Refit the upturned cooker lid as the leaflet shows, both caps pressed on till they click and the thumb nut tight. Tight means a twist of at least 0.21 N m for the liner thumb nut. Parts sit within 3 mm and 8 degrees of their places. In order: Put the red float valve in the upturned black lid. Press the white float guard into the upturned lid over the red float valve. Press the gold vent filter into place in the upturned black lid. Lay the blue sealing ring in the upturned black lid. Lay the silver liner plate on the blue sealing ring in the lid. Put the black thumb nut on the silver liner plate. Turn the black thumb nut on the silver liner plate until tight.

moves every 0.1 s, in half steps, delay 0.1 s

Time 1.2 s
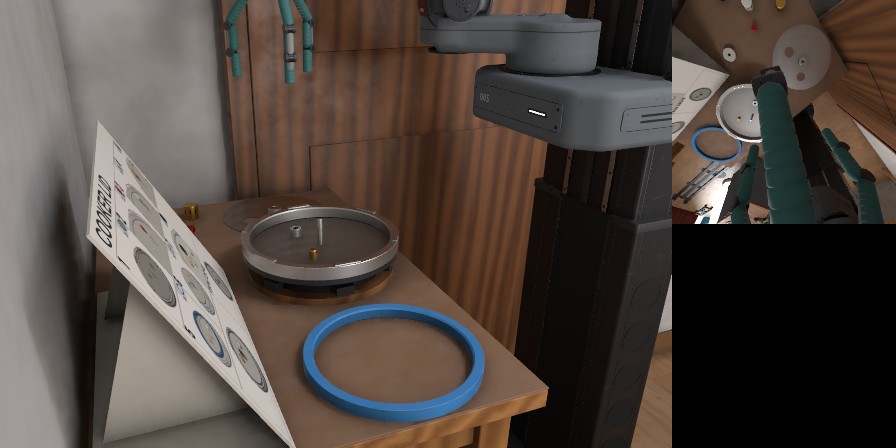C523 R476538498500600500466500594128e529439499

hold
R500504500
R500516500e500516500
R500530500e502532500
R500542500e500542500
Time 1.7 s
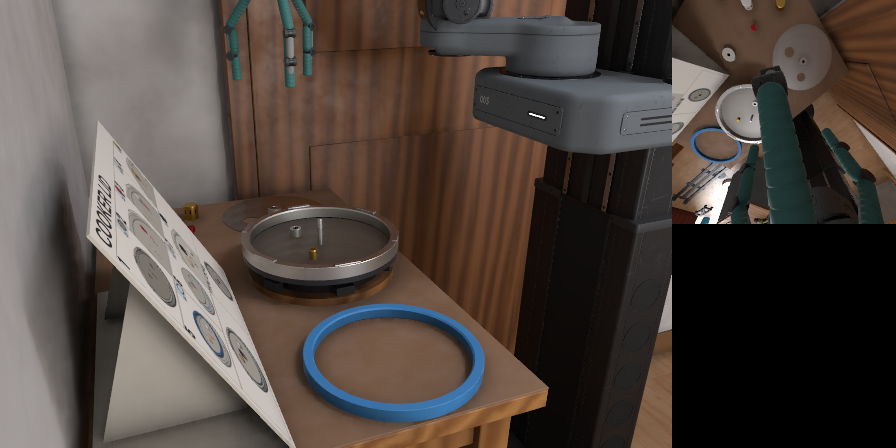C523 R476541498500600500466500594128e529440499

R500552500e496542500
R500550500e496542500
R500542500e500542500
R500540500e502542500
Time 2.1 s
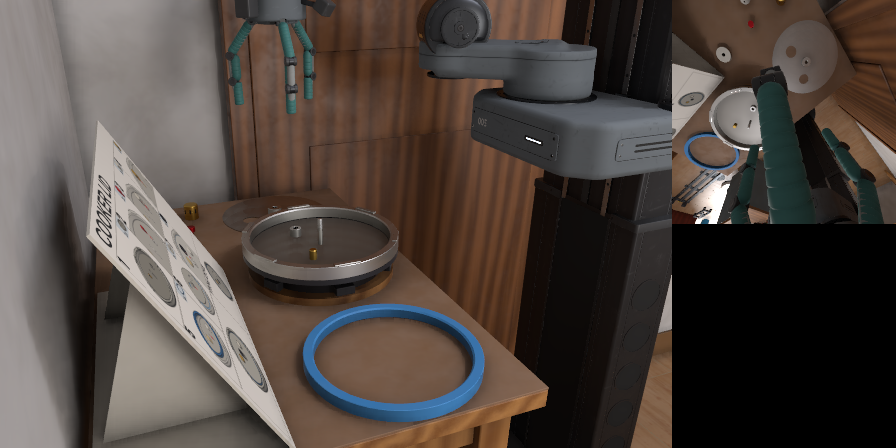C523 R476550498500600500466500594128e528449499

R500540500e500542500
R500542500e500542500
R500542500e500542500
R500542500e500542500
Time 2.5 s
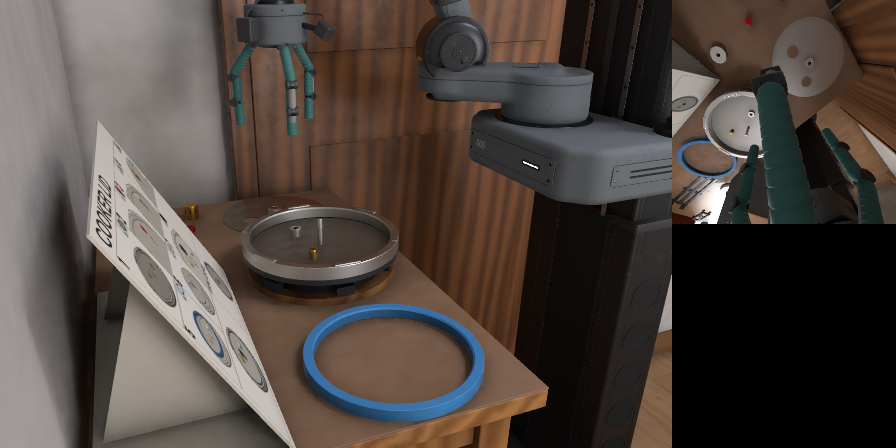C523 R476560498500600500466500594128e528458499

R500538500e502542500
R500530500e506542499
R500516500e506528499
hold
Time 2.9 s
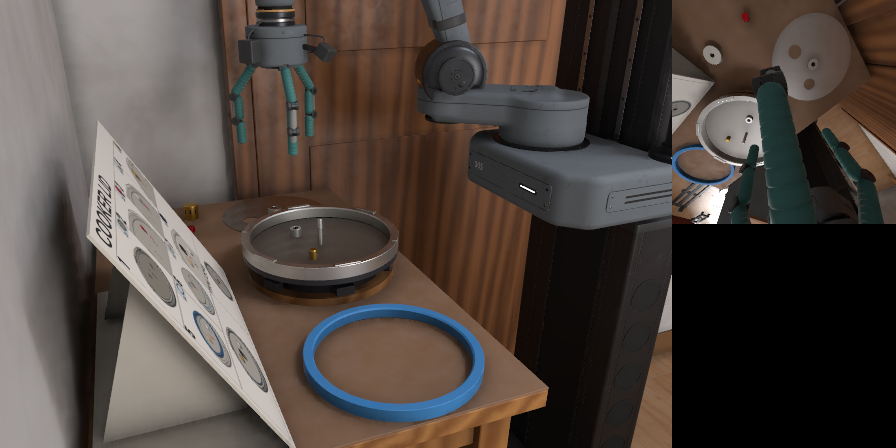C523 R476567498500600500466500594128e529467499

R500502500
hold
hold
R496502500500500500460
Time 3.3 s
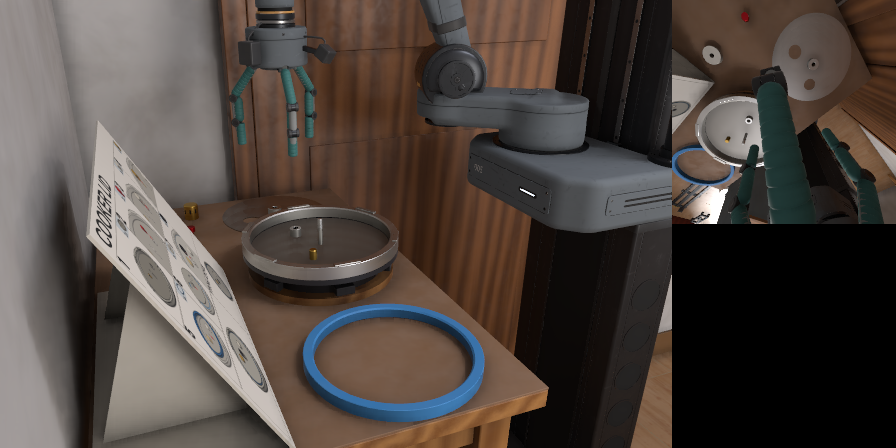C523 R476568498500600500466500594128e529468499

R474514499500496500460
R445530497500490500460
R421542498500486500460
R410546501500484500460
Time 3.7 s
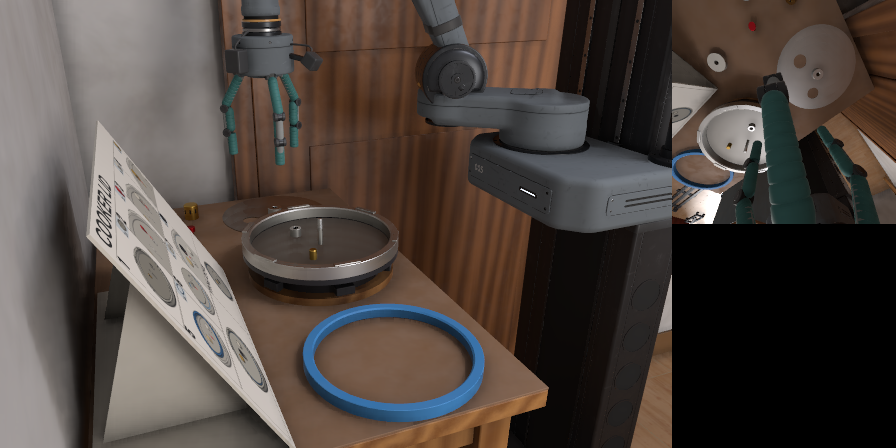C523 R468572497500600500462500592111e523470499

R408548501500482502460
R408548501500482502460
R408548501500482504460
R410550501500484504460
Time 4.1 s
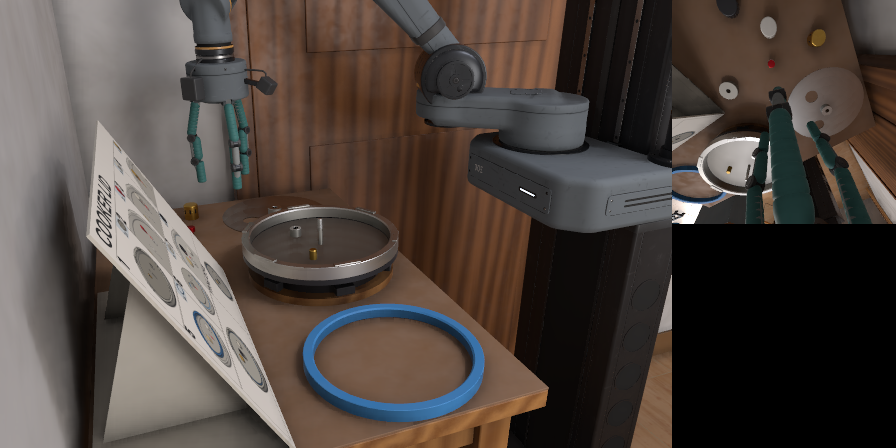C523 R449582498502600500451501587074e503481498

R420554500500486504466
R434558502500488504500
R460550500
R482536502
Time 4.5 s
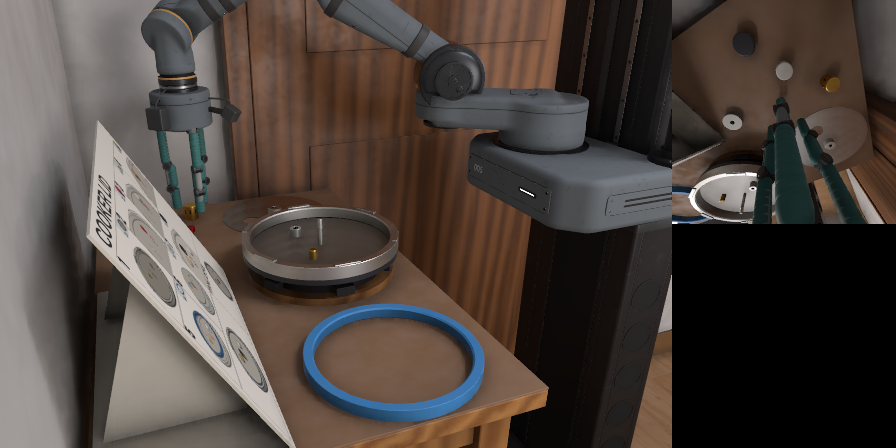C523 R433594498501600500442501582038e488496497

R496518500
hold
hold
R498500500
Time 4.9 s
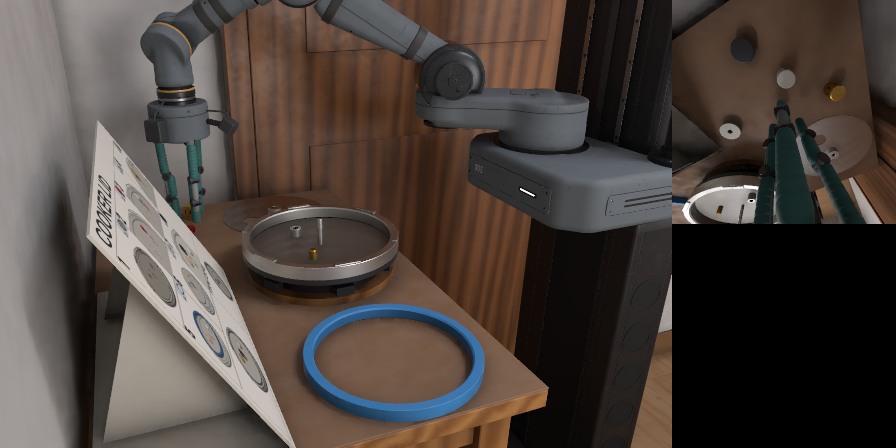C523 R432597498500600500442500582036e486499497

hold
R500500500
R500502500
R500516498
R498530496
R498534496500498498500
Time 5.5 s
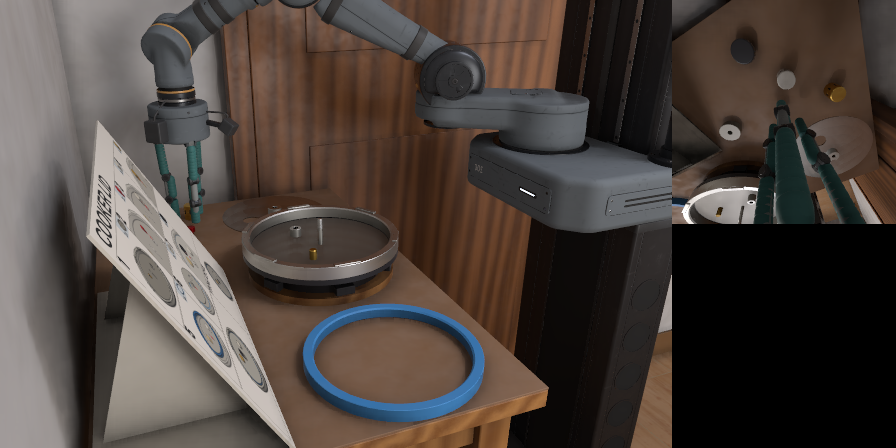C523 R432598498500600500442500582036e486500497

R498528496
R500516498
hold
hold
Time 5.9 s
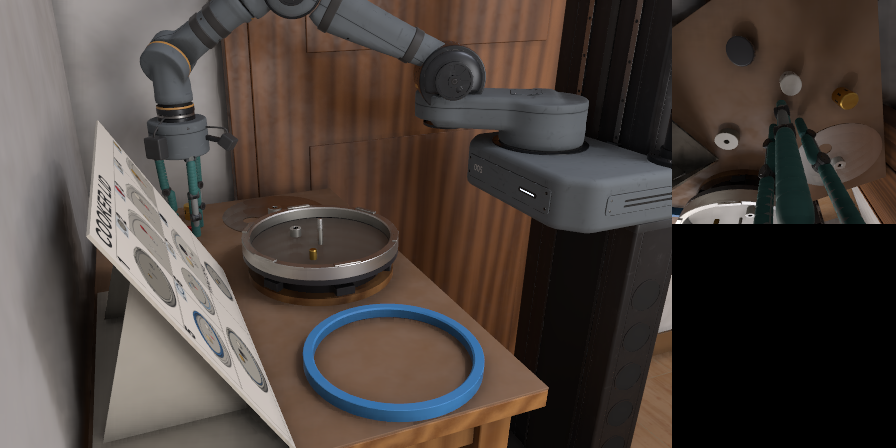C523 R432604497501600500442500581036e484503496

R500500500500500500472
hold
R500502500
hold
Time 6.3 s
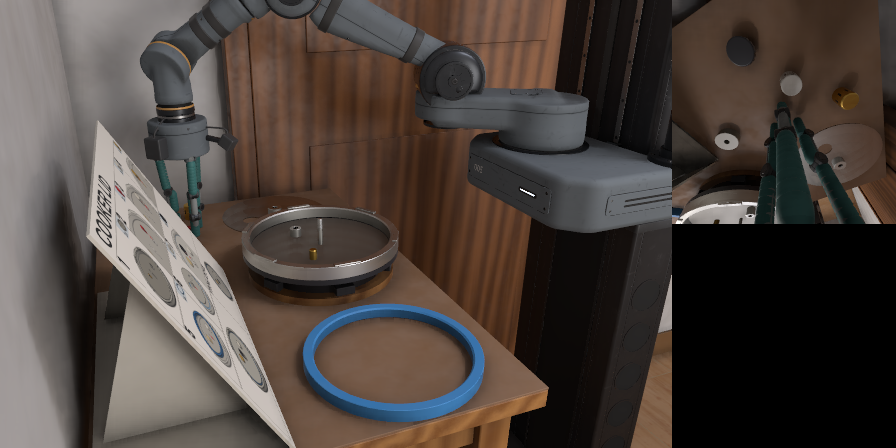C523 R432604497501600500442500581026e484503496

hold
hold
hold
hold
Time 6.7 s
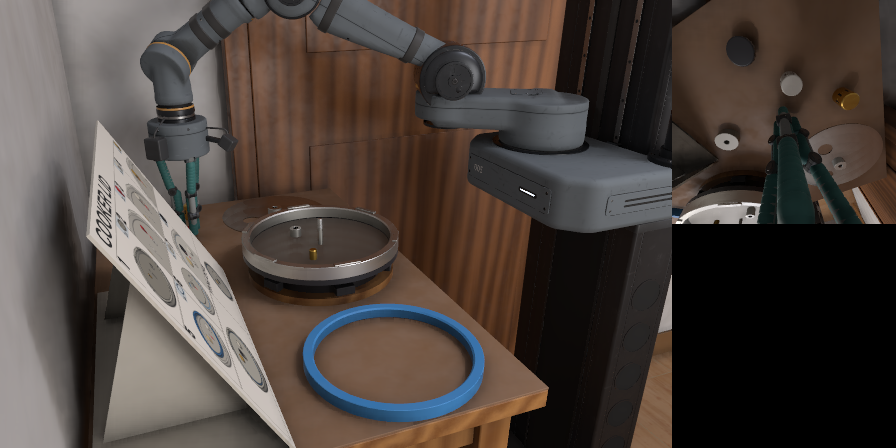C523 R432605497501600500442500581014e483503496

hold
hold
R502468502
R504434502
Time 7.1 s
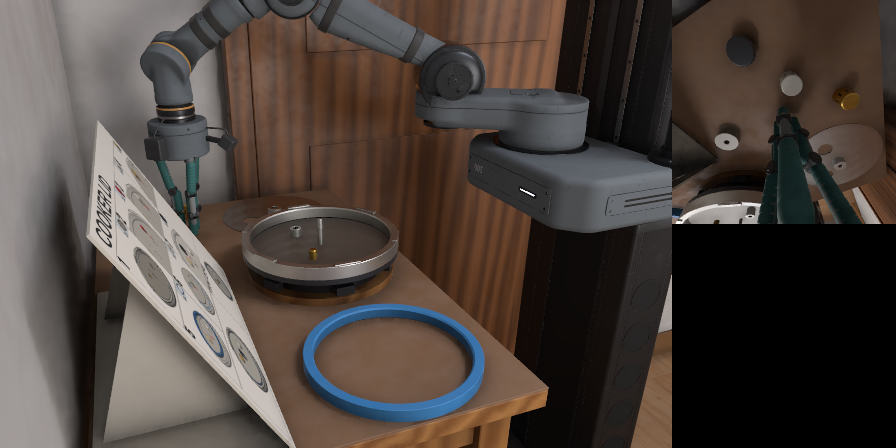C523 R432604497501600500442500581014e483503496

R518412496
R533410487
R558426472500500500500
R579448460
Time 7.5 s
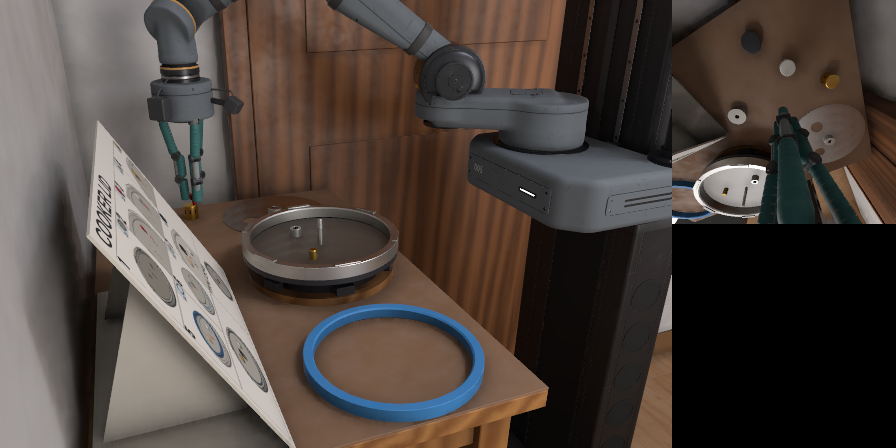C523 R436586495499600500442500581014e490493496

R592468455
R598484454
R600494452
R600496452
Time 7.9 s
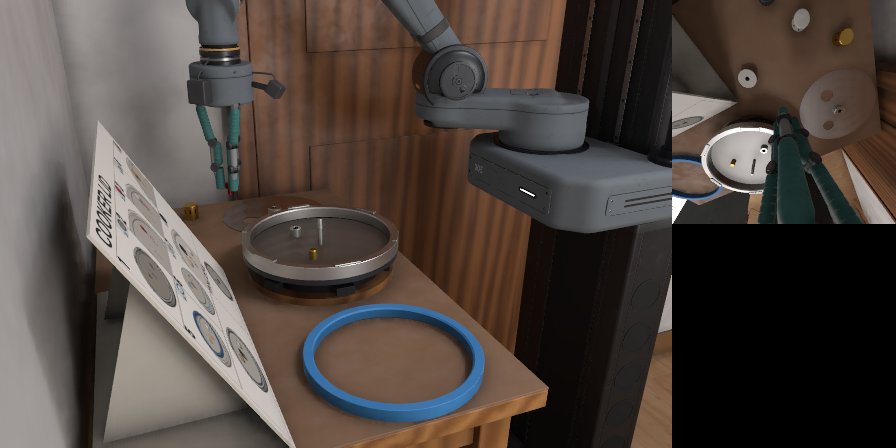C523 R456580486498600500442499581014e506478492

R600496450
R596500450
R580514456
R561528464
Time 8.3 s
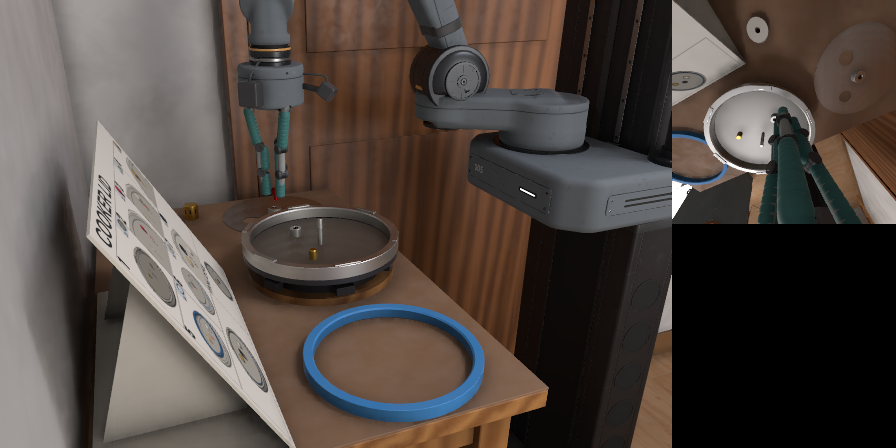C523 R477580475499600500442499581014e521471488

R534536477
R511536489
R502524498
hold
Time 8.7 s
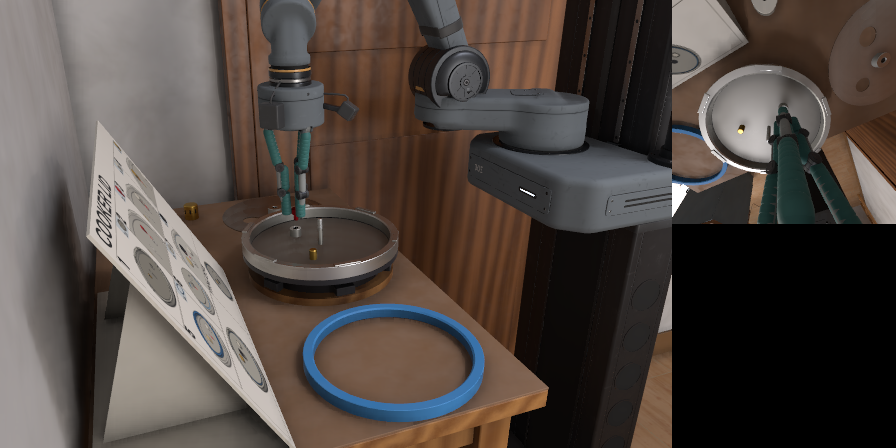C523 R483587471500600500442500581014e522470484

hold
hold
hold
R498504500
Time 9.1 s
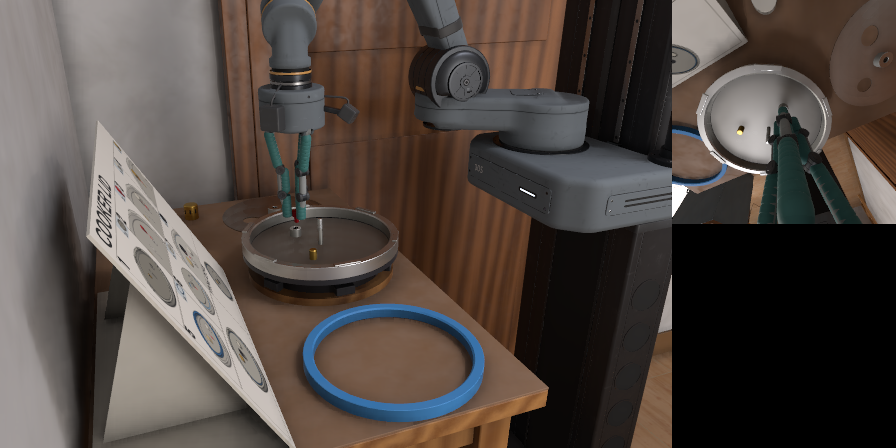C523 R483587471500600500442500581014e521471484

R496508500
R496510500
R498512500
R500512500
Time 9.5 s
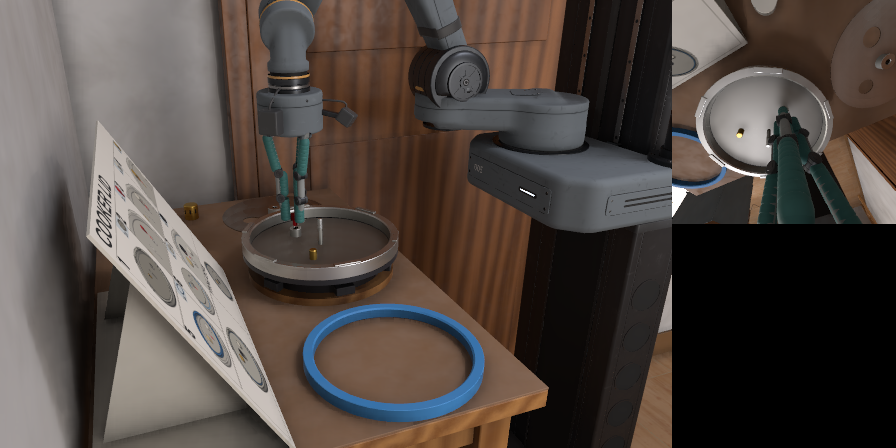C523 R482589471500600500442500581014e520471484

R500512500
R500510500
R500510500
R500508500
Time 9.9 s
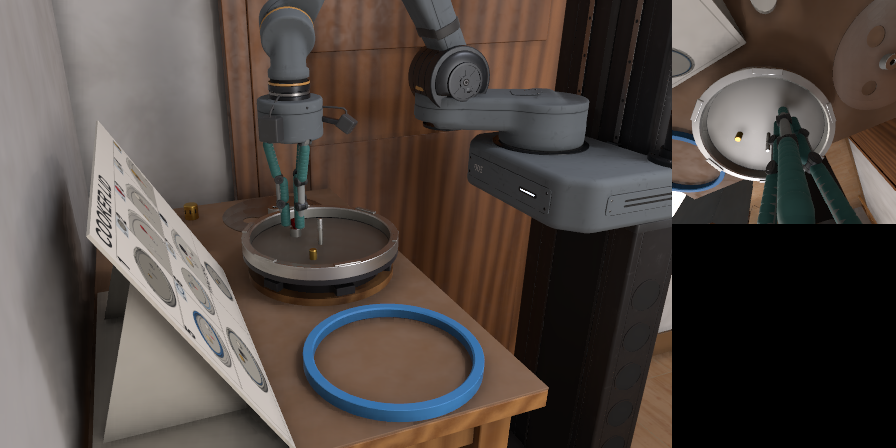C523 R482591471500600500442500581014e518472483

hold
hold
R500500500500500500514
hold
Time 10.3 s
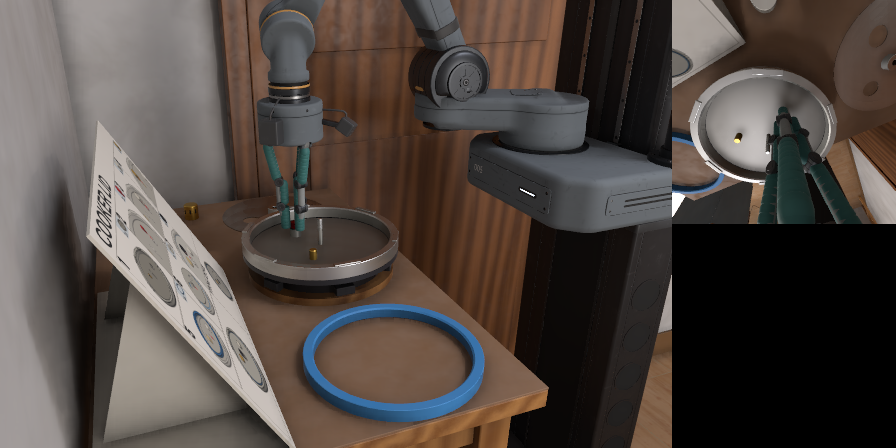C523 R482592471500600500442500581014e517472483

hold
hold
hold
R500482500
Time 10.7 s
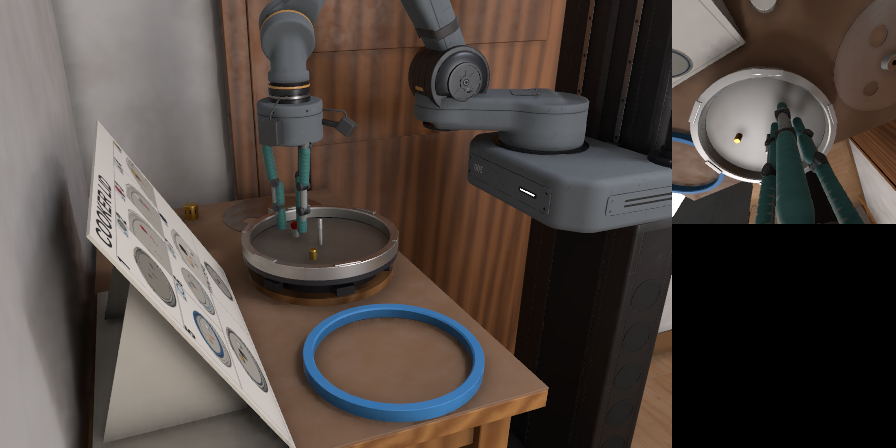C523 R482592471500600500442500581028e517473483

R496456500500500500522
R477446508500502500500
R446452523500504500500
R423474534500506500500
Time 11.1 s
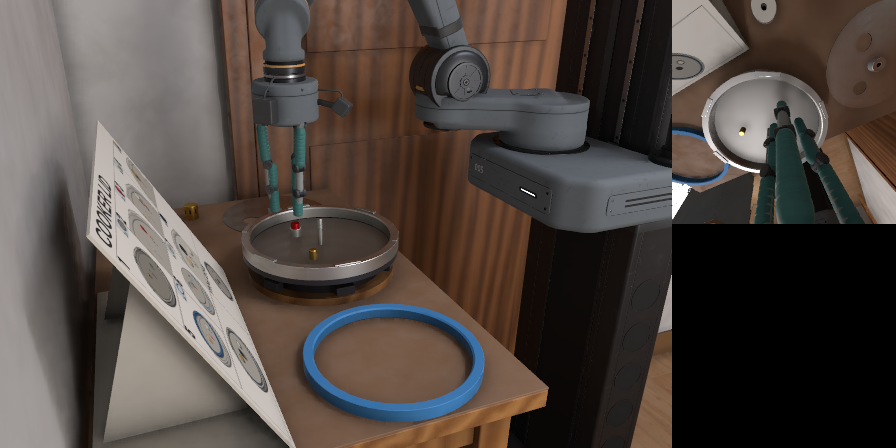C523 R479583472500600500442500582037e521471485

R411500539500508500500
R410512543500508502500
R410512545500508502500
R412512545500508502500
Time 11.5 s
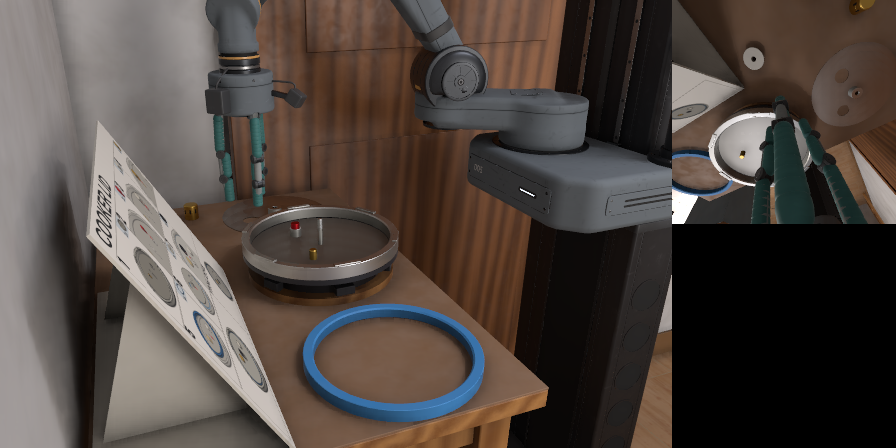C523 R460583481500600500447500585050e511475488

R412514543500508504500
R408512543500508504500
R406508543500508504500
R404508544502508504500
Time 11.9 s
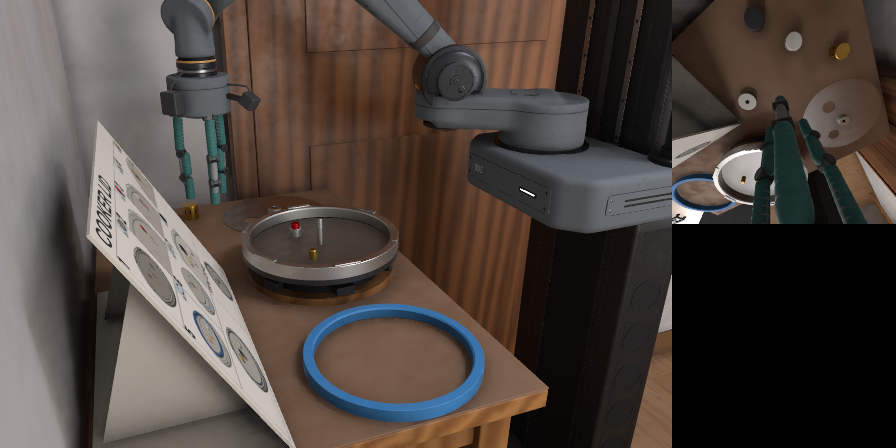C523 R441585490500600499452500588050e497485492

R406508541502506504500
R415516536500506504500
R431530533500506504500
R452536523
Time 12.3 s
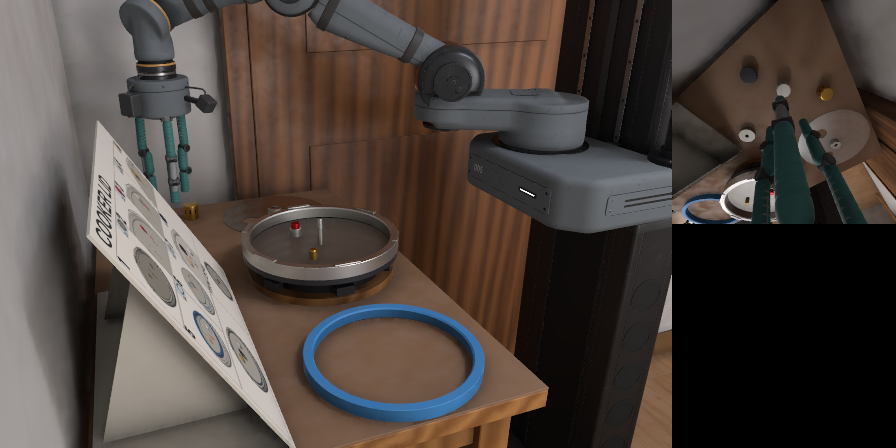C523 R425587498499600500456500590050e483502495

R473536511
R486526503
R494512501
hold
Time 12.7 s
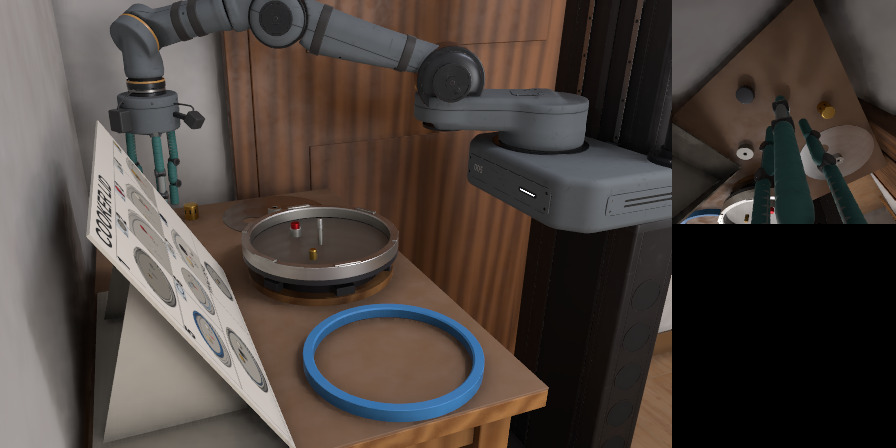C523 R418594501498600500457499590050e478514497

hold
hold
R498516496500502500500
R497530494
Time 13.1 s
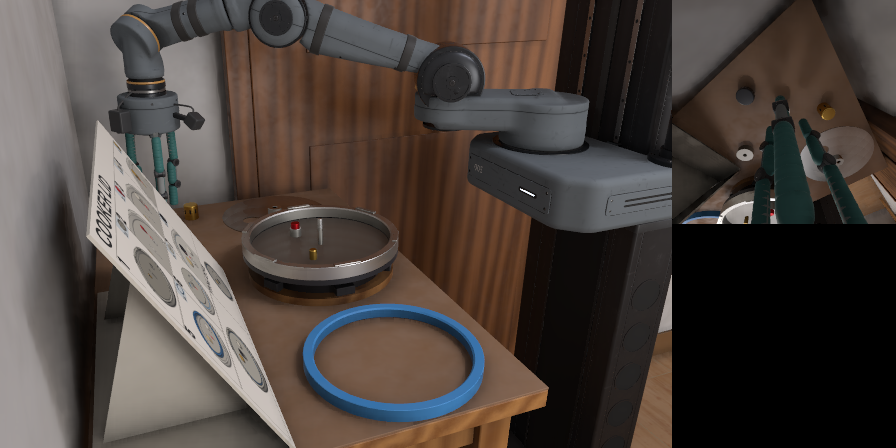C523 R418595501497600500457499590050e478514497

R498534496
R498526496
R498524500
R498522500
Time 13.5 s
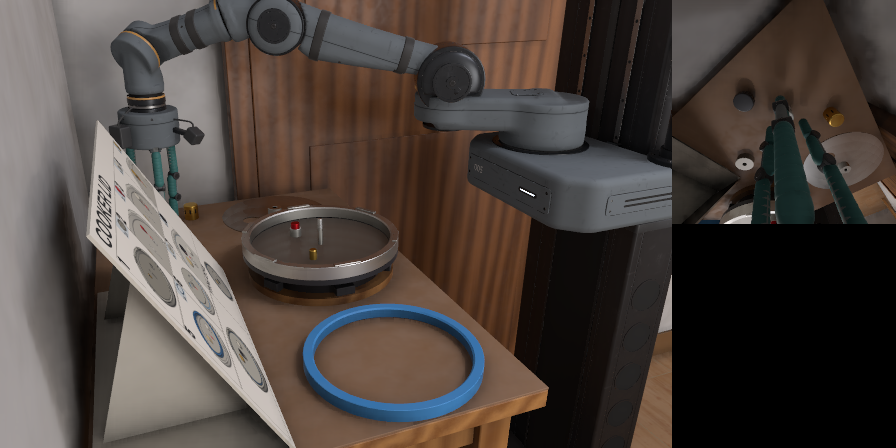C523 R417601500498600500458499591050e477517496

hold
R500504500
hold
R500500500500500500465
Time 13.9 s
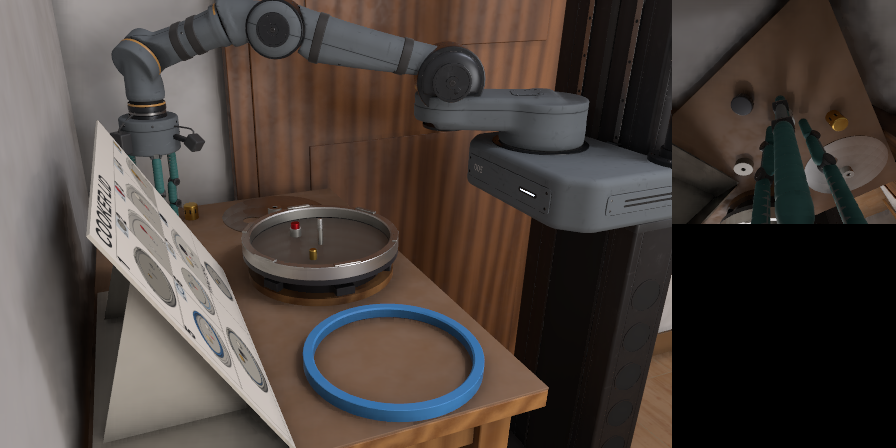C523 R417604500498600500458499591050e477518496

hold
hold
hold
hold
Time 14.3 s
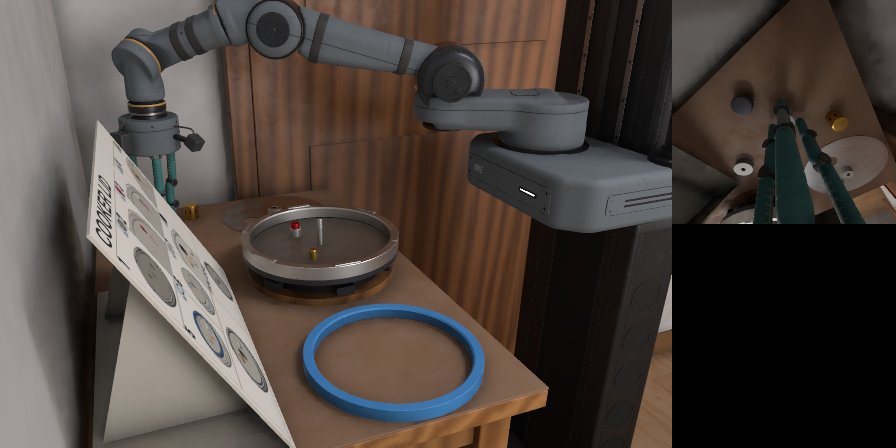C523 R417604500498600500458499591038e477518496

hold
hold
hold
hold
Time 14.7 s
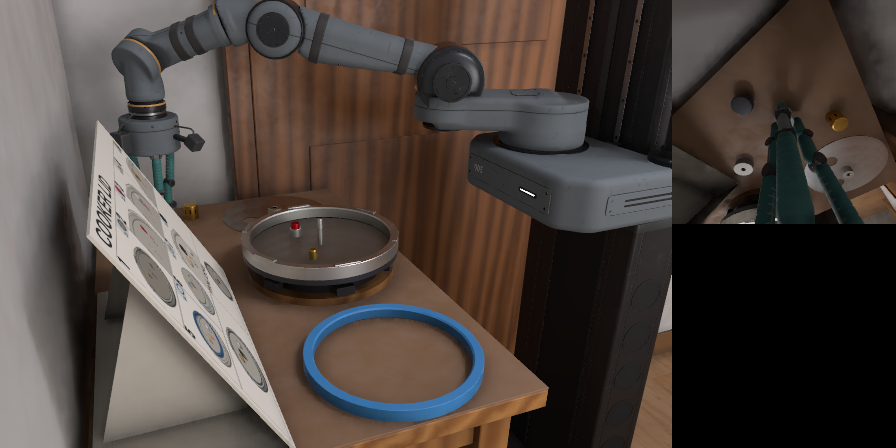C523 R417604500498600500458499591027e477518496

hold
hold
hold
R504470498
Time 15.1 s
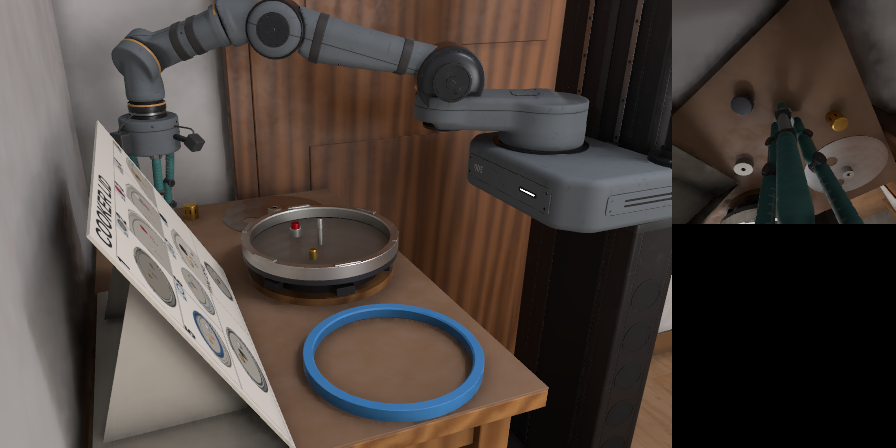C523 R417604500498600500458499591026e477518496

R512438495
R529414489
R545412484
R562424476
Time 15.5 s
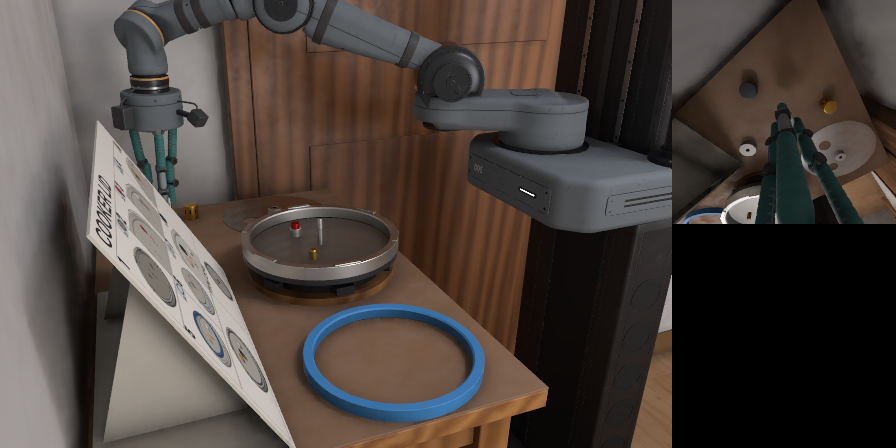C523 R421590498497600500458498591026e480509496

R579444466
R593464461
R598478458
R600488456
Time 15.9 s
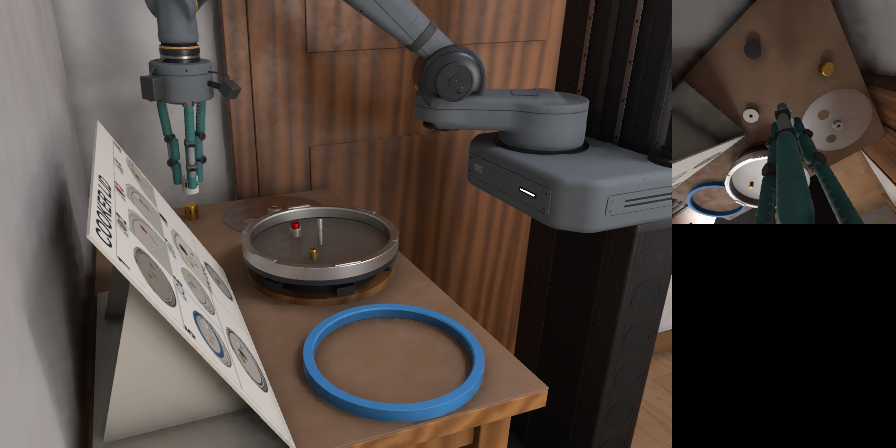C523 R438579491496600500458498591026e494488492

R600496456
R602498456e569456489
R602496456
R598498456
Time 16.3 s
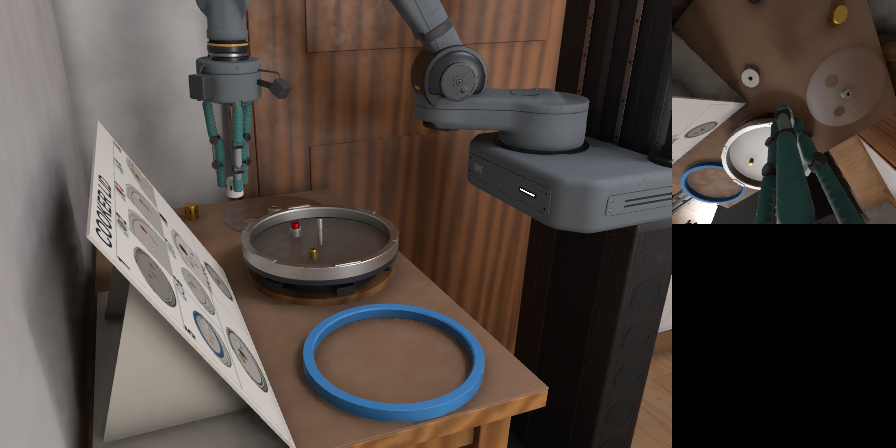C523 R459578482496600501458498591026e510476489

R594502455
R586508457
R575514465
R548526479
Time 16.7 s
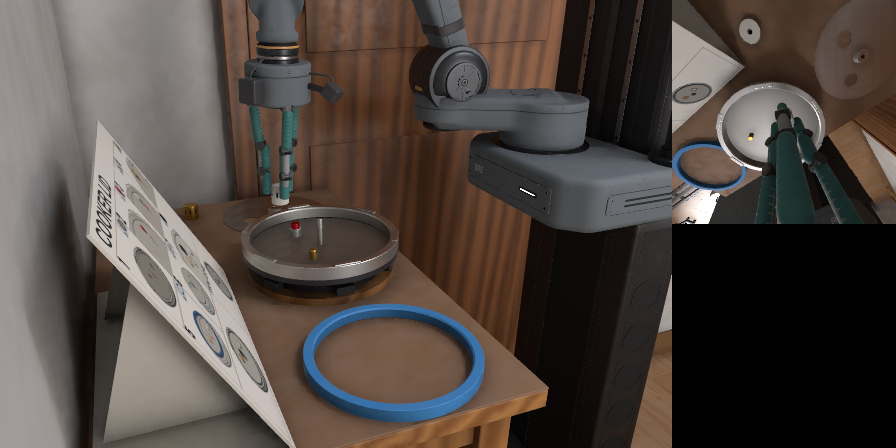C523 R479579473497600501458498591026e525469486

R522534494
R504526500
hold
hold
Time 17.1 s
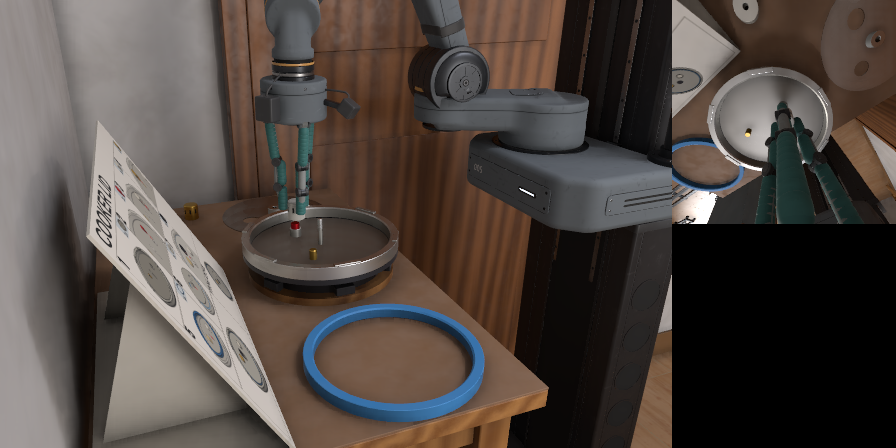C523 R483584471498600500458499591026e525469484

hold
hold
R498504502
R496508502
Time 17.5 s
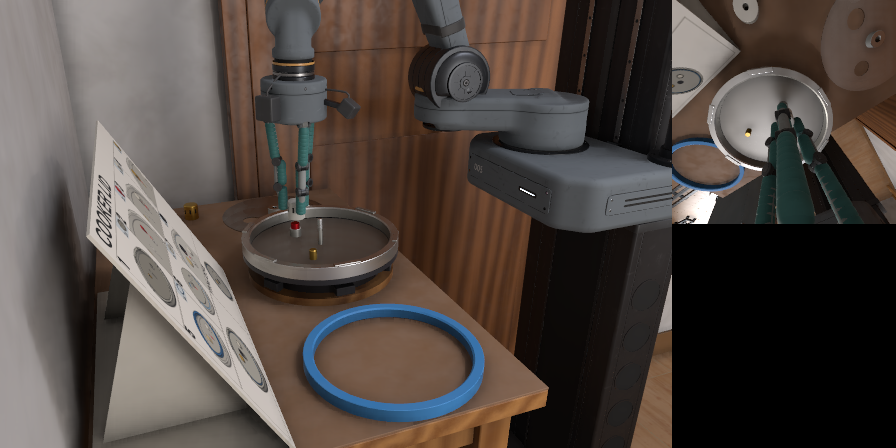C523 R483584471498600500458499591026e525469484

R496510502
R498512500
R500512500
R500510500
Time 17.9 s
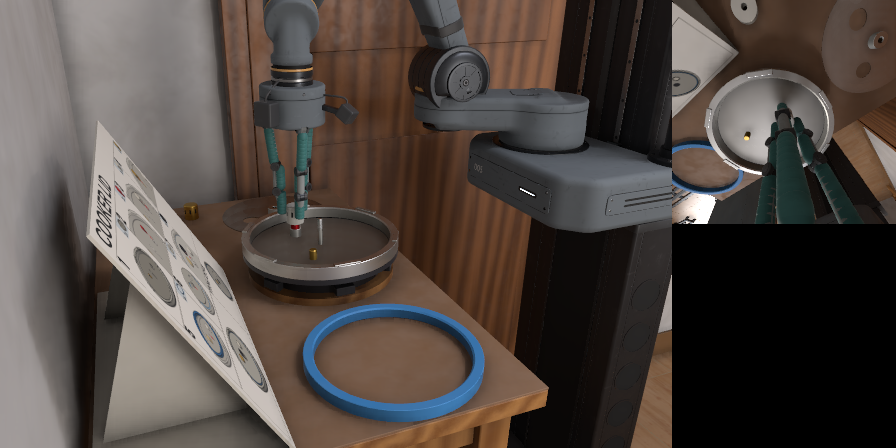C523 R482586471498600500458499591026e523470484

R500510500
R500512500
R500512500
R500512500
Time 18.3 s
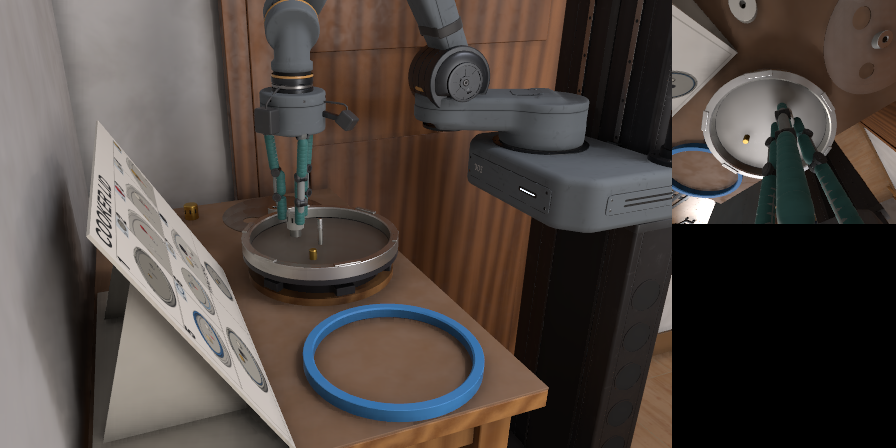C523 R482589471498600500458499591026e521471483

R500512500
R500512500
R500510500
R500510500
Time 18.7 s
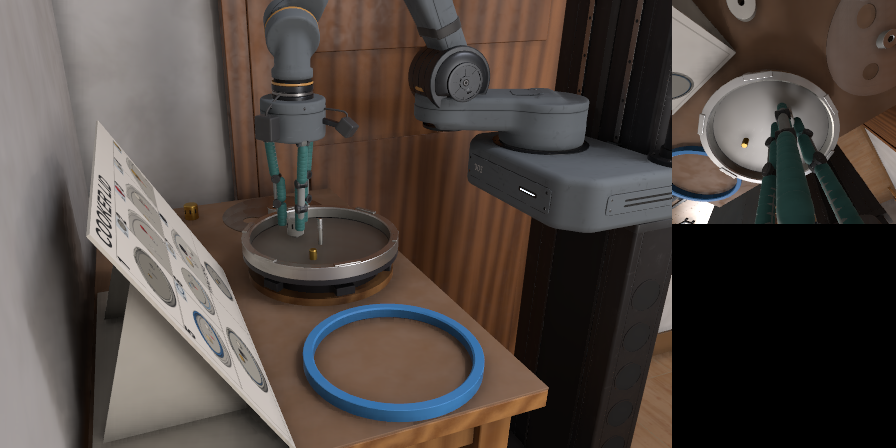C523 R482591471498600500458499591026e519471482

R500510500
R500500500
hold
hold
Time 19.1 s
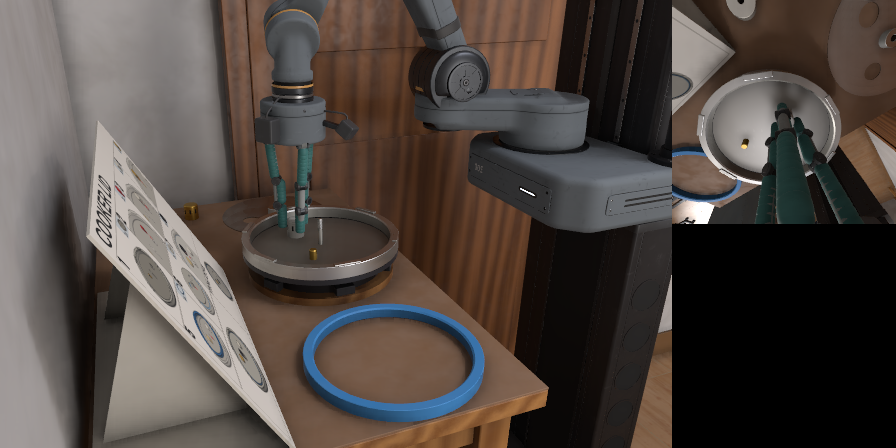C523 R482592471498600500458499591026e518472482

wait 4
R500498500
hold
hold
hold
R500498500500500500515
R500498500500500500513
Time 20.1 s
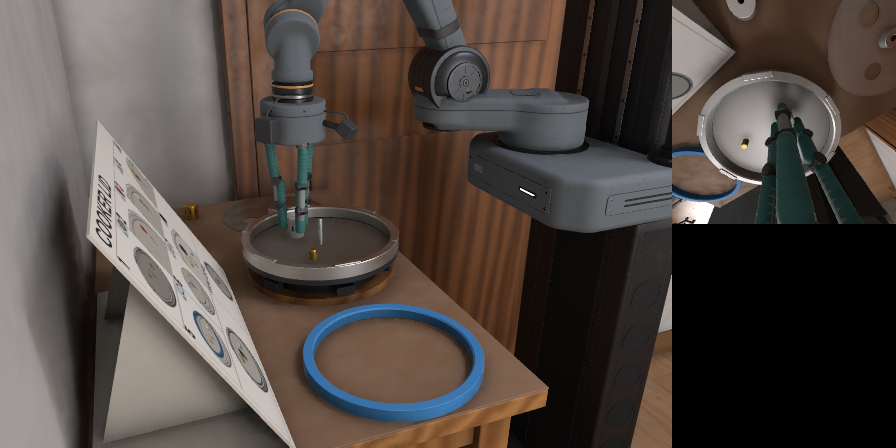C523 R482592471498600500458499591026e519472482

hold
hold
hold
hold
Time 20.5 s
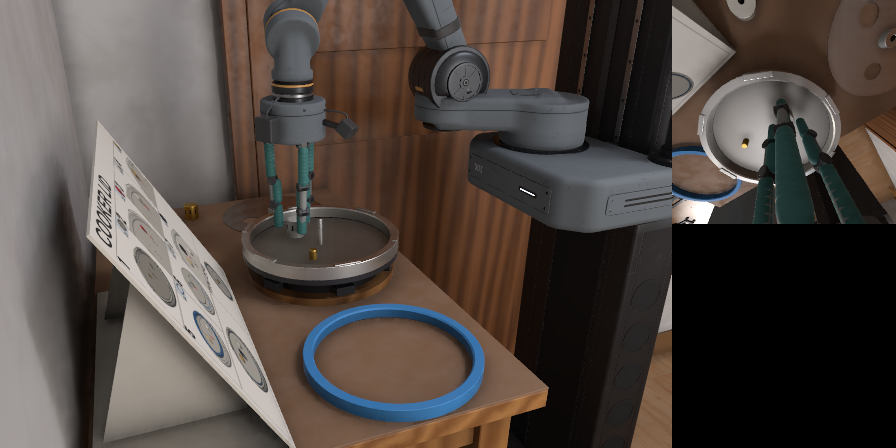C523 R482592471498600500458499591039e519472482

R500484500
R498456502
R481444516500500500511
R455454537
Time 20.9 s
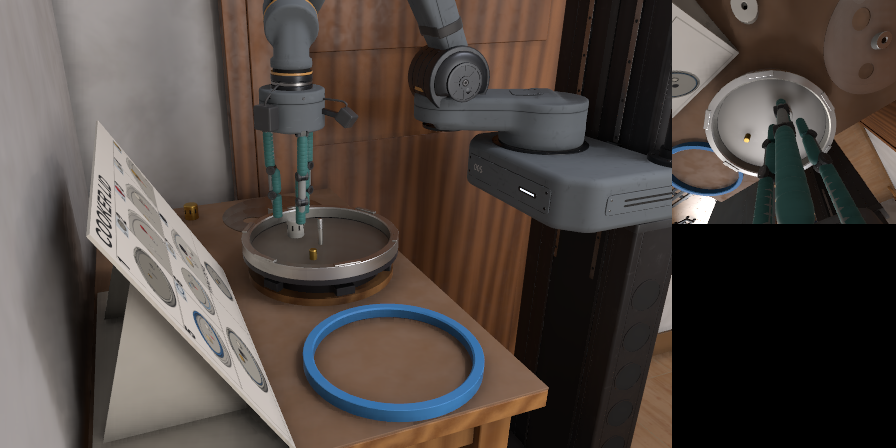C523 R482588471498600500458499591040e522470483

R433478555500502498500
R422500568
R423510574502502500500
R423508574502502500500
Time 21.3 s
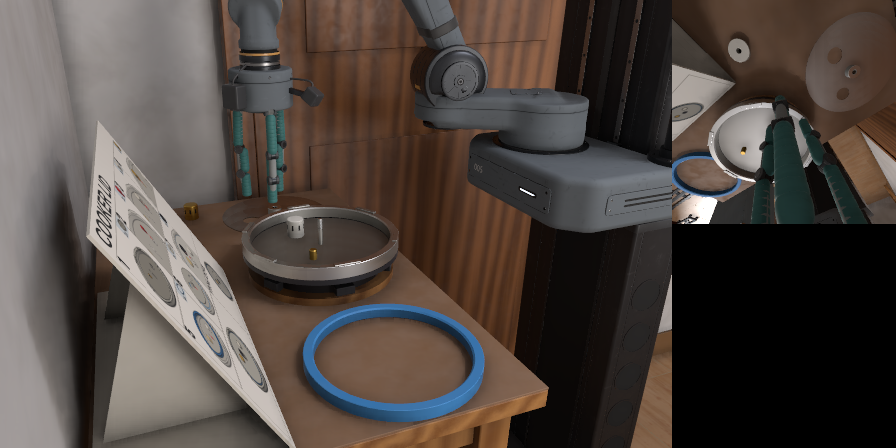C523 R468582484499600500459500591051e517472489

R423506574
R421508576500502502500
R421510576500502502500
R421510572500502502500
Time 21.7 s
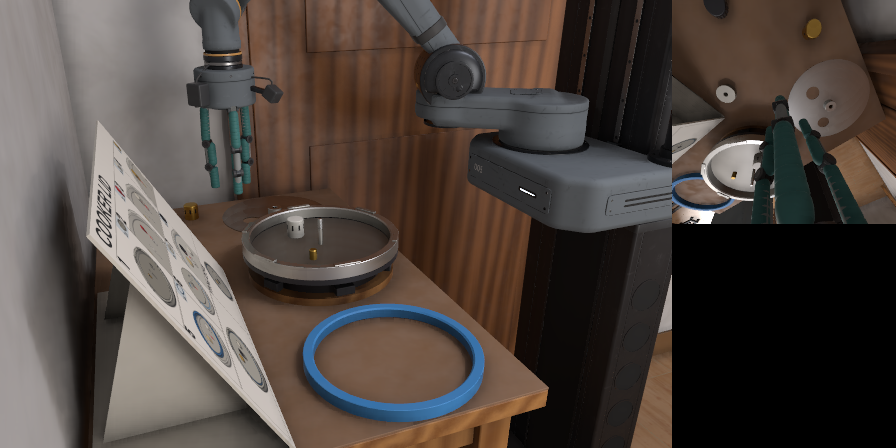C523 R451583500500600500460500592051e504480497

R420510570
R418508568502502502500
R424514562502502500500
R433526553
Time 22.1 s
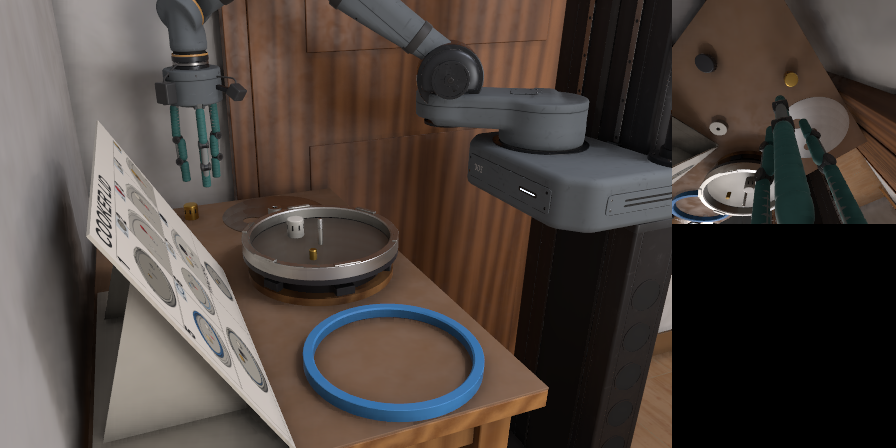C523 R434585514501600500461500592051e491493505

R454538539
R478540520
R493530507500502504500
hold
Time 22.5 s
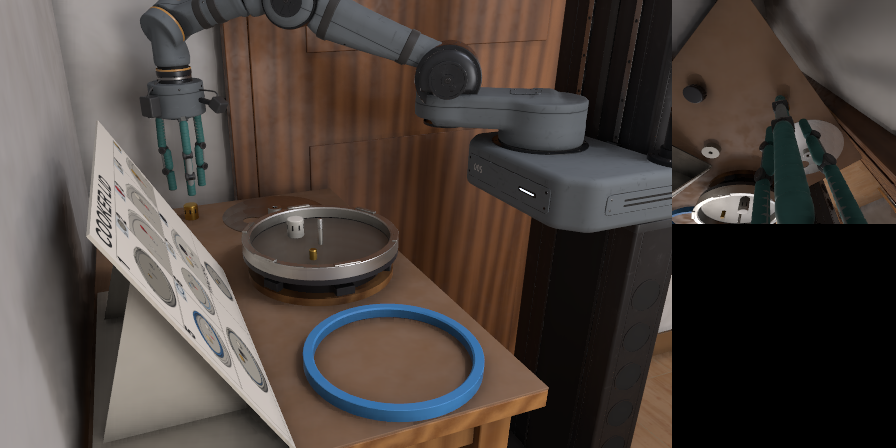C523 R427593521501600500462500592051e483508510

hold
hold
hold
R500518498500498500500
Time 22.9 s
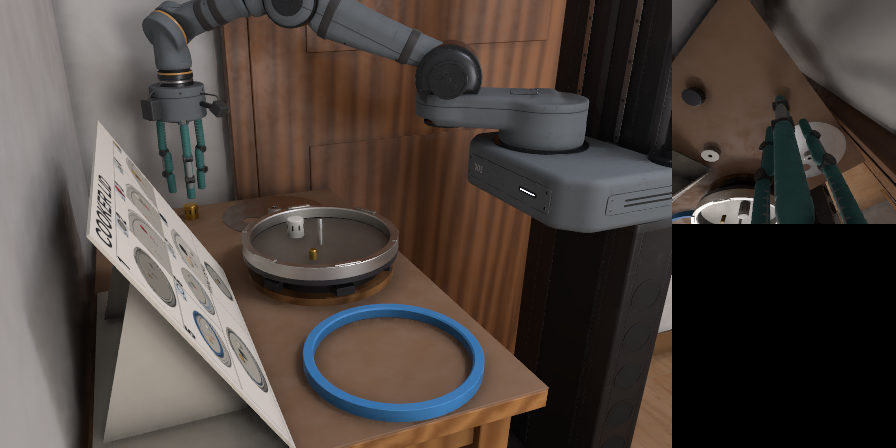C523 R426594521500600500462500593051e483508510

R500536496
R500540496
R498530498
R500524500
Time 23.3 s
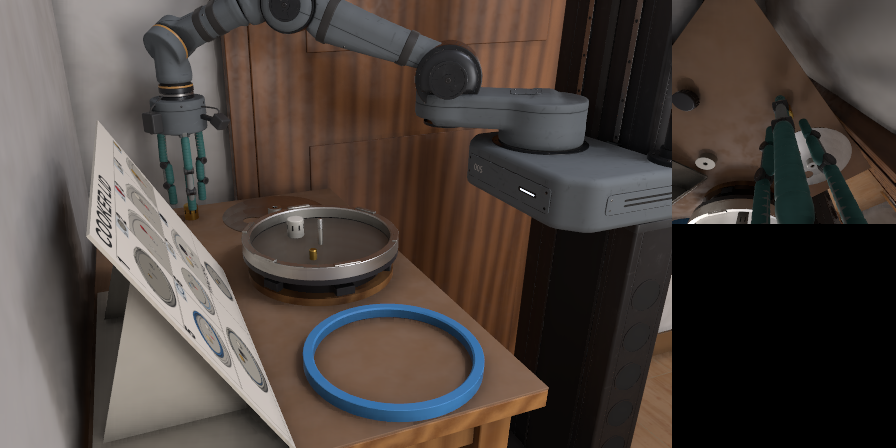C523 R426600521500600500462500592051e482510510

R502520502
R500512502
hold
hold
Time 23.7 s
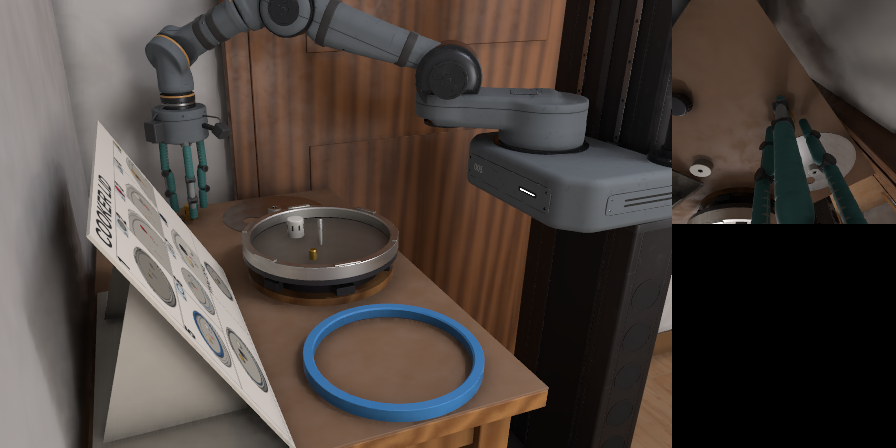C523 R426604521500600500462500592051e481511510

R500500500500500500465
R500502500
hold
hold
hold
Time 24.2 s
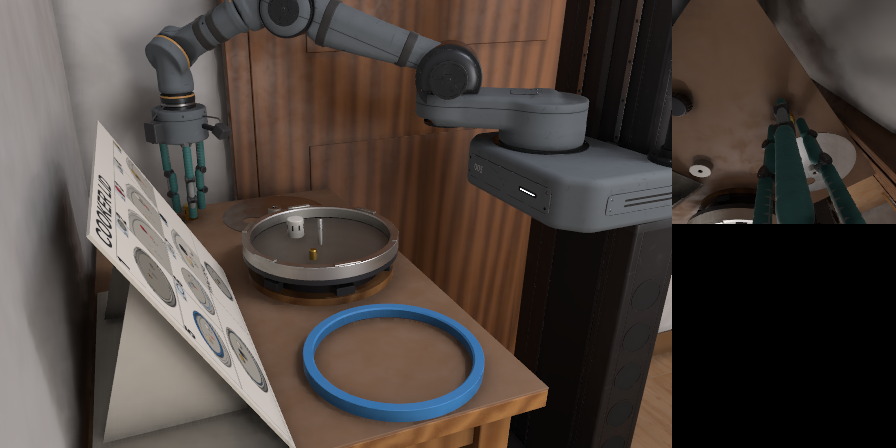C523 R426604521500600500462500592037e481511510

hold
hold
hold
hold
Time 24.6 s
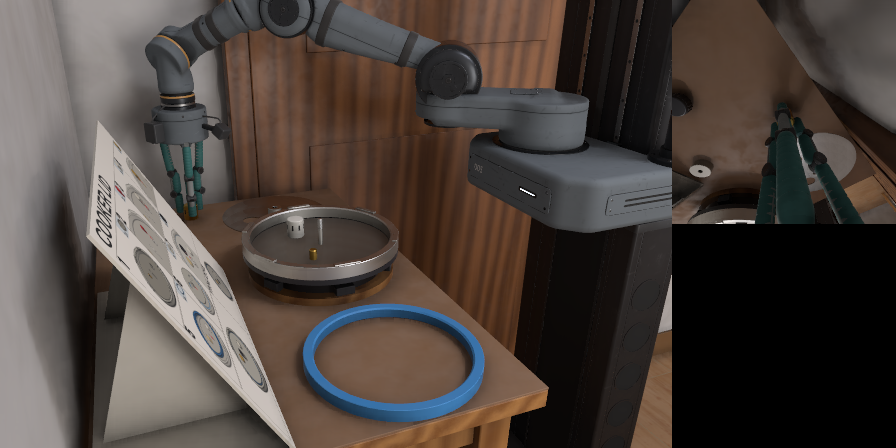C523 R426604521500600500462500592027e481511510

hold
hold
hold
R500468500
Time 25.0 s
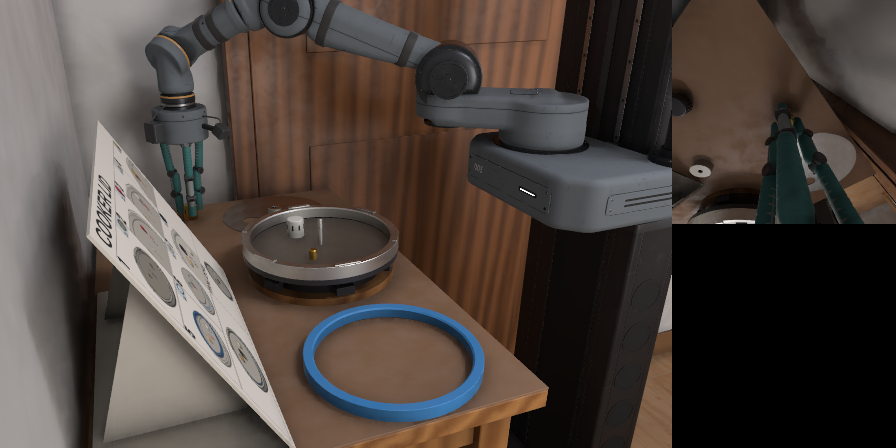C523 R426604521500600500462500592026e481511510

R502434498
R513410485
R525408467
R545424445
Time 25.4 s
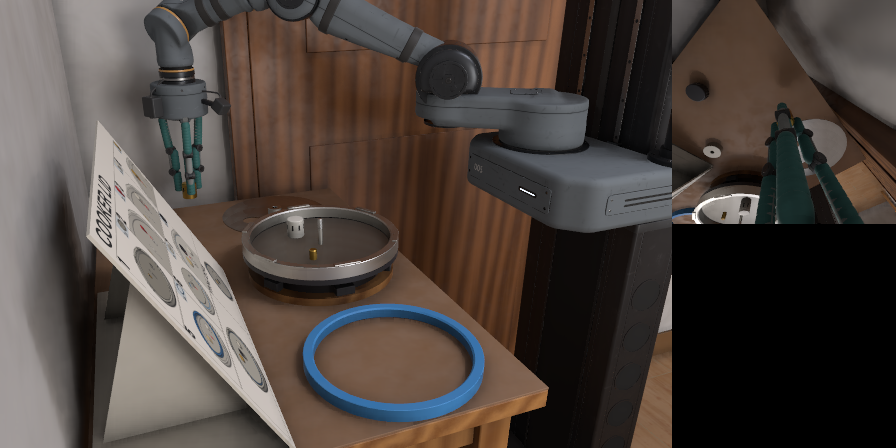C523 R428590519499600500462500592026e484505509

R563448430
R574472418
R576486414
R578496412
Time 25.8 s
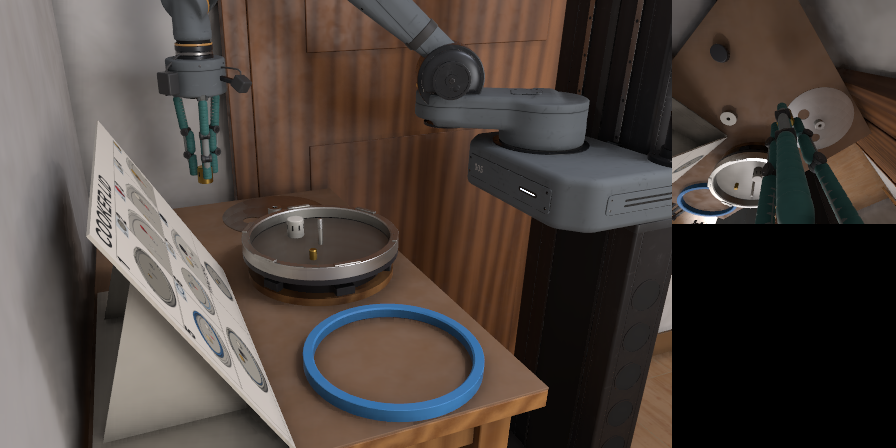C523 R439580506499600500462499592026e495487501

R578500412
R576500416e551466463
R572500419e547472465
R572500417e545474463
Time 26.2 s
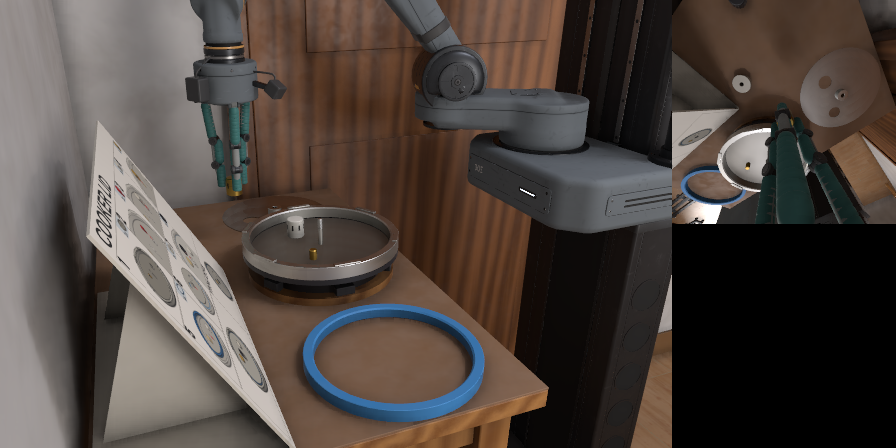C523 R455580488499600500462499592026e508477491

R574498410
R576496410
R576494414
R575494420
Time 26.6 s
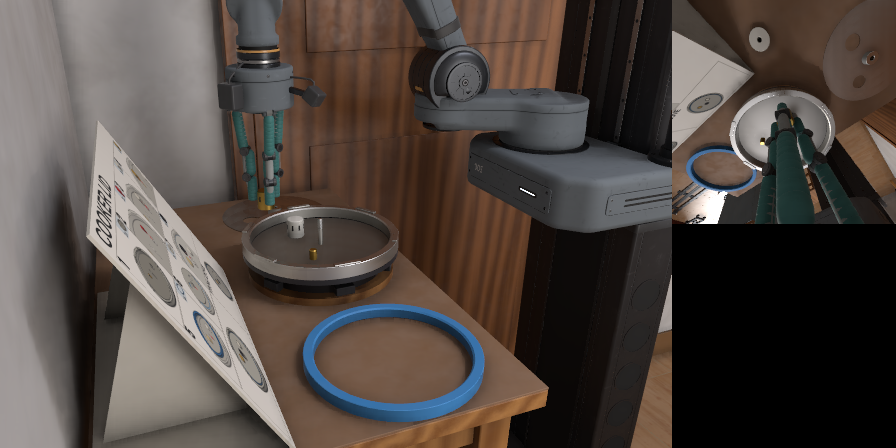C523 R473579467499600500462499592026e518472483

R571498425
R564512432500500498500
R554528440
R533536465
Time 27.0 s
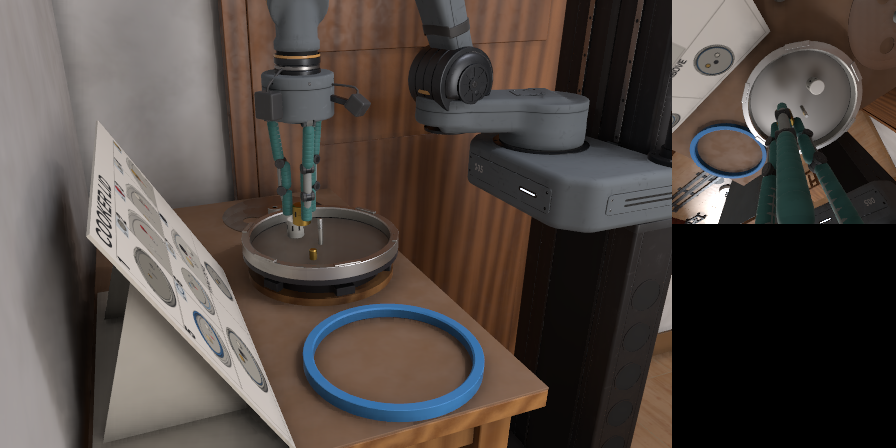C523 R488580452499600501462499592026e527469475

R513536489
R502522502
hold
hold
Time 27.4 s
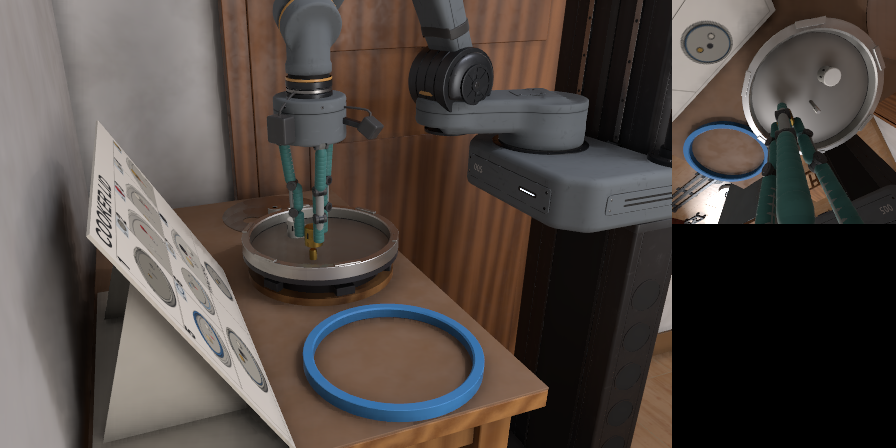C523 R491586449500600500462500592026e525470470

hold
R500502500
R498506500
R498508502
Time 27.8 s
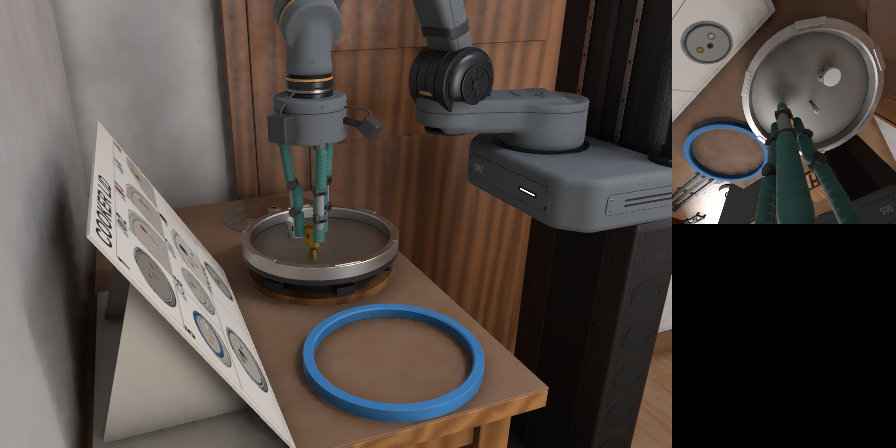C523 R491586449500600500462500592026e525470471

R498510502
R498512500
R500512500
R500510500
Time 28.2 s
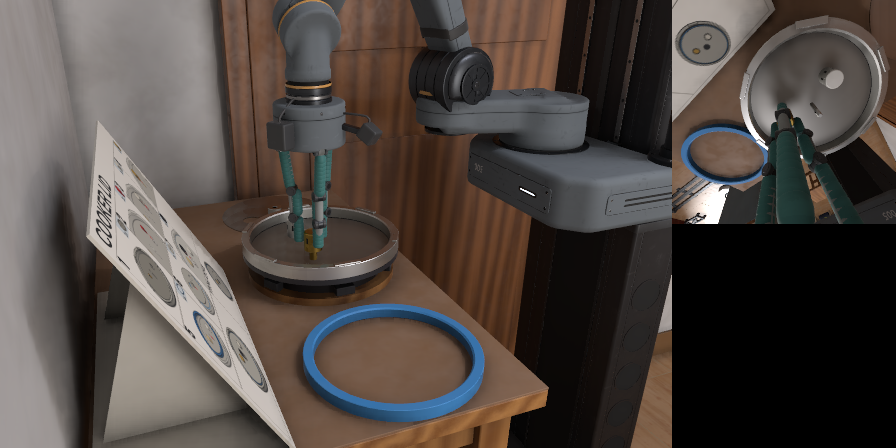C523 R490589449500600500462500592026e524470470

R500510500
R500512500
R500512500
R500512500
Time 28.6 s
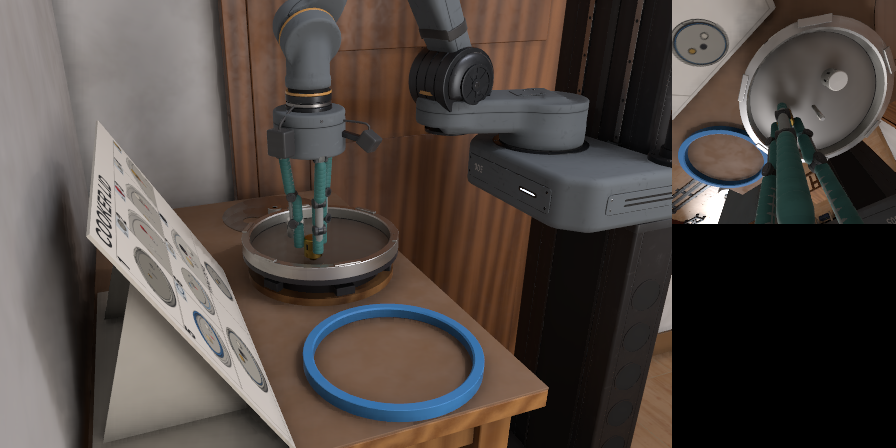C523 R490591449500600500462500592026e522471469

R500510500
R500510500
R500514500
R500500500
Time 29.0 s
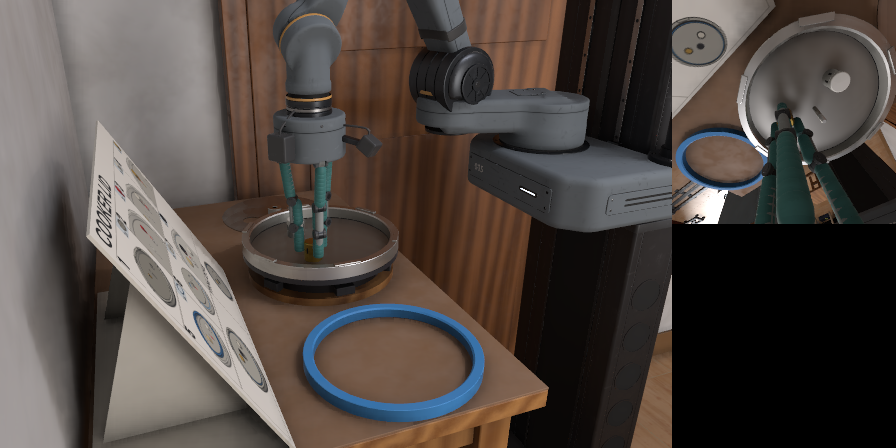C523 R490593449500600500462500592026e521472468

hold
hold
hold
hold
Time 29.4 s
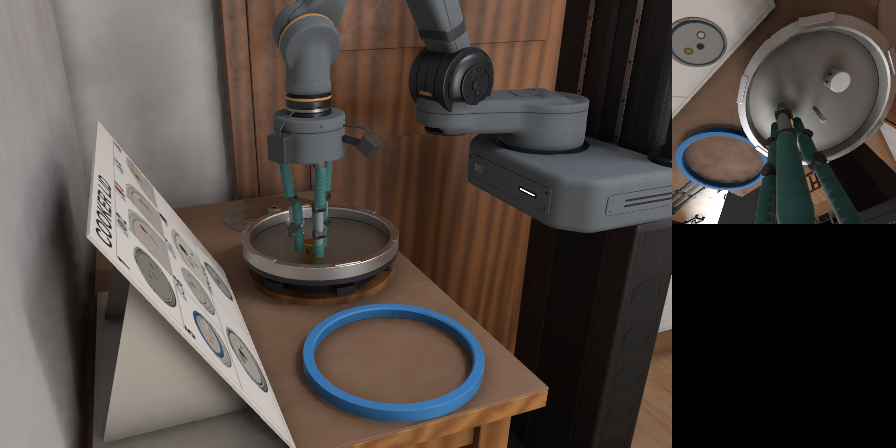C523 R490593449500600501462499592026e521472468

hold
R498498500
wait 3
R498498500500500500514
R498498500500500500513
R500498500
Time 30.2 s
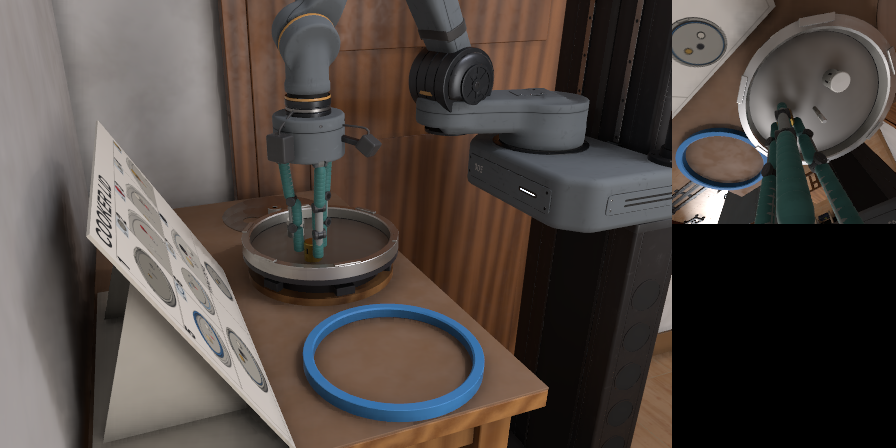C523 R490592449500600501462499592030e521472468

hold
hold
hold
R500484500
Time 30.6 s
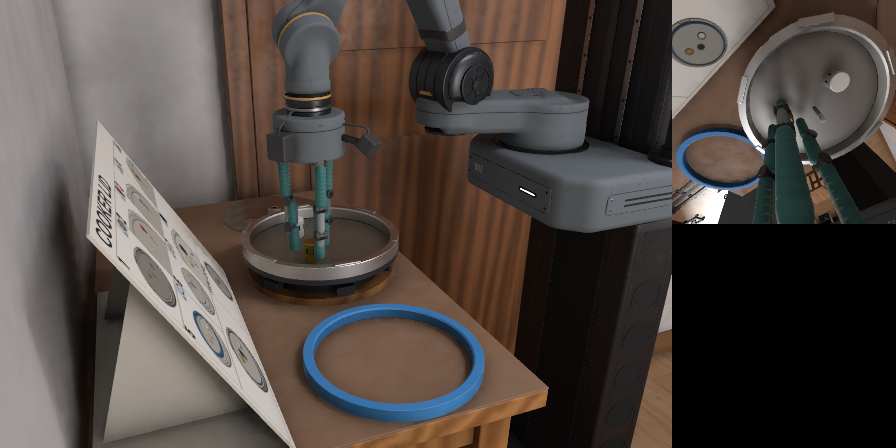C523 R490592449500600501462499592040e521472468

R498456500
R498444484500500500511
R501454452500498500500
R504476421
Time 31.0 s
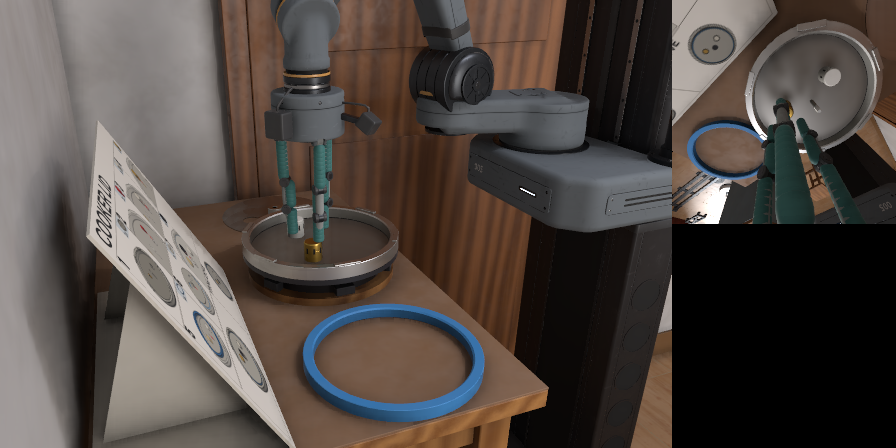C523 R490583447500600500462500592044e526470470

R509502405500498500500
R510518399
R506520399498498500500
R500520401498496500500
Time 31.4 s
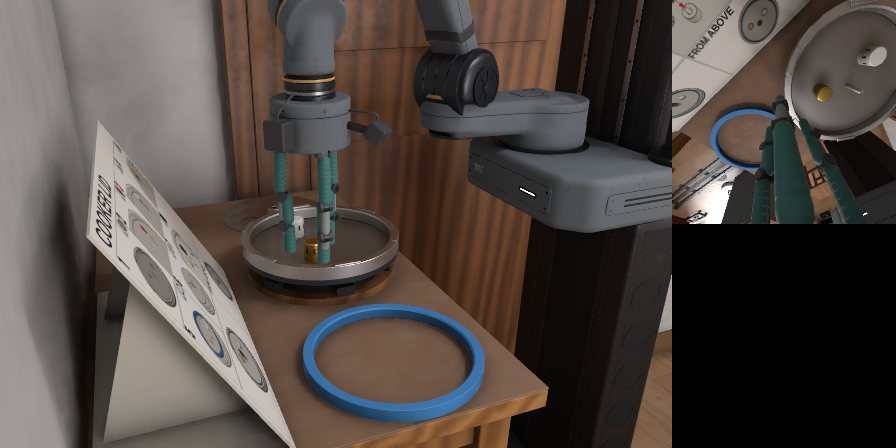C523 R492584427500600501460499592051e525471459

R498522402
R499530410498498502500
R503538425
R503542449
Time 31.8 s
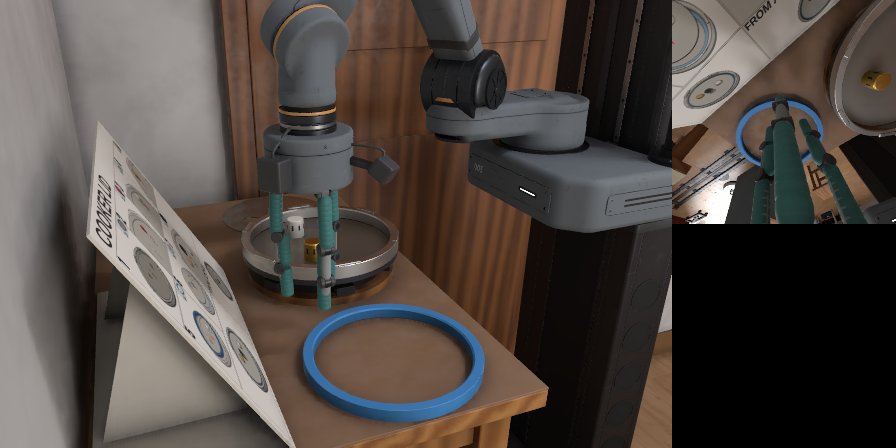C523 R492590407500600501458499591051e522477442

R500538478
R497528494
hold
hold
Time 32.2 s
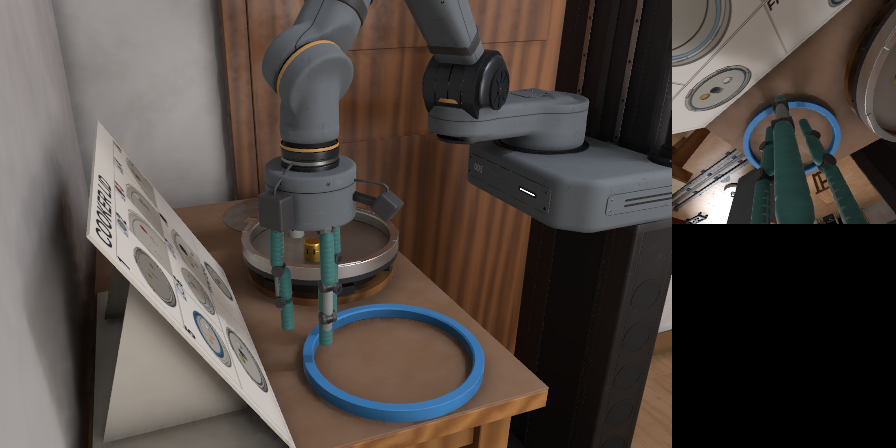C523 R492597402500600500459500591051e520482435

hold
hold
R500520502500498498500
R500538500
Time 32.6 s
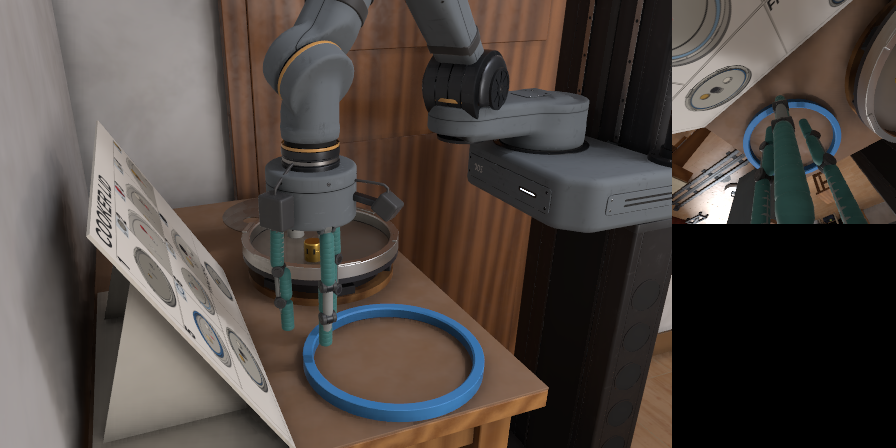C523 R492597402499600500458500591051e520482435

R500540500
R502532500
R502516502
R500506500
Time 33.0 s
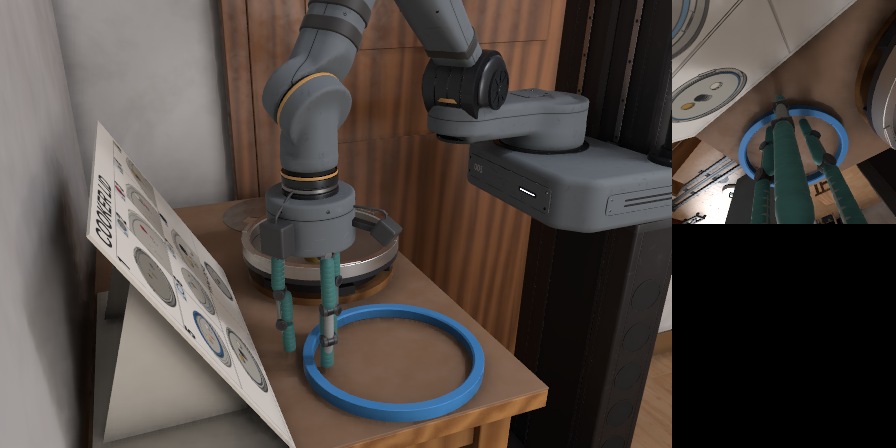C523 R493605402500600500458500591051e517486432

hold
R500500500500500500460
R500498500500500500460
R500500500500500500460
R498500500500500500460
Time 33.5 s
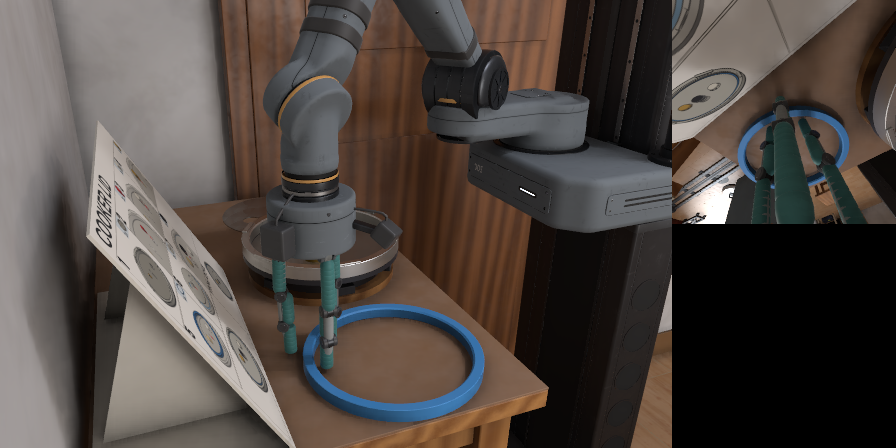C523 R492605402500600500458500591045e516486432

R498500500500500500463
R500500500
hold
hold
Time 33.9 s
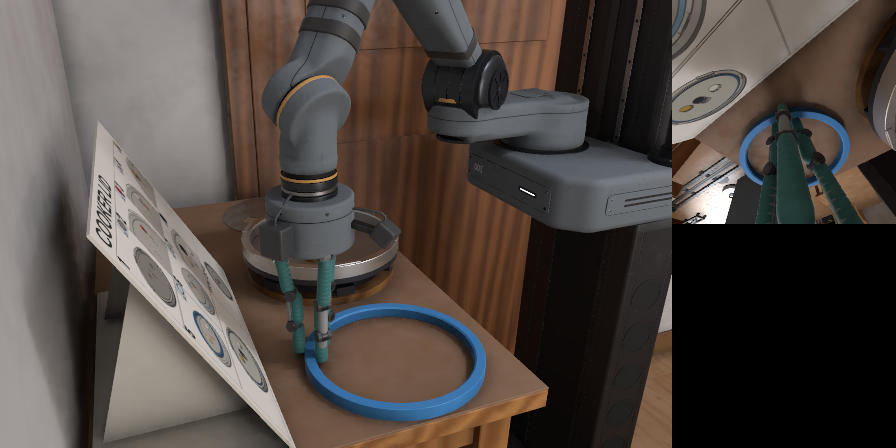C523 R492605402500600500458500591023e516486432

hold
hold
hold
hold
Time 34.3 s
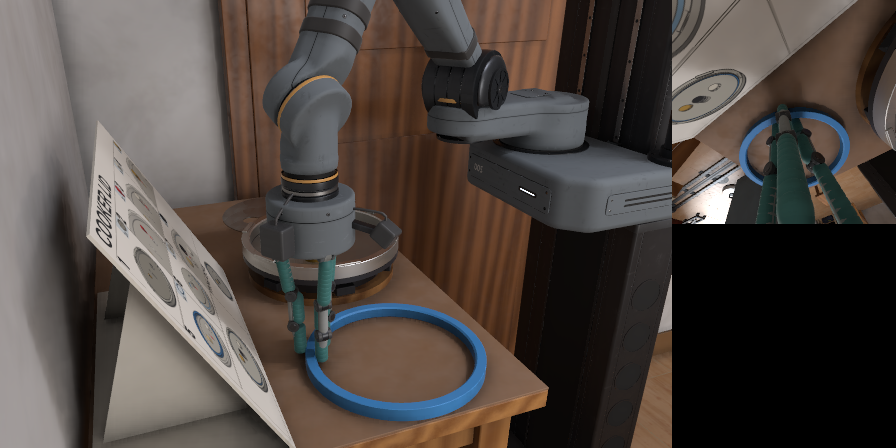C523 R492605402500600500458500591021e516486432

R500470502
R498438504
R497412512500498500500
R490404523500494500500
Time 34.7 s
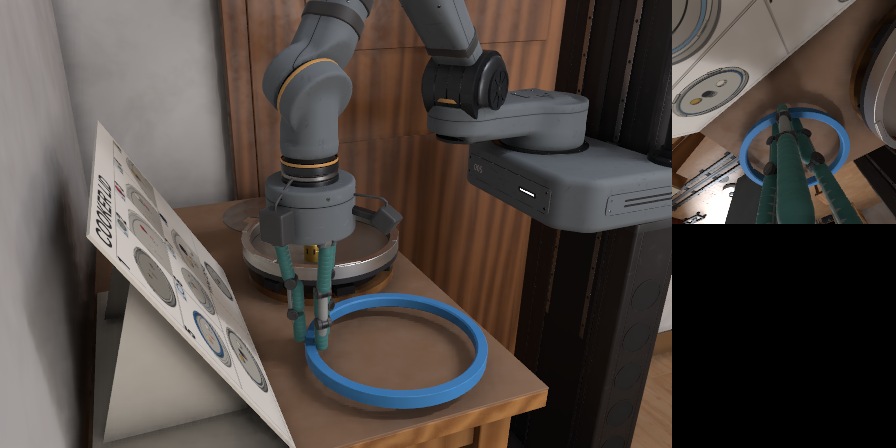C523 R492599402500600500458500591021e519483435

R480414546500488500500
R471432569502484500500
R463456590502482502500
R460476600500480502500
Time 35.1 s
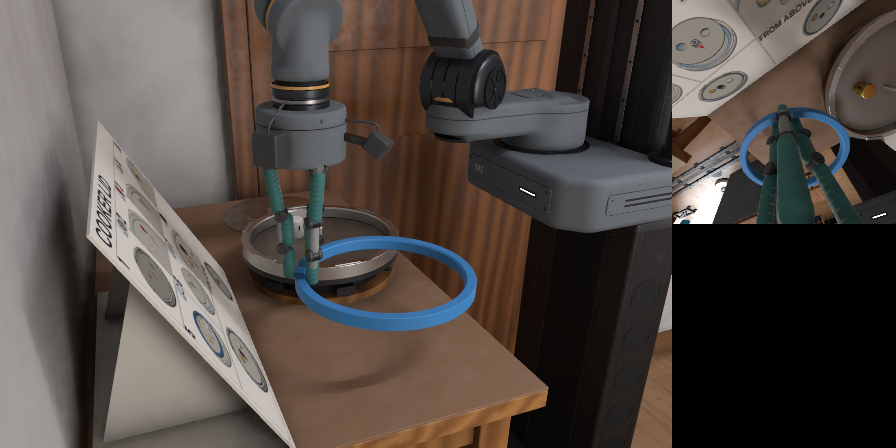C523 R488581411499600499450500587021e523475448

R458488601500476502500
R457490599500476502500
R455492599500478502500
R455498599502478502500
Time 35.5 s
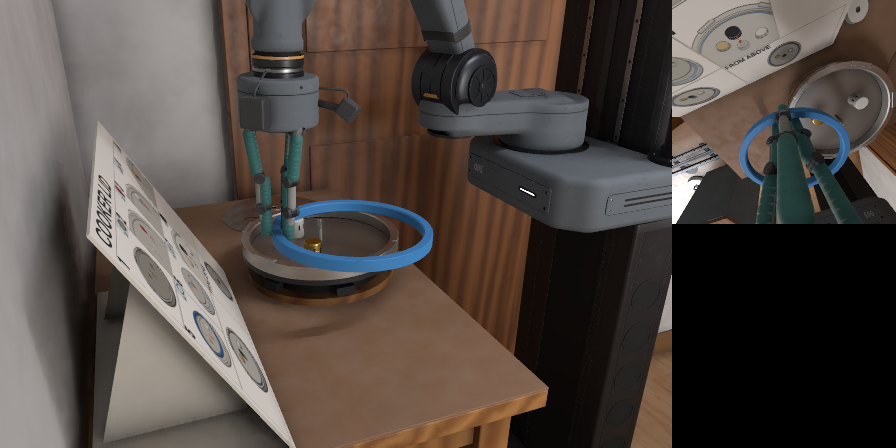C523 R479577433496600498436499577021e523472463

R459504592502480502500
R467512578500482502500
R480524546500488502500
R492532519
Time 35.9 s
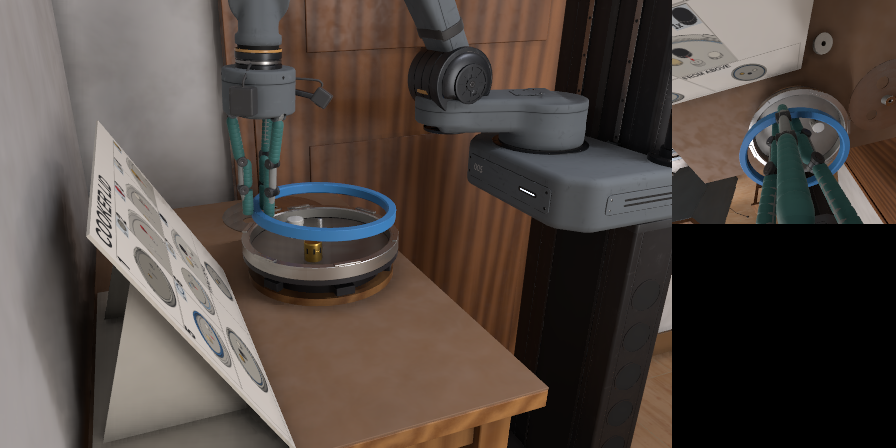C523 R471578452495600498425498566021e519472474

R498524502
hold
hold
hold
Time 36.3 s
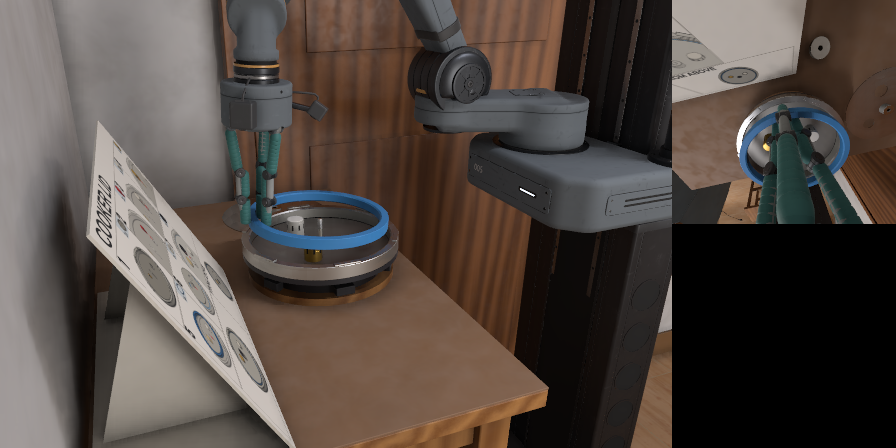C523 R470582454494600498424497564021e517473475

hold
R504502498
R506506497
R504508498
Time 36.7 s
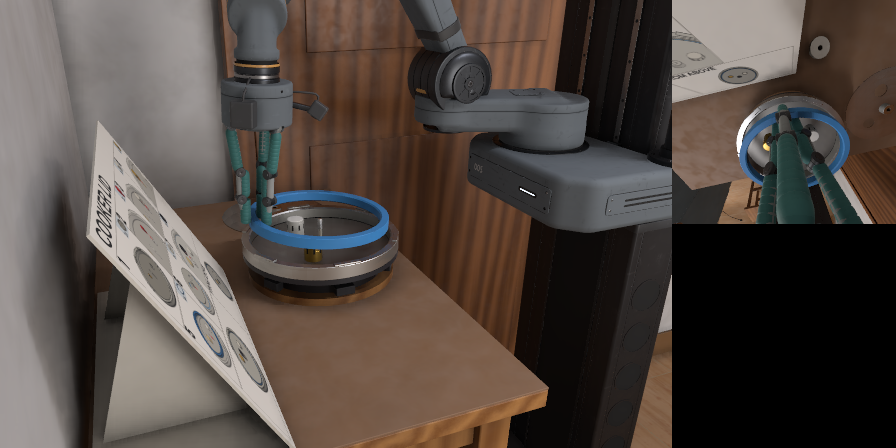C523 R470583454494600498424497565021e517473475

R502510498
R500512500
R500512500
R500510500
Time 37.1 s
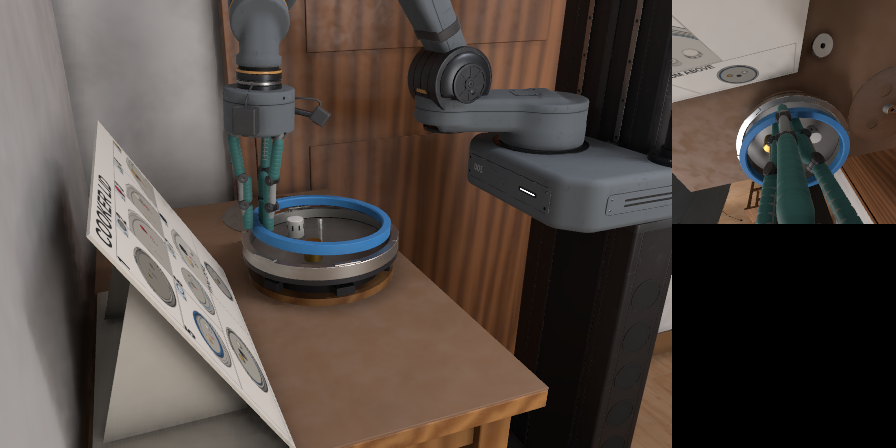C523 R470585454494600498424497565021e516473474

R500510500
R500510500
R502510502
R500510500
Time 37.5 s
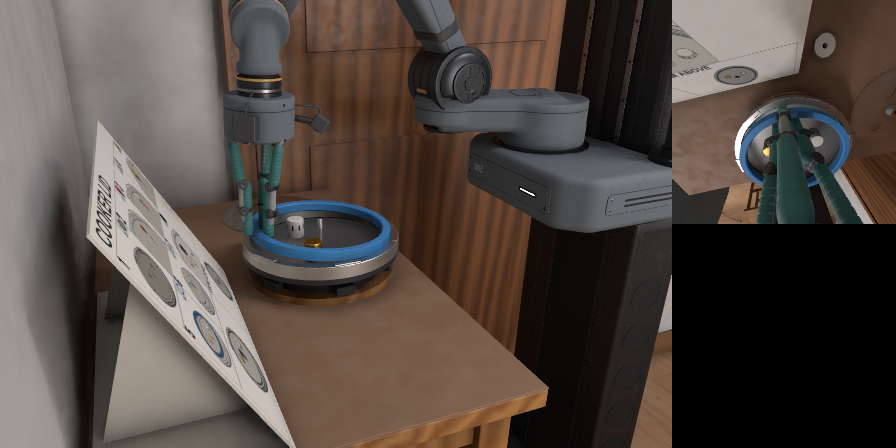C523 R470587454494600498424497564021e514474473

R500512500
R500512500
R500508500
R500504500
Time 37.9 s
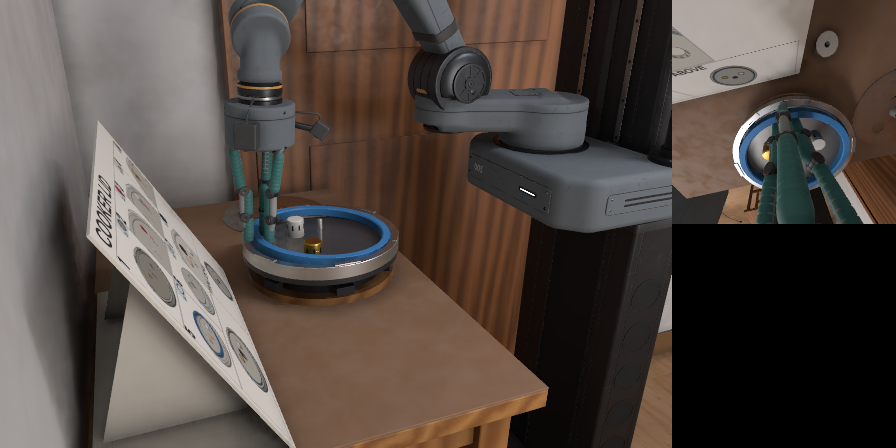C523 R470590454494600498424497565021e513475473

hold
hold
R500498500
R500498500500500500515
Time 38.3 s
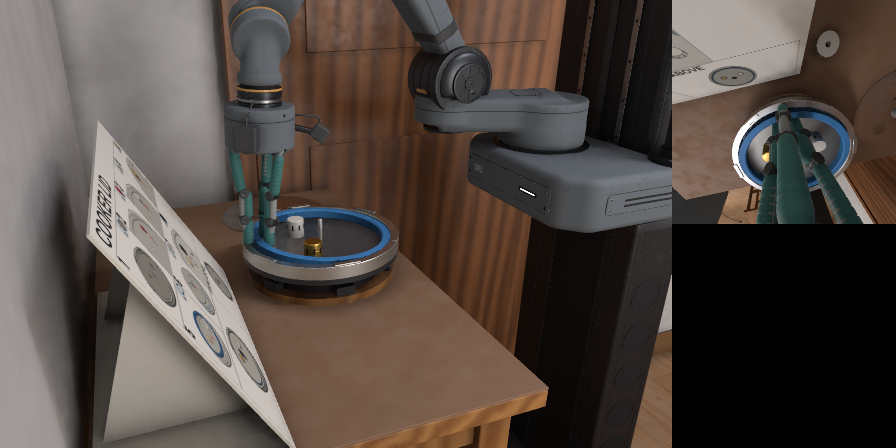C523 R470590454495600498424497565021e513475472

R500498500500500500512
hold
hold
R500488502
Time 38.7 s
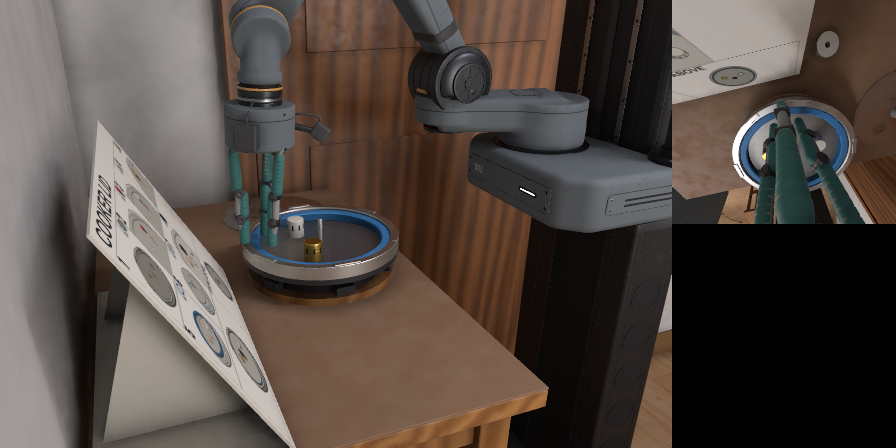C523 R470590454494600498424497565033e513475473

R503462506
R502450524500496500517
R501462556502488498500
R498484587502484496500
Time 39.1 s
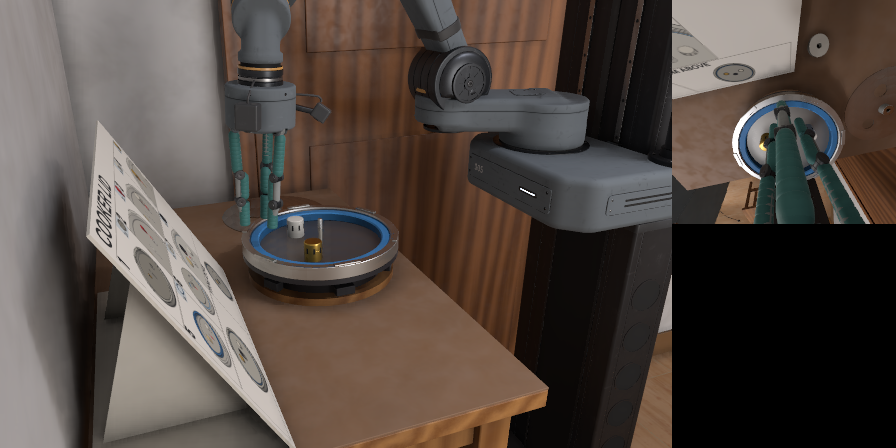C523 R471582457494600498422497563036e517473476

R494502603502482498500
R496512605502482498500
R498518599502482498500
R497520595502482498500
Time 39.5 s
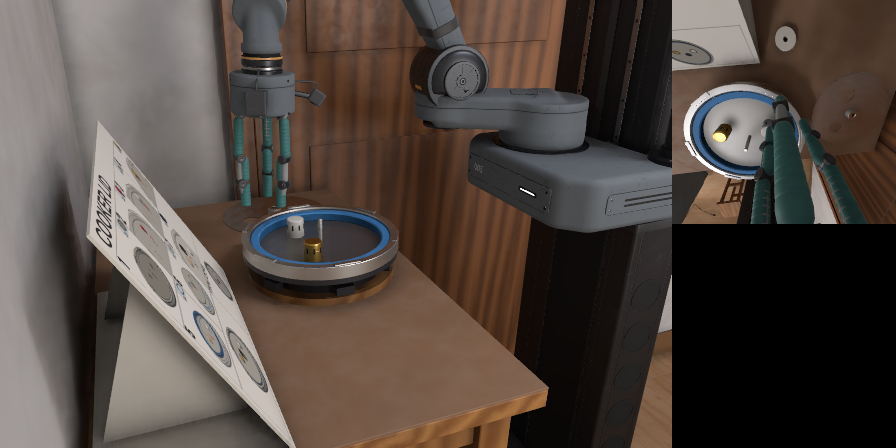C523 R470583476496600498415498553050e518472488

R495516597502482498500
R496514599502482498500
R500514599502482498500
R502514600502482498500
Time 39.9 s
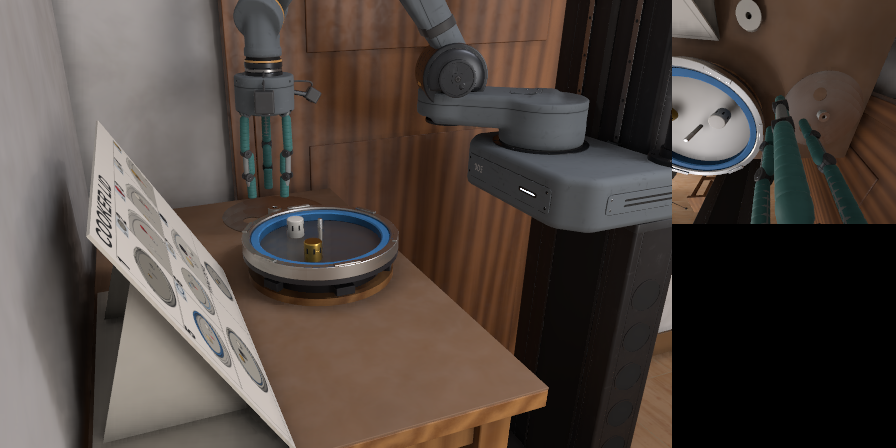C523 R469587500499600498408499539050e515474499

R502512600502482500500
R501518594502482500500
R500530578502486500500
R497540553502490500500
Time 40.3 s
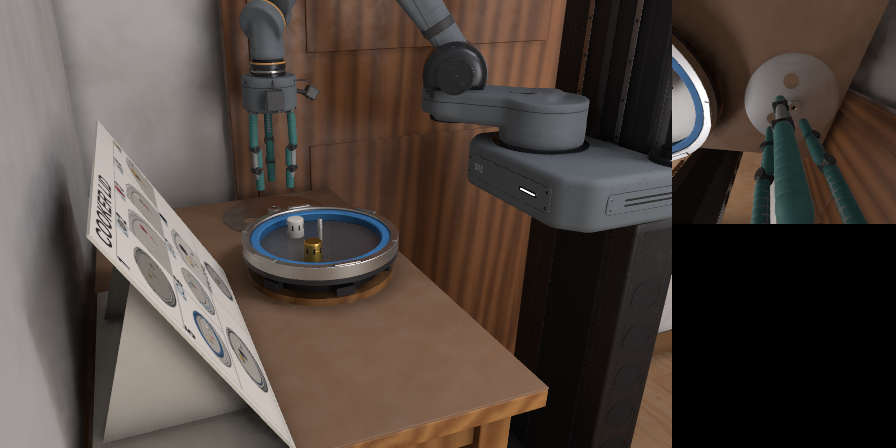C523 R469590520500600499404500526050e513477512

R494540525
R495528507
R498514500
hold
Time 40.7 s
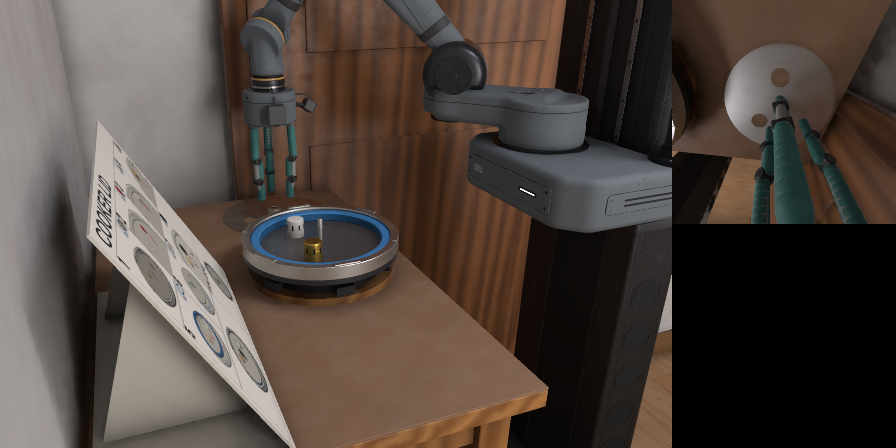C523 R468598525500600499403500523050e508481517

hold
hold
R500516496
R497532494502500500500
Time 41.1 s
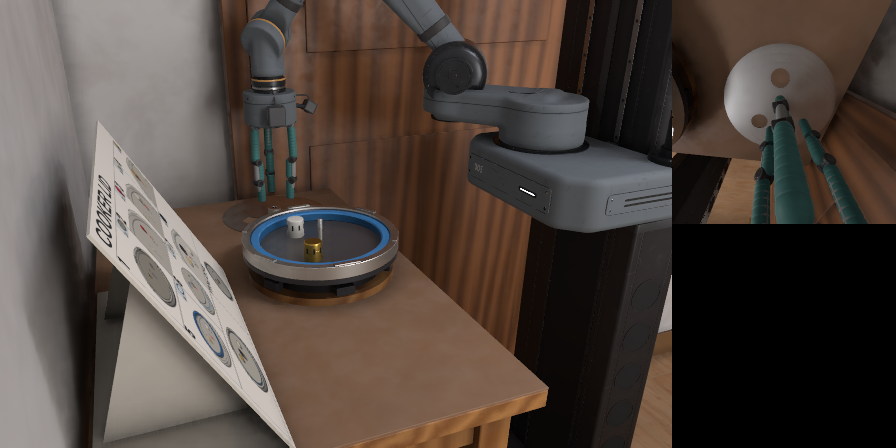C523 R468598525499600500403500524050e508481517

R498538496
R498530498
R500516500500500500500
hold
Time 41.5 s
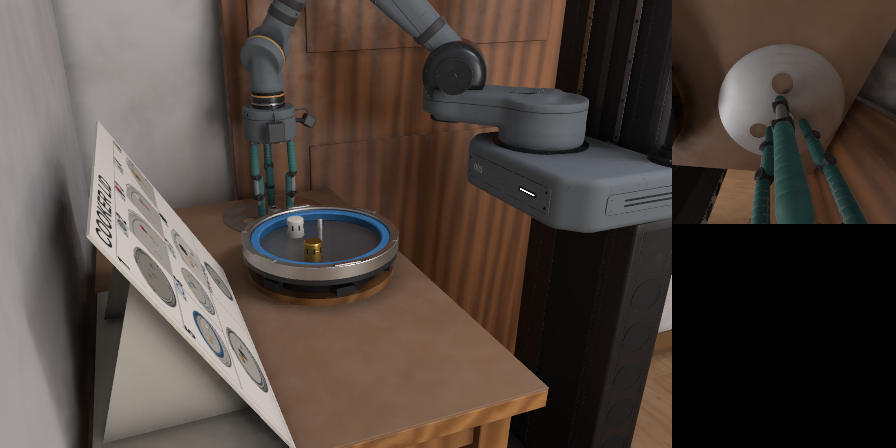C523 R468605525500600500403500524050e504485517

hold
R498500500500500500462
R500502498
R500502498
hold
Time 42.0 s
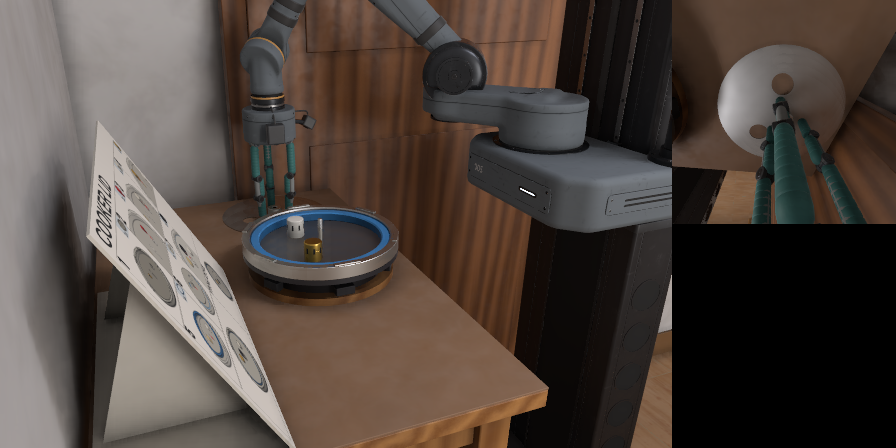C523 R468606524500600500403500524043e503485517

hold
hold
hold
hold
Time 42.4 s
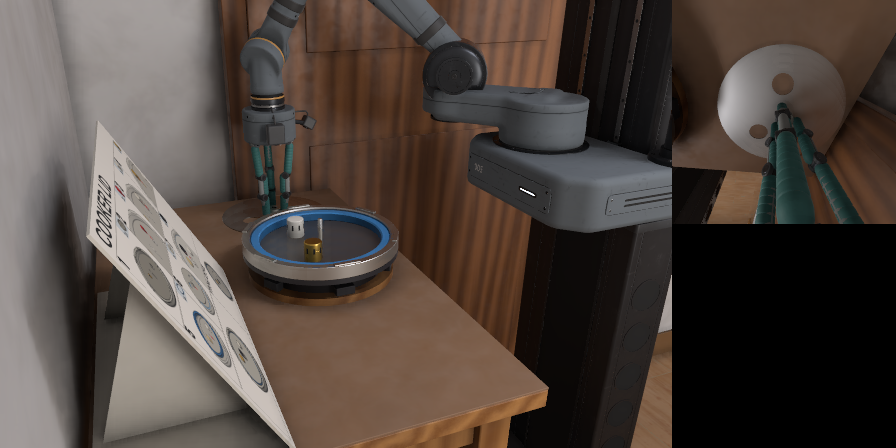C523 R468606524500600500403500523027e503485517

hold
hold
hold
hold
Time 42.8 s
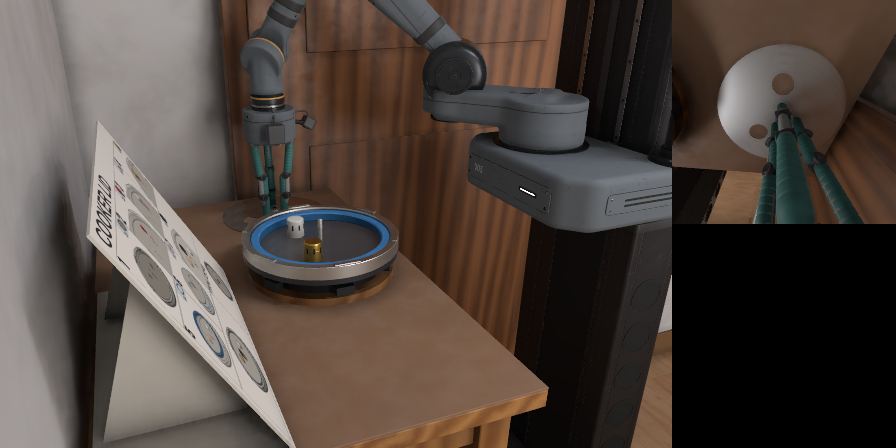C523 R468606524500600500403500523026e503485517

R502470500
R504438498
R505412491500506500500
R506404481500514500500
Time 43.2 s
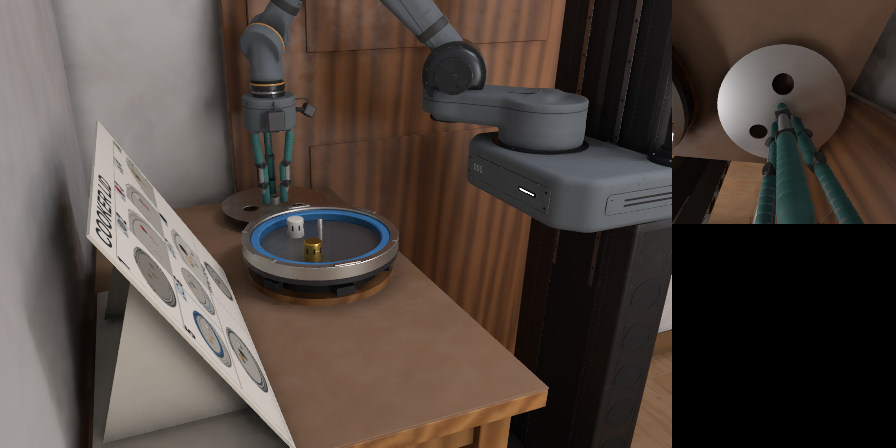C523 R468597524500600500403500524026e507482516

R512410459500526500500
R522426438500538498500
R532450416500550498500
R535470402500558498500
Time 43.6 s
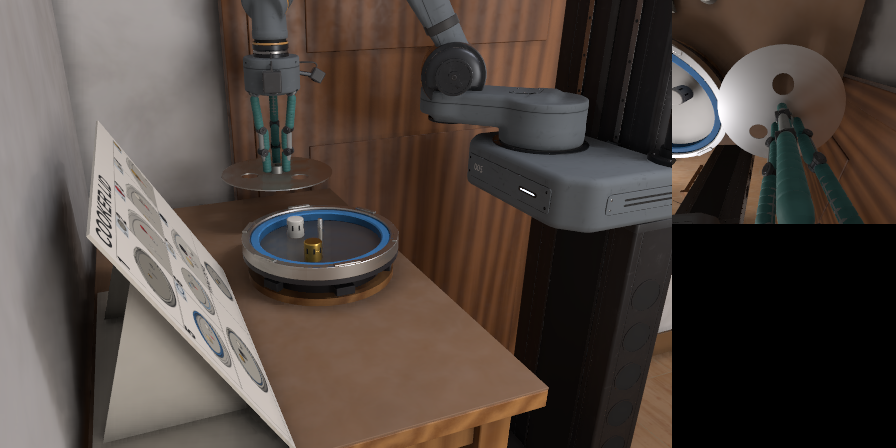C523 R472579514499600501411499545026e519473509

R538488398500560498500
R542498397498562498500
R542498399498562500500
R541494402498562500500
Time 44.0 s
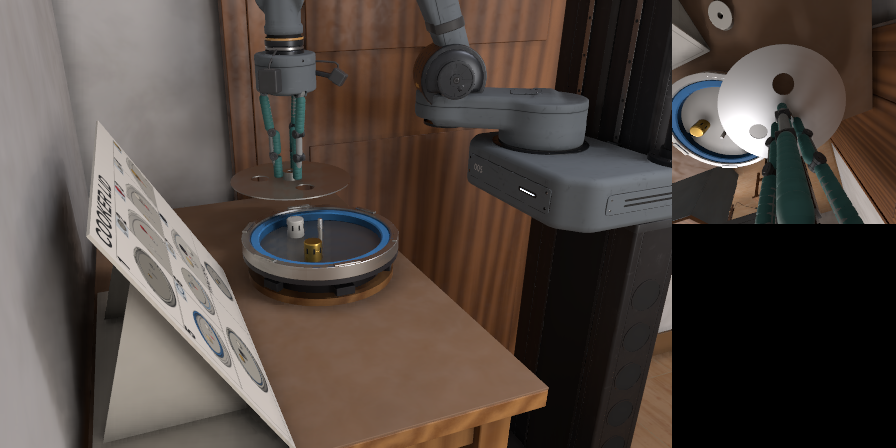C523 R480577492500600501440500580026e527469496

R541490402498562498500
R539492402498562498500
R535498408500556498500
R530506421500548498500
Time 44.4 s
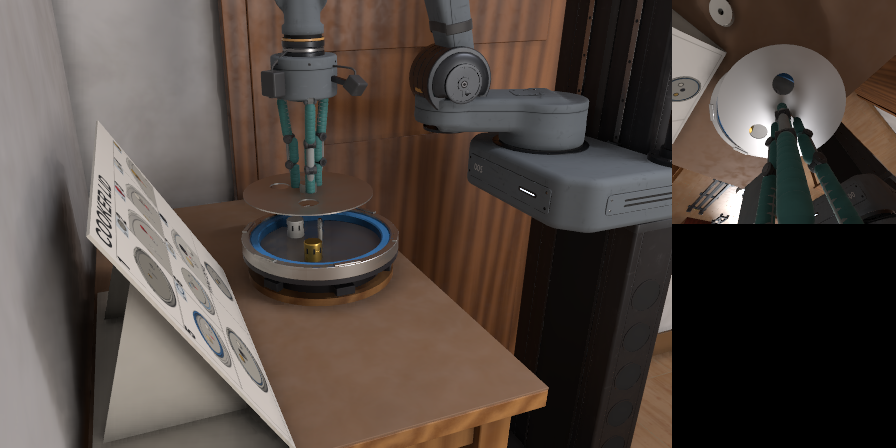C523 R489576471500600500482500598026e534467484

R521518450498532500500
R510528479498514500500
R504520498
hold
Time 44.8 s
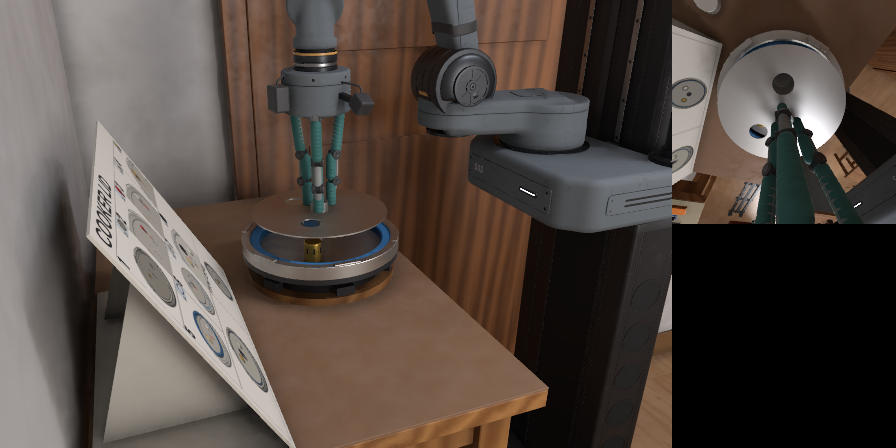C523 R493580462500600500501500600026e534467477

hold
hold
R500500500
R500504502500498500500
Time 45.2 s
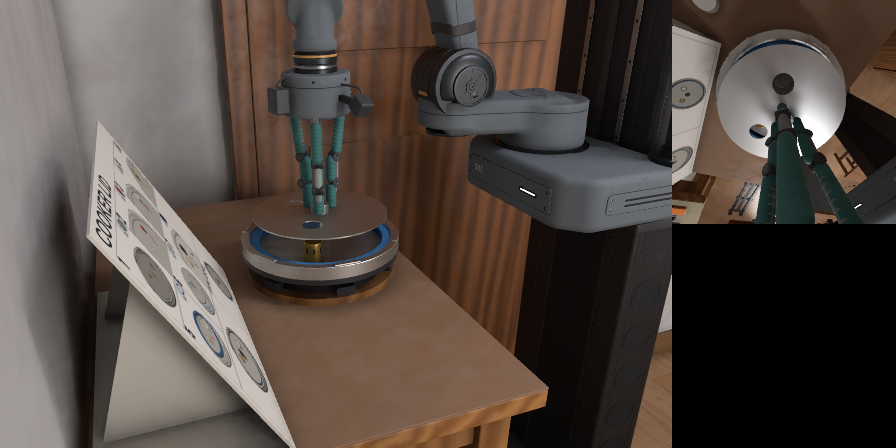C523 R493580462500600500501500600026e534467477

R500508504500496500500
R500510502
R500510500
R500510500
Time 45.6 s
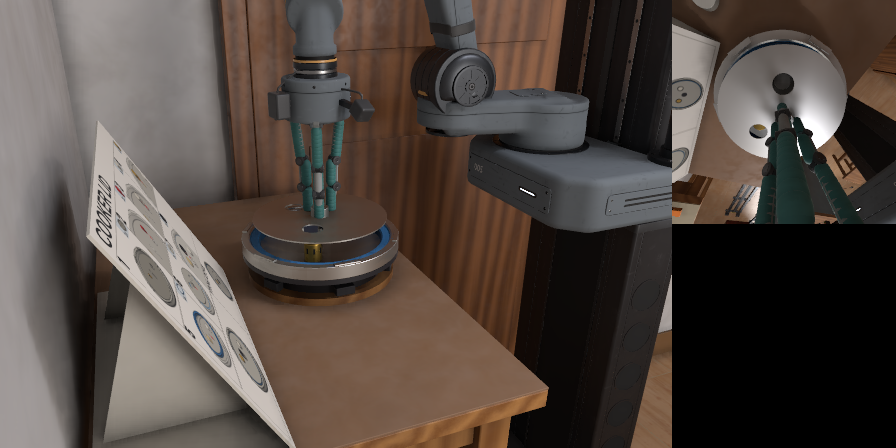C523 R493582463500600500499500600026e532467477

R500510502
R500510502
R500510500
R500510500
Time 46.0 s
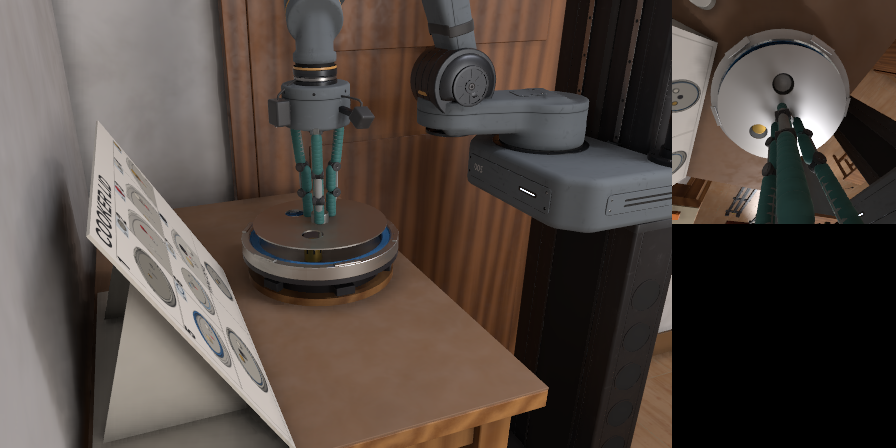C523 R493585463500600500499500600026e530468476

R500510500
R500510500
R502510500
R502510500
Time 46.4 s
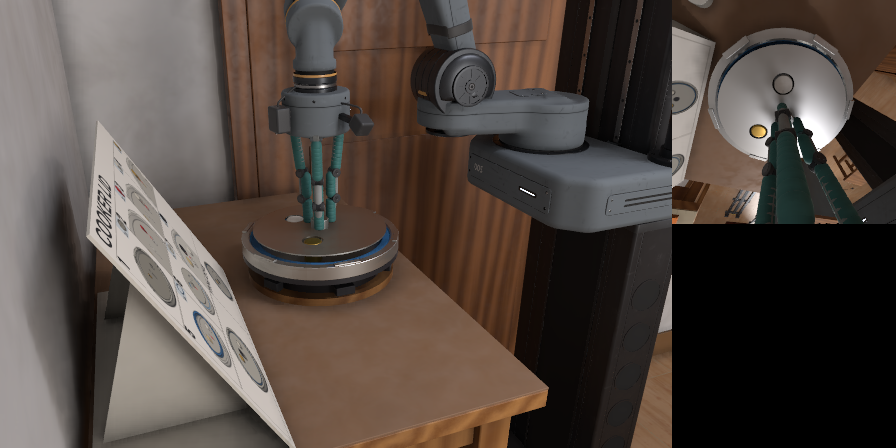C523 R493587463500600500499500600026e528468475

R500510500
R500510500
R500508500
R500504500
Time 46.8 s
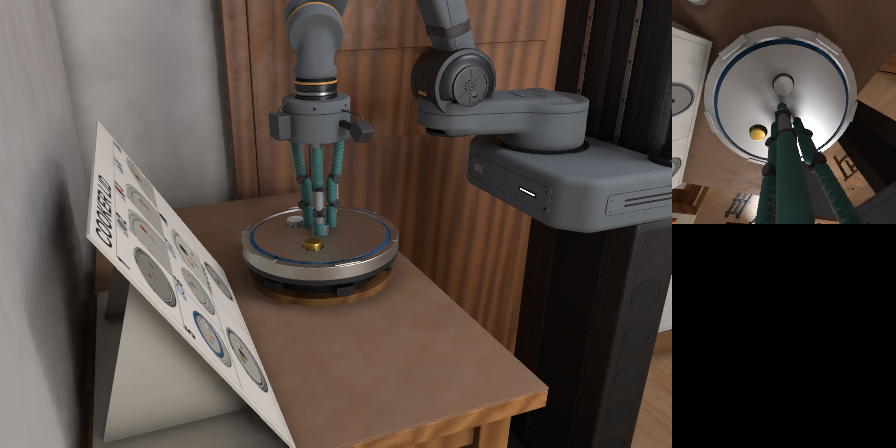C523 R493590463501600500499500600026e526469475

hold
hold
R500500500500500500514
R500500500500500500513
R502500500
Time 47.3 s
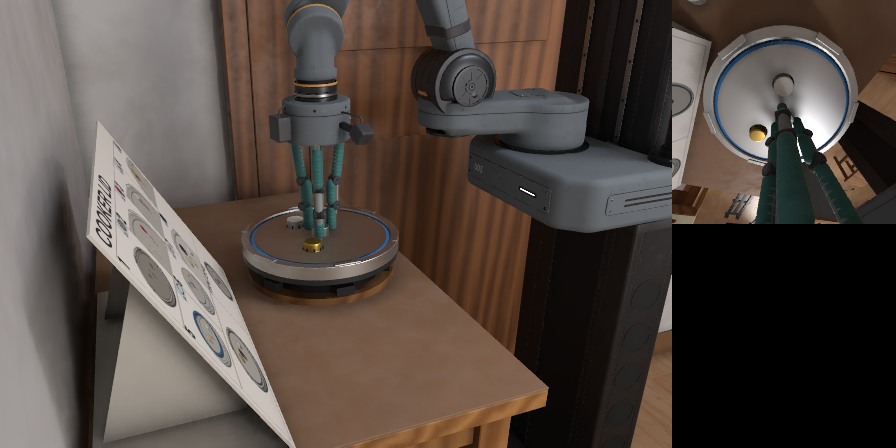C523 R493590463500600500499500600027e526469474

hold
hold
hold
R500488500
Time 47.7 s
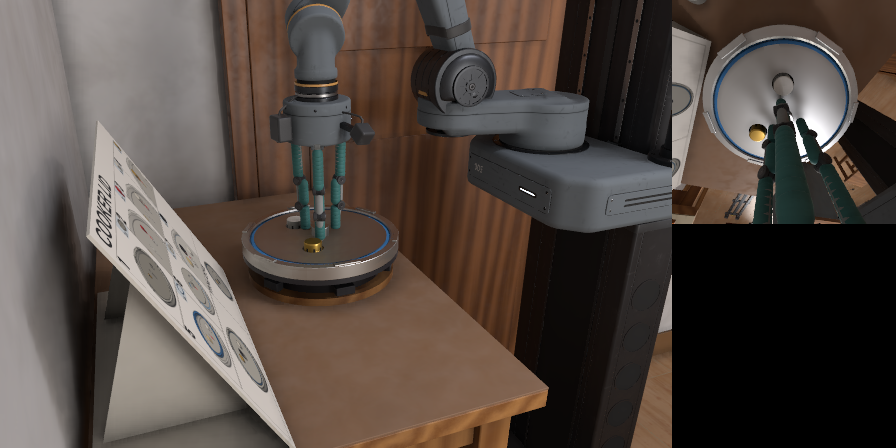C523 R493590463500600500499500600039e526469474

R500460498
R484444502500496502513
R451454511500490502500
R418478520500486502500
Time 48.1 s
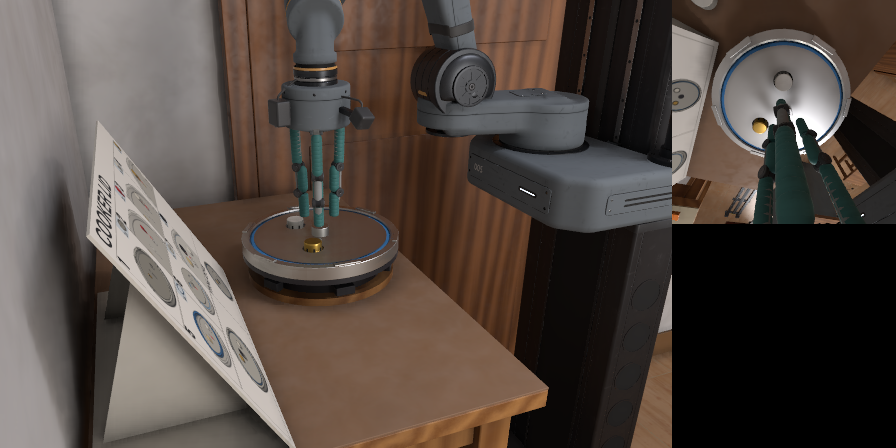C523 R492583463499600500498500600039e531467476

R400500526502484504500
R398510530503482506500
R399510532501482508500
R393508533501482508500
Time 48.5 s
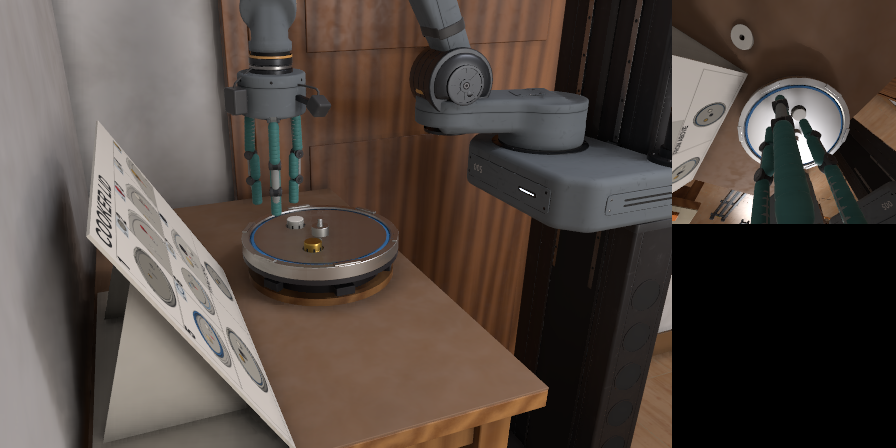C523 R473581468498600501487499599052e520471478

R389510533503482508500
R390514531503482508500
R394516530501482510500
R396516528501482510500
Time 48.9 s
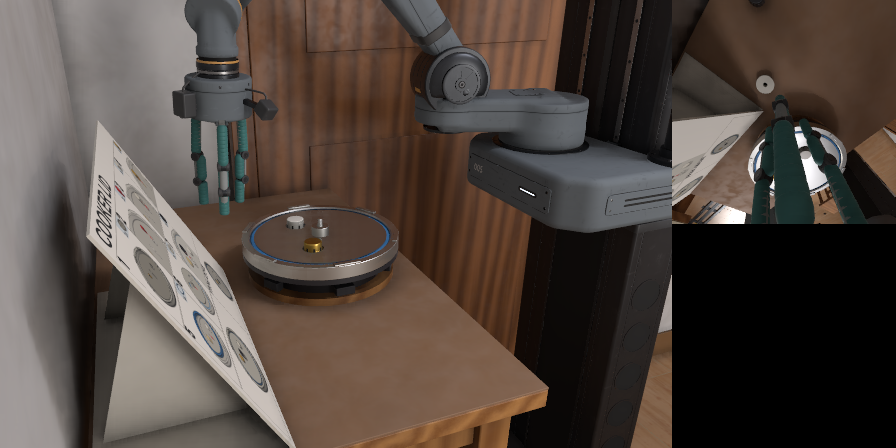C523 R450583474494600501474497596052e504479481

R394514528501484508500
R392514527501482508500
R394514526501482510500
R400516524501484510500
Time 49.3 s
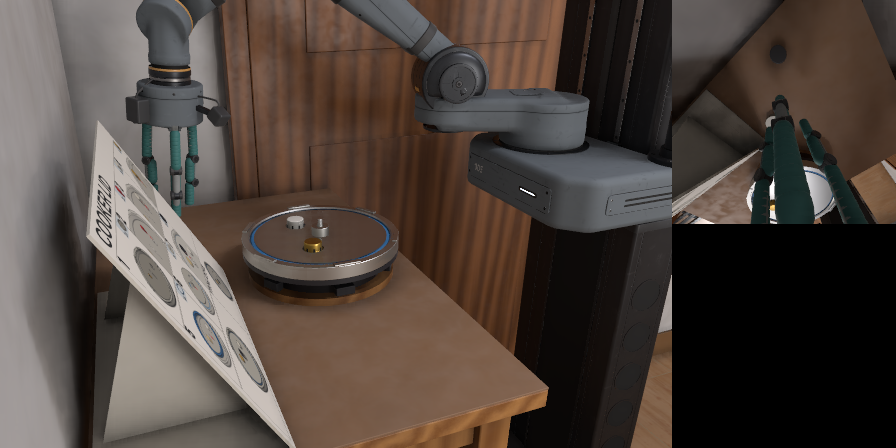C523 R428586480490599501461496592052e490492484

R408522523503486508500
R427532517503488506500
R457538510501492506500
R480534504
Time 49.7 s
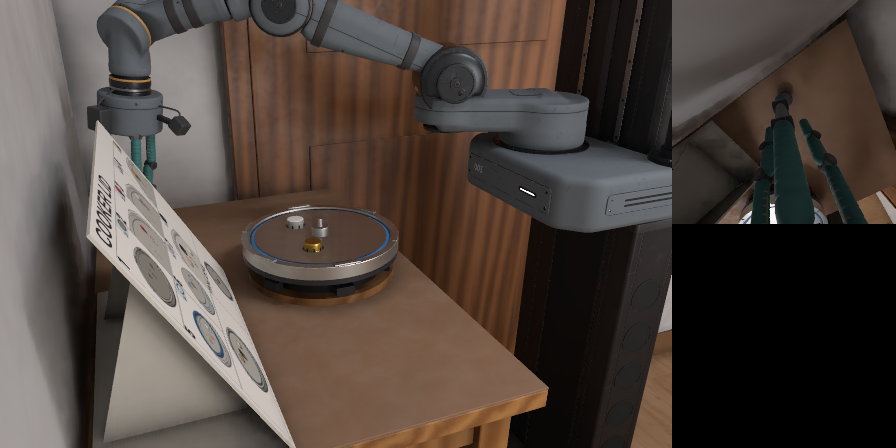C523 R409591485486599500452493587052e478511486

R492516503
hold
R498500500
hold
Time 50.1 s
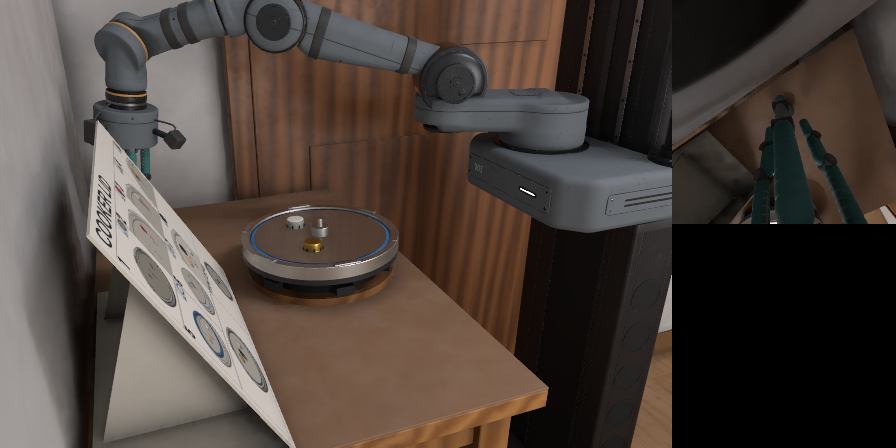C523 R407596485484599500451492587052e477515486

R500506500
R498522504
R499534506
R499536506
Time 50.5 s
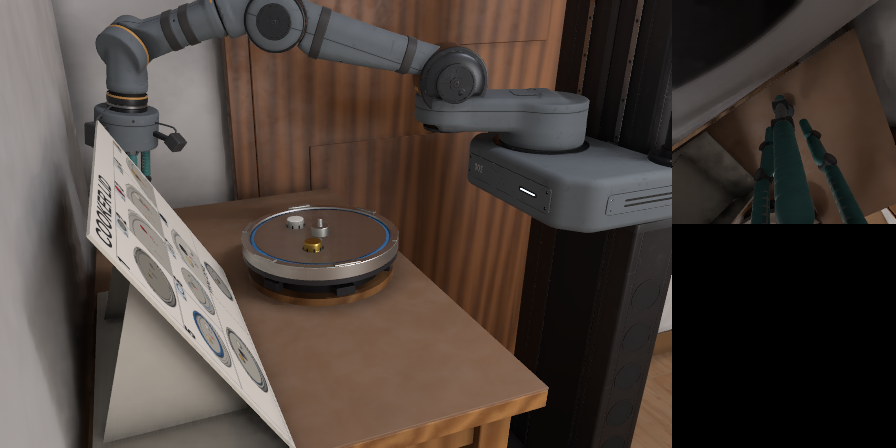C523 R407598486484599500451492587052e477515487

R500530504
R500524502
R500518500
R502510500
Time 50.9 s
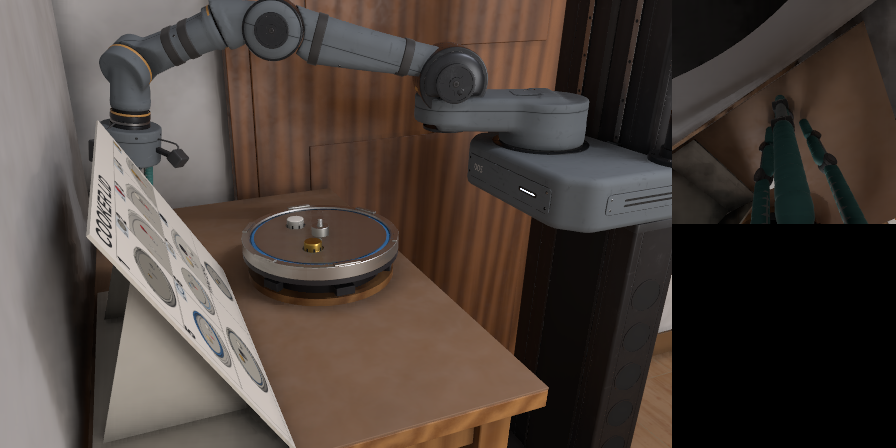C523 R407604487484599500451492587052e476518487

hold
R500500500
R500500500500500500463
R498502500
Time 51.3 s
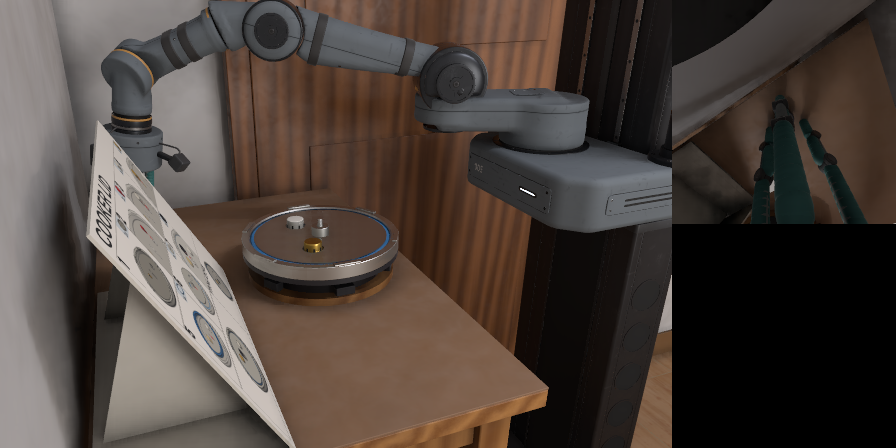C523 R407606487484599500451492587052e476518487

hold
R500502500
hold
hold
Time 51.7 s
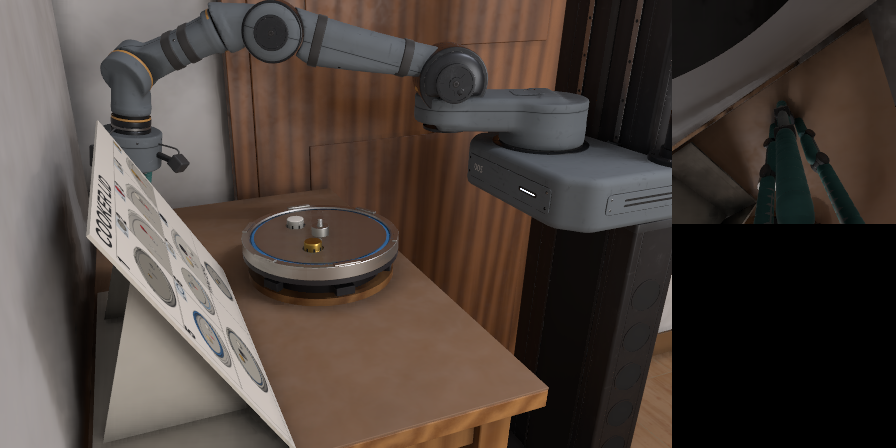C523 R407606487484599500451492587032e476519487

hold
hold
hold
hold
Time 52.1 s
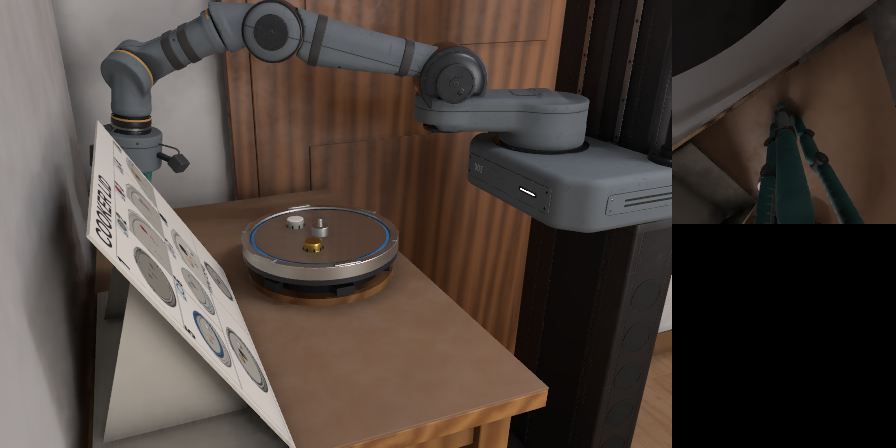C523 R407606487484599500451492587031e476519487

R502470500
R506436497
R518408496500494500500
R531400493500486498500
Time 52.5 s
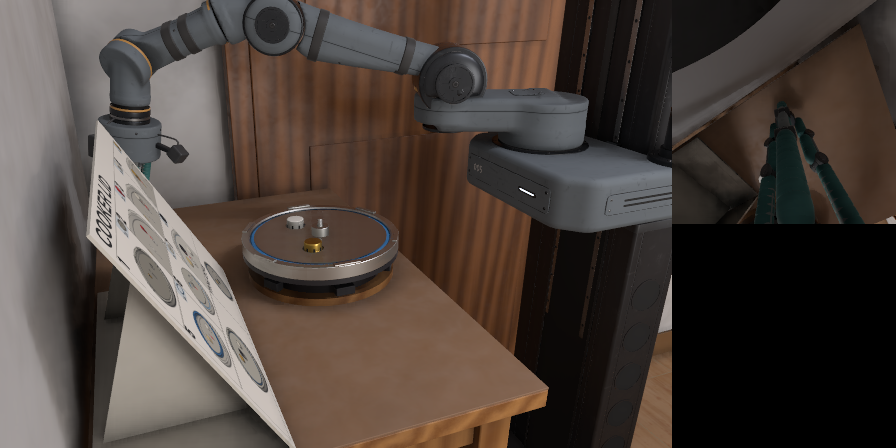C523 R407600487484599500451492587031e477515487

R551408489500474498500
R572426481500460498500
R590446475500446498500
R598462470502436496500
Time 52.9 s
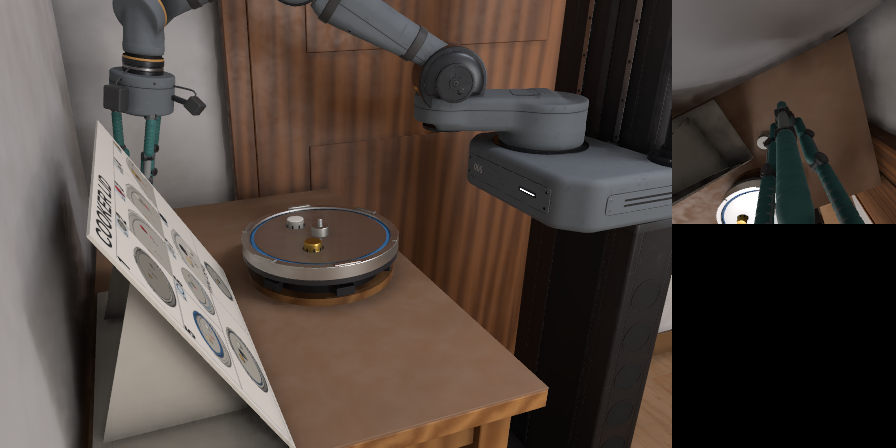C523 R417581484483599497436491576031e487495488

R602482470502432496500
R606494470500428496500
R608500471500426496500
R608502473500424496500
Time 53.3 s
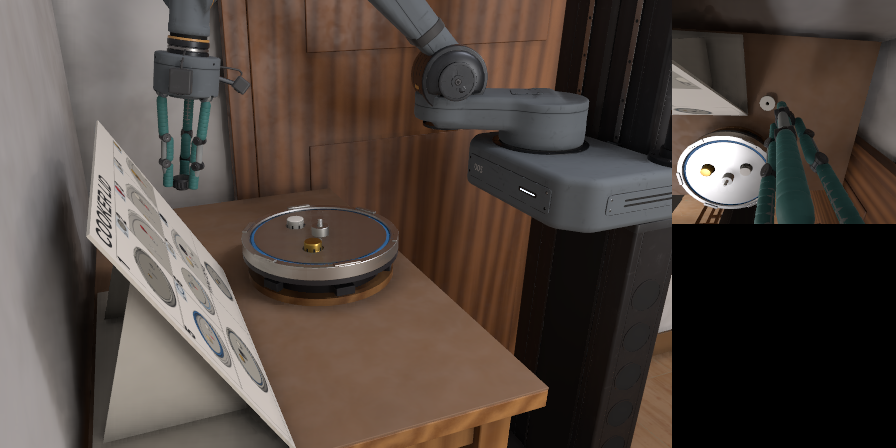C523 R438575478486599491407491536031e503480490

R608504471500424496500
R608506469498424496500
R603506468500422496500
R597504468500422498500
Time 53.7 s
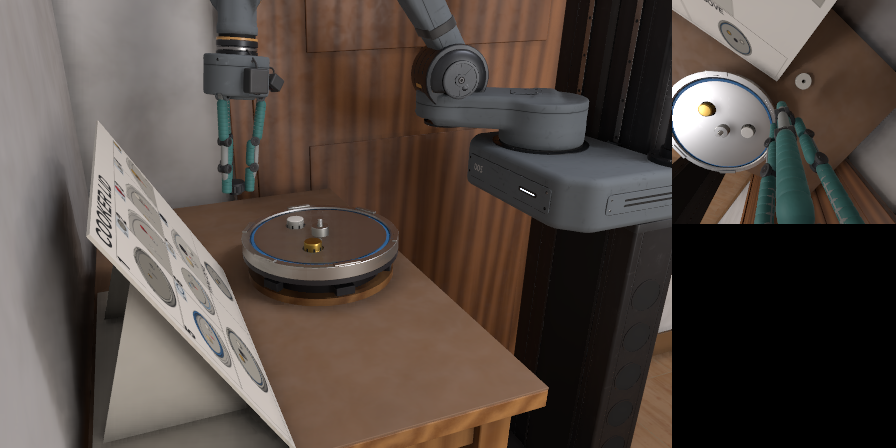C523 R461576472494599485402491482031e516473492

R595502469500422498500
R594500473500424496500
R586504478500430496500
R570512481500438498500
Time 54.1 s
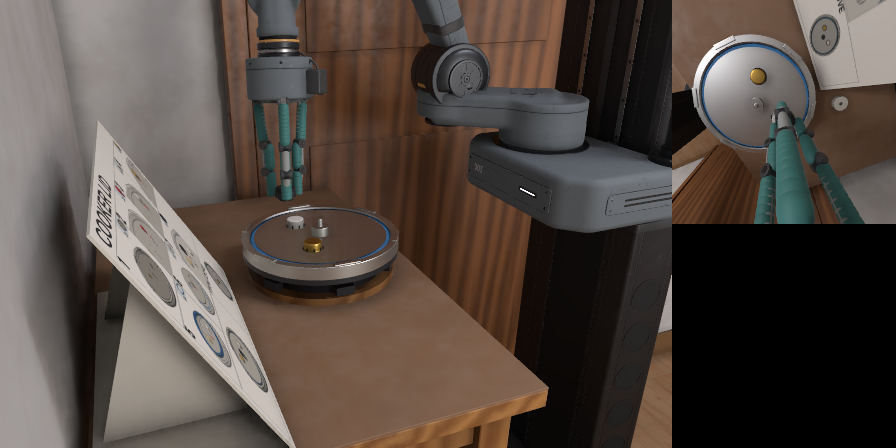C523 R479576466501599485423491437031e526470492

R545524486500460498500
R523532492500482498500
R508524497
R502508500
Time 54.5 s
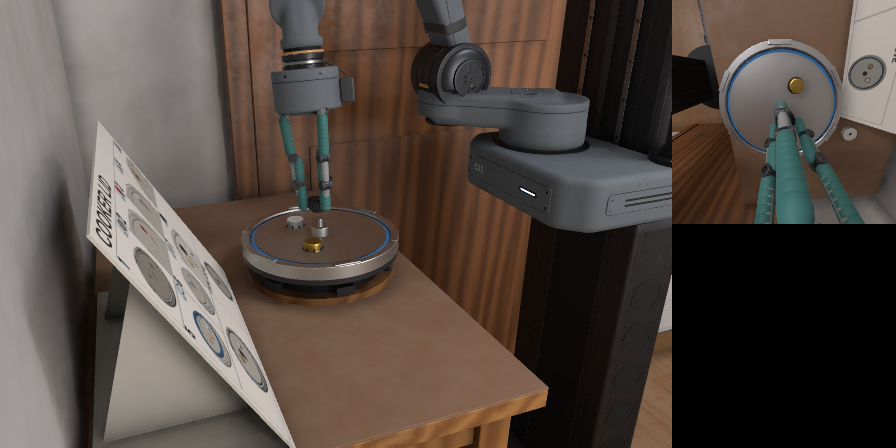C523 R492581462508599487452492413031e527469490

hold
hold
hold
R500502502
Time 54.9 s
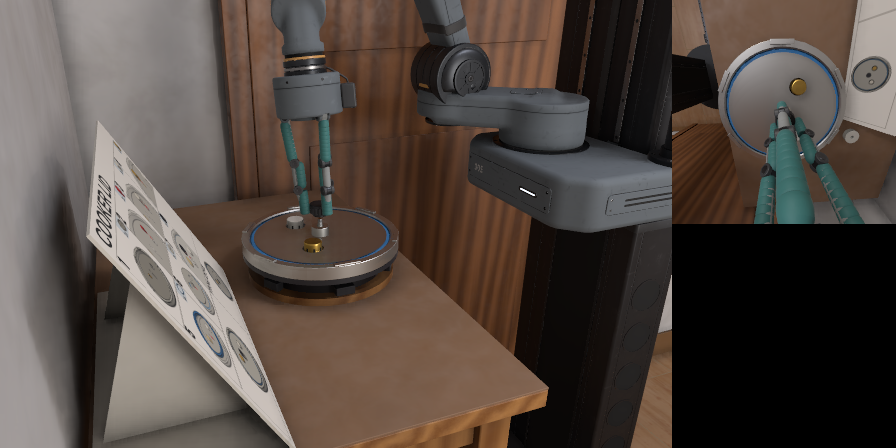C523 R493582462508599487452492413031e527470490

R500504502
R502508502
R500510500
R500512500
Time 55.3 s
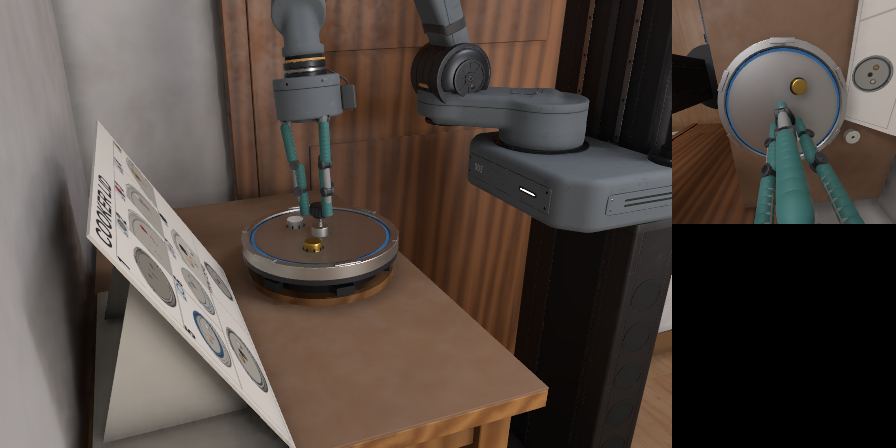C523 R493583463508599487452492413031e526470490

R500512500
R500508500
hold
hold
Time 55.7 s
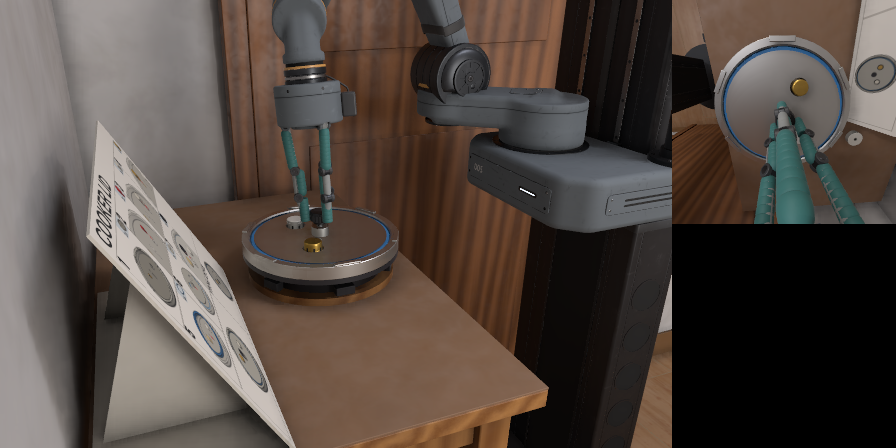C523 R493585463508599487452492413031e525470489

R500500500498500498515
hold
hold
hold
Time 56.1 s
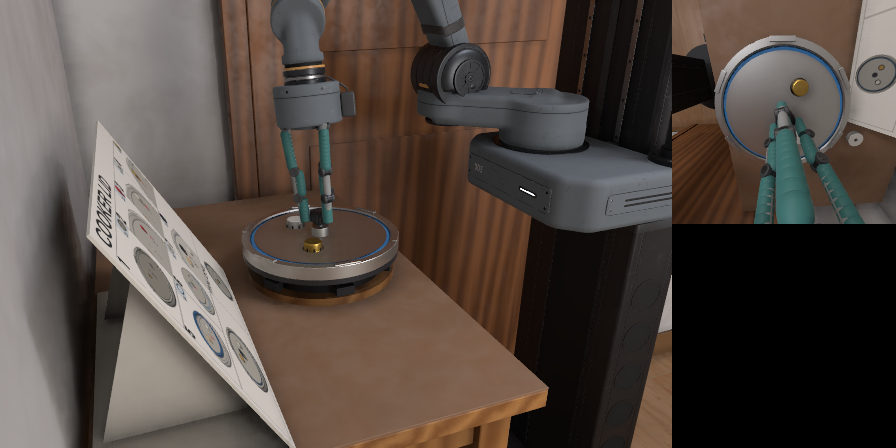C523 R493585463509599487452492413035e524471489

hold
hold
R500500500500500502500
R500500498504496504500
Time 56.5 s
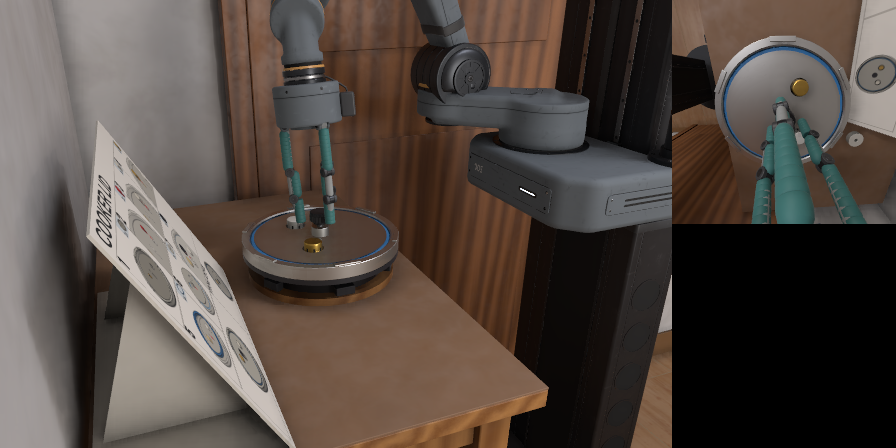C523 R493585463509599486452492413046e524471490

R500500498511492507500
R500500498515490509500
R502500498515490511500
R500498498511490509500
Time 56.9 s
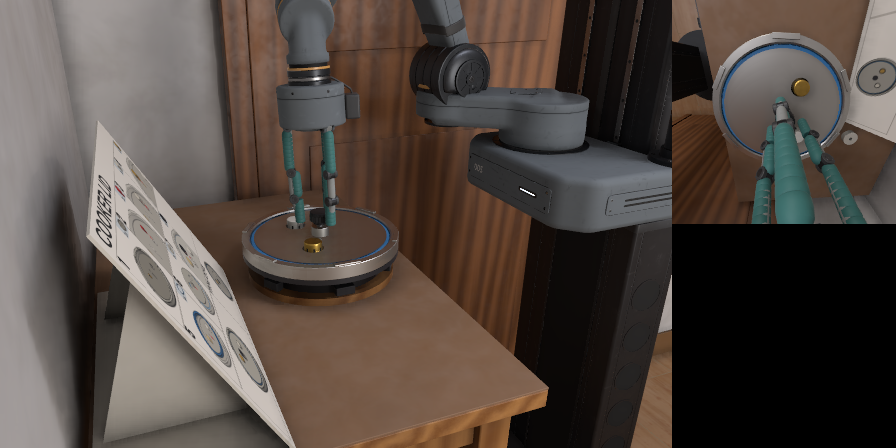C523 R493585462504600494457497410046e526470487

R500498500509492505500
R500498500
R500500500502500502500
R500500500
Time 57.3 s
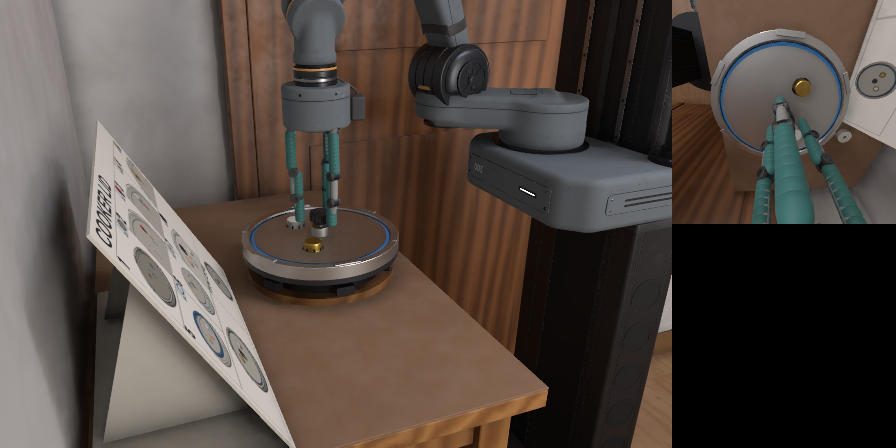C523 R493585462501600499461500408046e528469484

hold
R500500500500500500478
R500500500500510500500
R500500500500526500500
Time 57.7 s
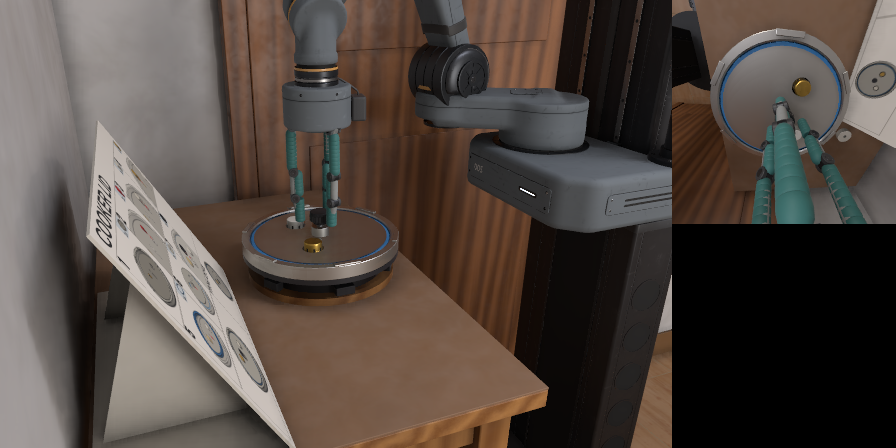C523 R493585462500600500460500408045e528469484

R500500500500548500500
R500500500500570500500
R500500498500590500500
R500500500500604498500
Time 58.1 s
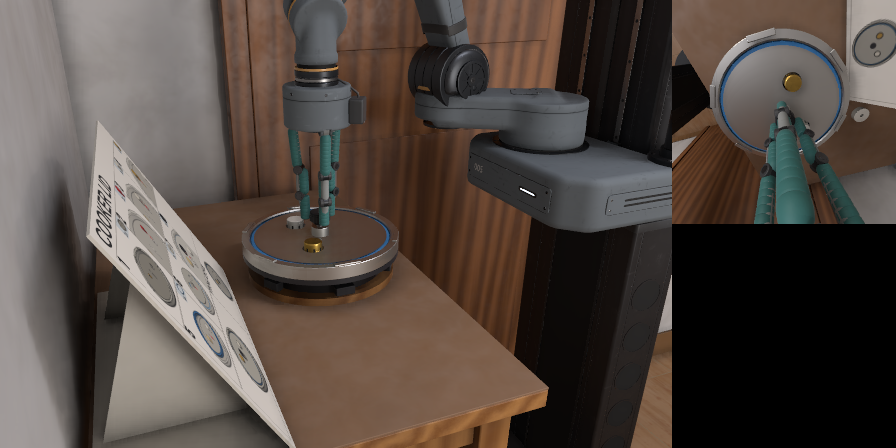C523 R493585462500600500427500432031e528469484

R500500500500610500500
R500498500500610500500
R500498500500610500500
R500498500500610500500
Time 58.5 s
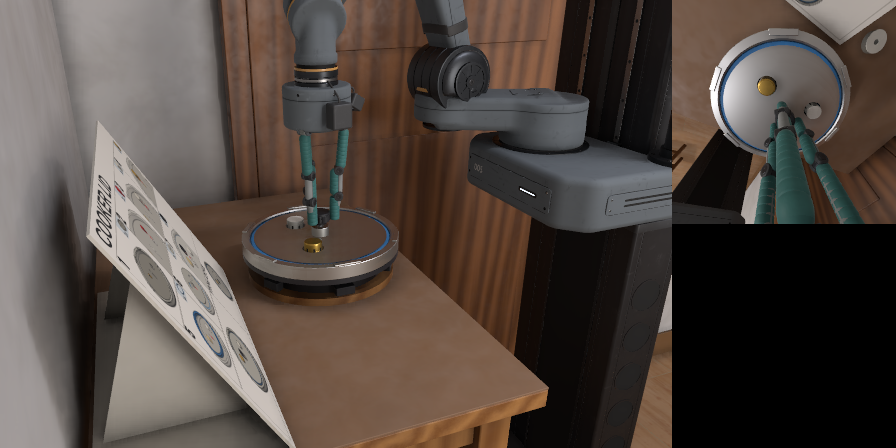C523 R493585463500600500400500506030e529468482

R500500500500612500500
R500500500500612500500
R500500500500610500500
R500500500500610500500
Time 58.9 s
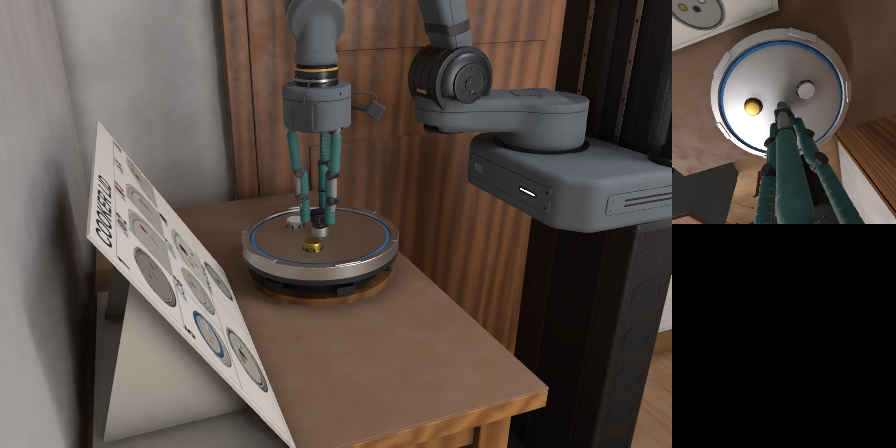C523 R493585463500600500437500578030e529468479

R502500498500610500500
R502500498500610500500
R502500498500612498500
R502498498500612498500
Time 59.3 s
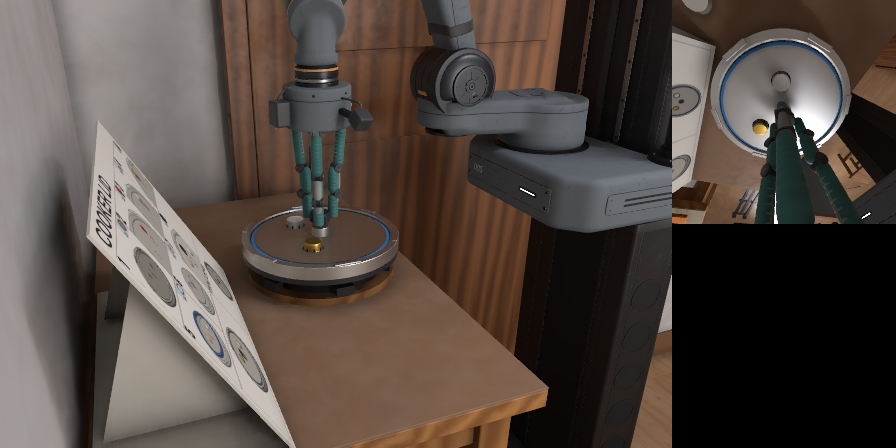C523 R493585463500600500514500599030e530468476

R502498498500610500500
R502498498500610500500
R502498498500610500500
R502498498500612500500
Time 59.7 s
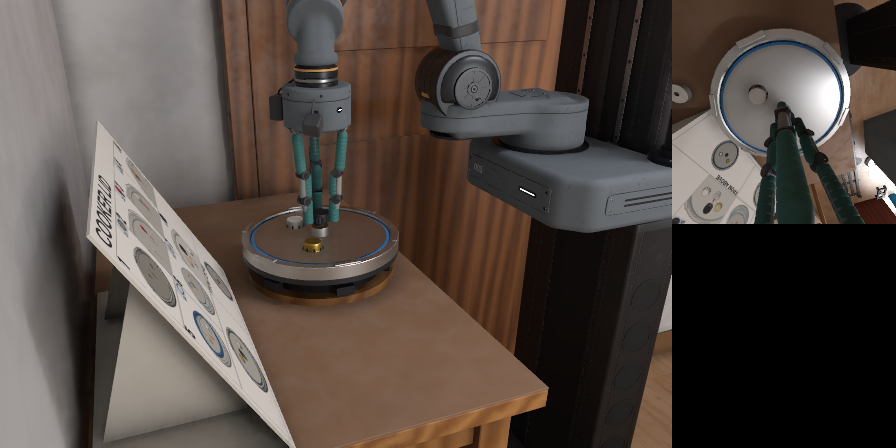C523 R493585463500600500583500556030e531467472

R502498498500612500500
R500498498500610500500
R500498498500610500500
R502500498500610500500
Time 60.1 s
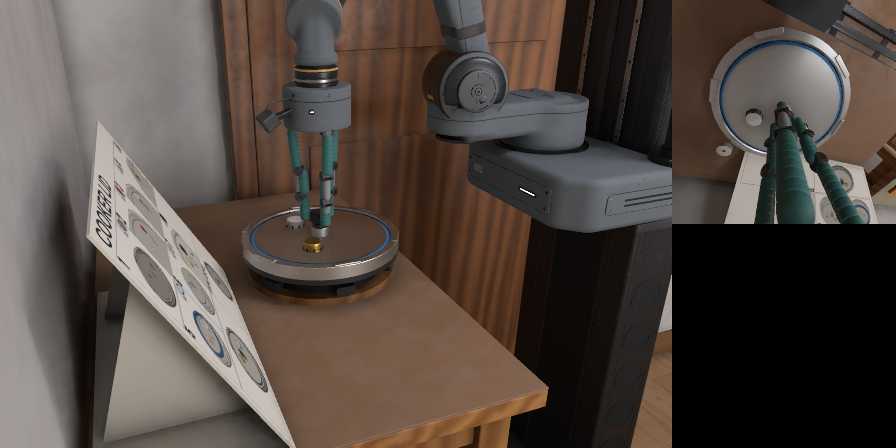C523 R493585463500600500597500477030e532468469

R502500498500610500500
R502500500500610500500
R502500500500596500500
R502500500500576500500
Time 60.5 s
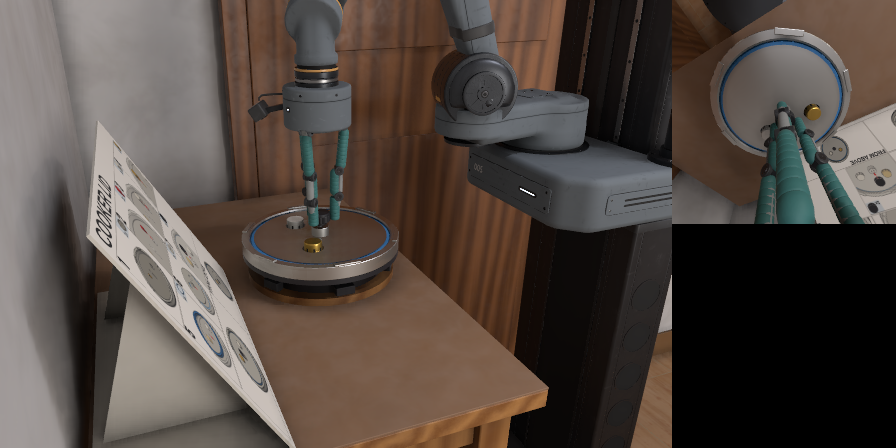C523 R493585462500600500551500414030e533468465

R502500500500546500500
hold
hold
hold
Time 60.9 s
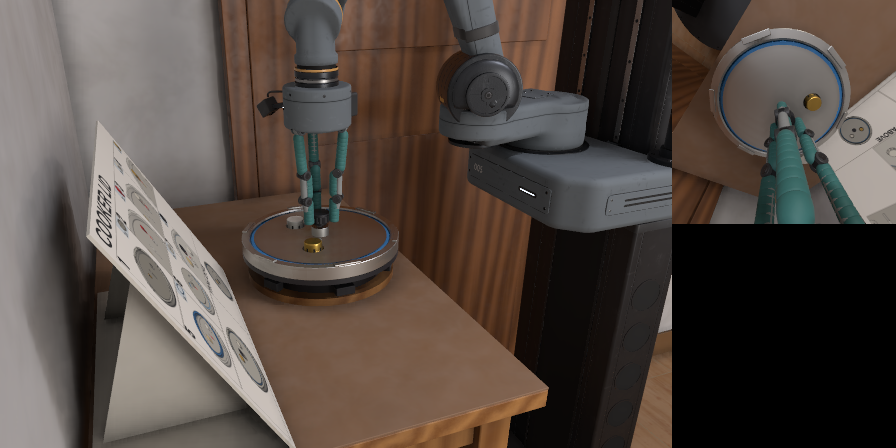C523 R493585462500600500525500403030e533468464

R502500500500488500514
R502500500500472500512e501502494
R502500500500448500500
R500498498500426500500
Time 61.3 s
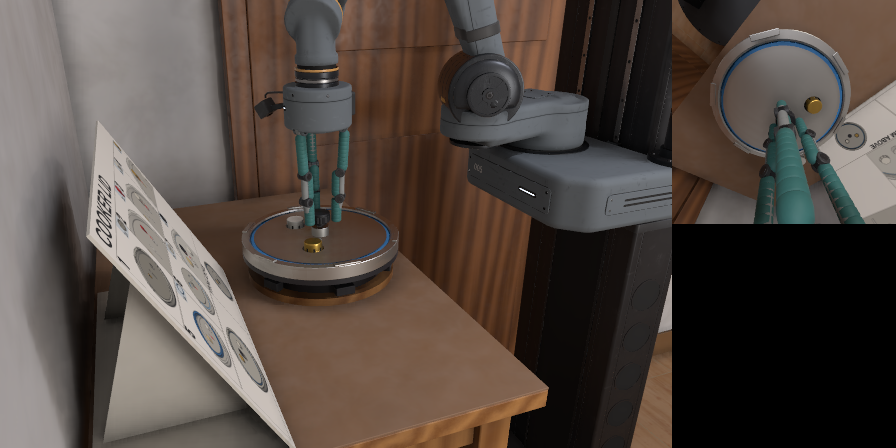C523 R493585463500600500538500408038e533468463

R498500500500406500500
R498500502500394500500
R500500500500388500500
R500500500498388500500
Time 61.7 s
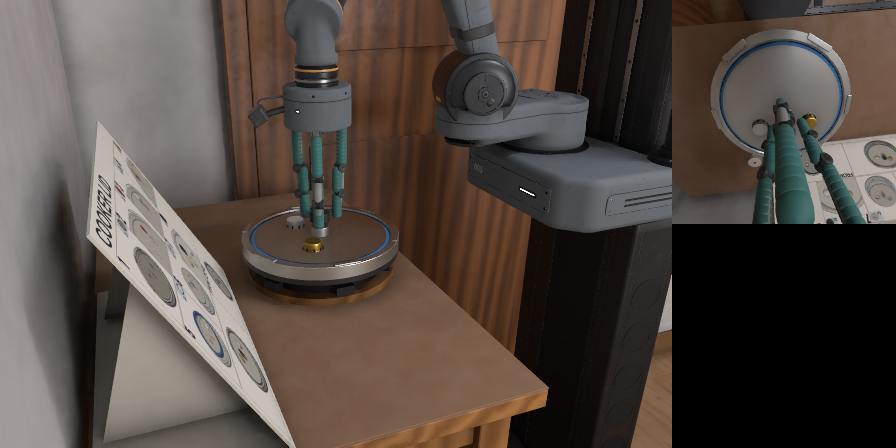C523 R493585462500600500589500455043e533468465

R500500500498388500500
R500500502500388500500
R500500500500388500500
R498500500498390498500
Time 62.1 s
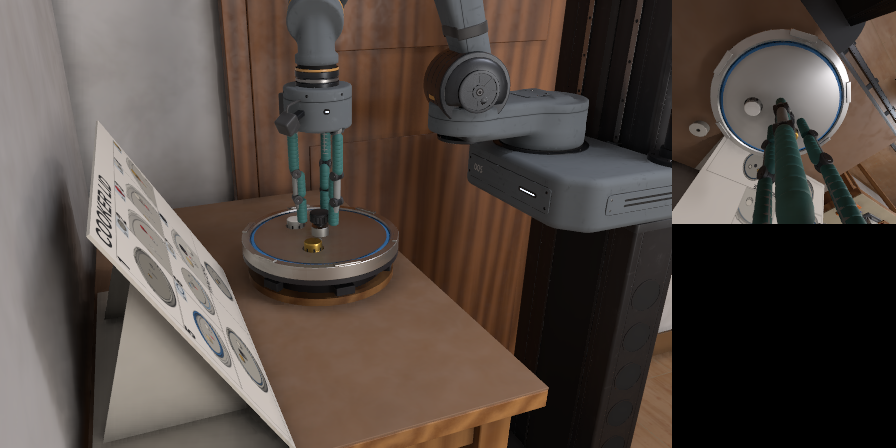C523 R493585463500600501593500537043e533468468

R498500500498392498500
R500502500498392500500
R500500498500390500500
R500500500500390500500
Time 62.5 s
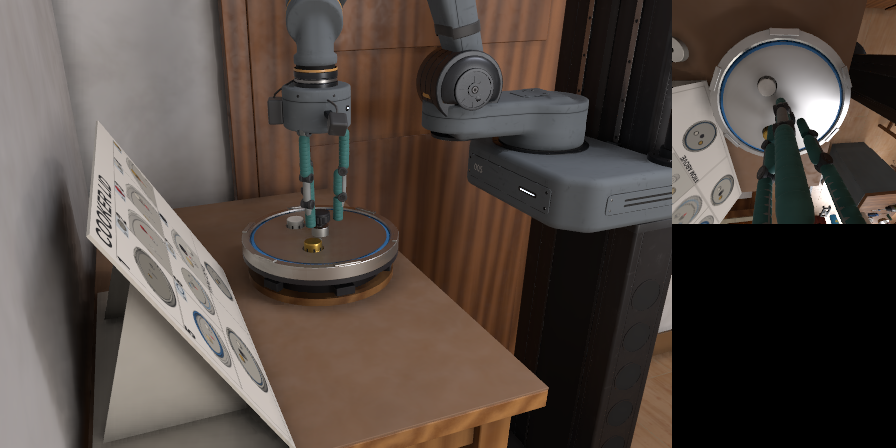C523 R493585462500600500537500593043e531468471

R500500500498390500500
R500500500498388500500
R500500500500388500500
R500500500500388500500
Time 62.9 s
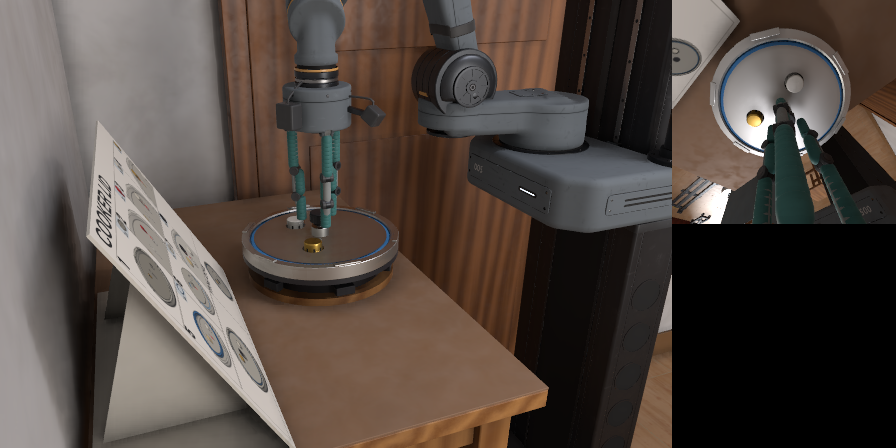C523 R493585462500600500456500590043e531468475

R502500500500388498500
R502498500500388498500
R500498500498388500500
R498500500498388500500
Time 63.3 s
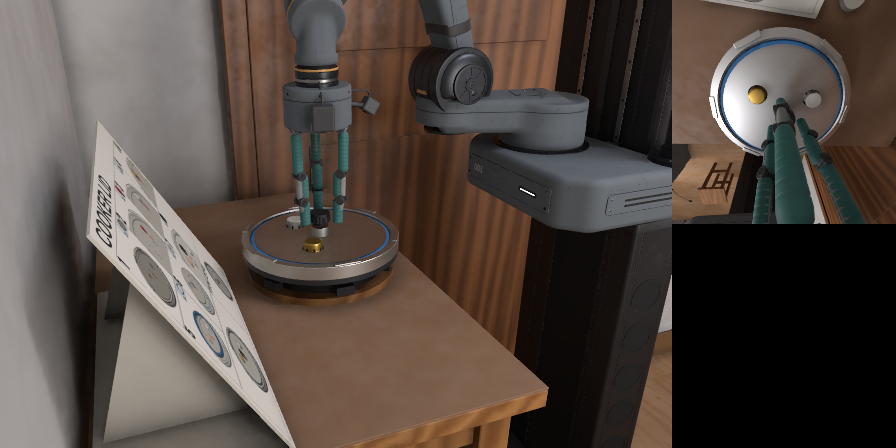C523 R493585462500600500404500527043e530468478

R498500500500390500500
R498500500500390500500
R500500498500388500500
R500500500500390500500
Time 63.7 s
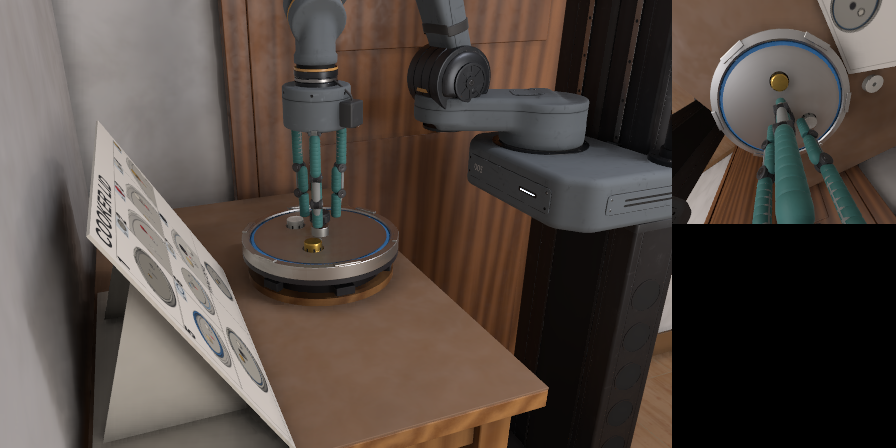C523 R493585462500600500415500448043e529468481

R500500500500404500500
R500500502498422498500
R500500502498454498500
R498500500500484500500
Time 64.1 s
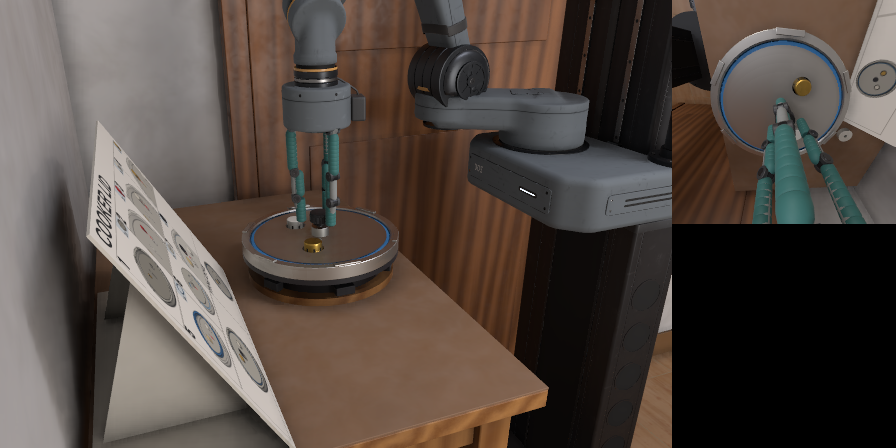C523 R493585463501600500465500406043e528469483

hold
R500500498500500500500
hold
hold
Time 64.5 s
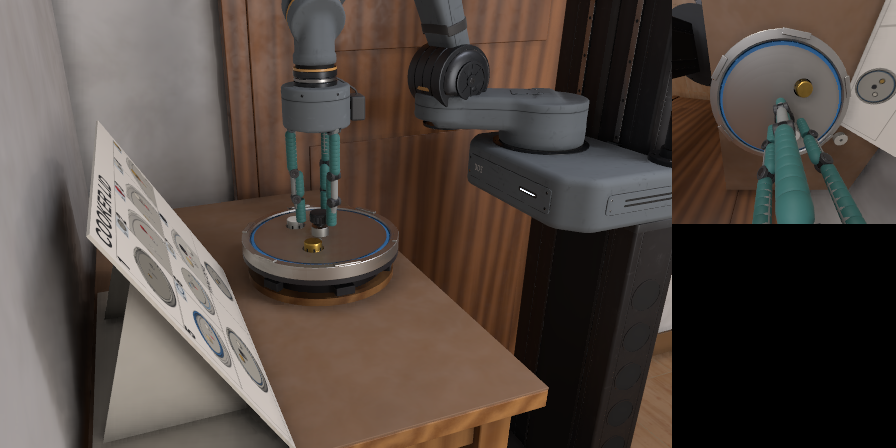C523 R493585462501600500468500405043e528469483

R500502500500514500482
R500502500500530500500
R500502500500552500500
R500500500500572500500
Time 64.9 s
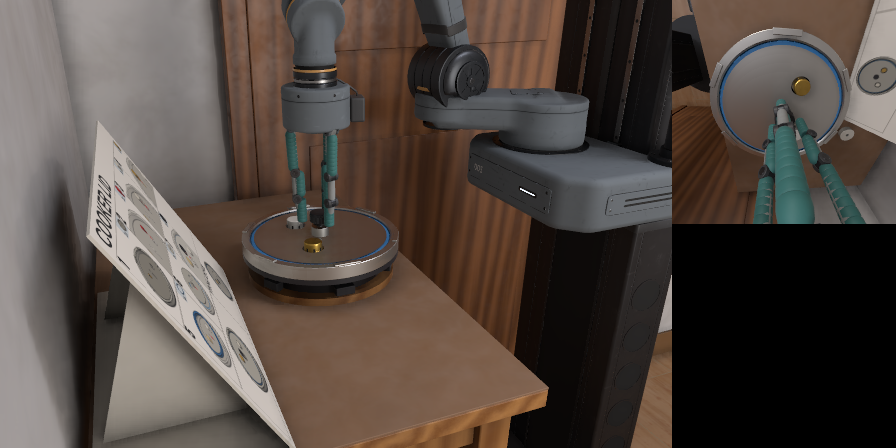C523 R493585462500600500454500411035e528469483

R502500498500592500500
R500500500500604500500
R500500500500610500500
R500500500500612500500
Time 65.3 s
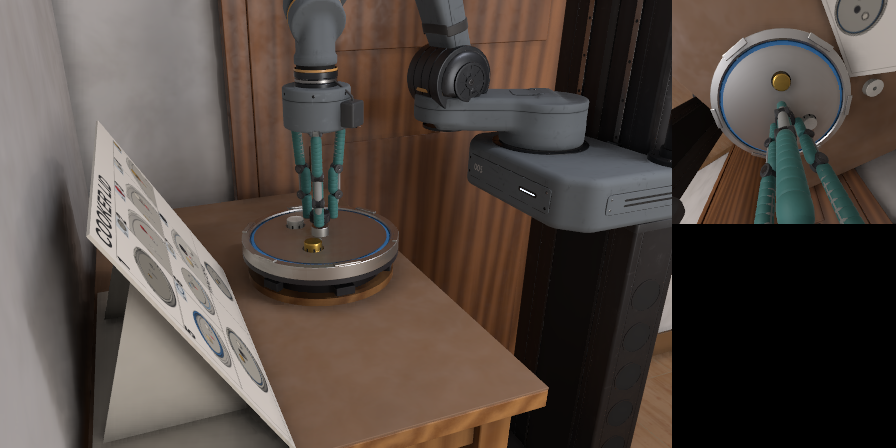C523 R493585463500600499407500462031e528468481

R500500500502612500500
R500500500502612500500
R500500500500612500500
R500500500500612500500
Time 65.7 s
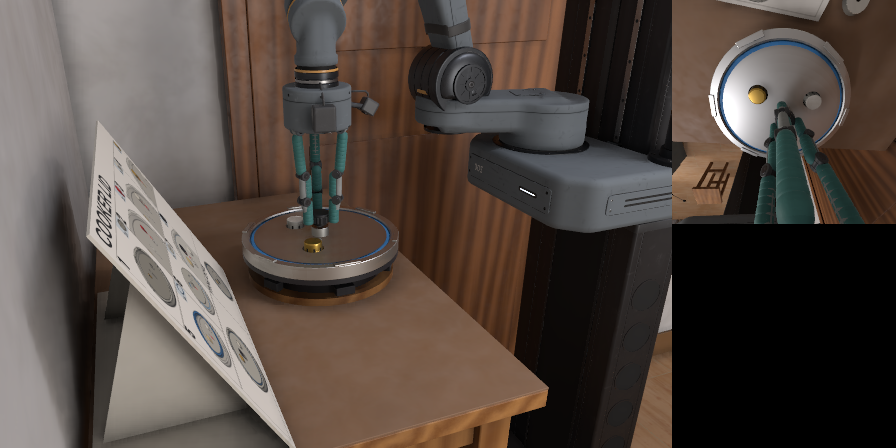C523 R493585463500600500410500543031e529468479

R500500498500612498500
R500500498500612498500
R500500498500612500500
R500500498500612500500
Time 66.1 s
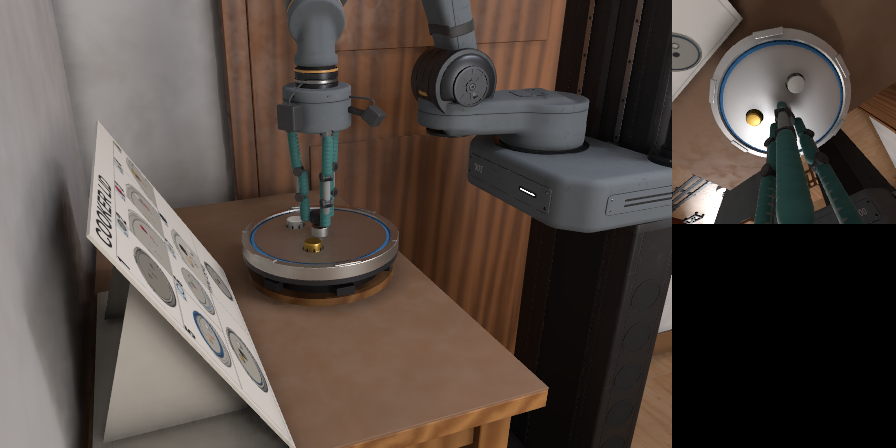C523 R493585463500600500462500593031e530468475

R500500498500612498500
R500500498500612498500
R500500500500612500500
R500500500500612500500
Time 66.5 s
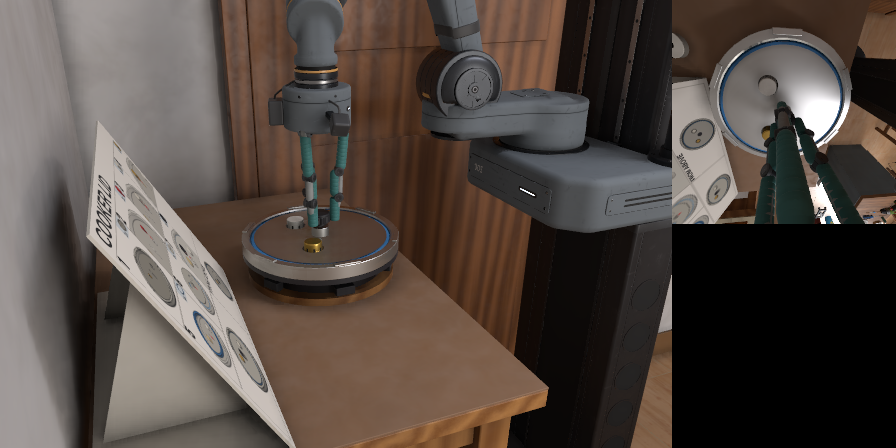C523 R493585463500600500552500585031e531468472

R502500500500612500500
R502500498500612500500
R502500498500612498500
R502500500500612500500
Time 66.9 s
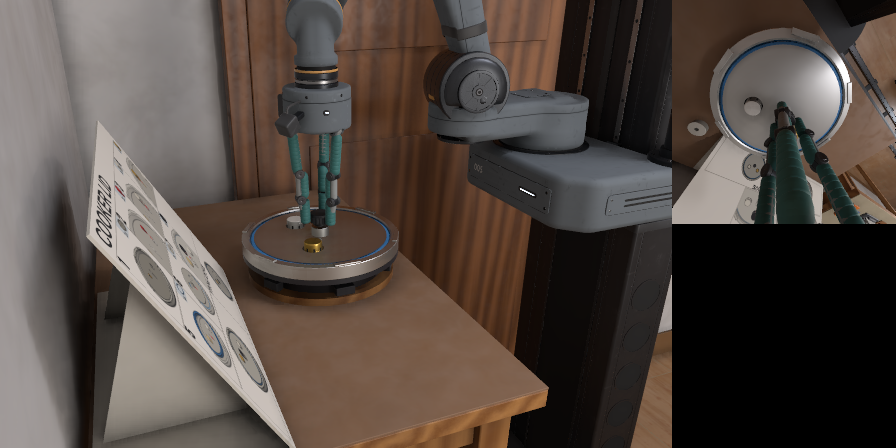C523 R493586462500600500598500518031e532468468

R502500500500612500500
R502500500500612498500
R502500500500612500500
R502500500500610500500
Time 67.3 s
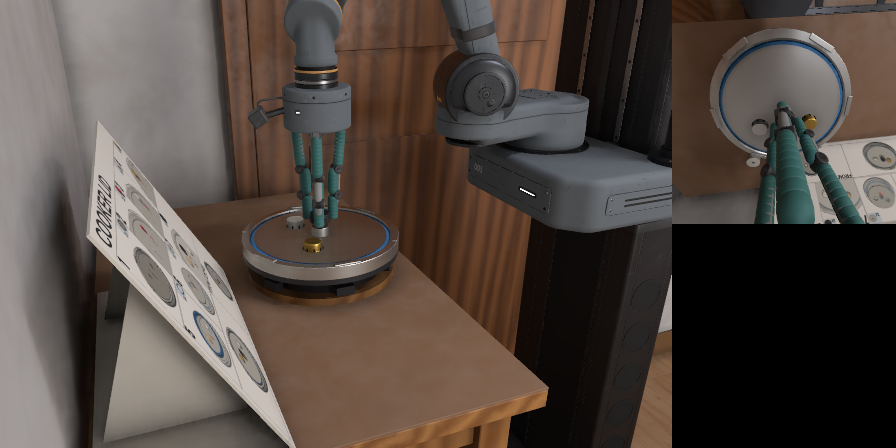C523 R493586462500600500579500439031e533468465

R502500500500596498500
R502500498500576500500
R502500498500542500500
R502500498500514498500
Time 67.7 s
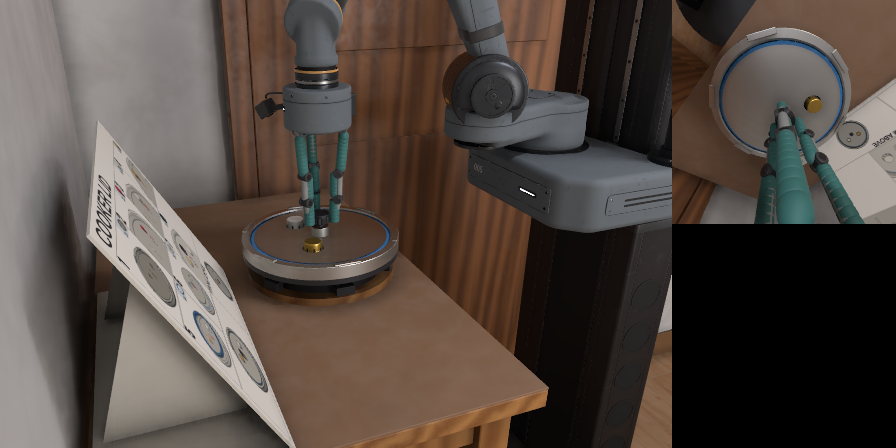C523 R493586463500600500531500405031e533469462

hold
hold
R502500500500486500514
R502500500500470500512
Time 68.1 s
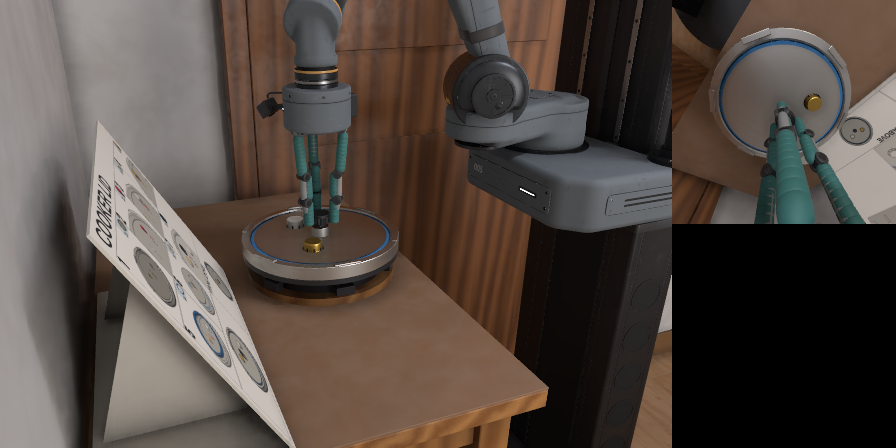C523 R493586463500600500526500403031e533469462

R502500500500448498500
R500498500500426500500
R498500500498406500500
R498500500498394500500
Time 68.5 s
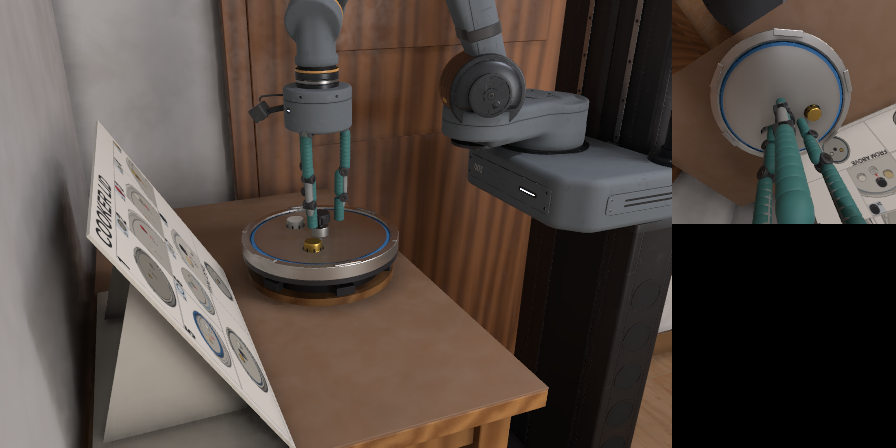C523 R493585462500600500565500424043e533468463

R498500500500390500500
R500500500500388500500
R500502498500388500500
R500500500498388500500
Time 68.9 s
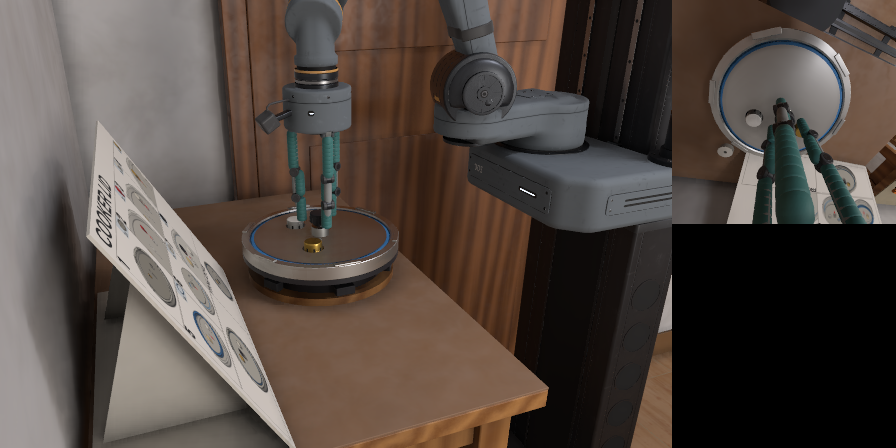C523 R493586462500600500600500496043e532468465

R500500500498388500500
R500500500500388500500
R500500500500388500500
R500500500500388498500
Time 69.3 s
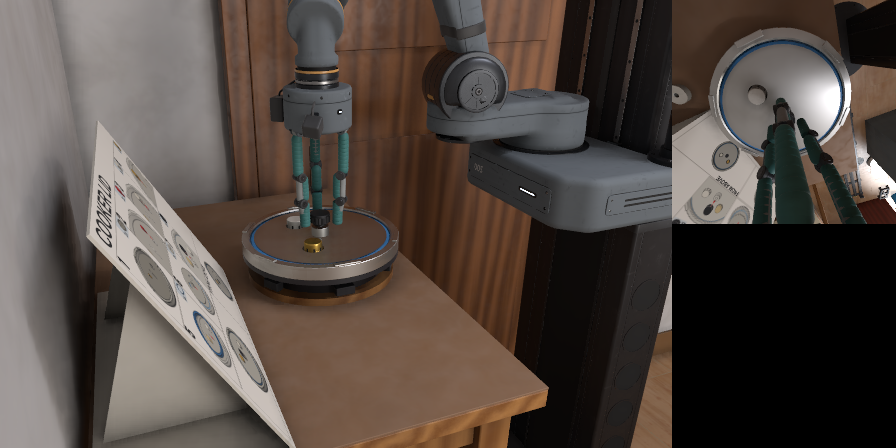C523 R493586462500600500577500564043e532468469

R500500500498390498500
R500500500498390500500e493500527
R500500500498388500500
R500500502500388500500
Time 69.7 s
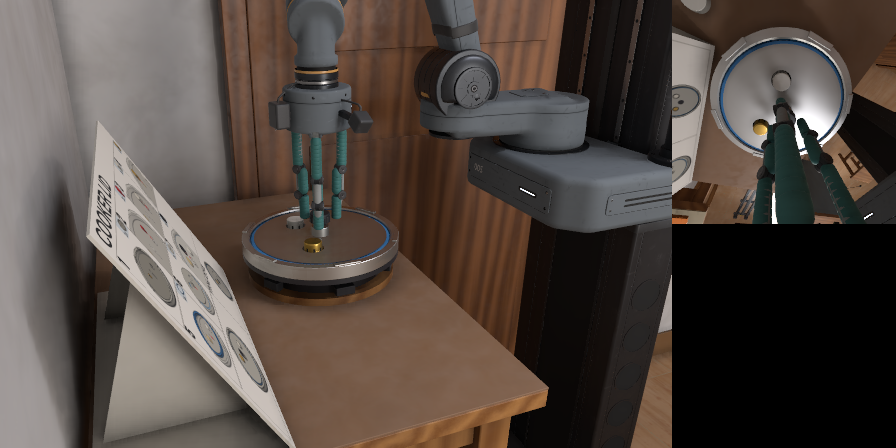C523 R493586462500600500494500600043e531468473

R500500500500388500500
R500498498500388498500
R500498500498390498500
R500500500498390500500
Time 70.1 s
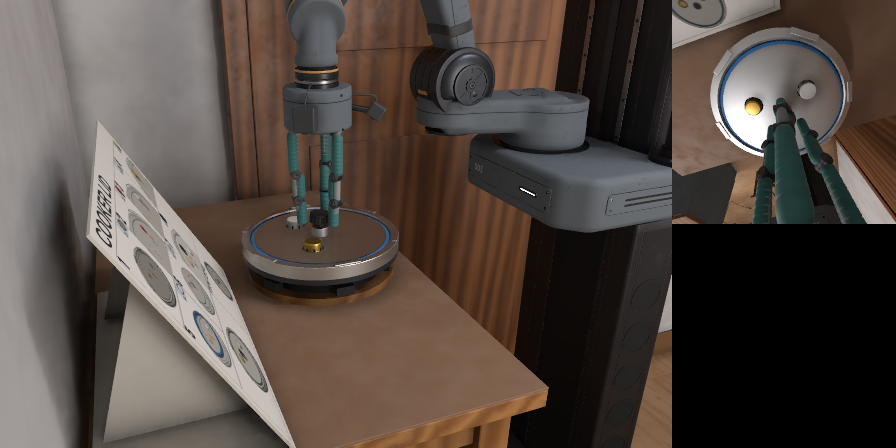C523 R493585462500600501429500570043e530468476

R500500500498388500500
R500500500500388500500
R500500500500388500500
R500500500500388500500
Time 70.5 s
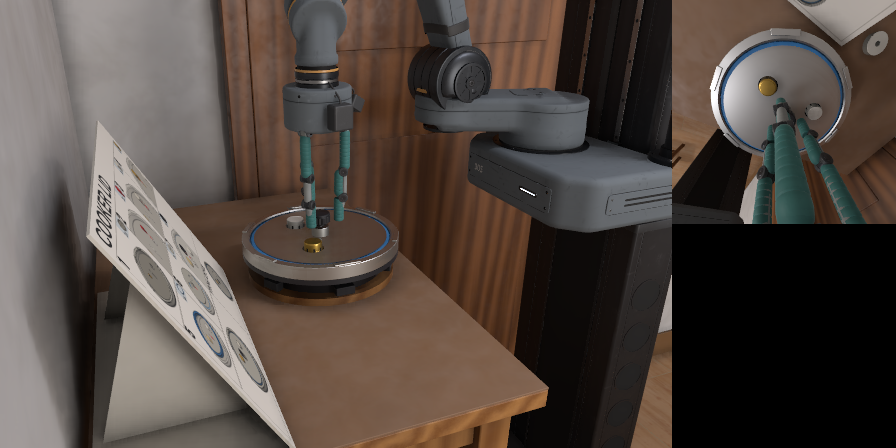C523 R493585462500600500401500484043e529468480

R500500502500388500500
R500500502500390500500
R500500500500406500500
R500500500500426500500
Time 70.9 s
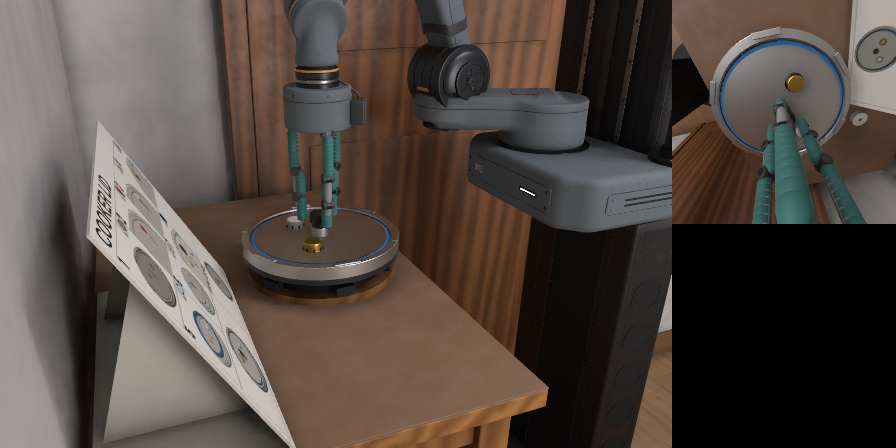C523 R493585463500600500437500423043e528469482

R500500500500458498500
hold
R500500500498498500500
hold
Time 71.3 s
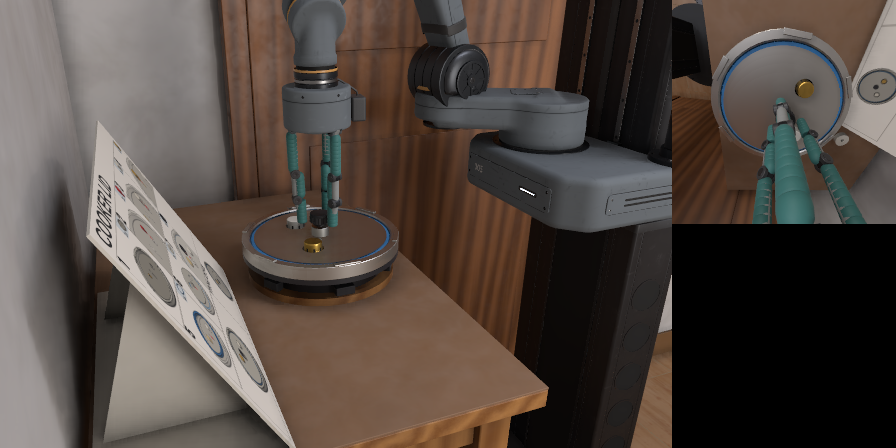C523 R493585462501600500467500405043e528469483

hold
R500500500500514500482
R500500500502530500500
R500500500502552500500
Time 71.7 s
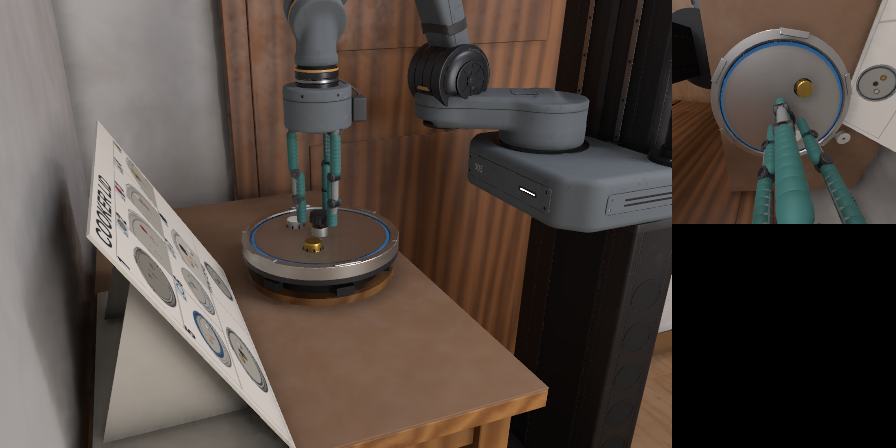C523 R493585462500600499461500408041e528469483

R500502500500572500500
R502502500500592500500
R502502500500606500500
R502502500500612498500
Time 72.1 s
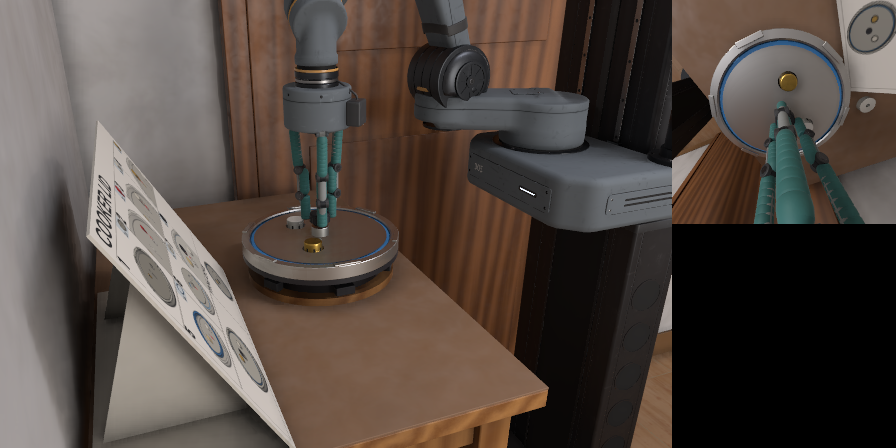C523 R493585463500600500417500444031e528468482

R502502500500612498500
R502502500500612500500
R502502500500612498500
R502502500500612498500
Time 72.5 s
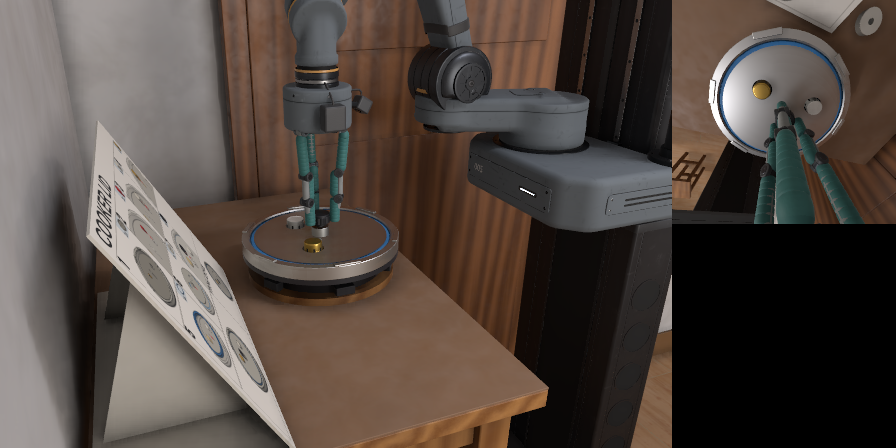C523 R493585463500600500403500524031e529468479

R502504498500612500500
R502504498500612500500
R502502498500612498500
R502502498500612500500
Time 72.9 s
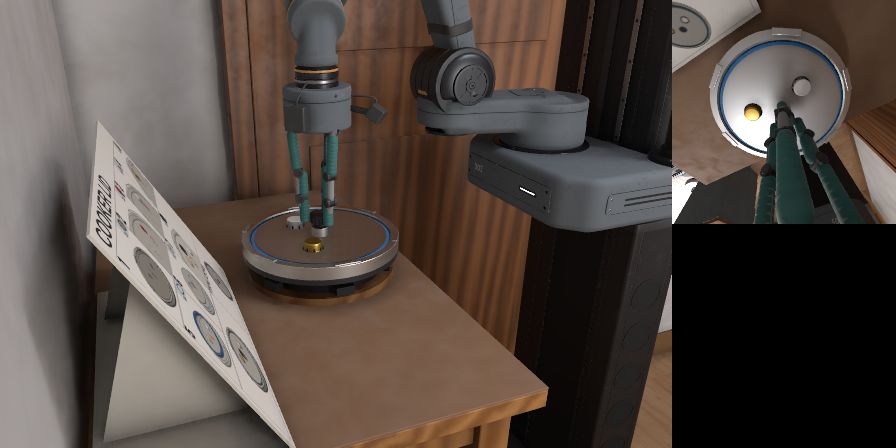C523 R493585463500600500453500588031e530468476

R502502498500612500500
R502502498500612500500
R502502498500612500500
R500502498500612500500
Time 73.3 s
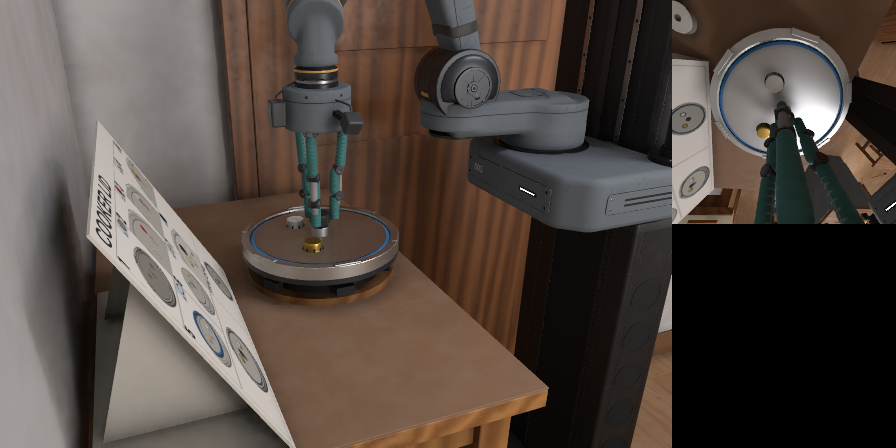C523 R493585463500600500533500594031e531467473

R500500500500612500500
R500500500500612500500
R500500500500612500500
R500502500500612500500
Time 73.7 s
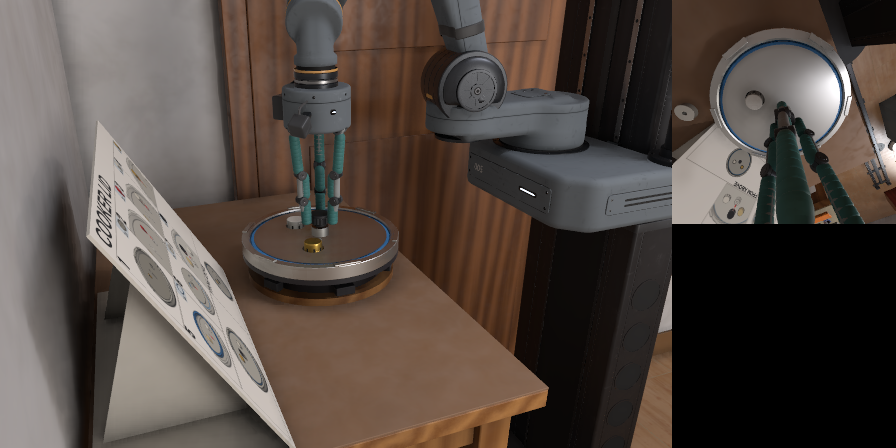C523 R493586462500600500592500538031e531468469

R502502500500612500500
R502502500500612500500
R502502500500614500500
R502502500500614500500
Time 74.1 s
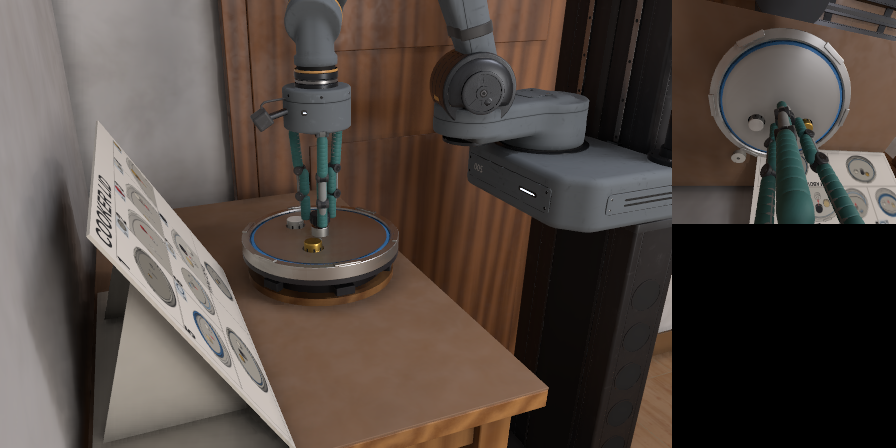C523 R493586462500600500590500457031e532468466

R502502500500610500500
R502502500500594500500
R500502500500574500500
R500502500500544500500
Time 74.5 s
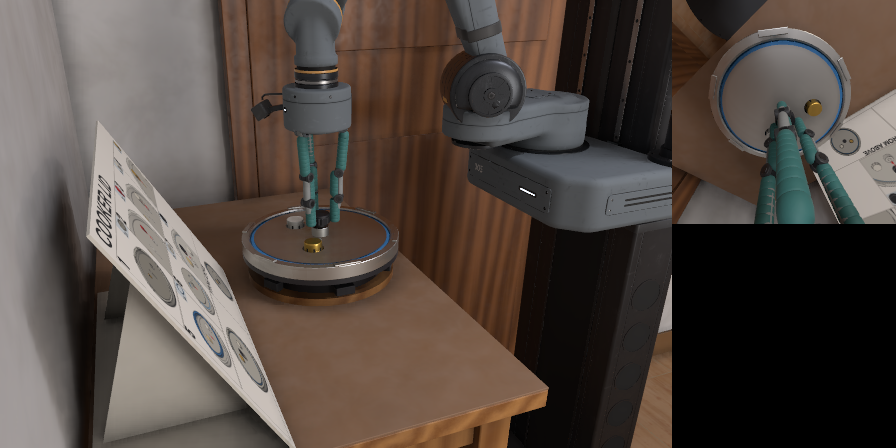C523 R493586462500600500537500407031e533468463

hold
hold
hold
R500502498500486500515
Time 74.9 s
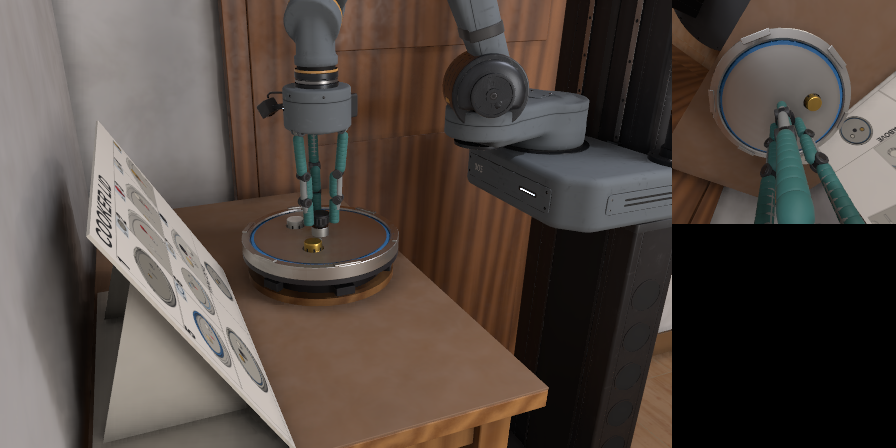C523 R493586462500600500524500403031e533469462

R500502498500470500511
R502502498500448500500
R500500500500426500500
R500500502500406500500
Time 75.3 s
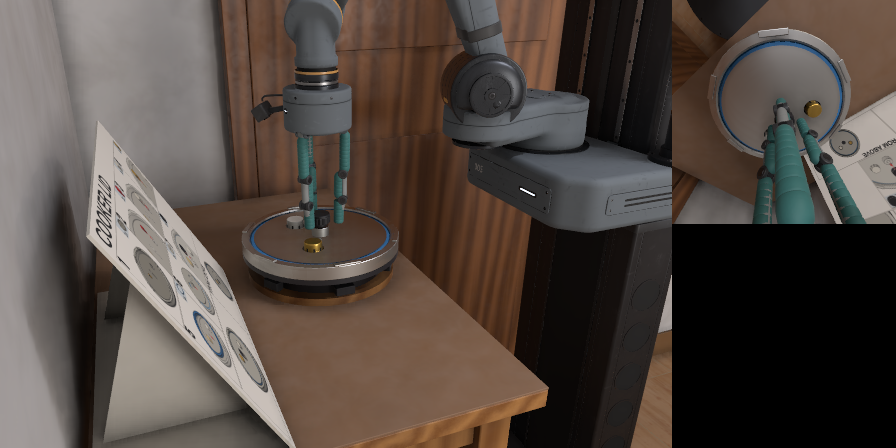C523 R493586462500600500551500414042e533468462

R500500502500394500500
R500500500498390500500
R500500500498388500500
R500500500500388500500
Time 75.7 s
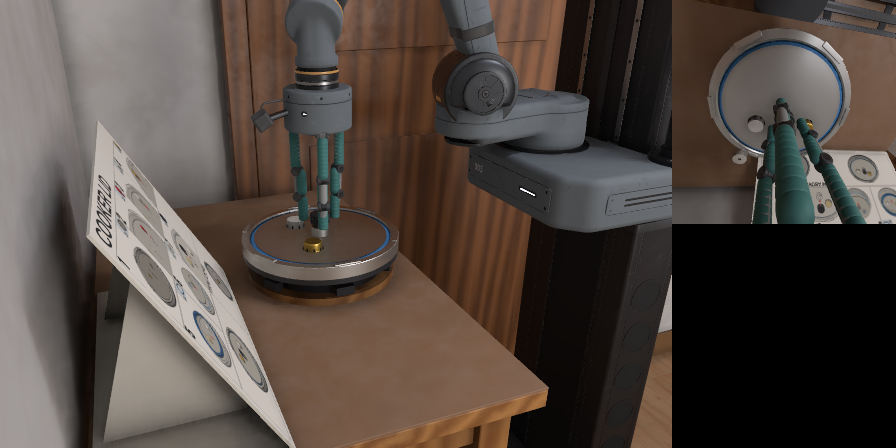C523 R493586462500600500597500475042e532468465

R500500500500388500500
R500500500500388500500
R498498500498388500500
R498498500498388498500
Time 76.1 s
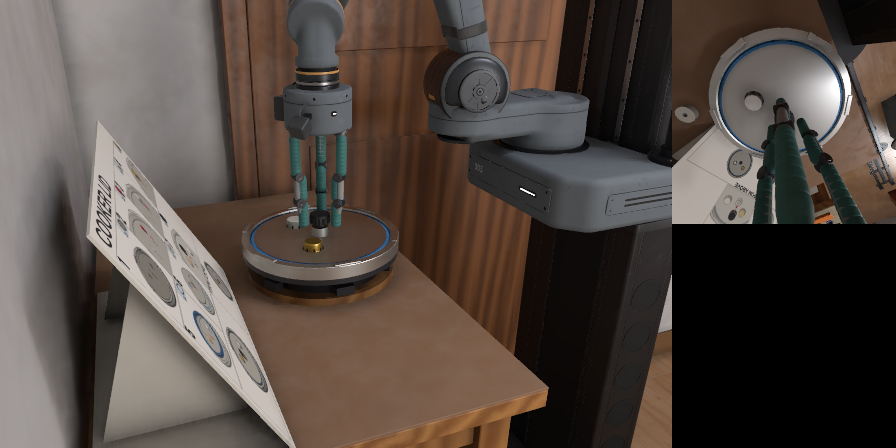C523 R493586462500600501583500555042e532468468

R500500500500390498500
R500502500500388500500
R502502500498388500500
R502500500498388500500
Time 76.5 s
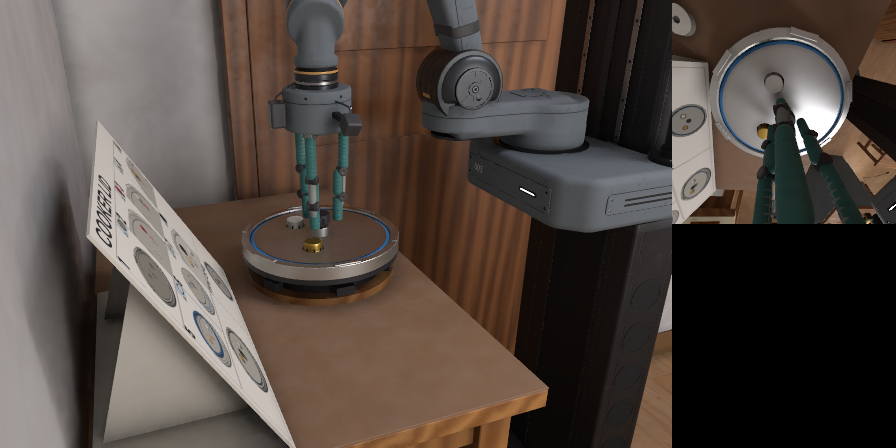C523 R493586462500600501515499599042e531468471

R500500500500388500500
R500500500500388498500
R500502498500390498500
R498502500498390500500
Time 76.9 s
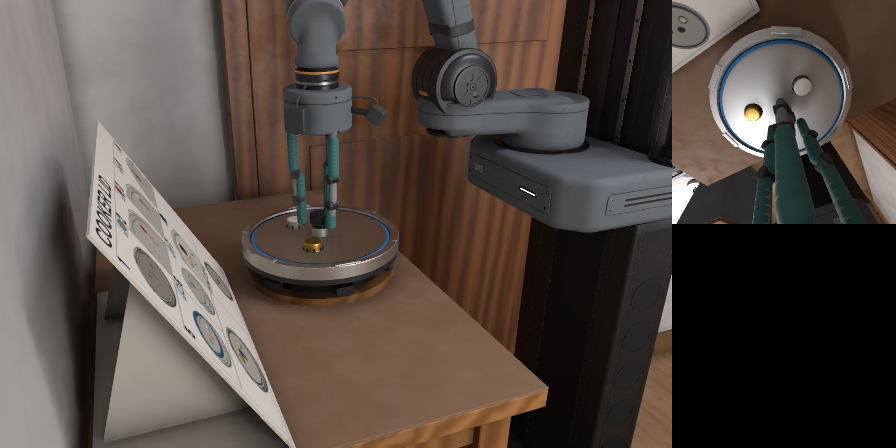C523 R493586462500600500437500577042e530468475

R498500500498388500500
R500498500500388500500
R500500500500388500500
R500500500500388500500
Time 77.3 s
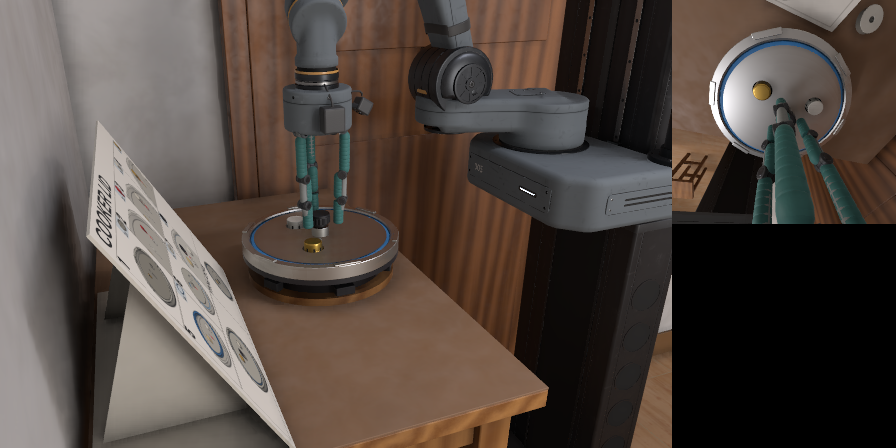C523 R493586462500600500401500515042e529468478

R500500502500388498500
R500498502500388498500
R500498500498392500500
R500500500498406500500
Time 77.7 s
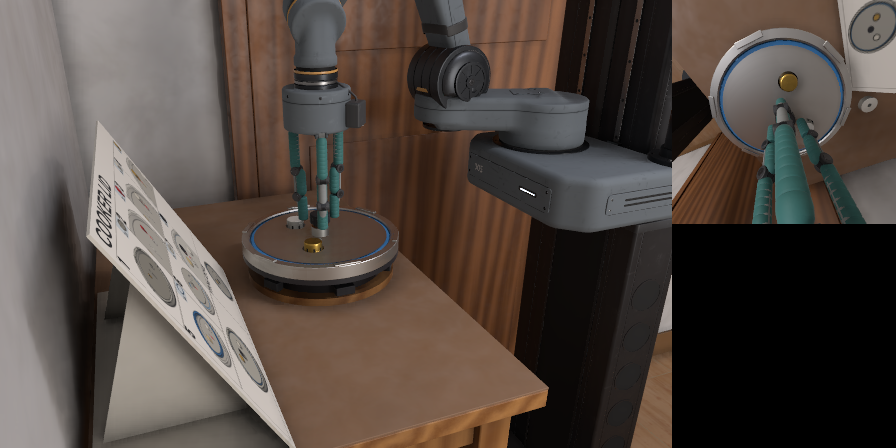C523 R493586462500600500429500429042e528468481

R500502500500426500500
R500502500500456500500
hold
R500498500
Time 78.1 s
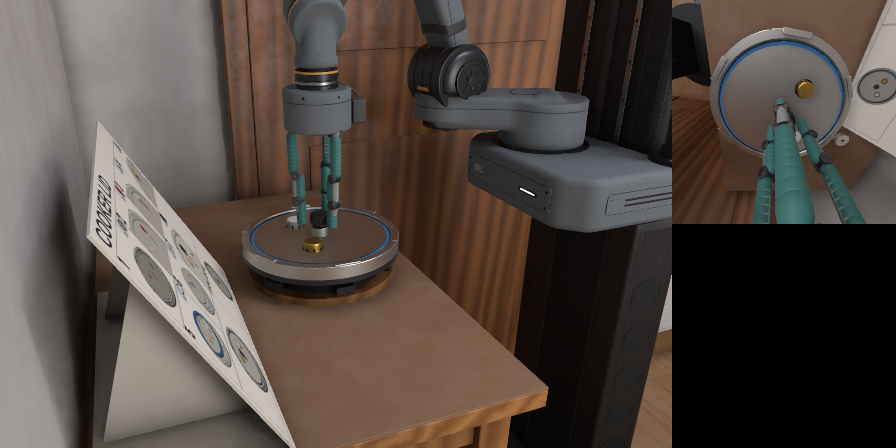C523 R493586462500600500468500405042e528469482

hold
R500500500500502500482
R500500500500514500500
R500500500500528500500
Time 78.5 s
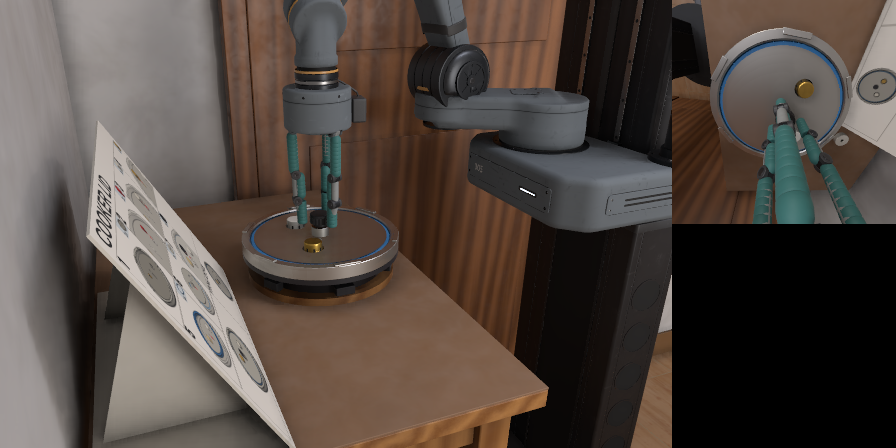C523 R493586462500600500466500406039e528469482

R500500500500550500500
R500502500500572500500
R502500500500594500500
R502500500500606498500
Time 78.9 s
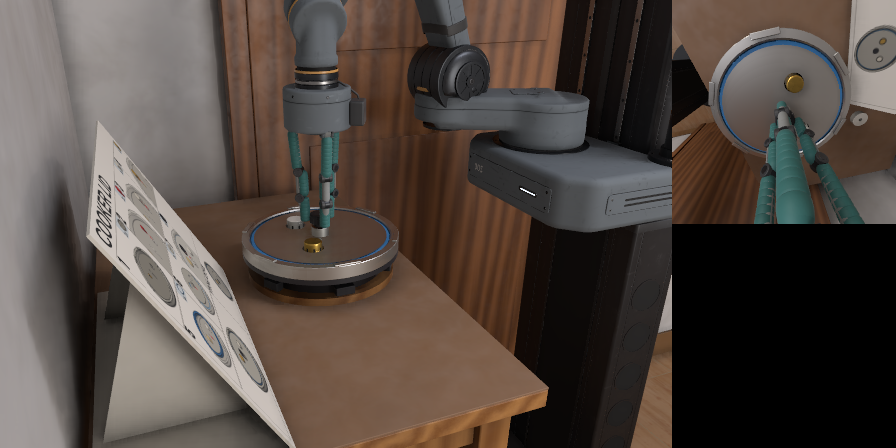C523 R493586463500600500436500423031e528468482

R502500500500610498504
R500500500500612498500
R500500500500614498500
R502500500500612500500
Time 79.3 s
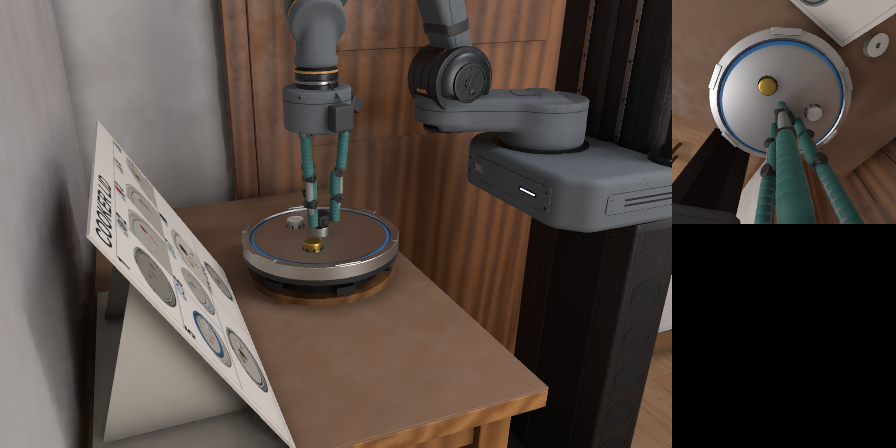C523 R493586463500600500400500503031e529468479

R502500500500612500500
R502500498500612498500
R502500498500612498500
R502500498500612500500
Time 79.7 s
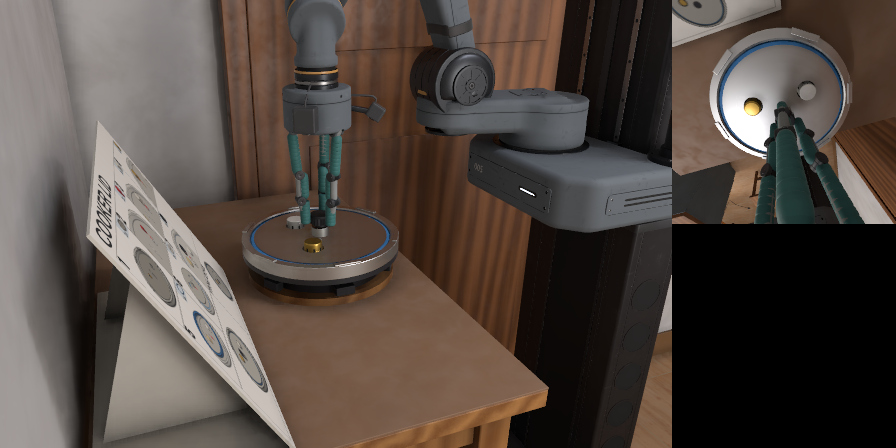C523 R493586463500600500435500576031e529468476

R502500500500612500500
R502500500500612500500
R502500498500612500500
R502502498500612500500
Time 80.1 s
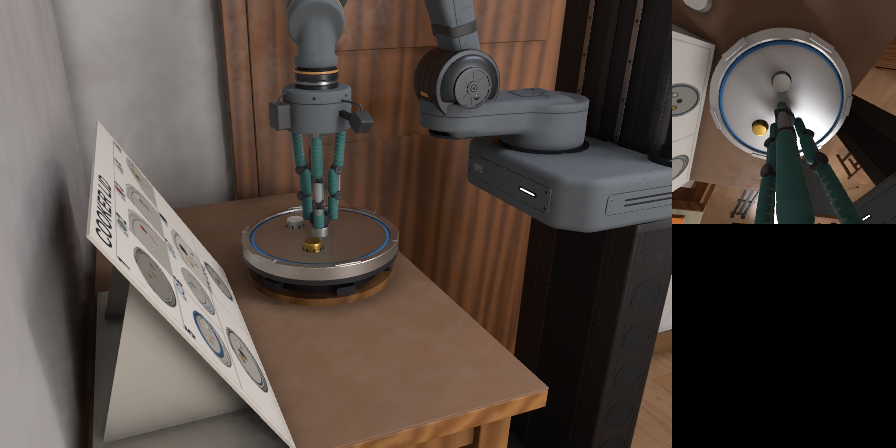C523 R493586463500600500513500599031e530468473

R502502498500612500500
R500502498500612500500
R500502498500612500500
R500502498500612500500
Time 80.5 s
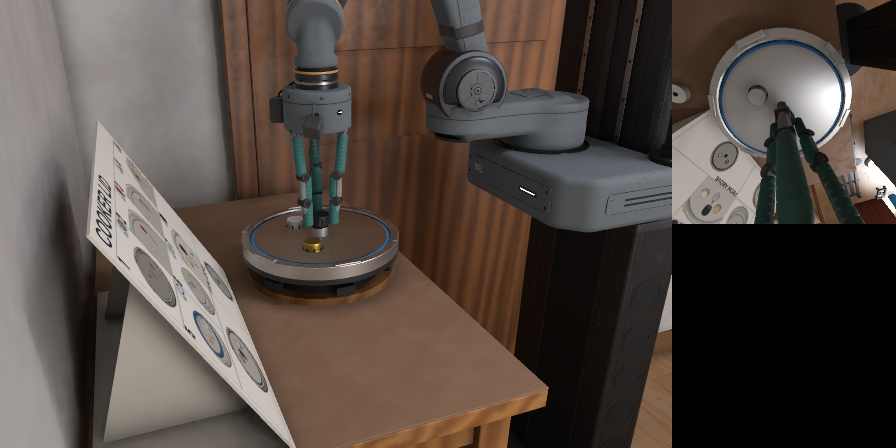C523 R493586462500600500582500557031e531468469

R500502498500612500500
R502502498500612500500
R502502498500612500500
R502502500500612500500
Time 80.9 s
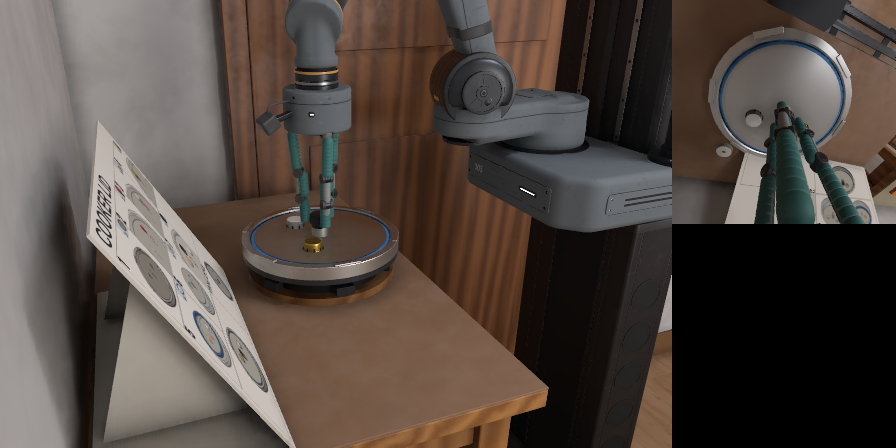C523 R493586462500600500597500477031e532468466

R502502500500612500500
R502502500500610500500
R502502500500596500500
R502502500500576500500
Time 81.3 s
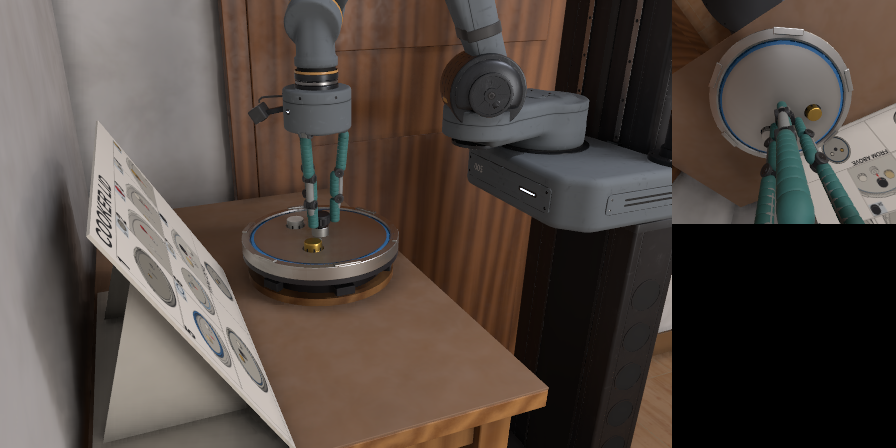C523 R493586462500600500550500413031e533468463

R502502500500544500500
hold
hold
hold
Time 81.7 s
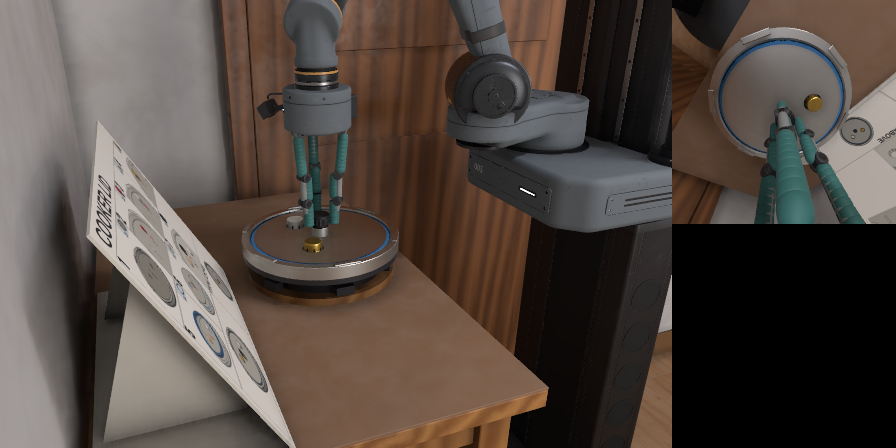C523 R493586463500600500524500403031e533469461

R500500500500500500500
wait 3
R500500500500486500514
R500500500500470500511
R502502498500448500500
R500502498500426500500
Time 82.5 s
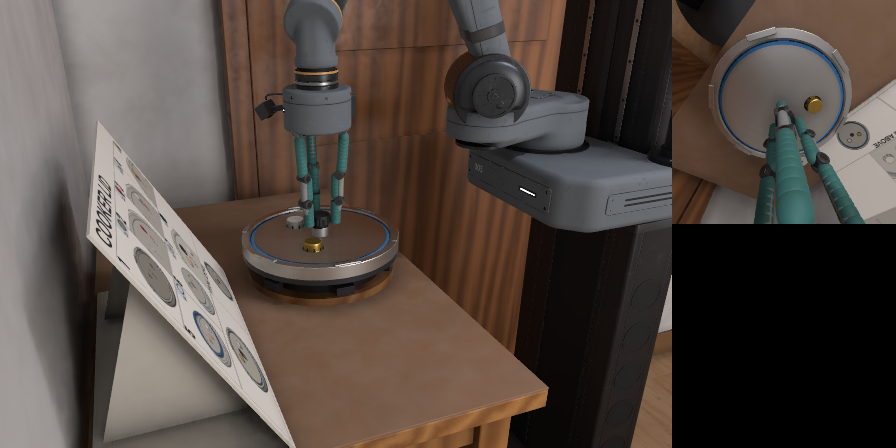C523 R493586462500600500534500406038e533469462

R500500498500408500500
R500500500498396500500
R500500500498388500500
R498500502500388500500
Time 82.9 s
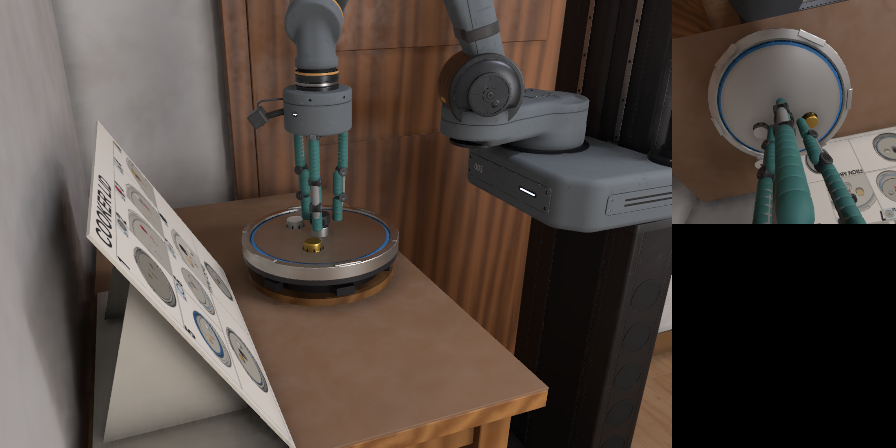C523 R493586462500600500584500446042e532468463

R500502502500388500500
R500502500500388498500
R500500500498388498500
R500500500498388500500
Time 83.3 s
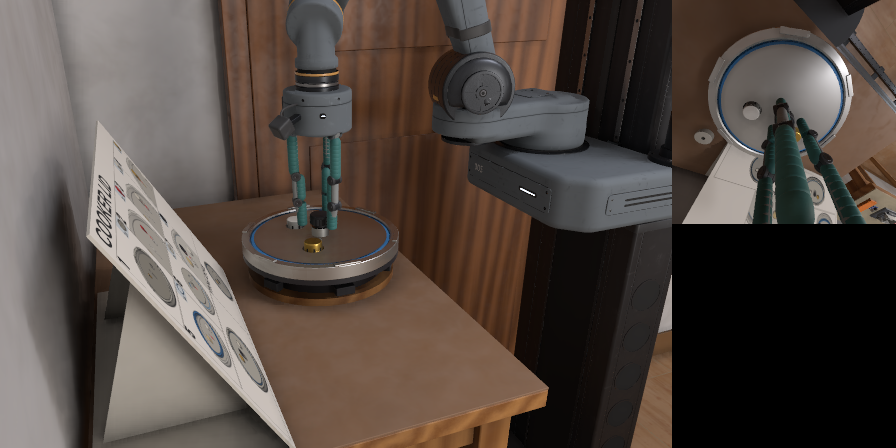C523 R493586462500600501596500527042e531468466

R500500500498388500500
R502498500500388500500
R500500500500388500500
R500500500498388500500
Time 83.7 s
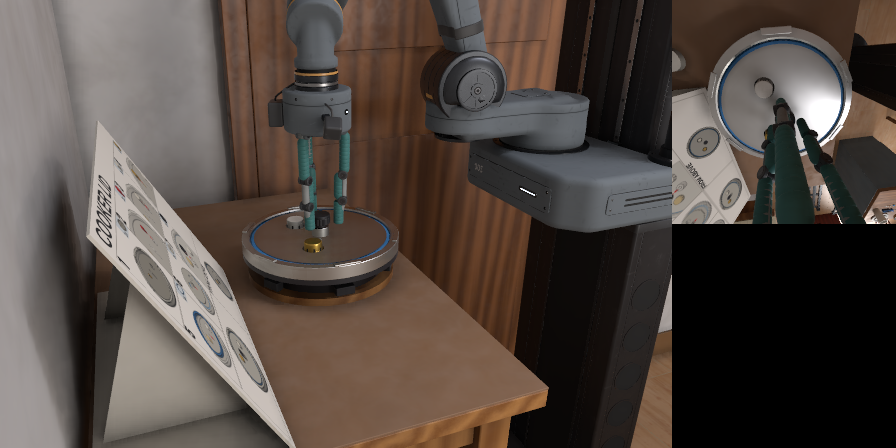C523 R493586462500600500545500590042e531468470

R500500500498390498500
R500500500500390500500
R500500500500388500500
R500500500498388500500
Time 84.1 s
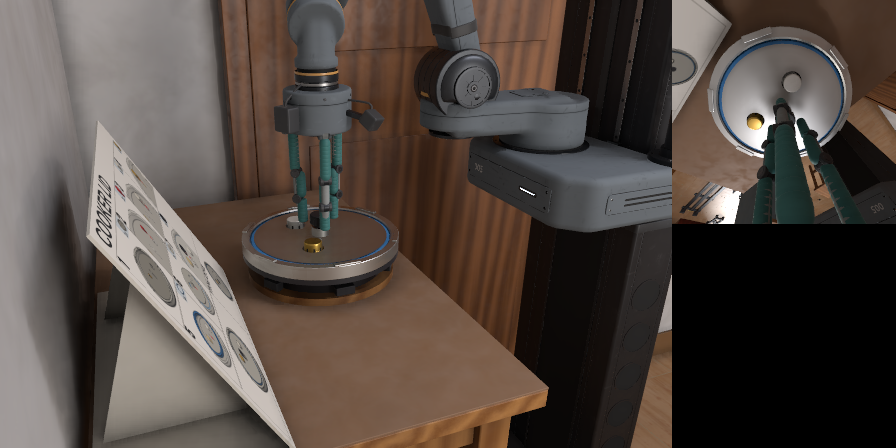C523 R493586462500600500464500593042e530468473

R500500500498388498500
R500500500500388498500
R500500498500388500500
R500500498498388500500
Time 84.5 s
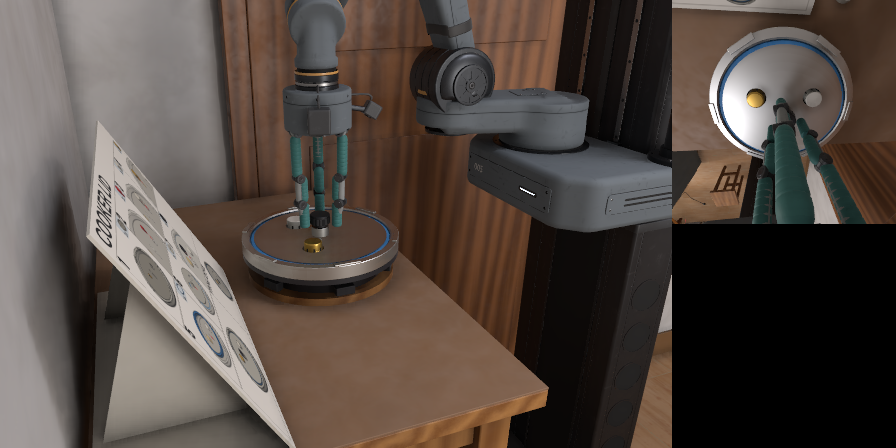C523 R493586462500600500411500545042e529468476

R500500500498390500500
R500500500500390500500
R500500500500388500500
R500500500500390500500
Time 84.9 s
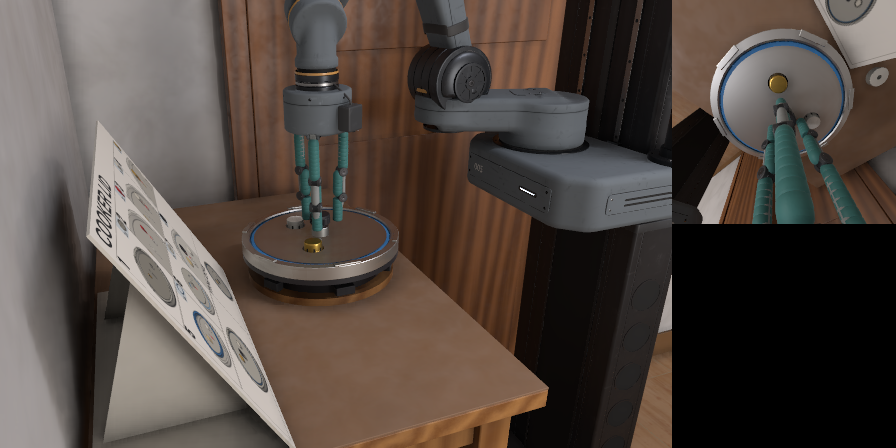C523 R493586462500600500411500455042e528468479

R500500500500404500500
R500500500500426500500
R500500500498458500500
hold
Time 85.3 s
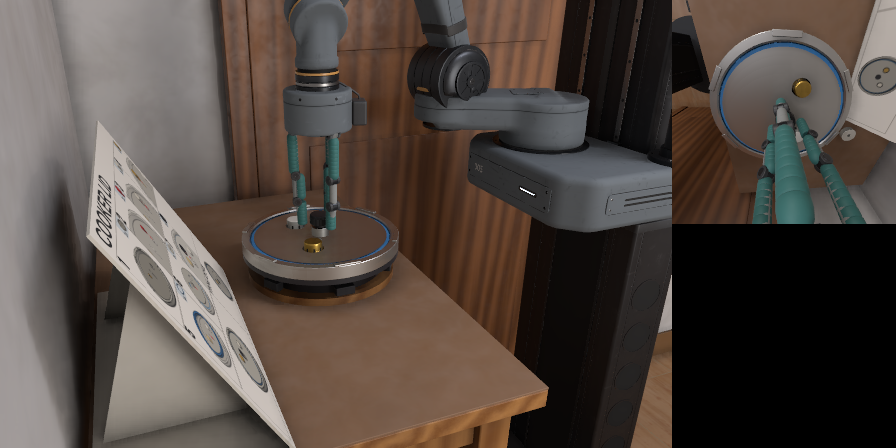C523 R493586462500600500462500408042e528469481

R500500500500498500500
hold
hold
R500500500500514500483
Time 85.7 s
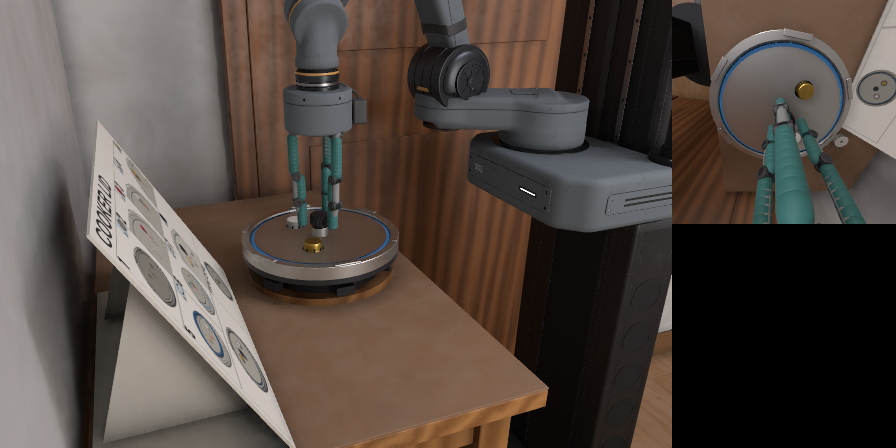C523 R493586462500600500468500405042e528469482

R500500500500530500500
R500500500500552500500
R500500500500572500500
R500500500500592500500
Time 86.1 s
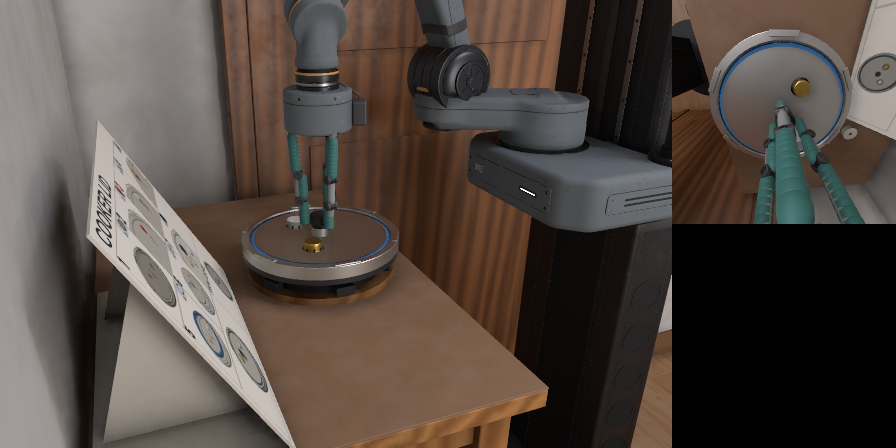C523 R493586462500600500448500414033e528469481

R500500500500606500500
R502500500500612500500
R502500500500612500504
R502500498500612498500
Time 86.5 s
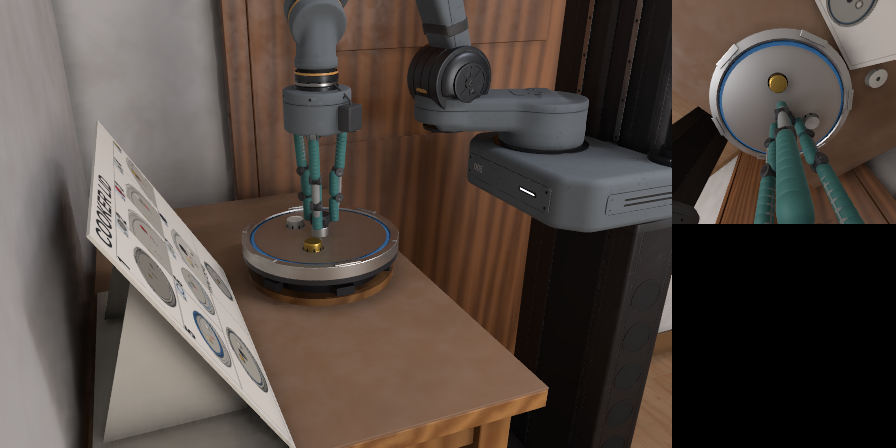C523 R493586462500600500404500473031e528468479

R502500498500612498504
R502500498500612500500
R504500498500612500500
R504500498500612500500
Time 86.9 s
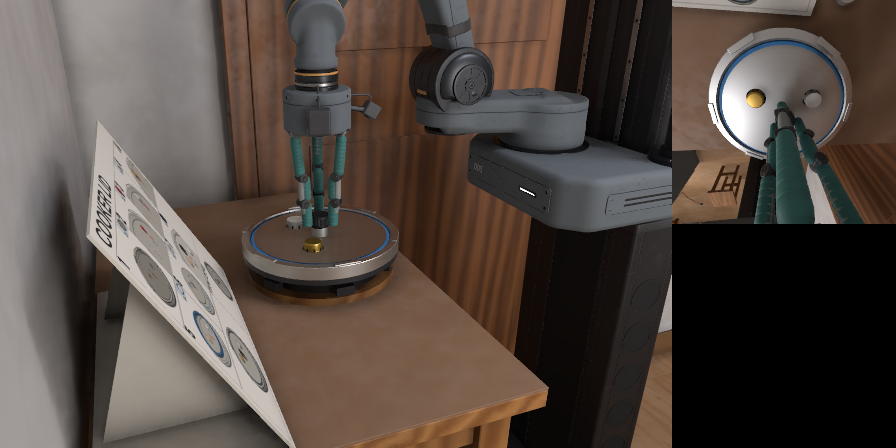C523 R493586463500600500415500553030e529468476

R502500498500612500500
R502500498500612500500
R502500498500612500500
R502500496500612500500
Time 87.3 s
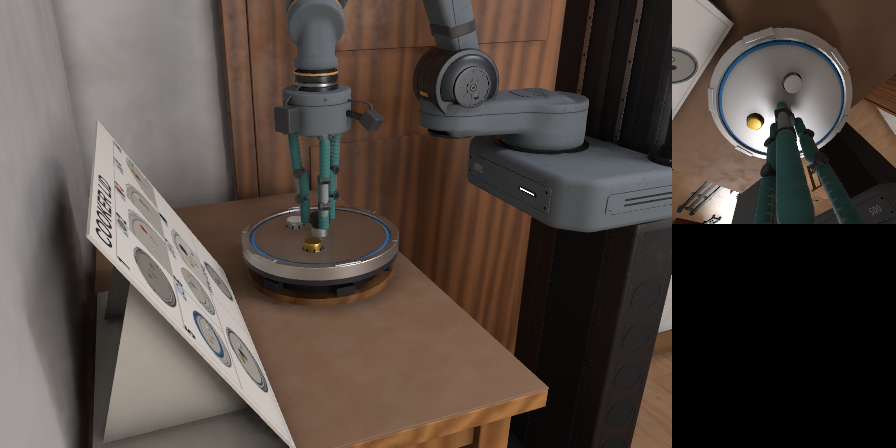C523 R493586463500600500482500598030e530468473

R502500496500612500500
R502500496500612500500
R504500496500612500500
R500500500500496500500
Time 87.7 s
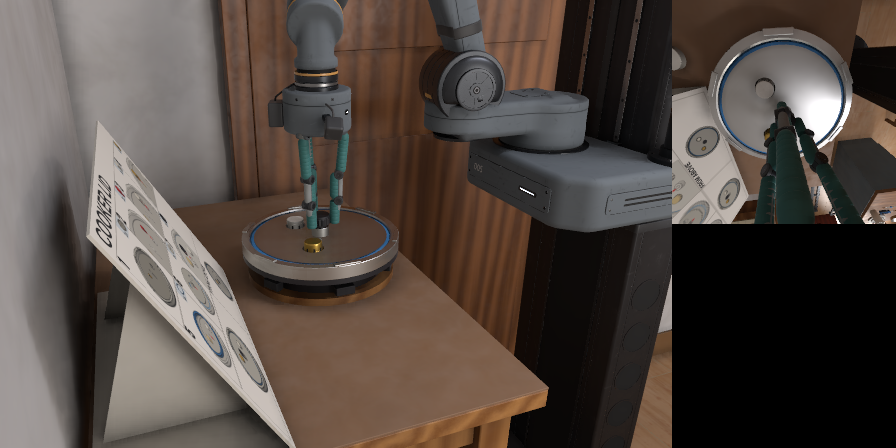C523 R493586463500600500560500580030e531468469

hold
hold
hold
hold
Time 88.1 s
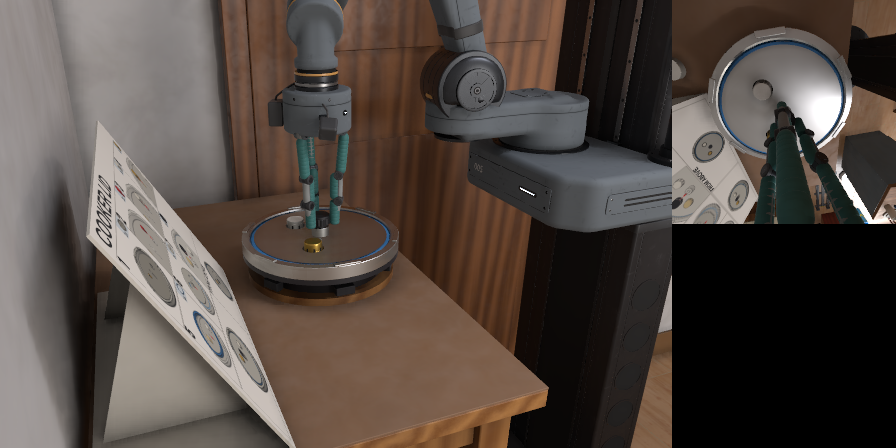C523 R493586463500600500559500580030e531468469

R500500500500510500490
R500500500500520500500
R500500500500526500500
R500500500500528500500
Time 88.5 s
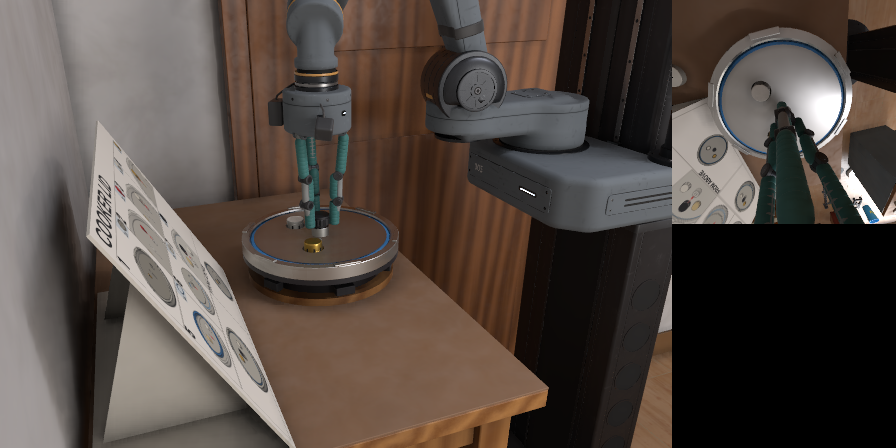C523 R493586463500600500566500575030e531468469

R500500500500528500500
R500500500500526500500
R500500500500518500500
hold
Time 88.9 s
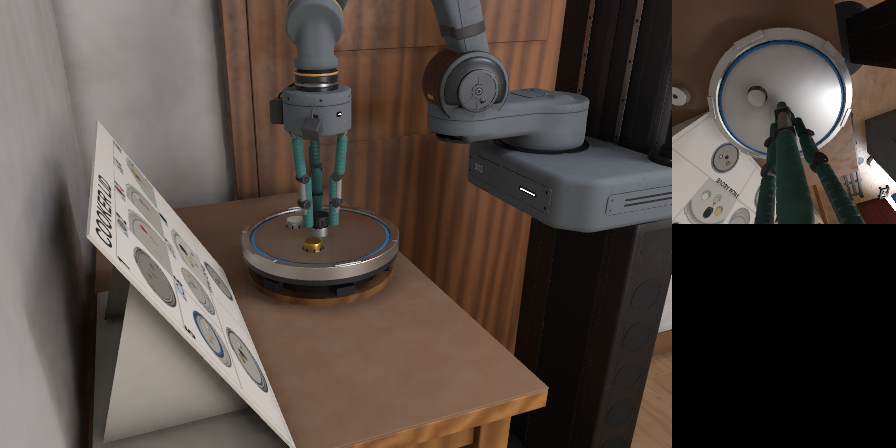C523 R493587463500600500577500564030e531468468

hold
R500500500500504500518
hold
hold
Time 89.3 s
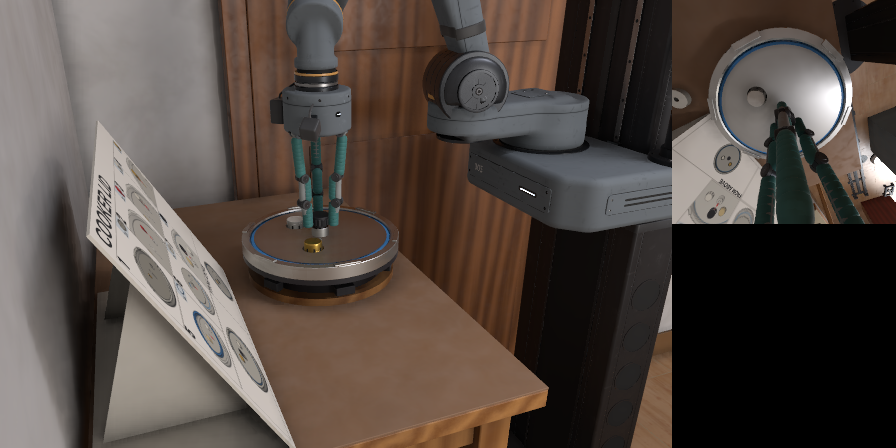C523 R493587462500600500579500561032e531468468

hold
hold
hold
R500494500500500500540
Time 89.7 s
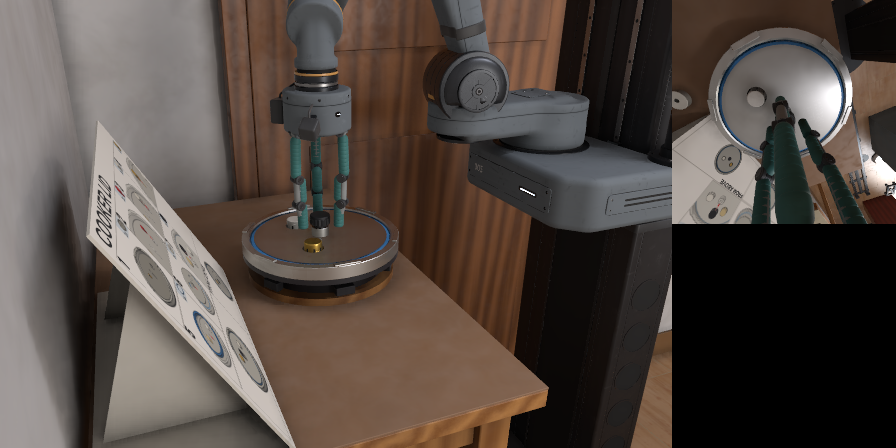C523 R493586462500600500580500560048e531468468

R498474500500500500540
R498448500500500500540
R498428498500500500537
R500418498
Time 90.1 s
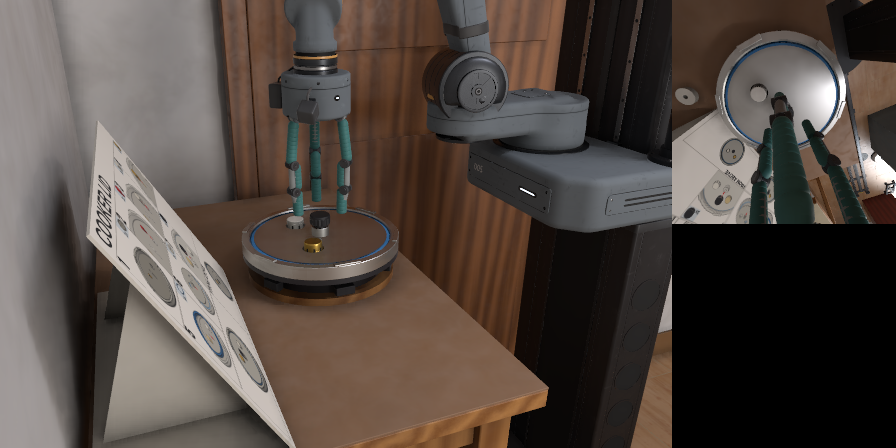C523 R493579463500600500580500560066e536467469

R498422498
R498432500
R500448502
R502464504
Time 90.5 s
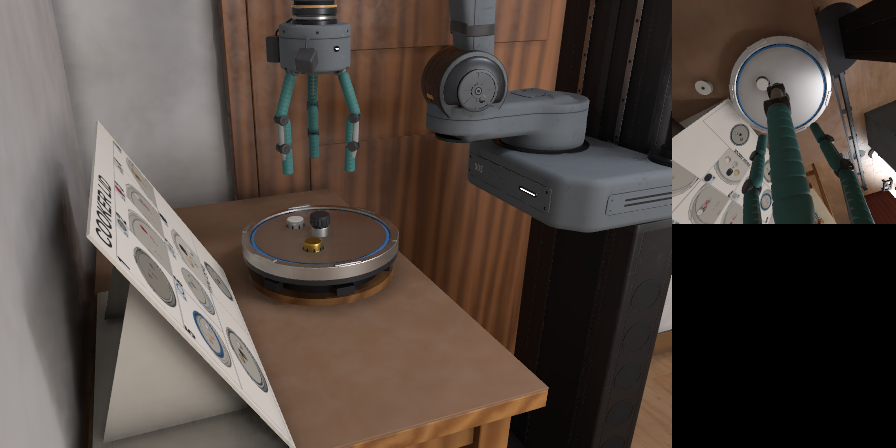C523 R492563462499600500580501560091e546466471

R500480502
R500494500
hold
hold
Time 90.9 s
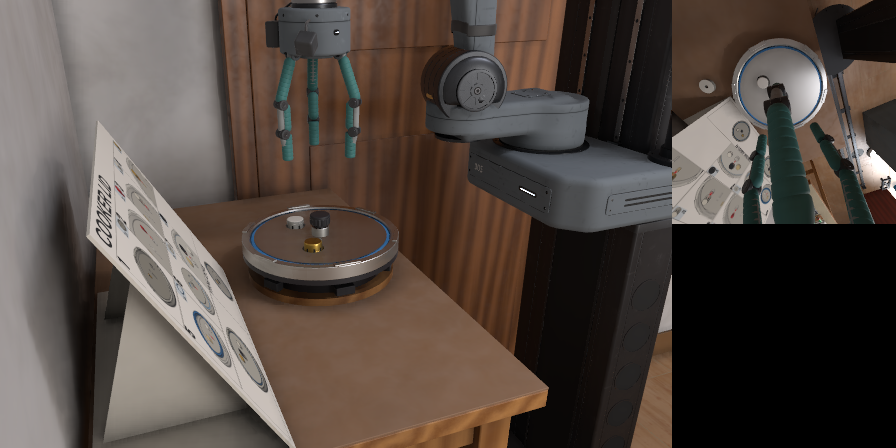C523 R493559463500600500580500560091e548466472

hold
hold
hold
hold
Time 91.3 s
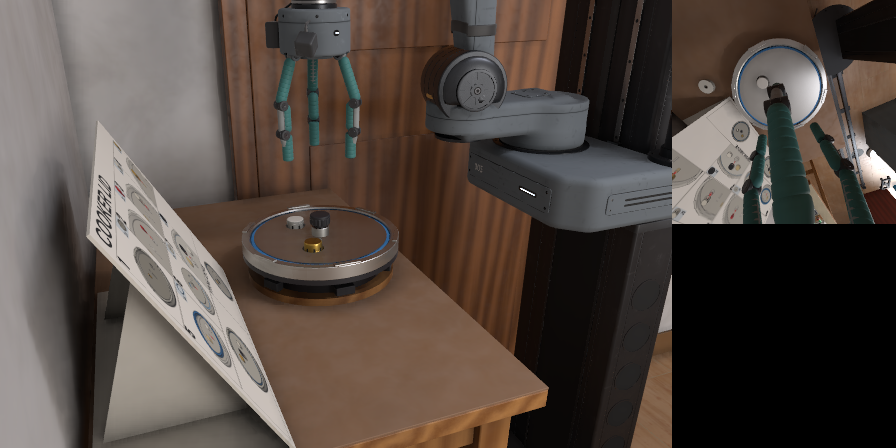C523 R493559463500600500580500560091e547466472

hold
hold
hold
hold
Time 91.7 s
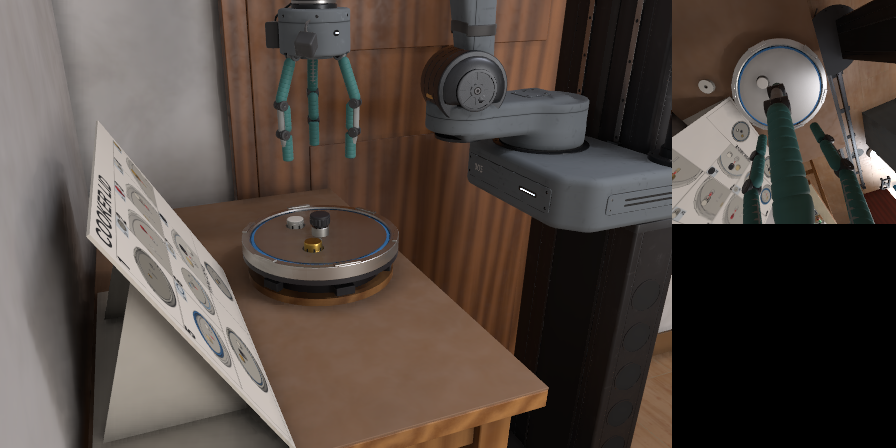C523 R493559463500600500580500560091e547466472

done
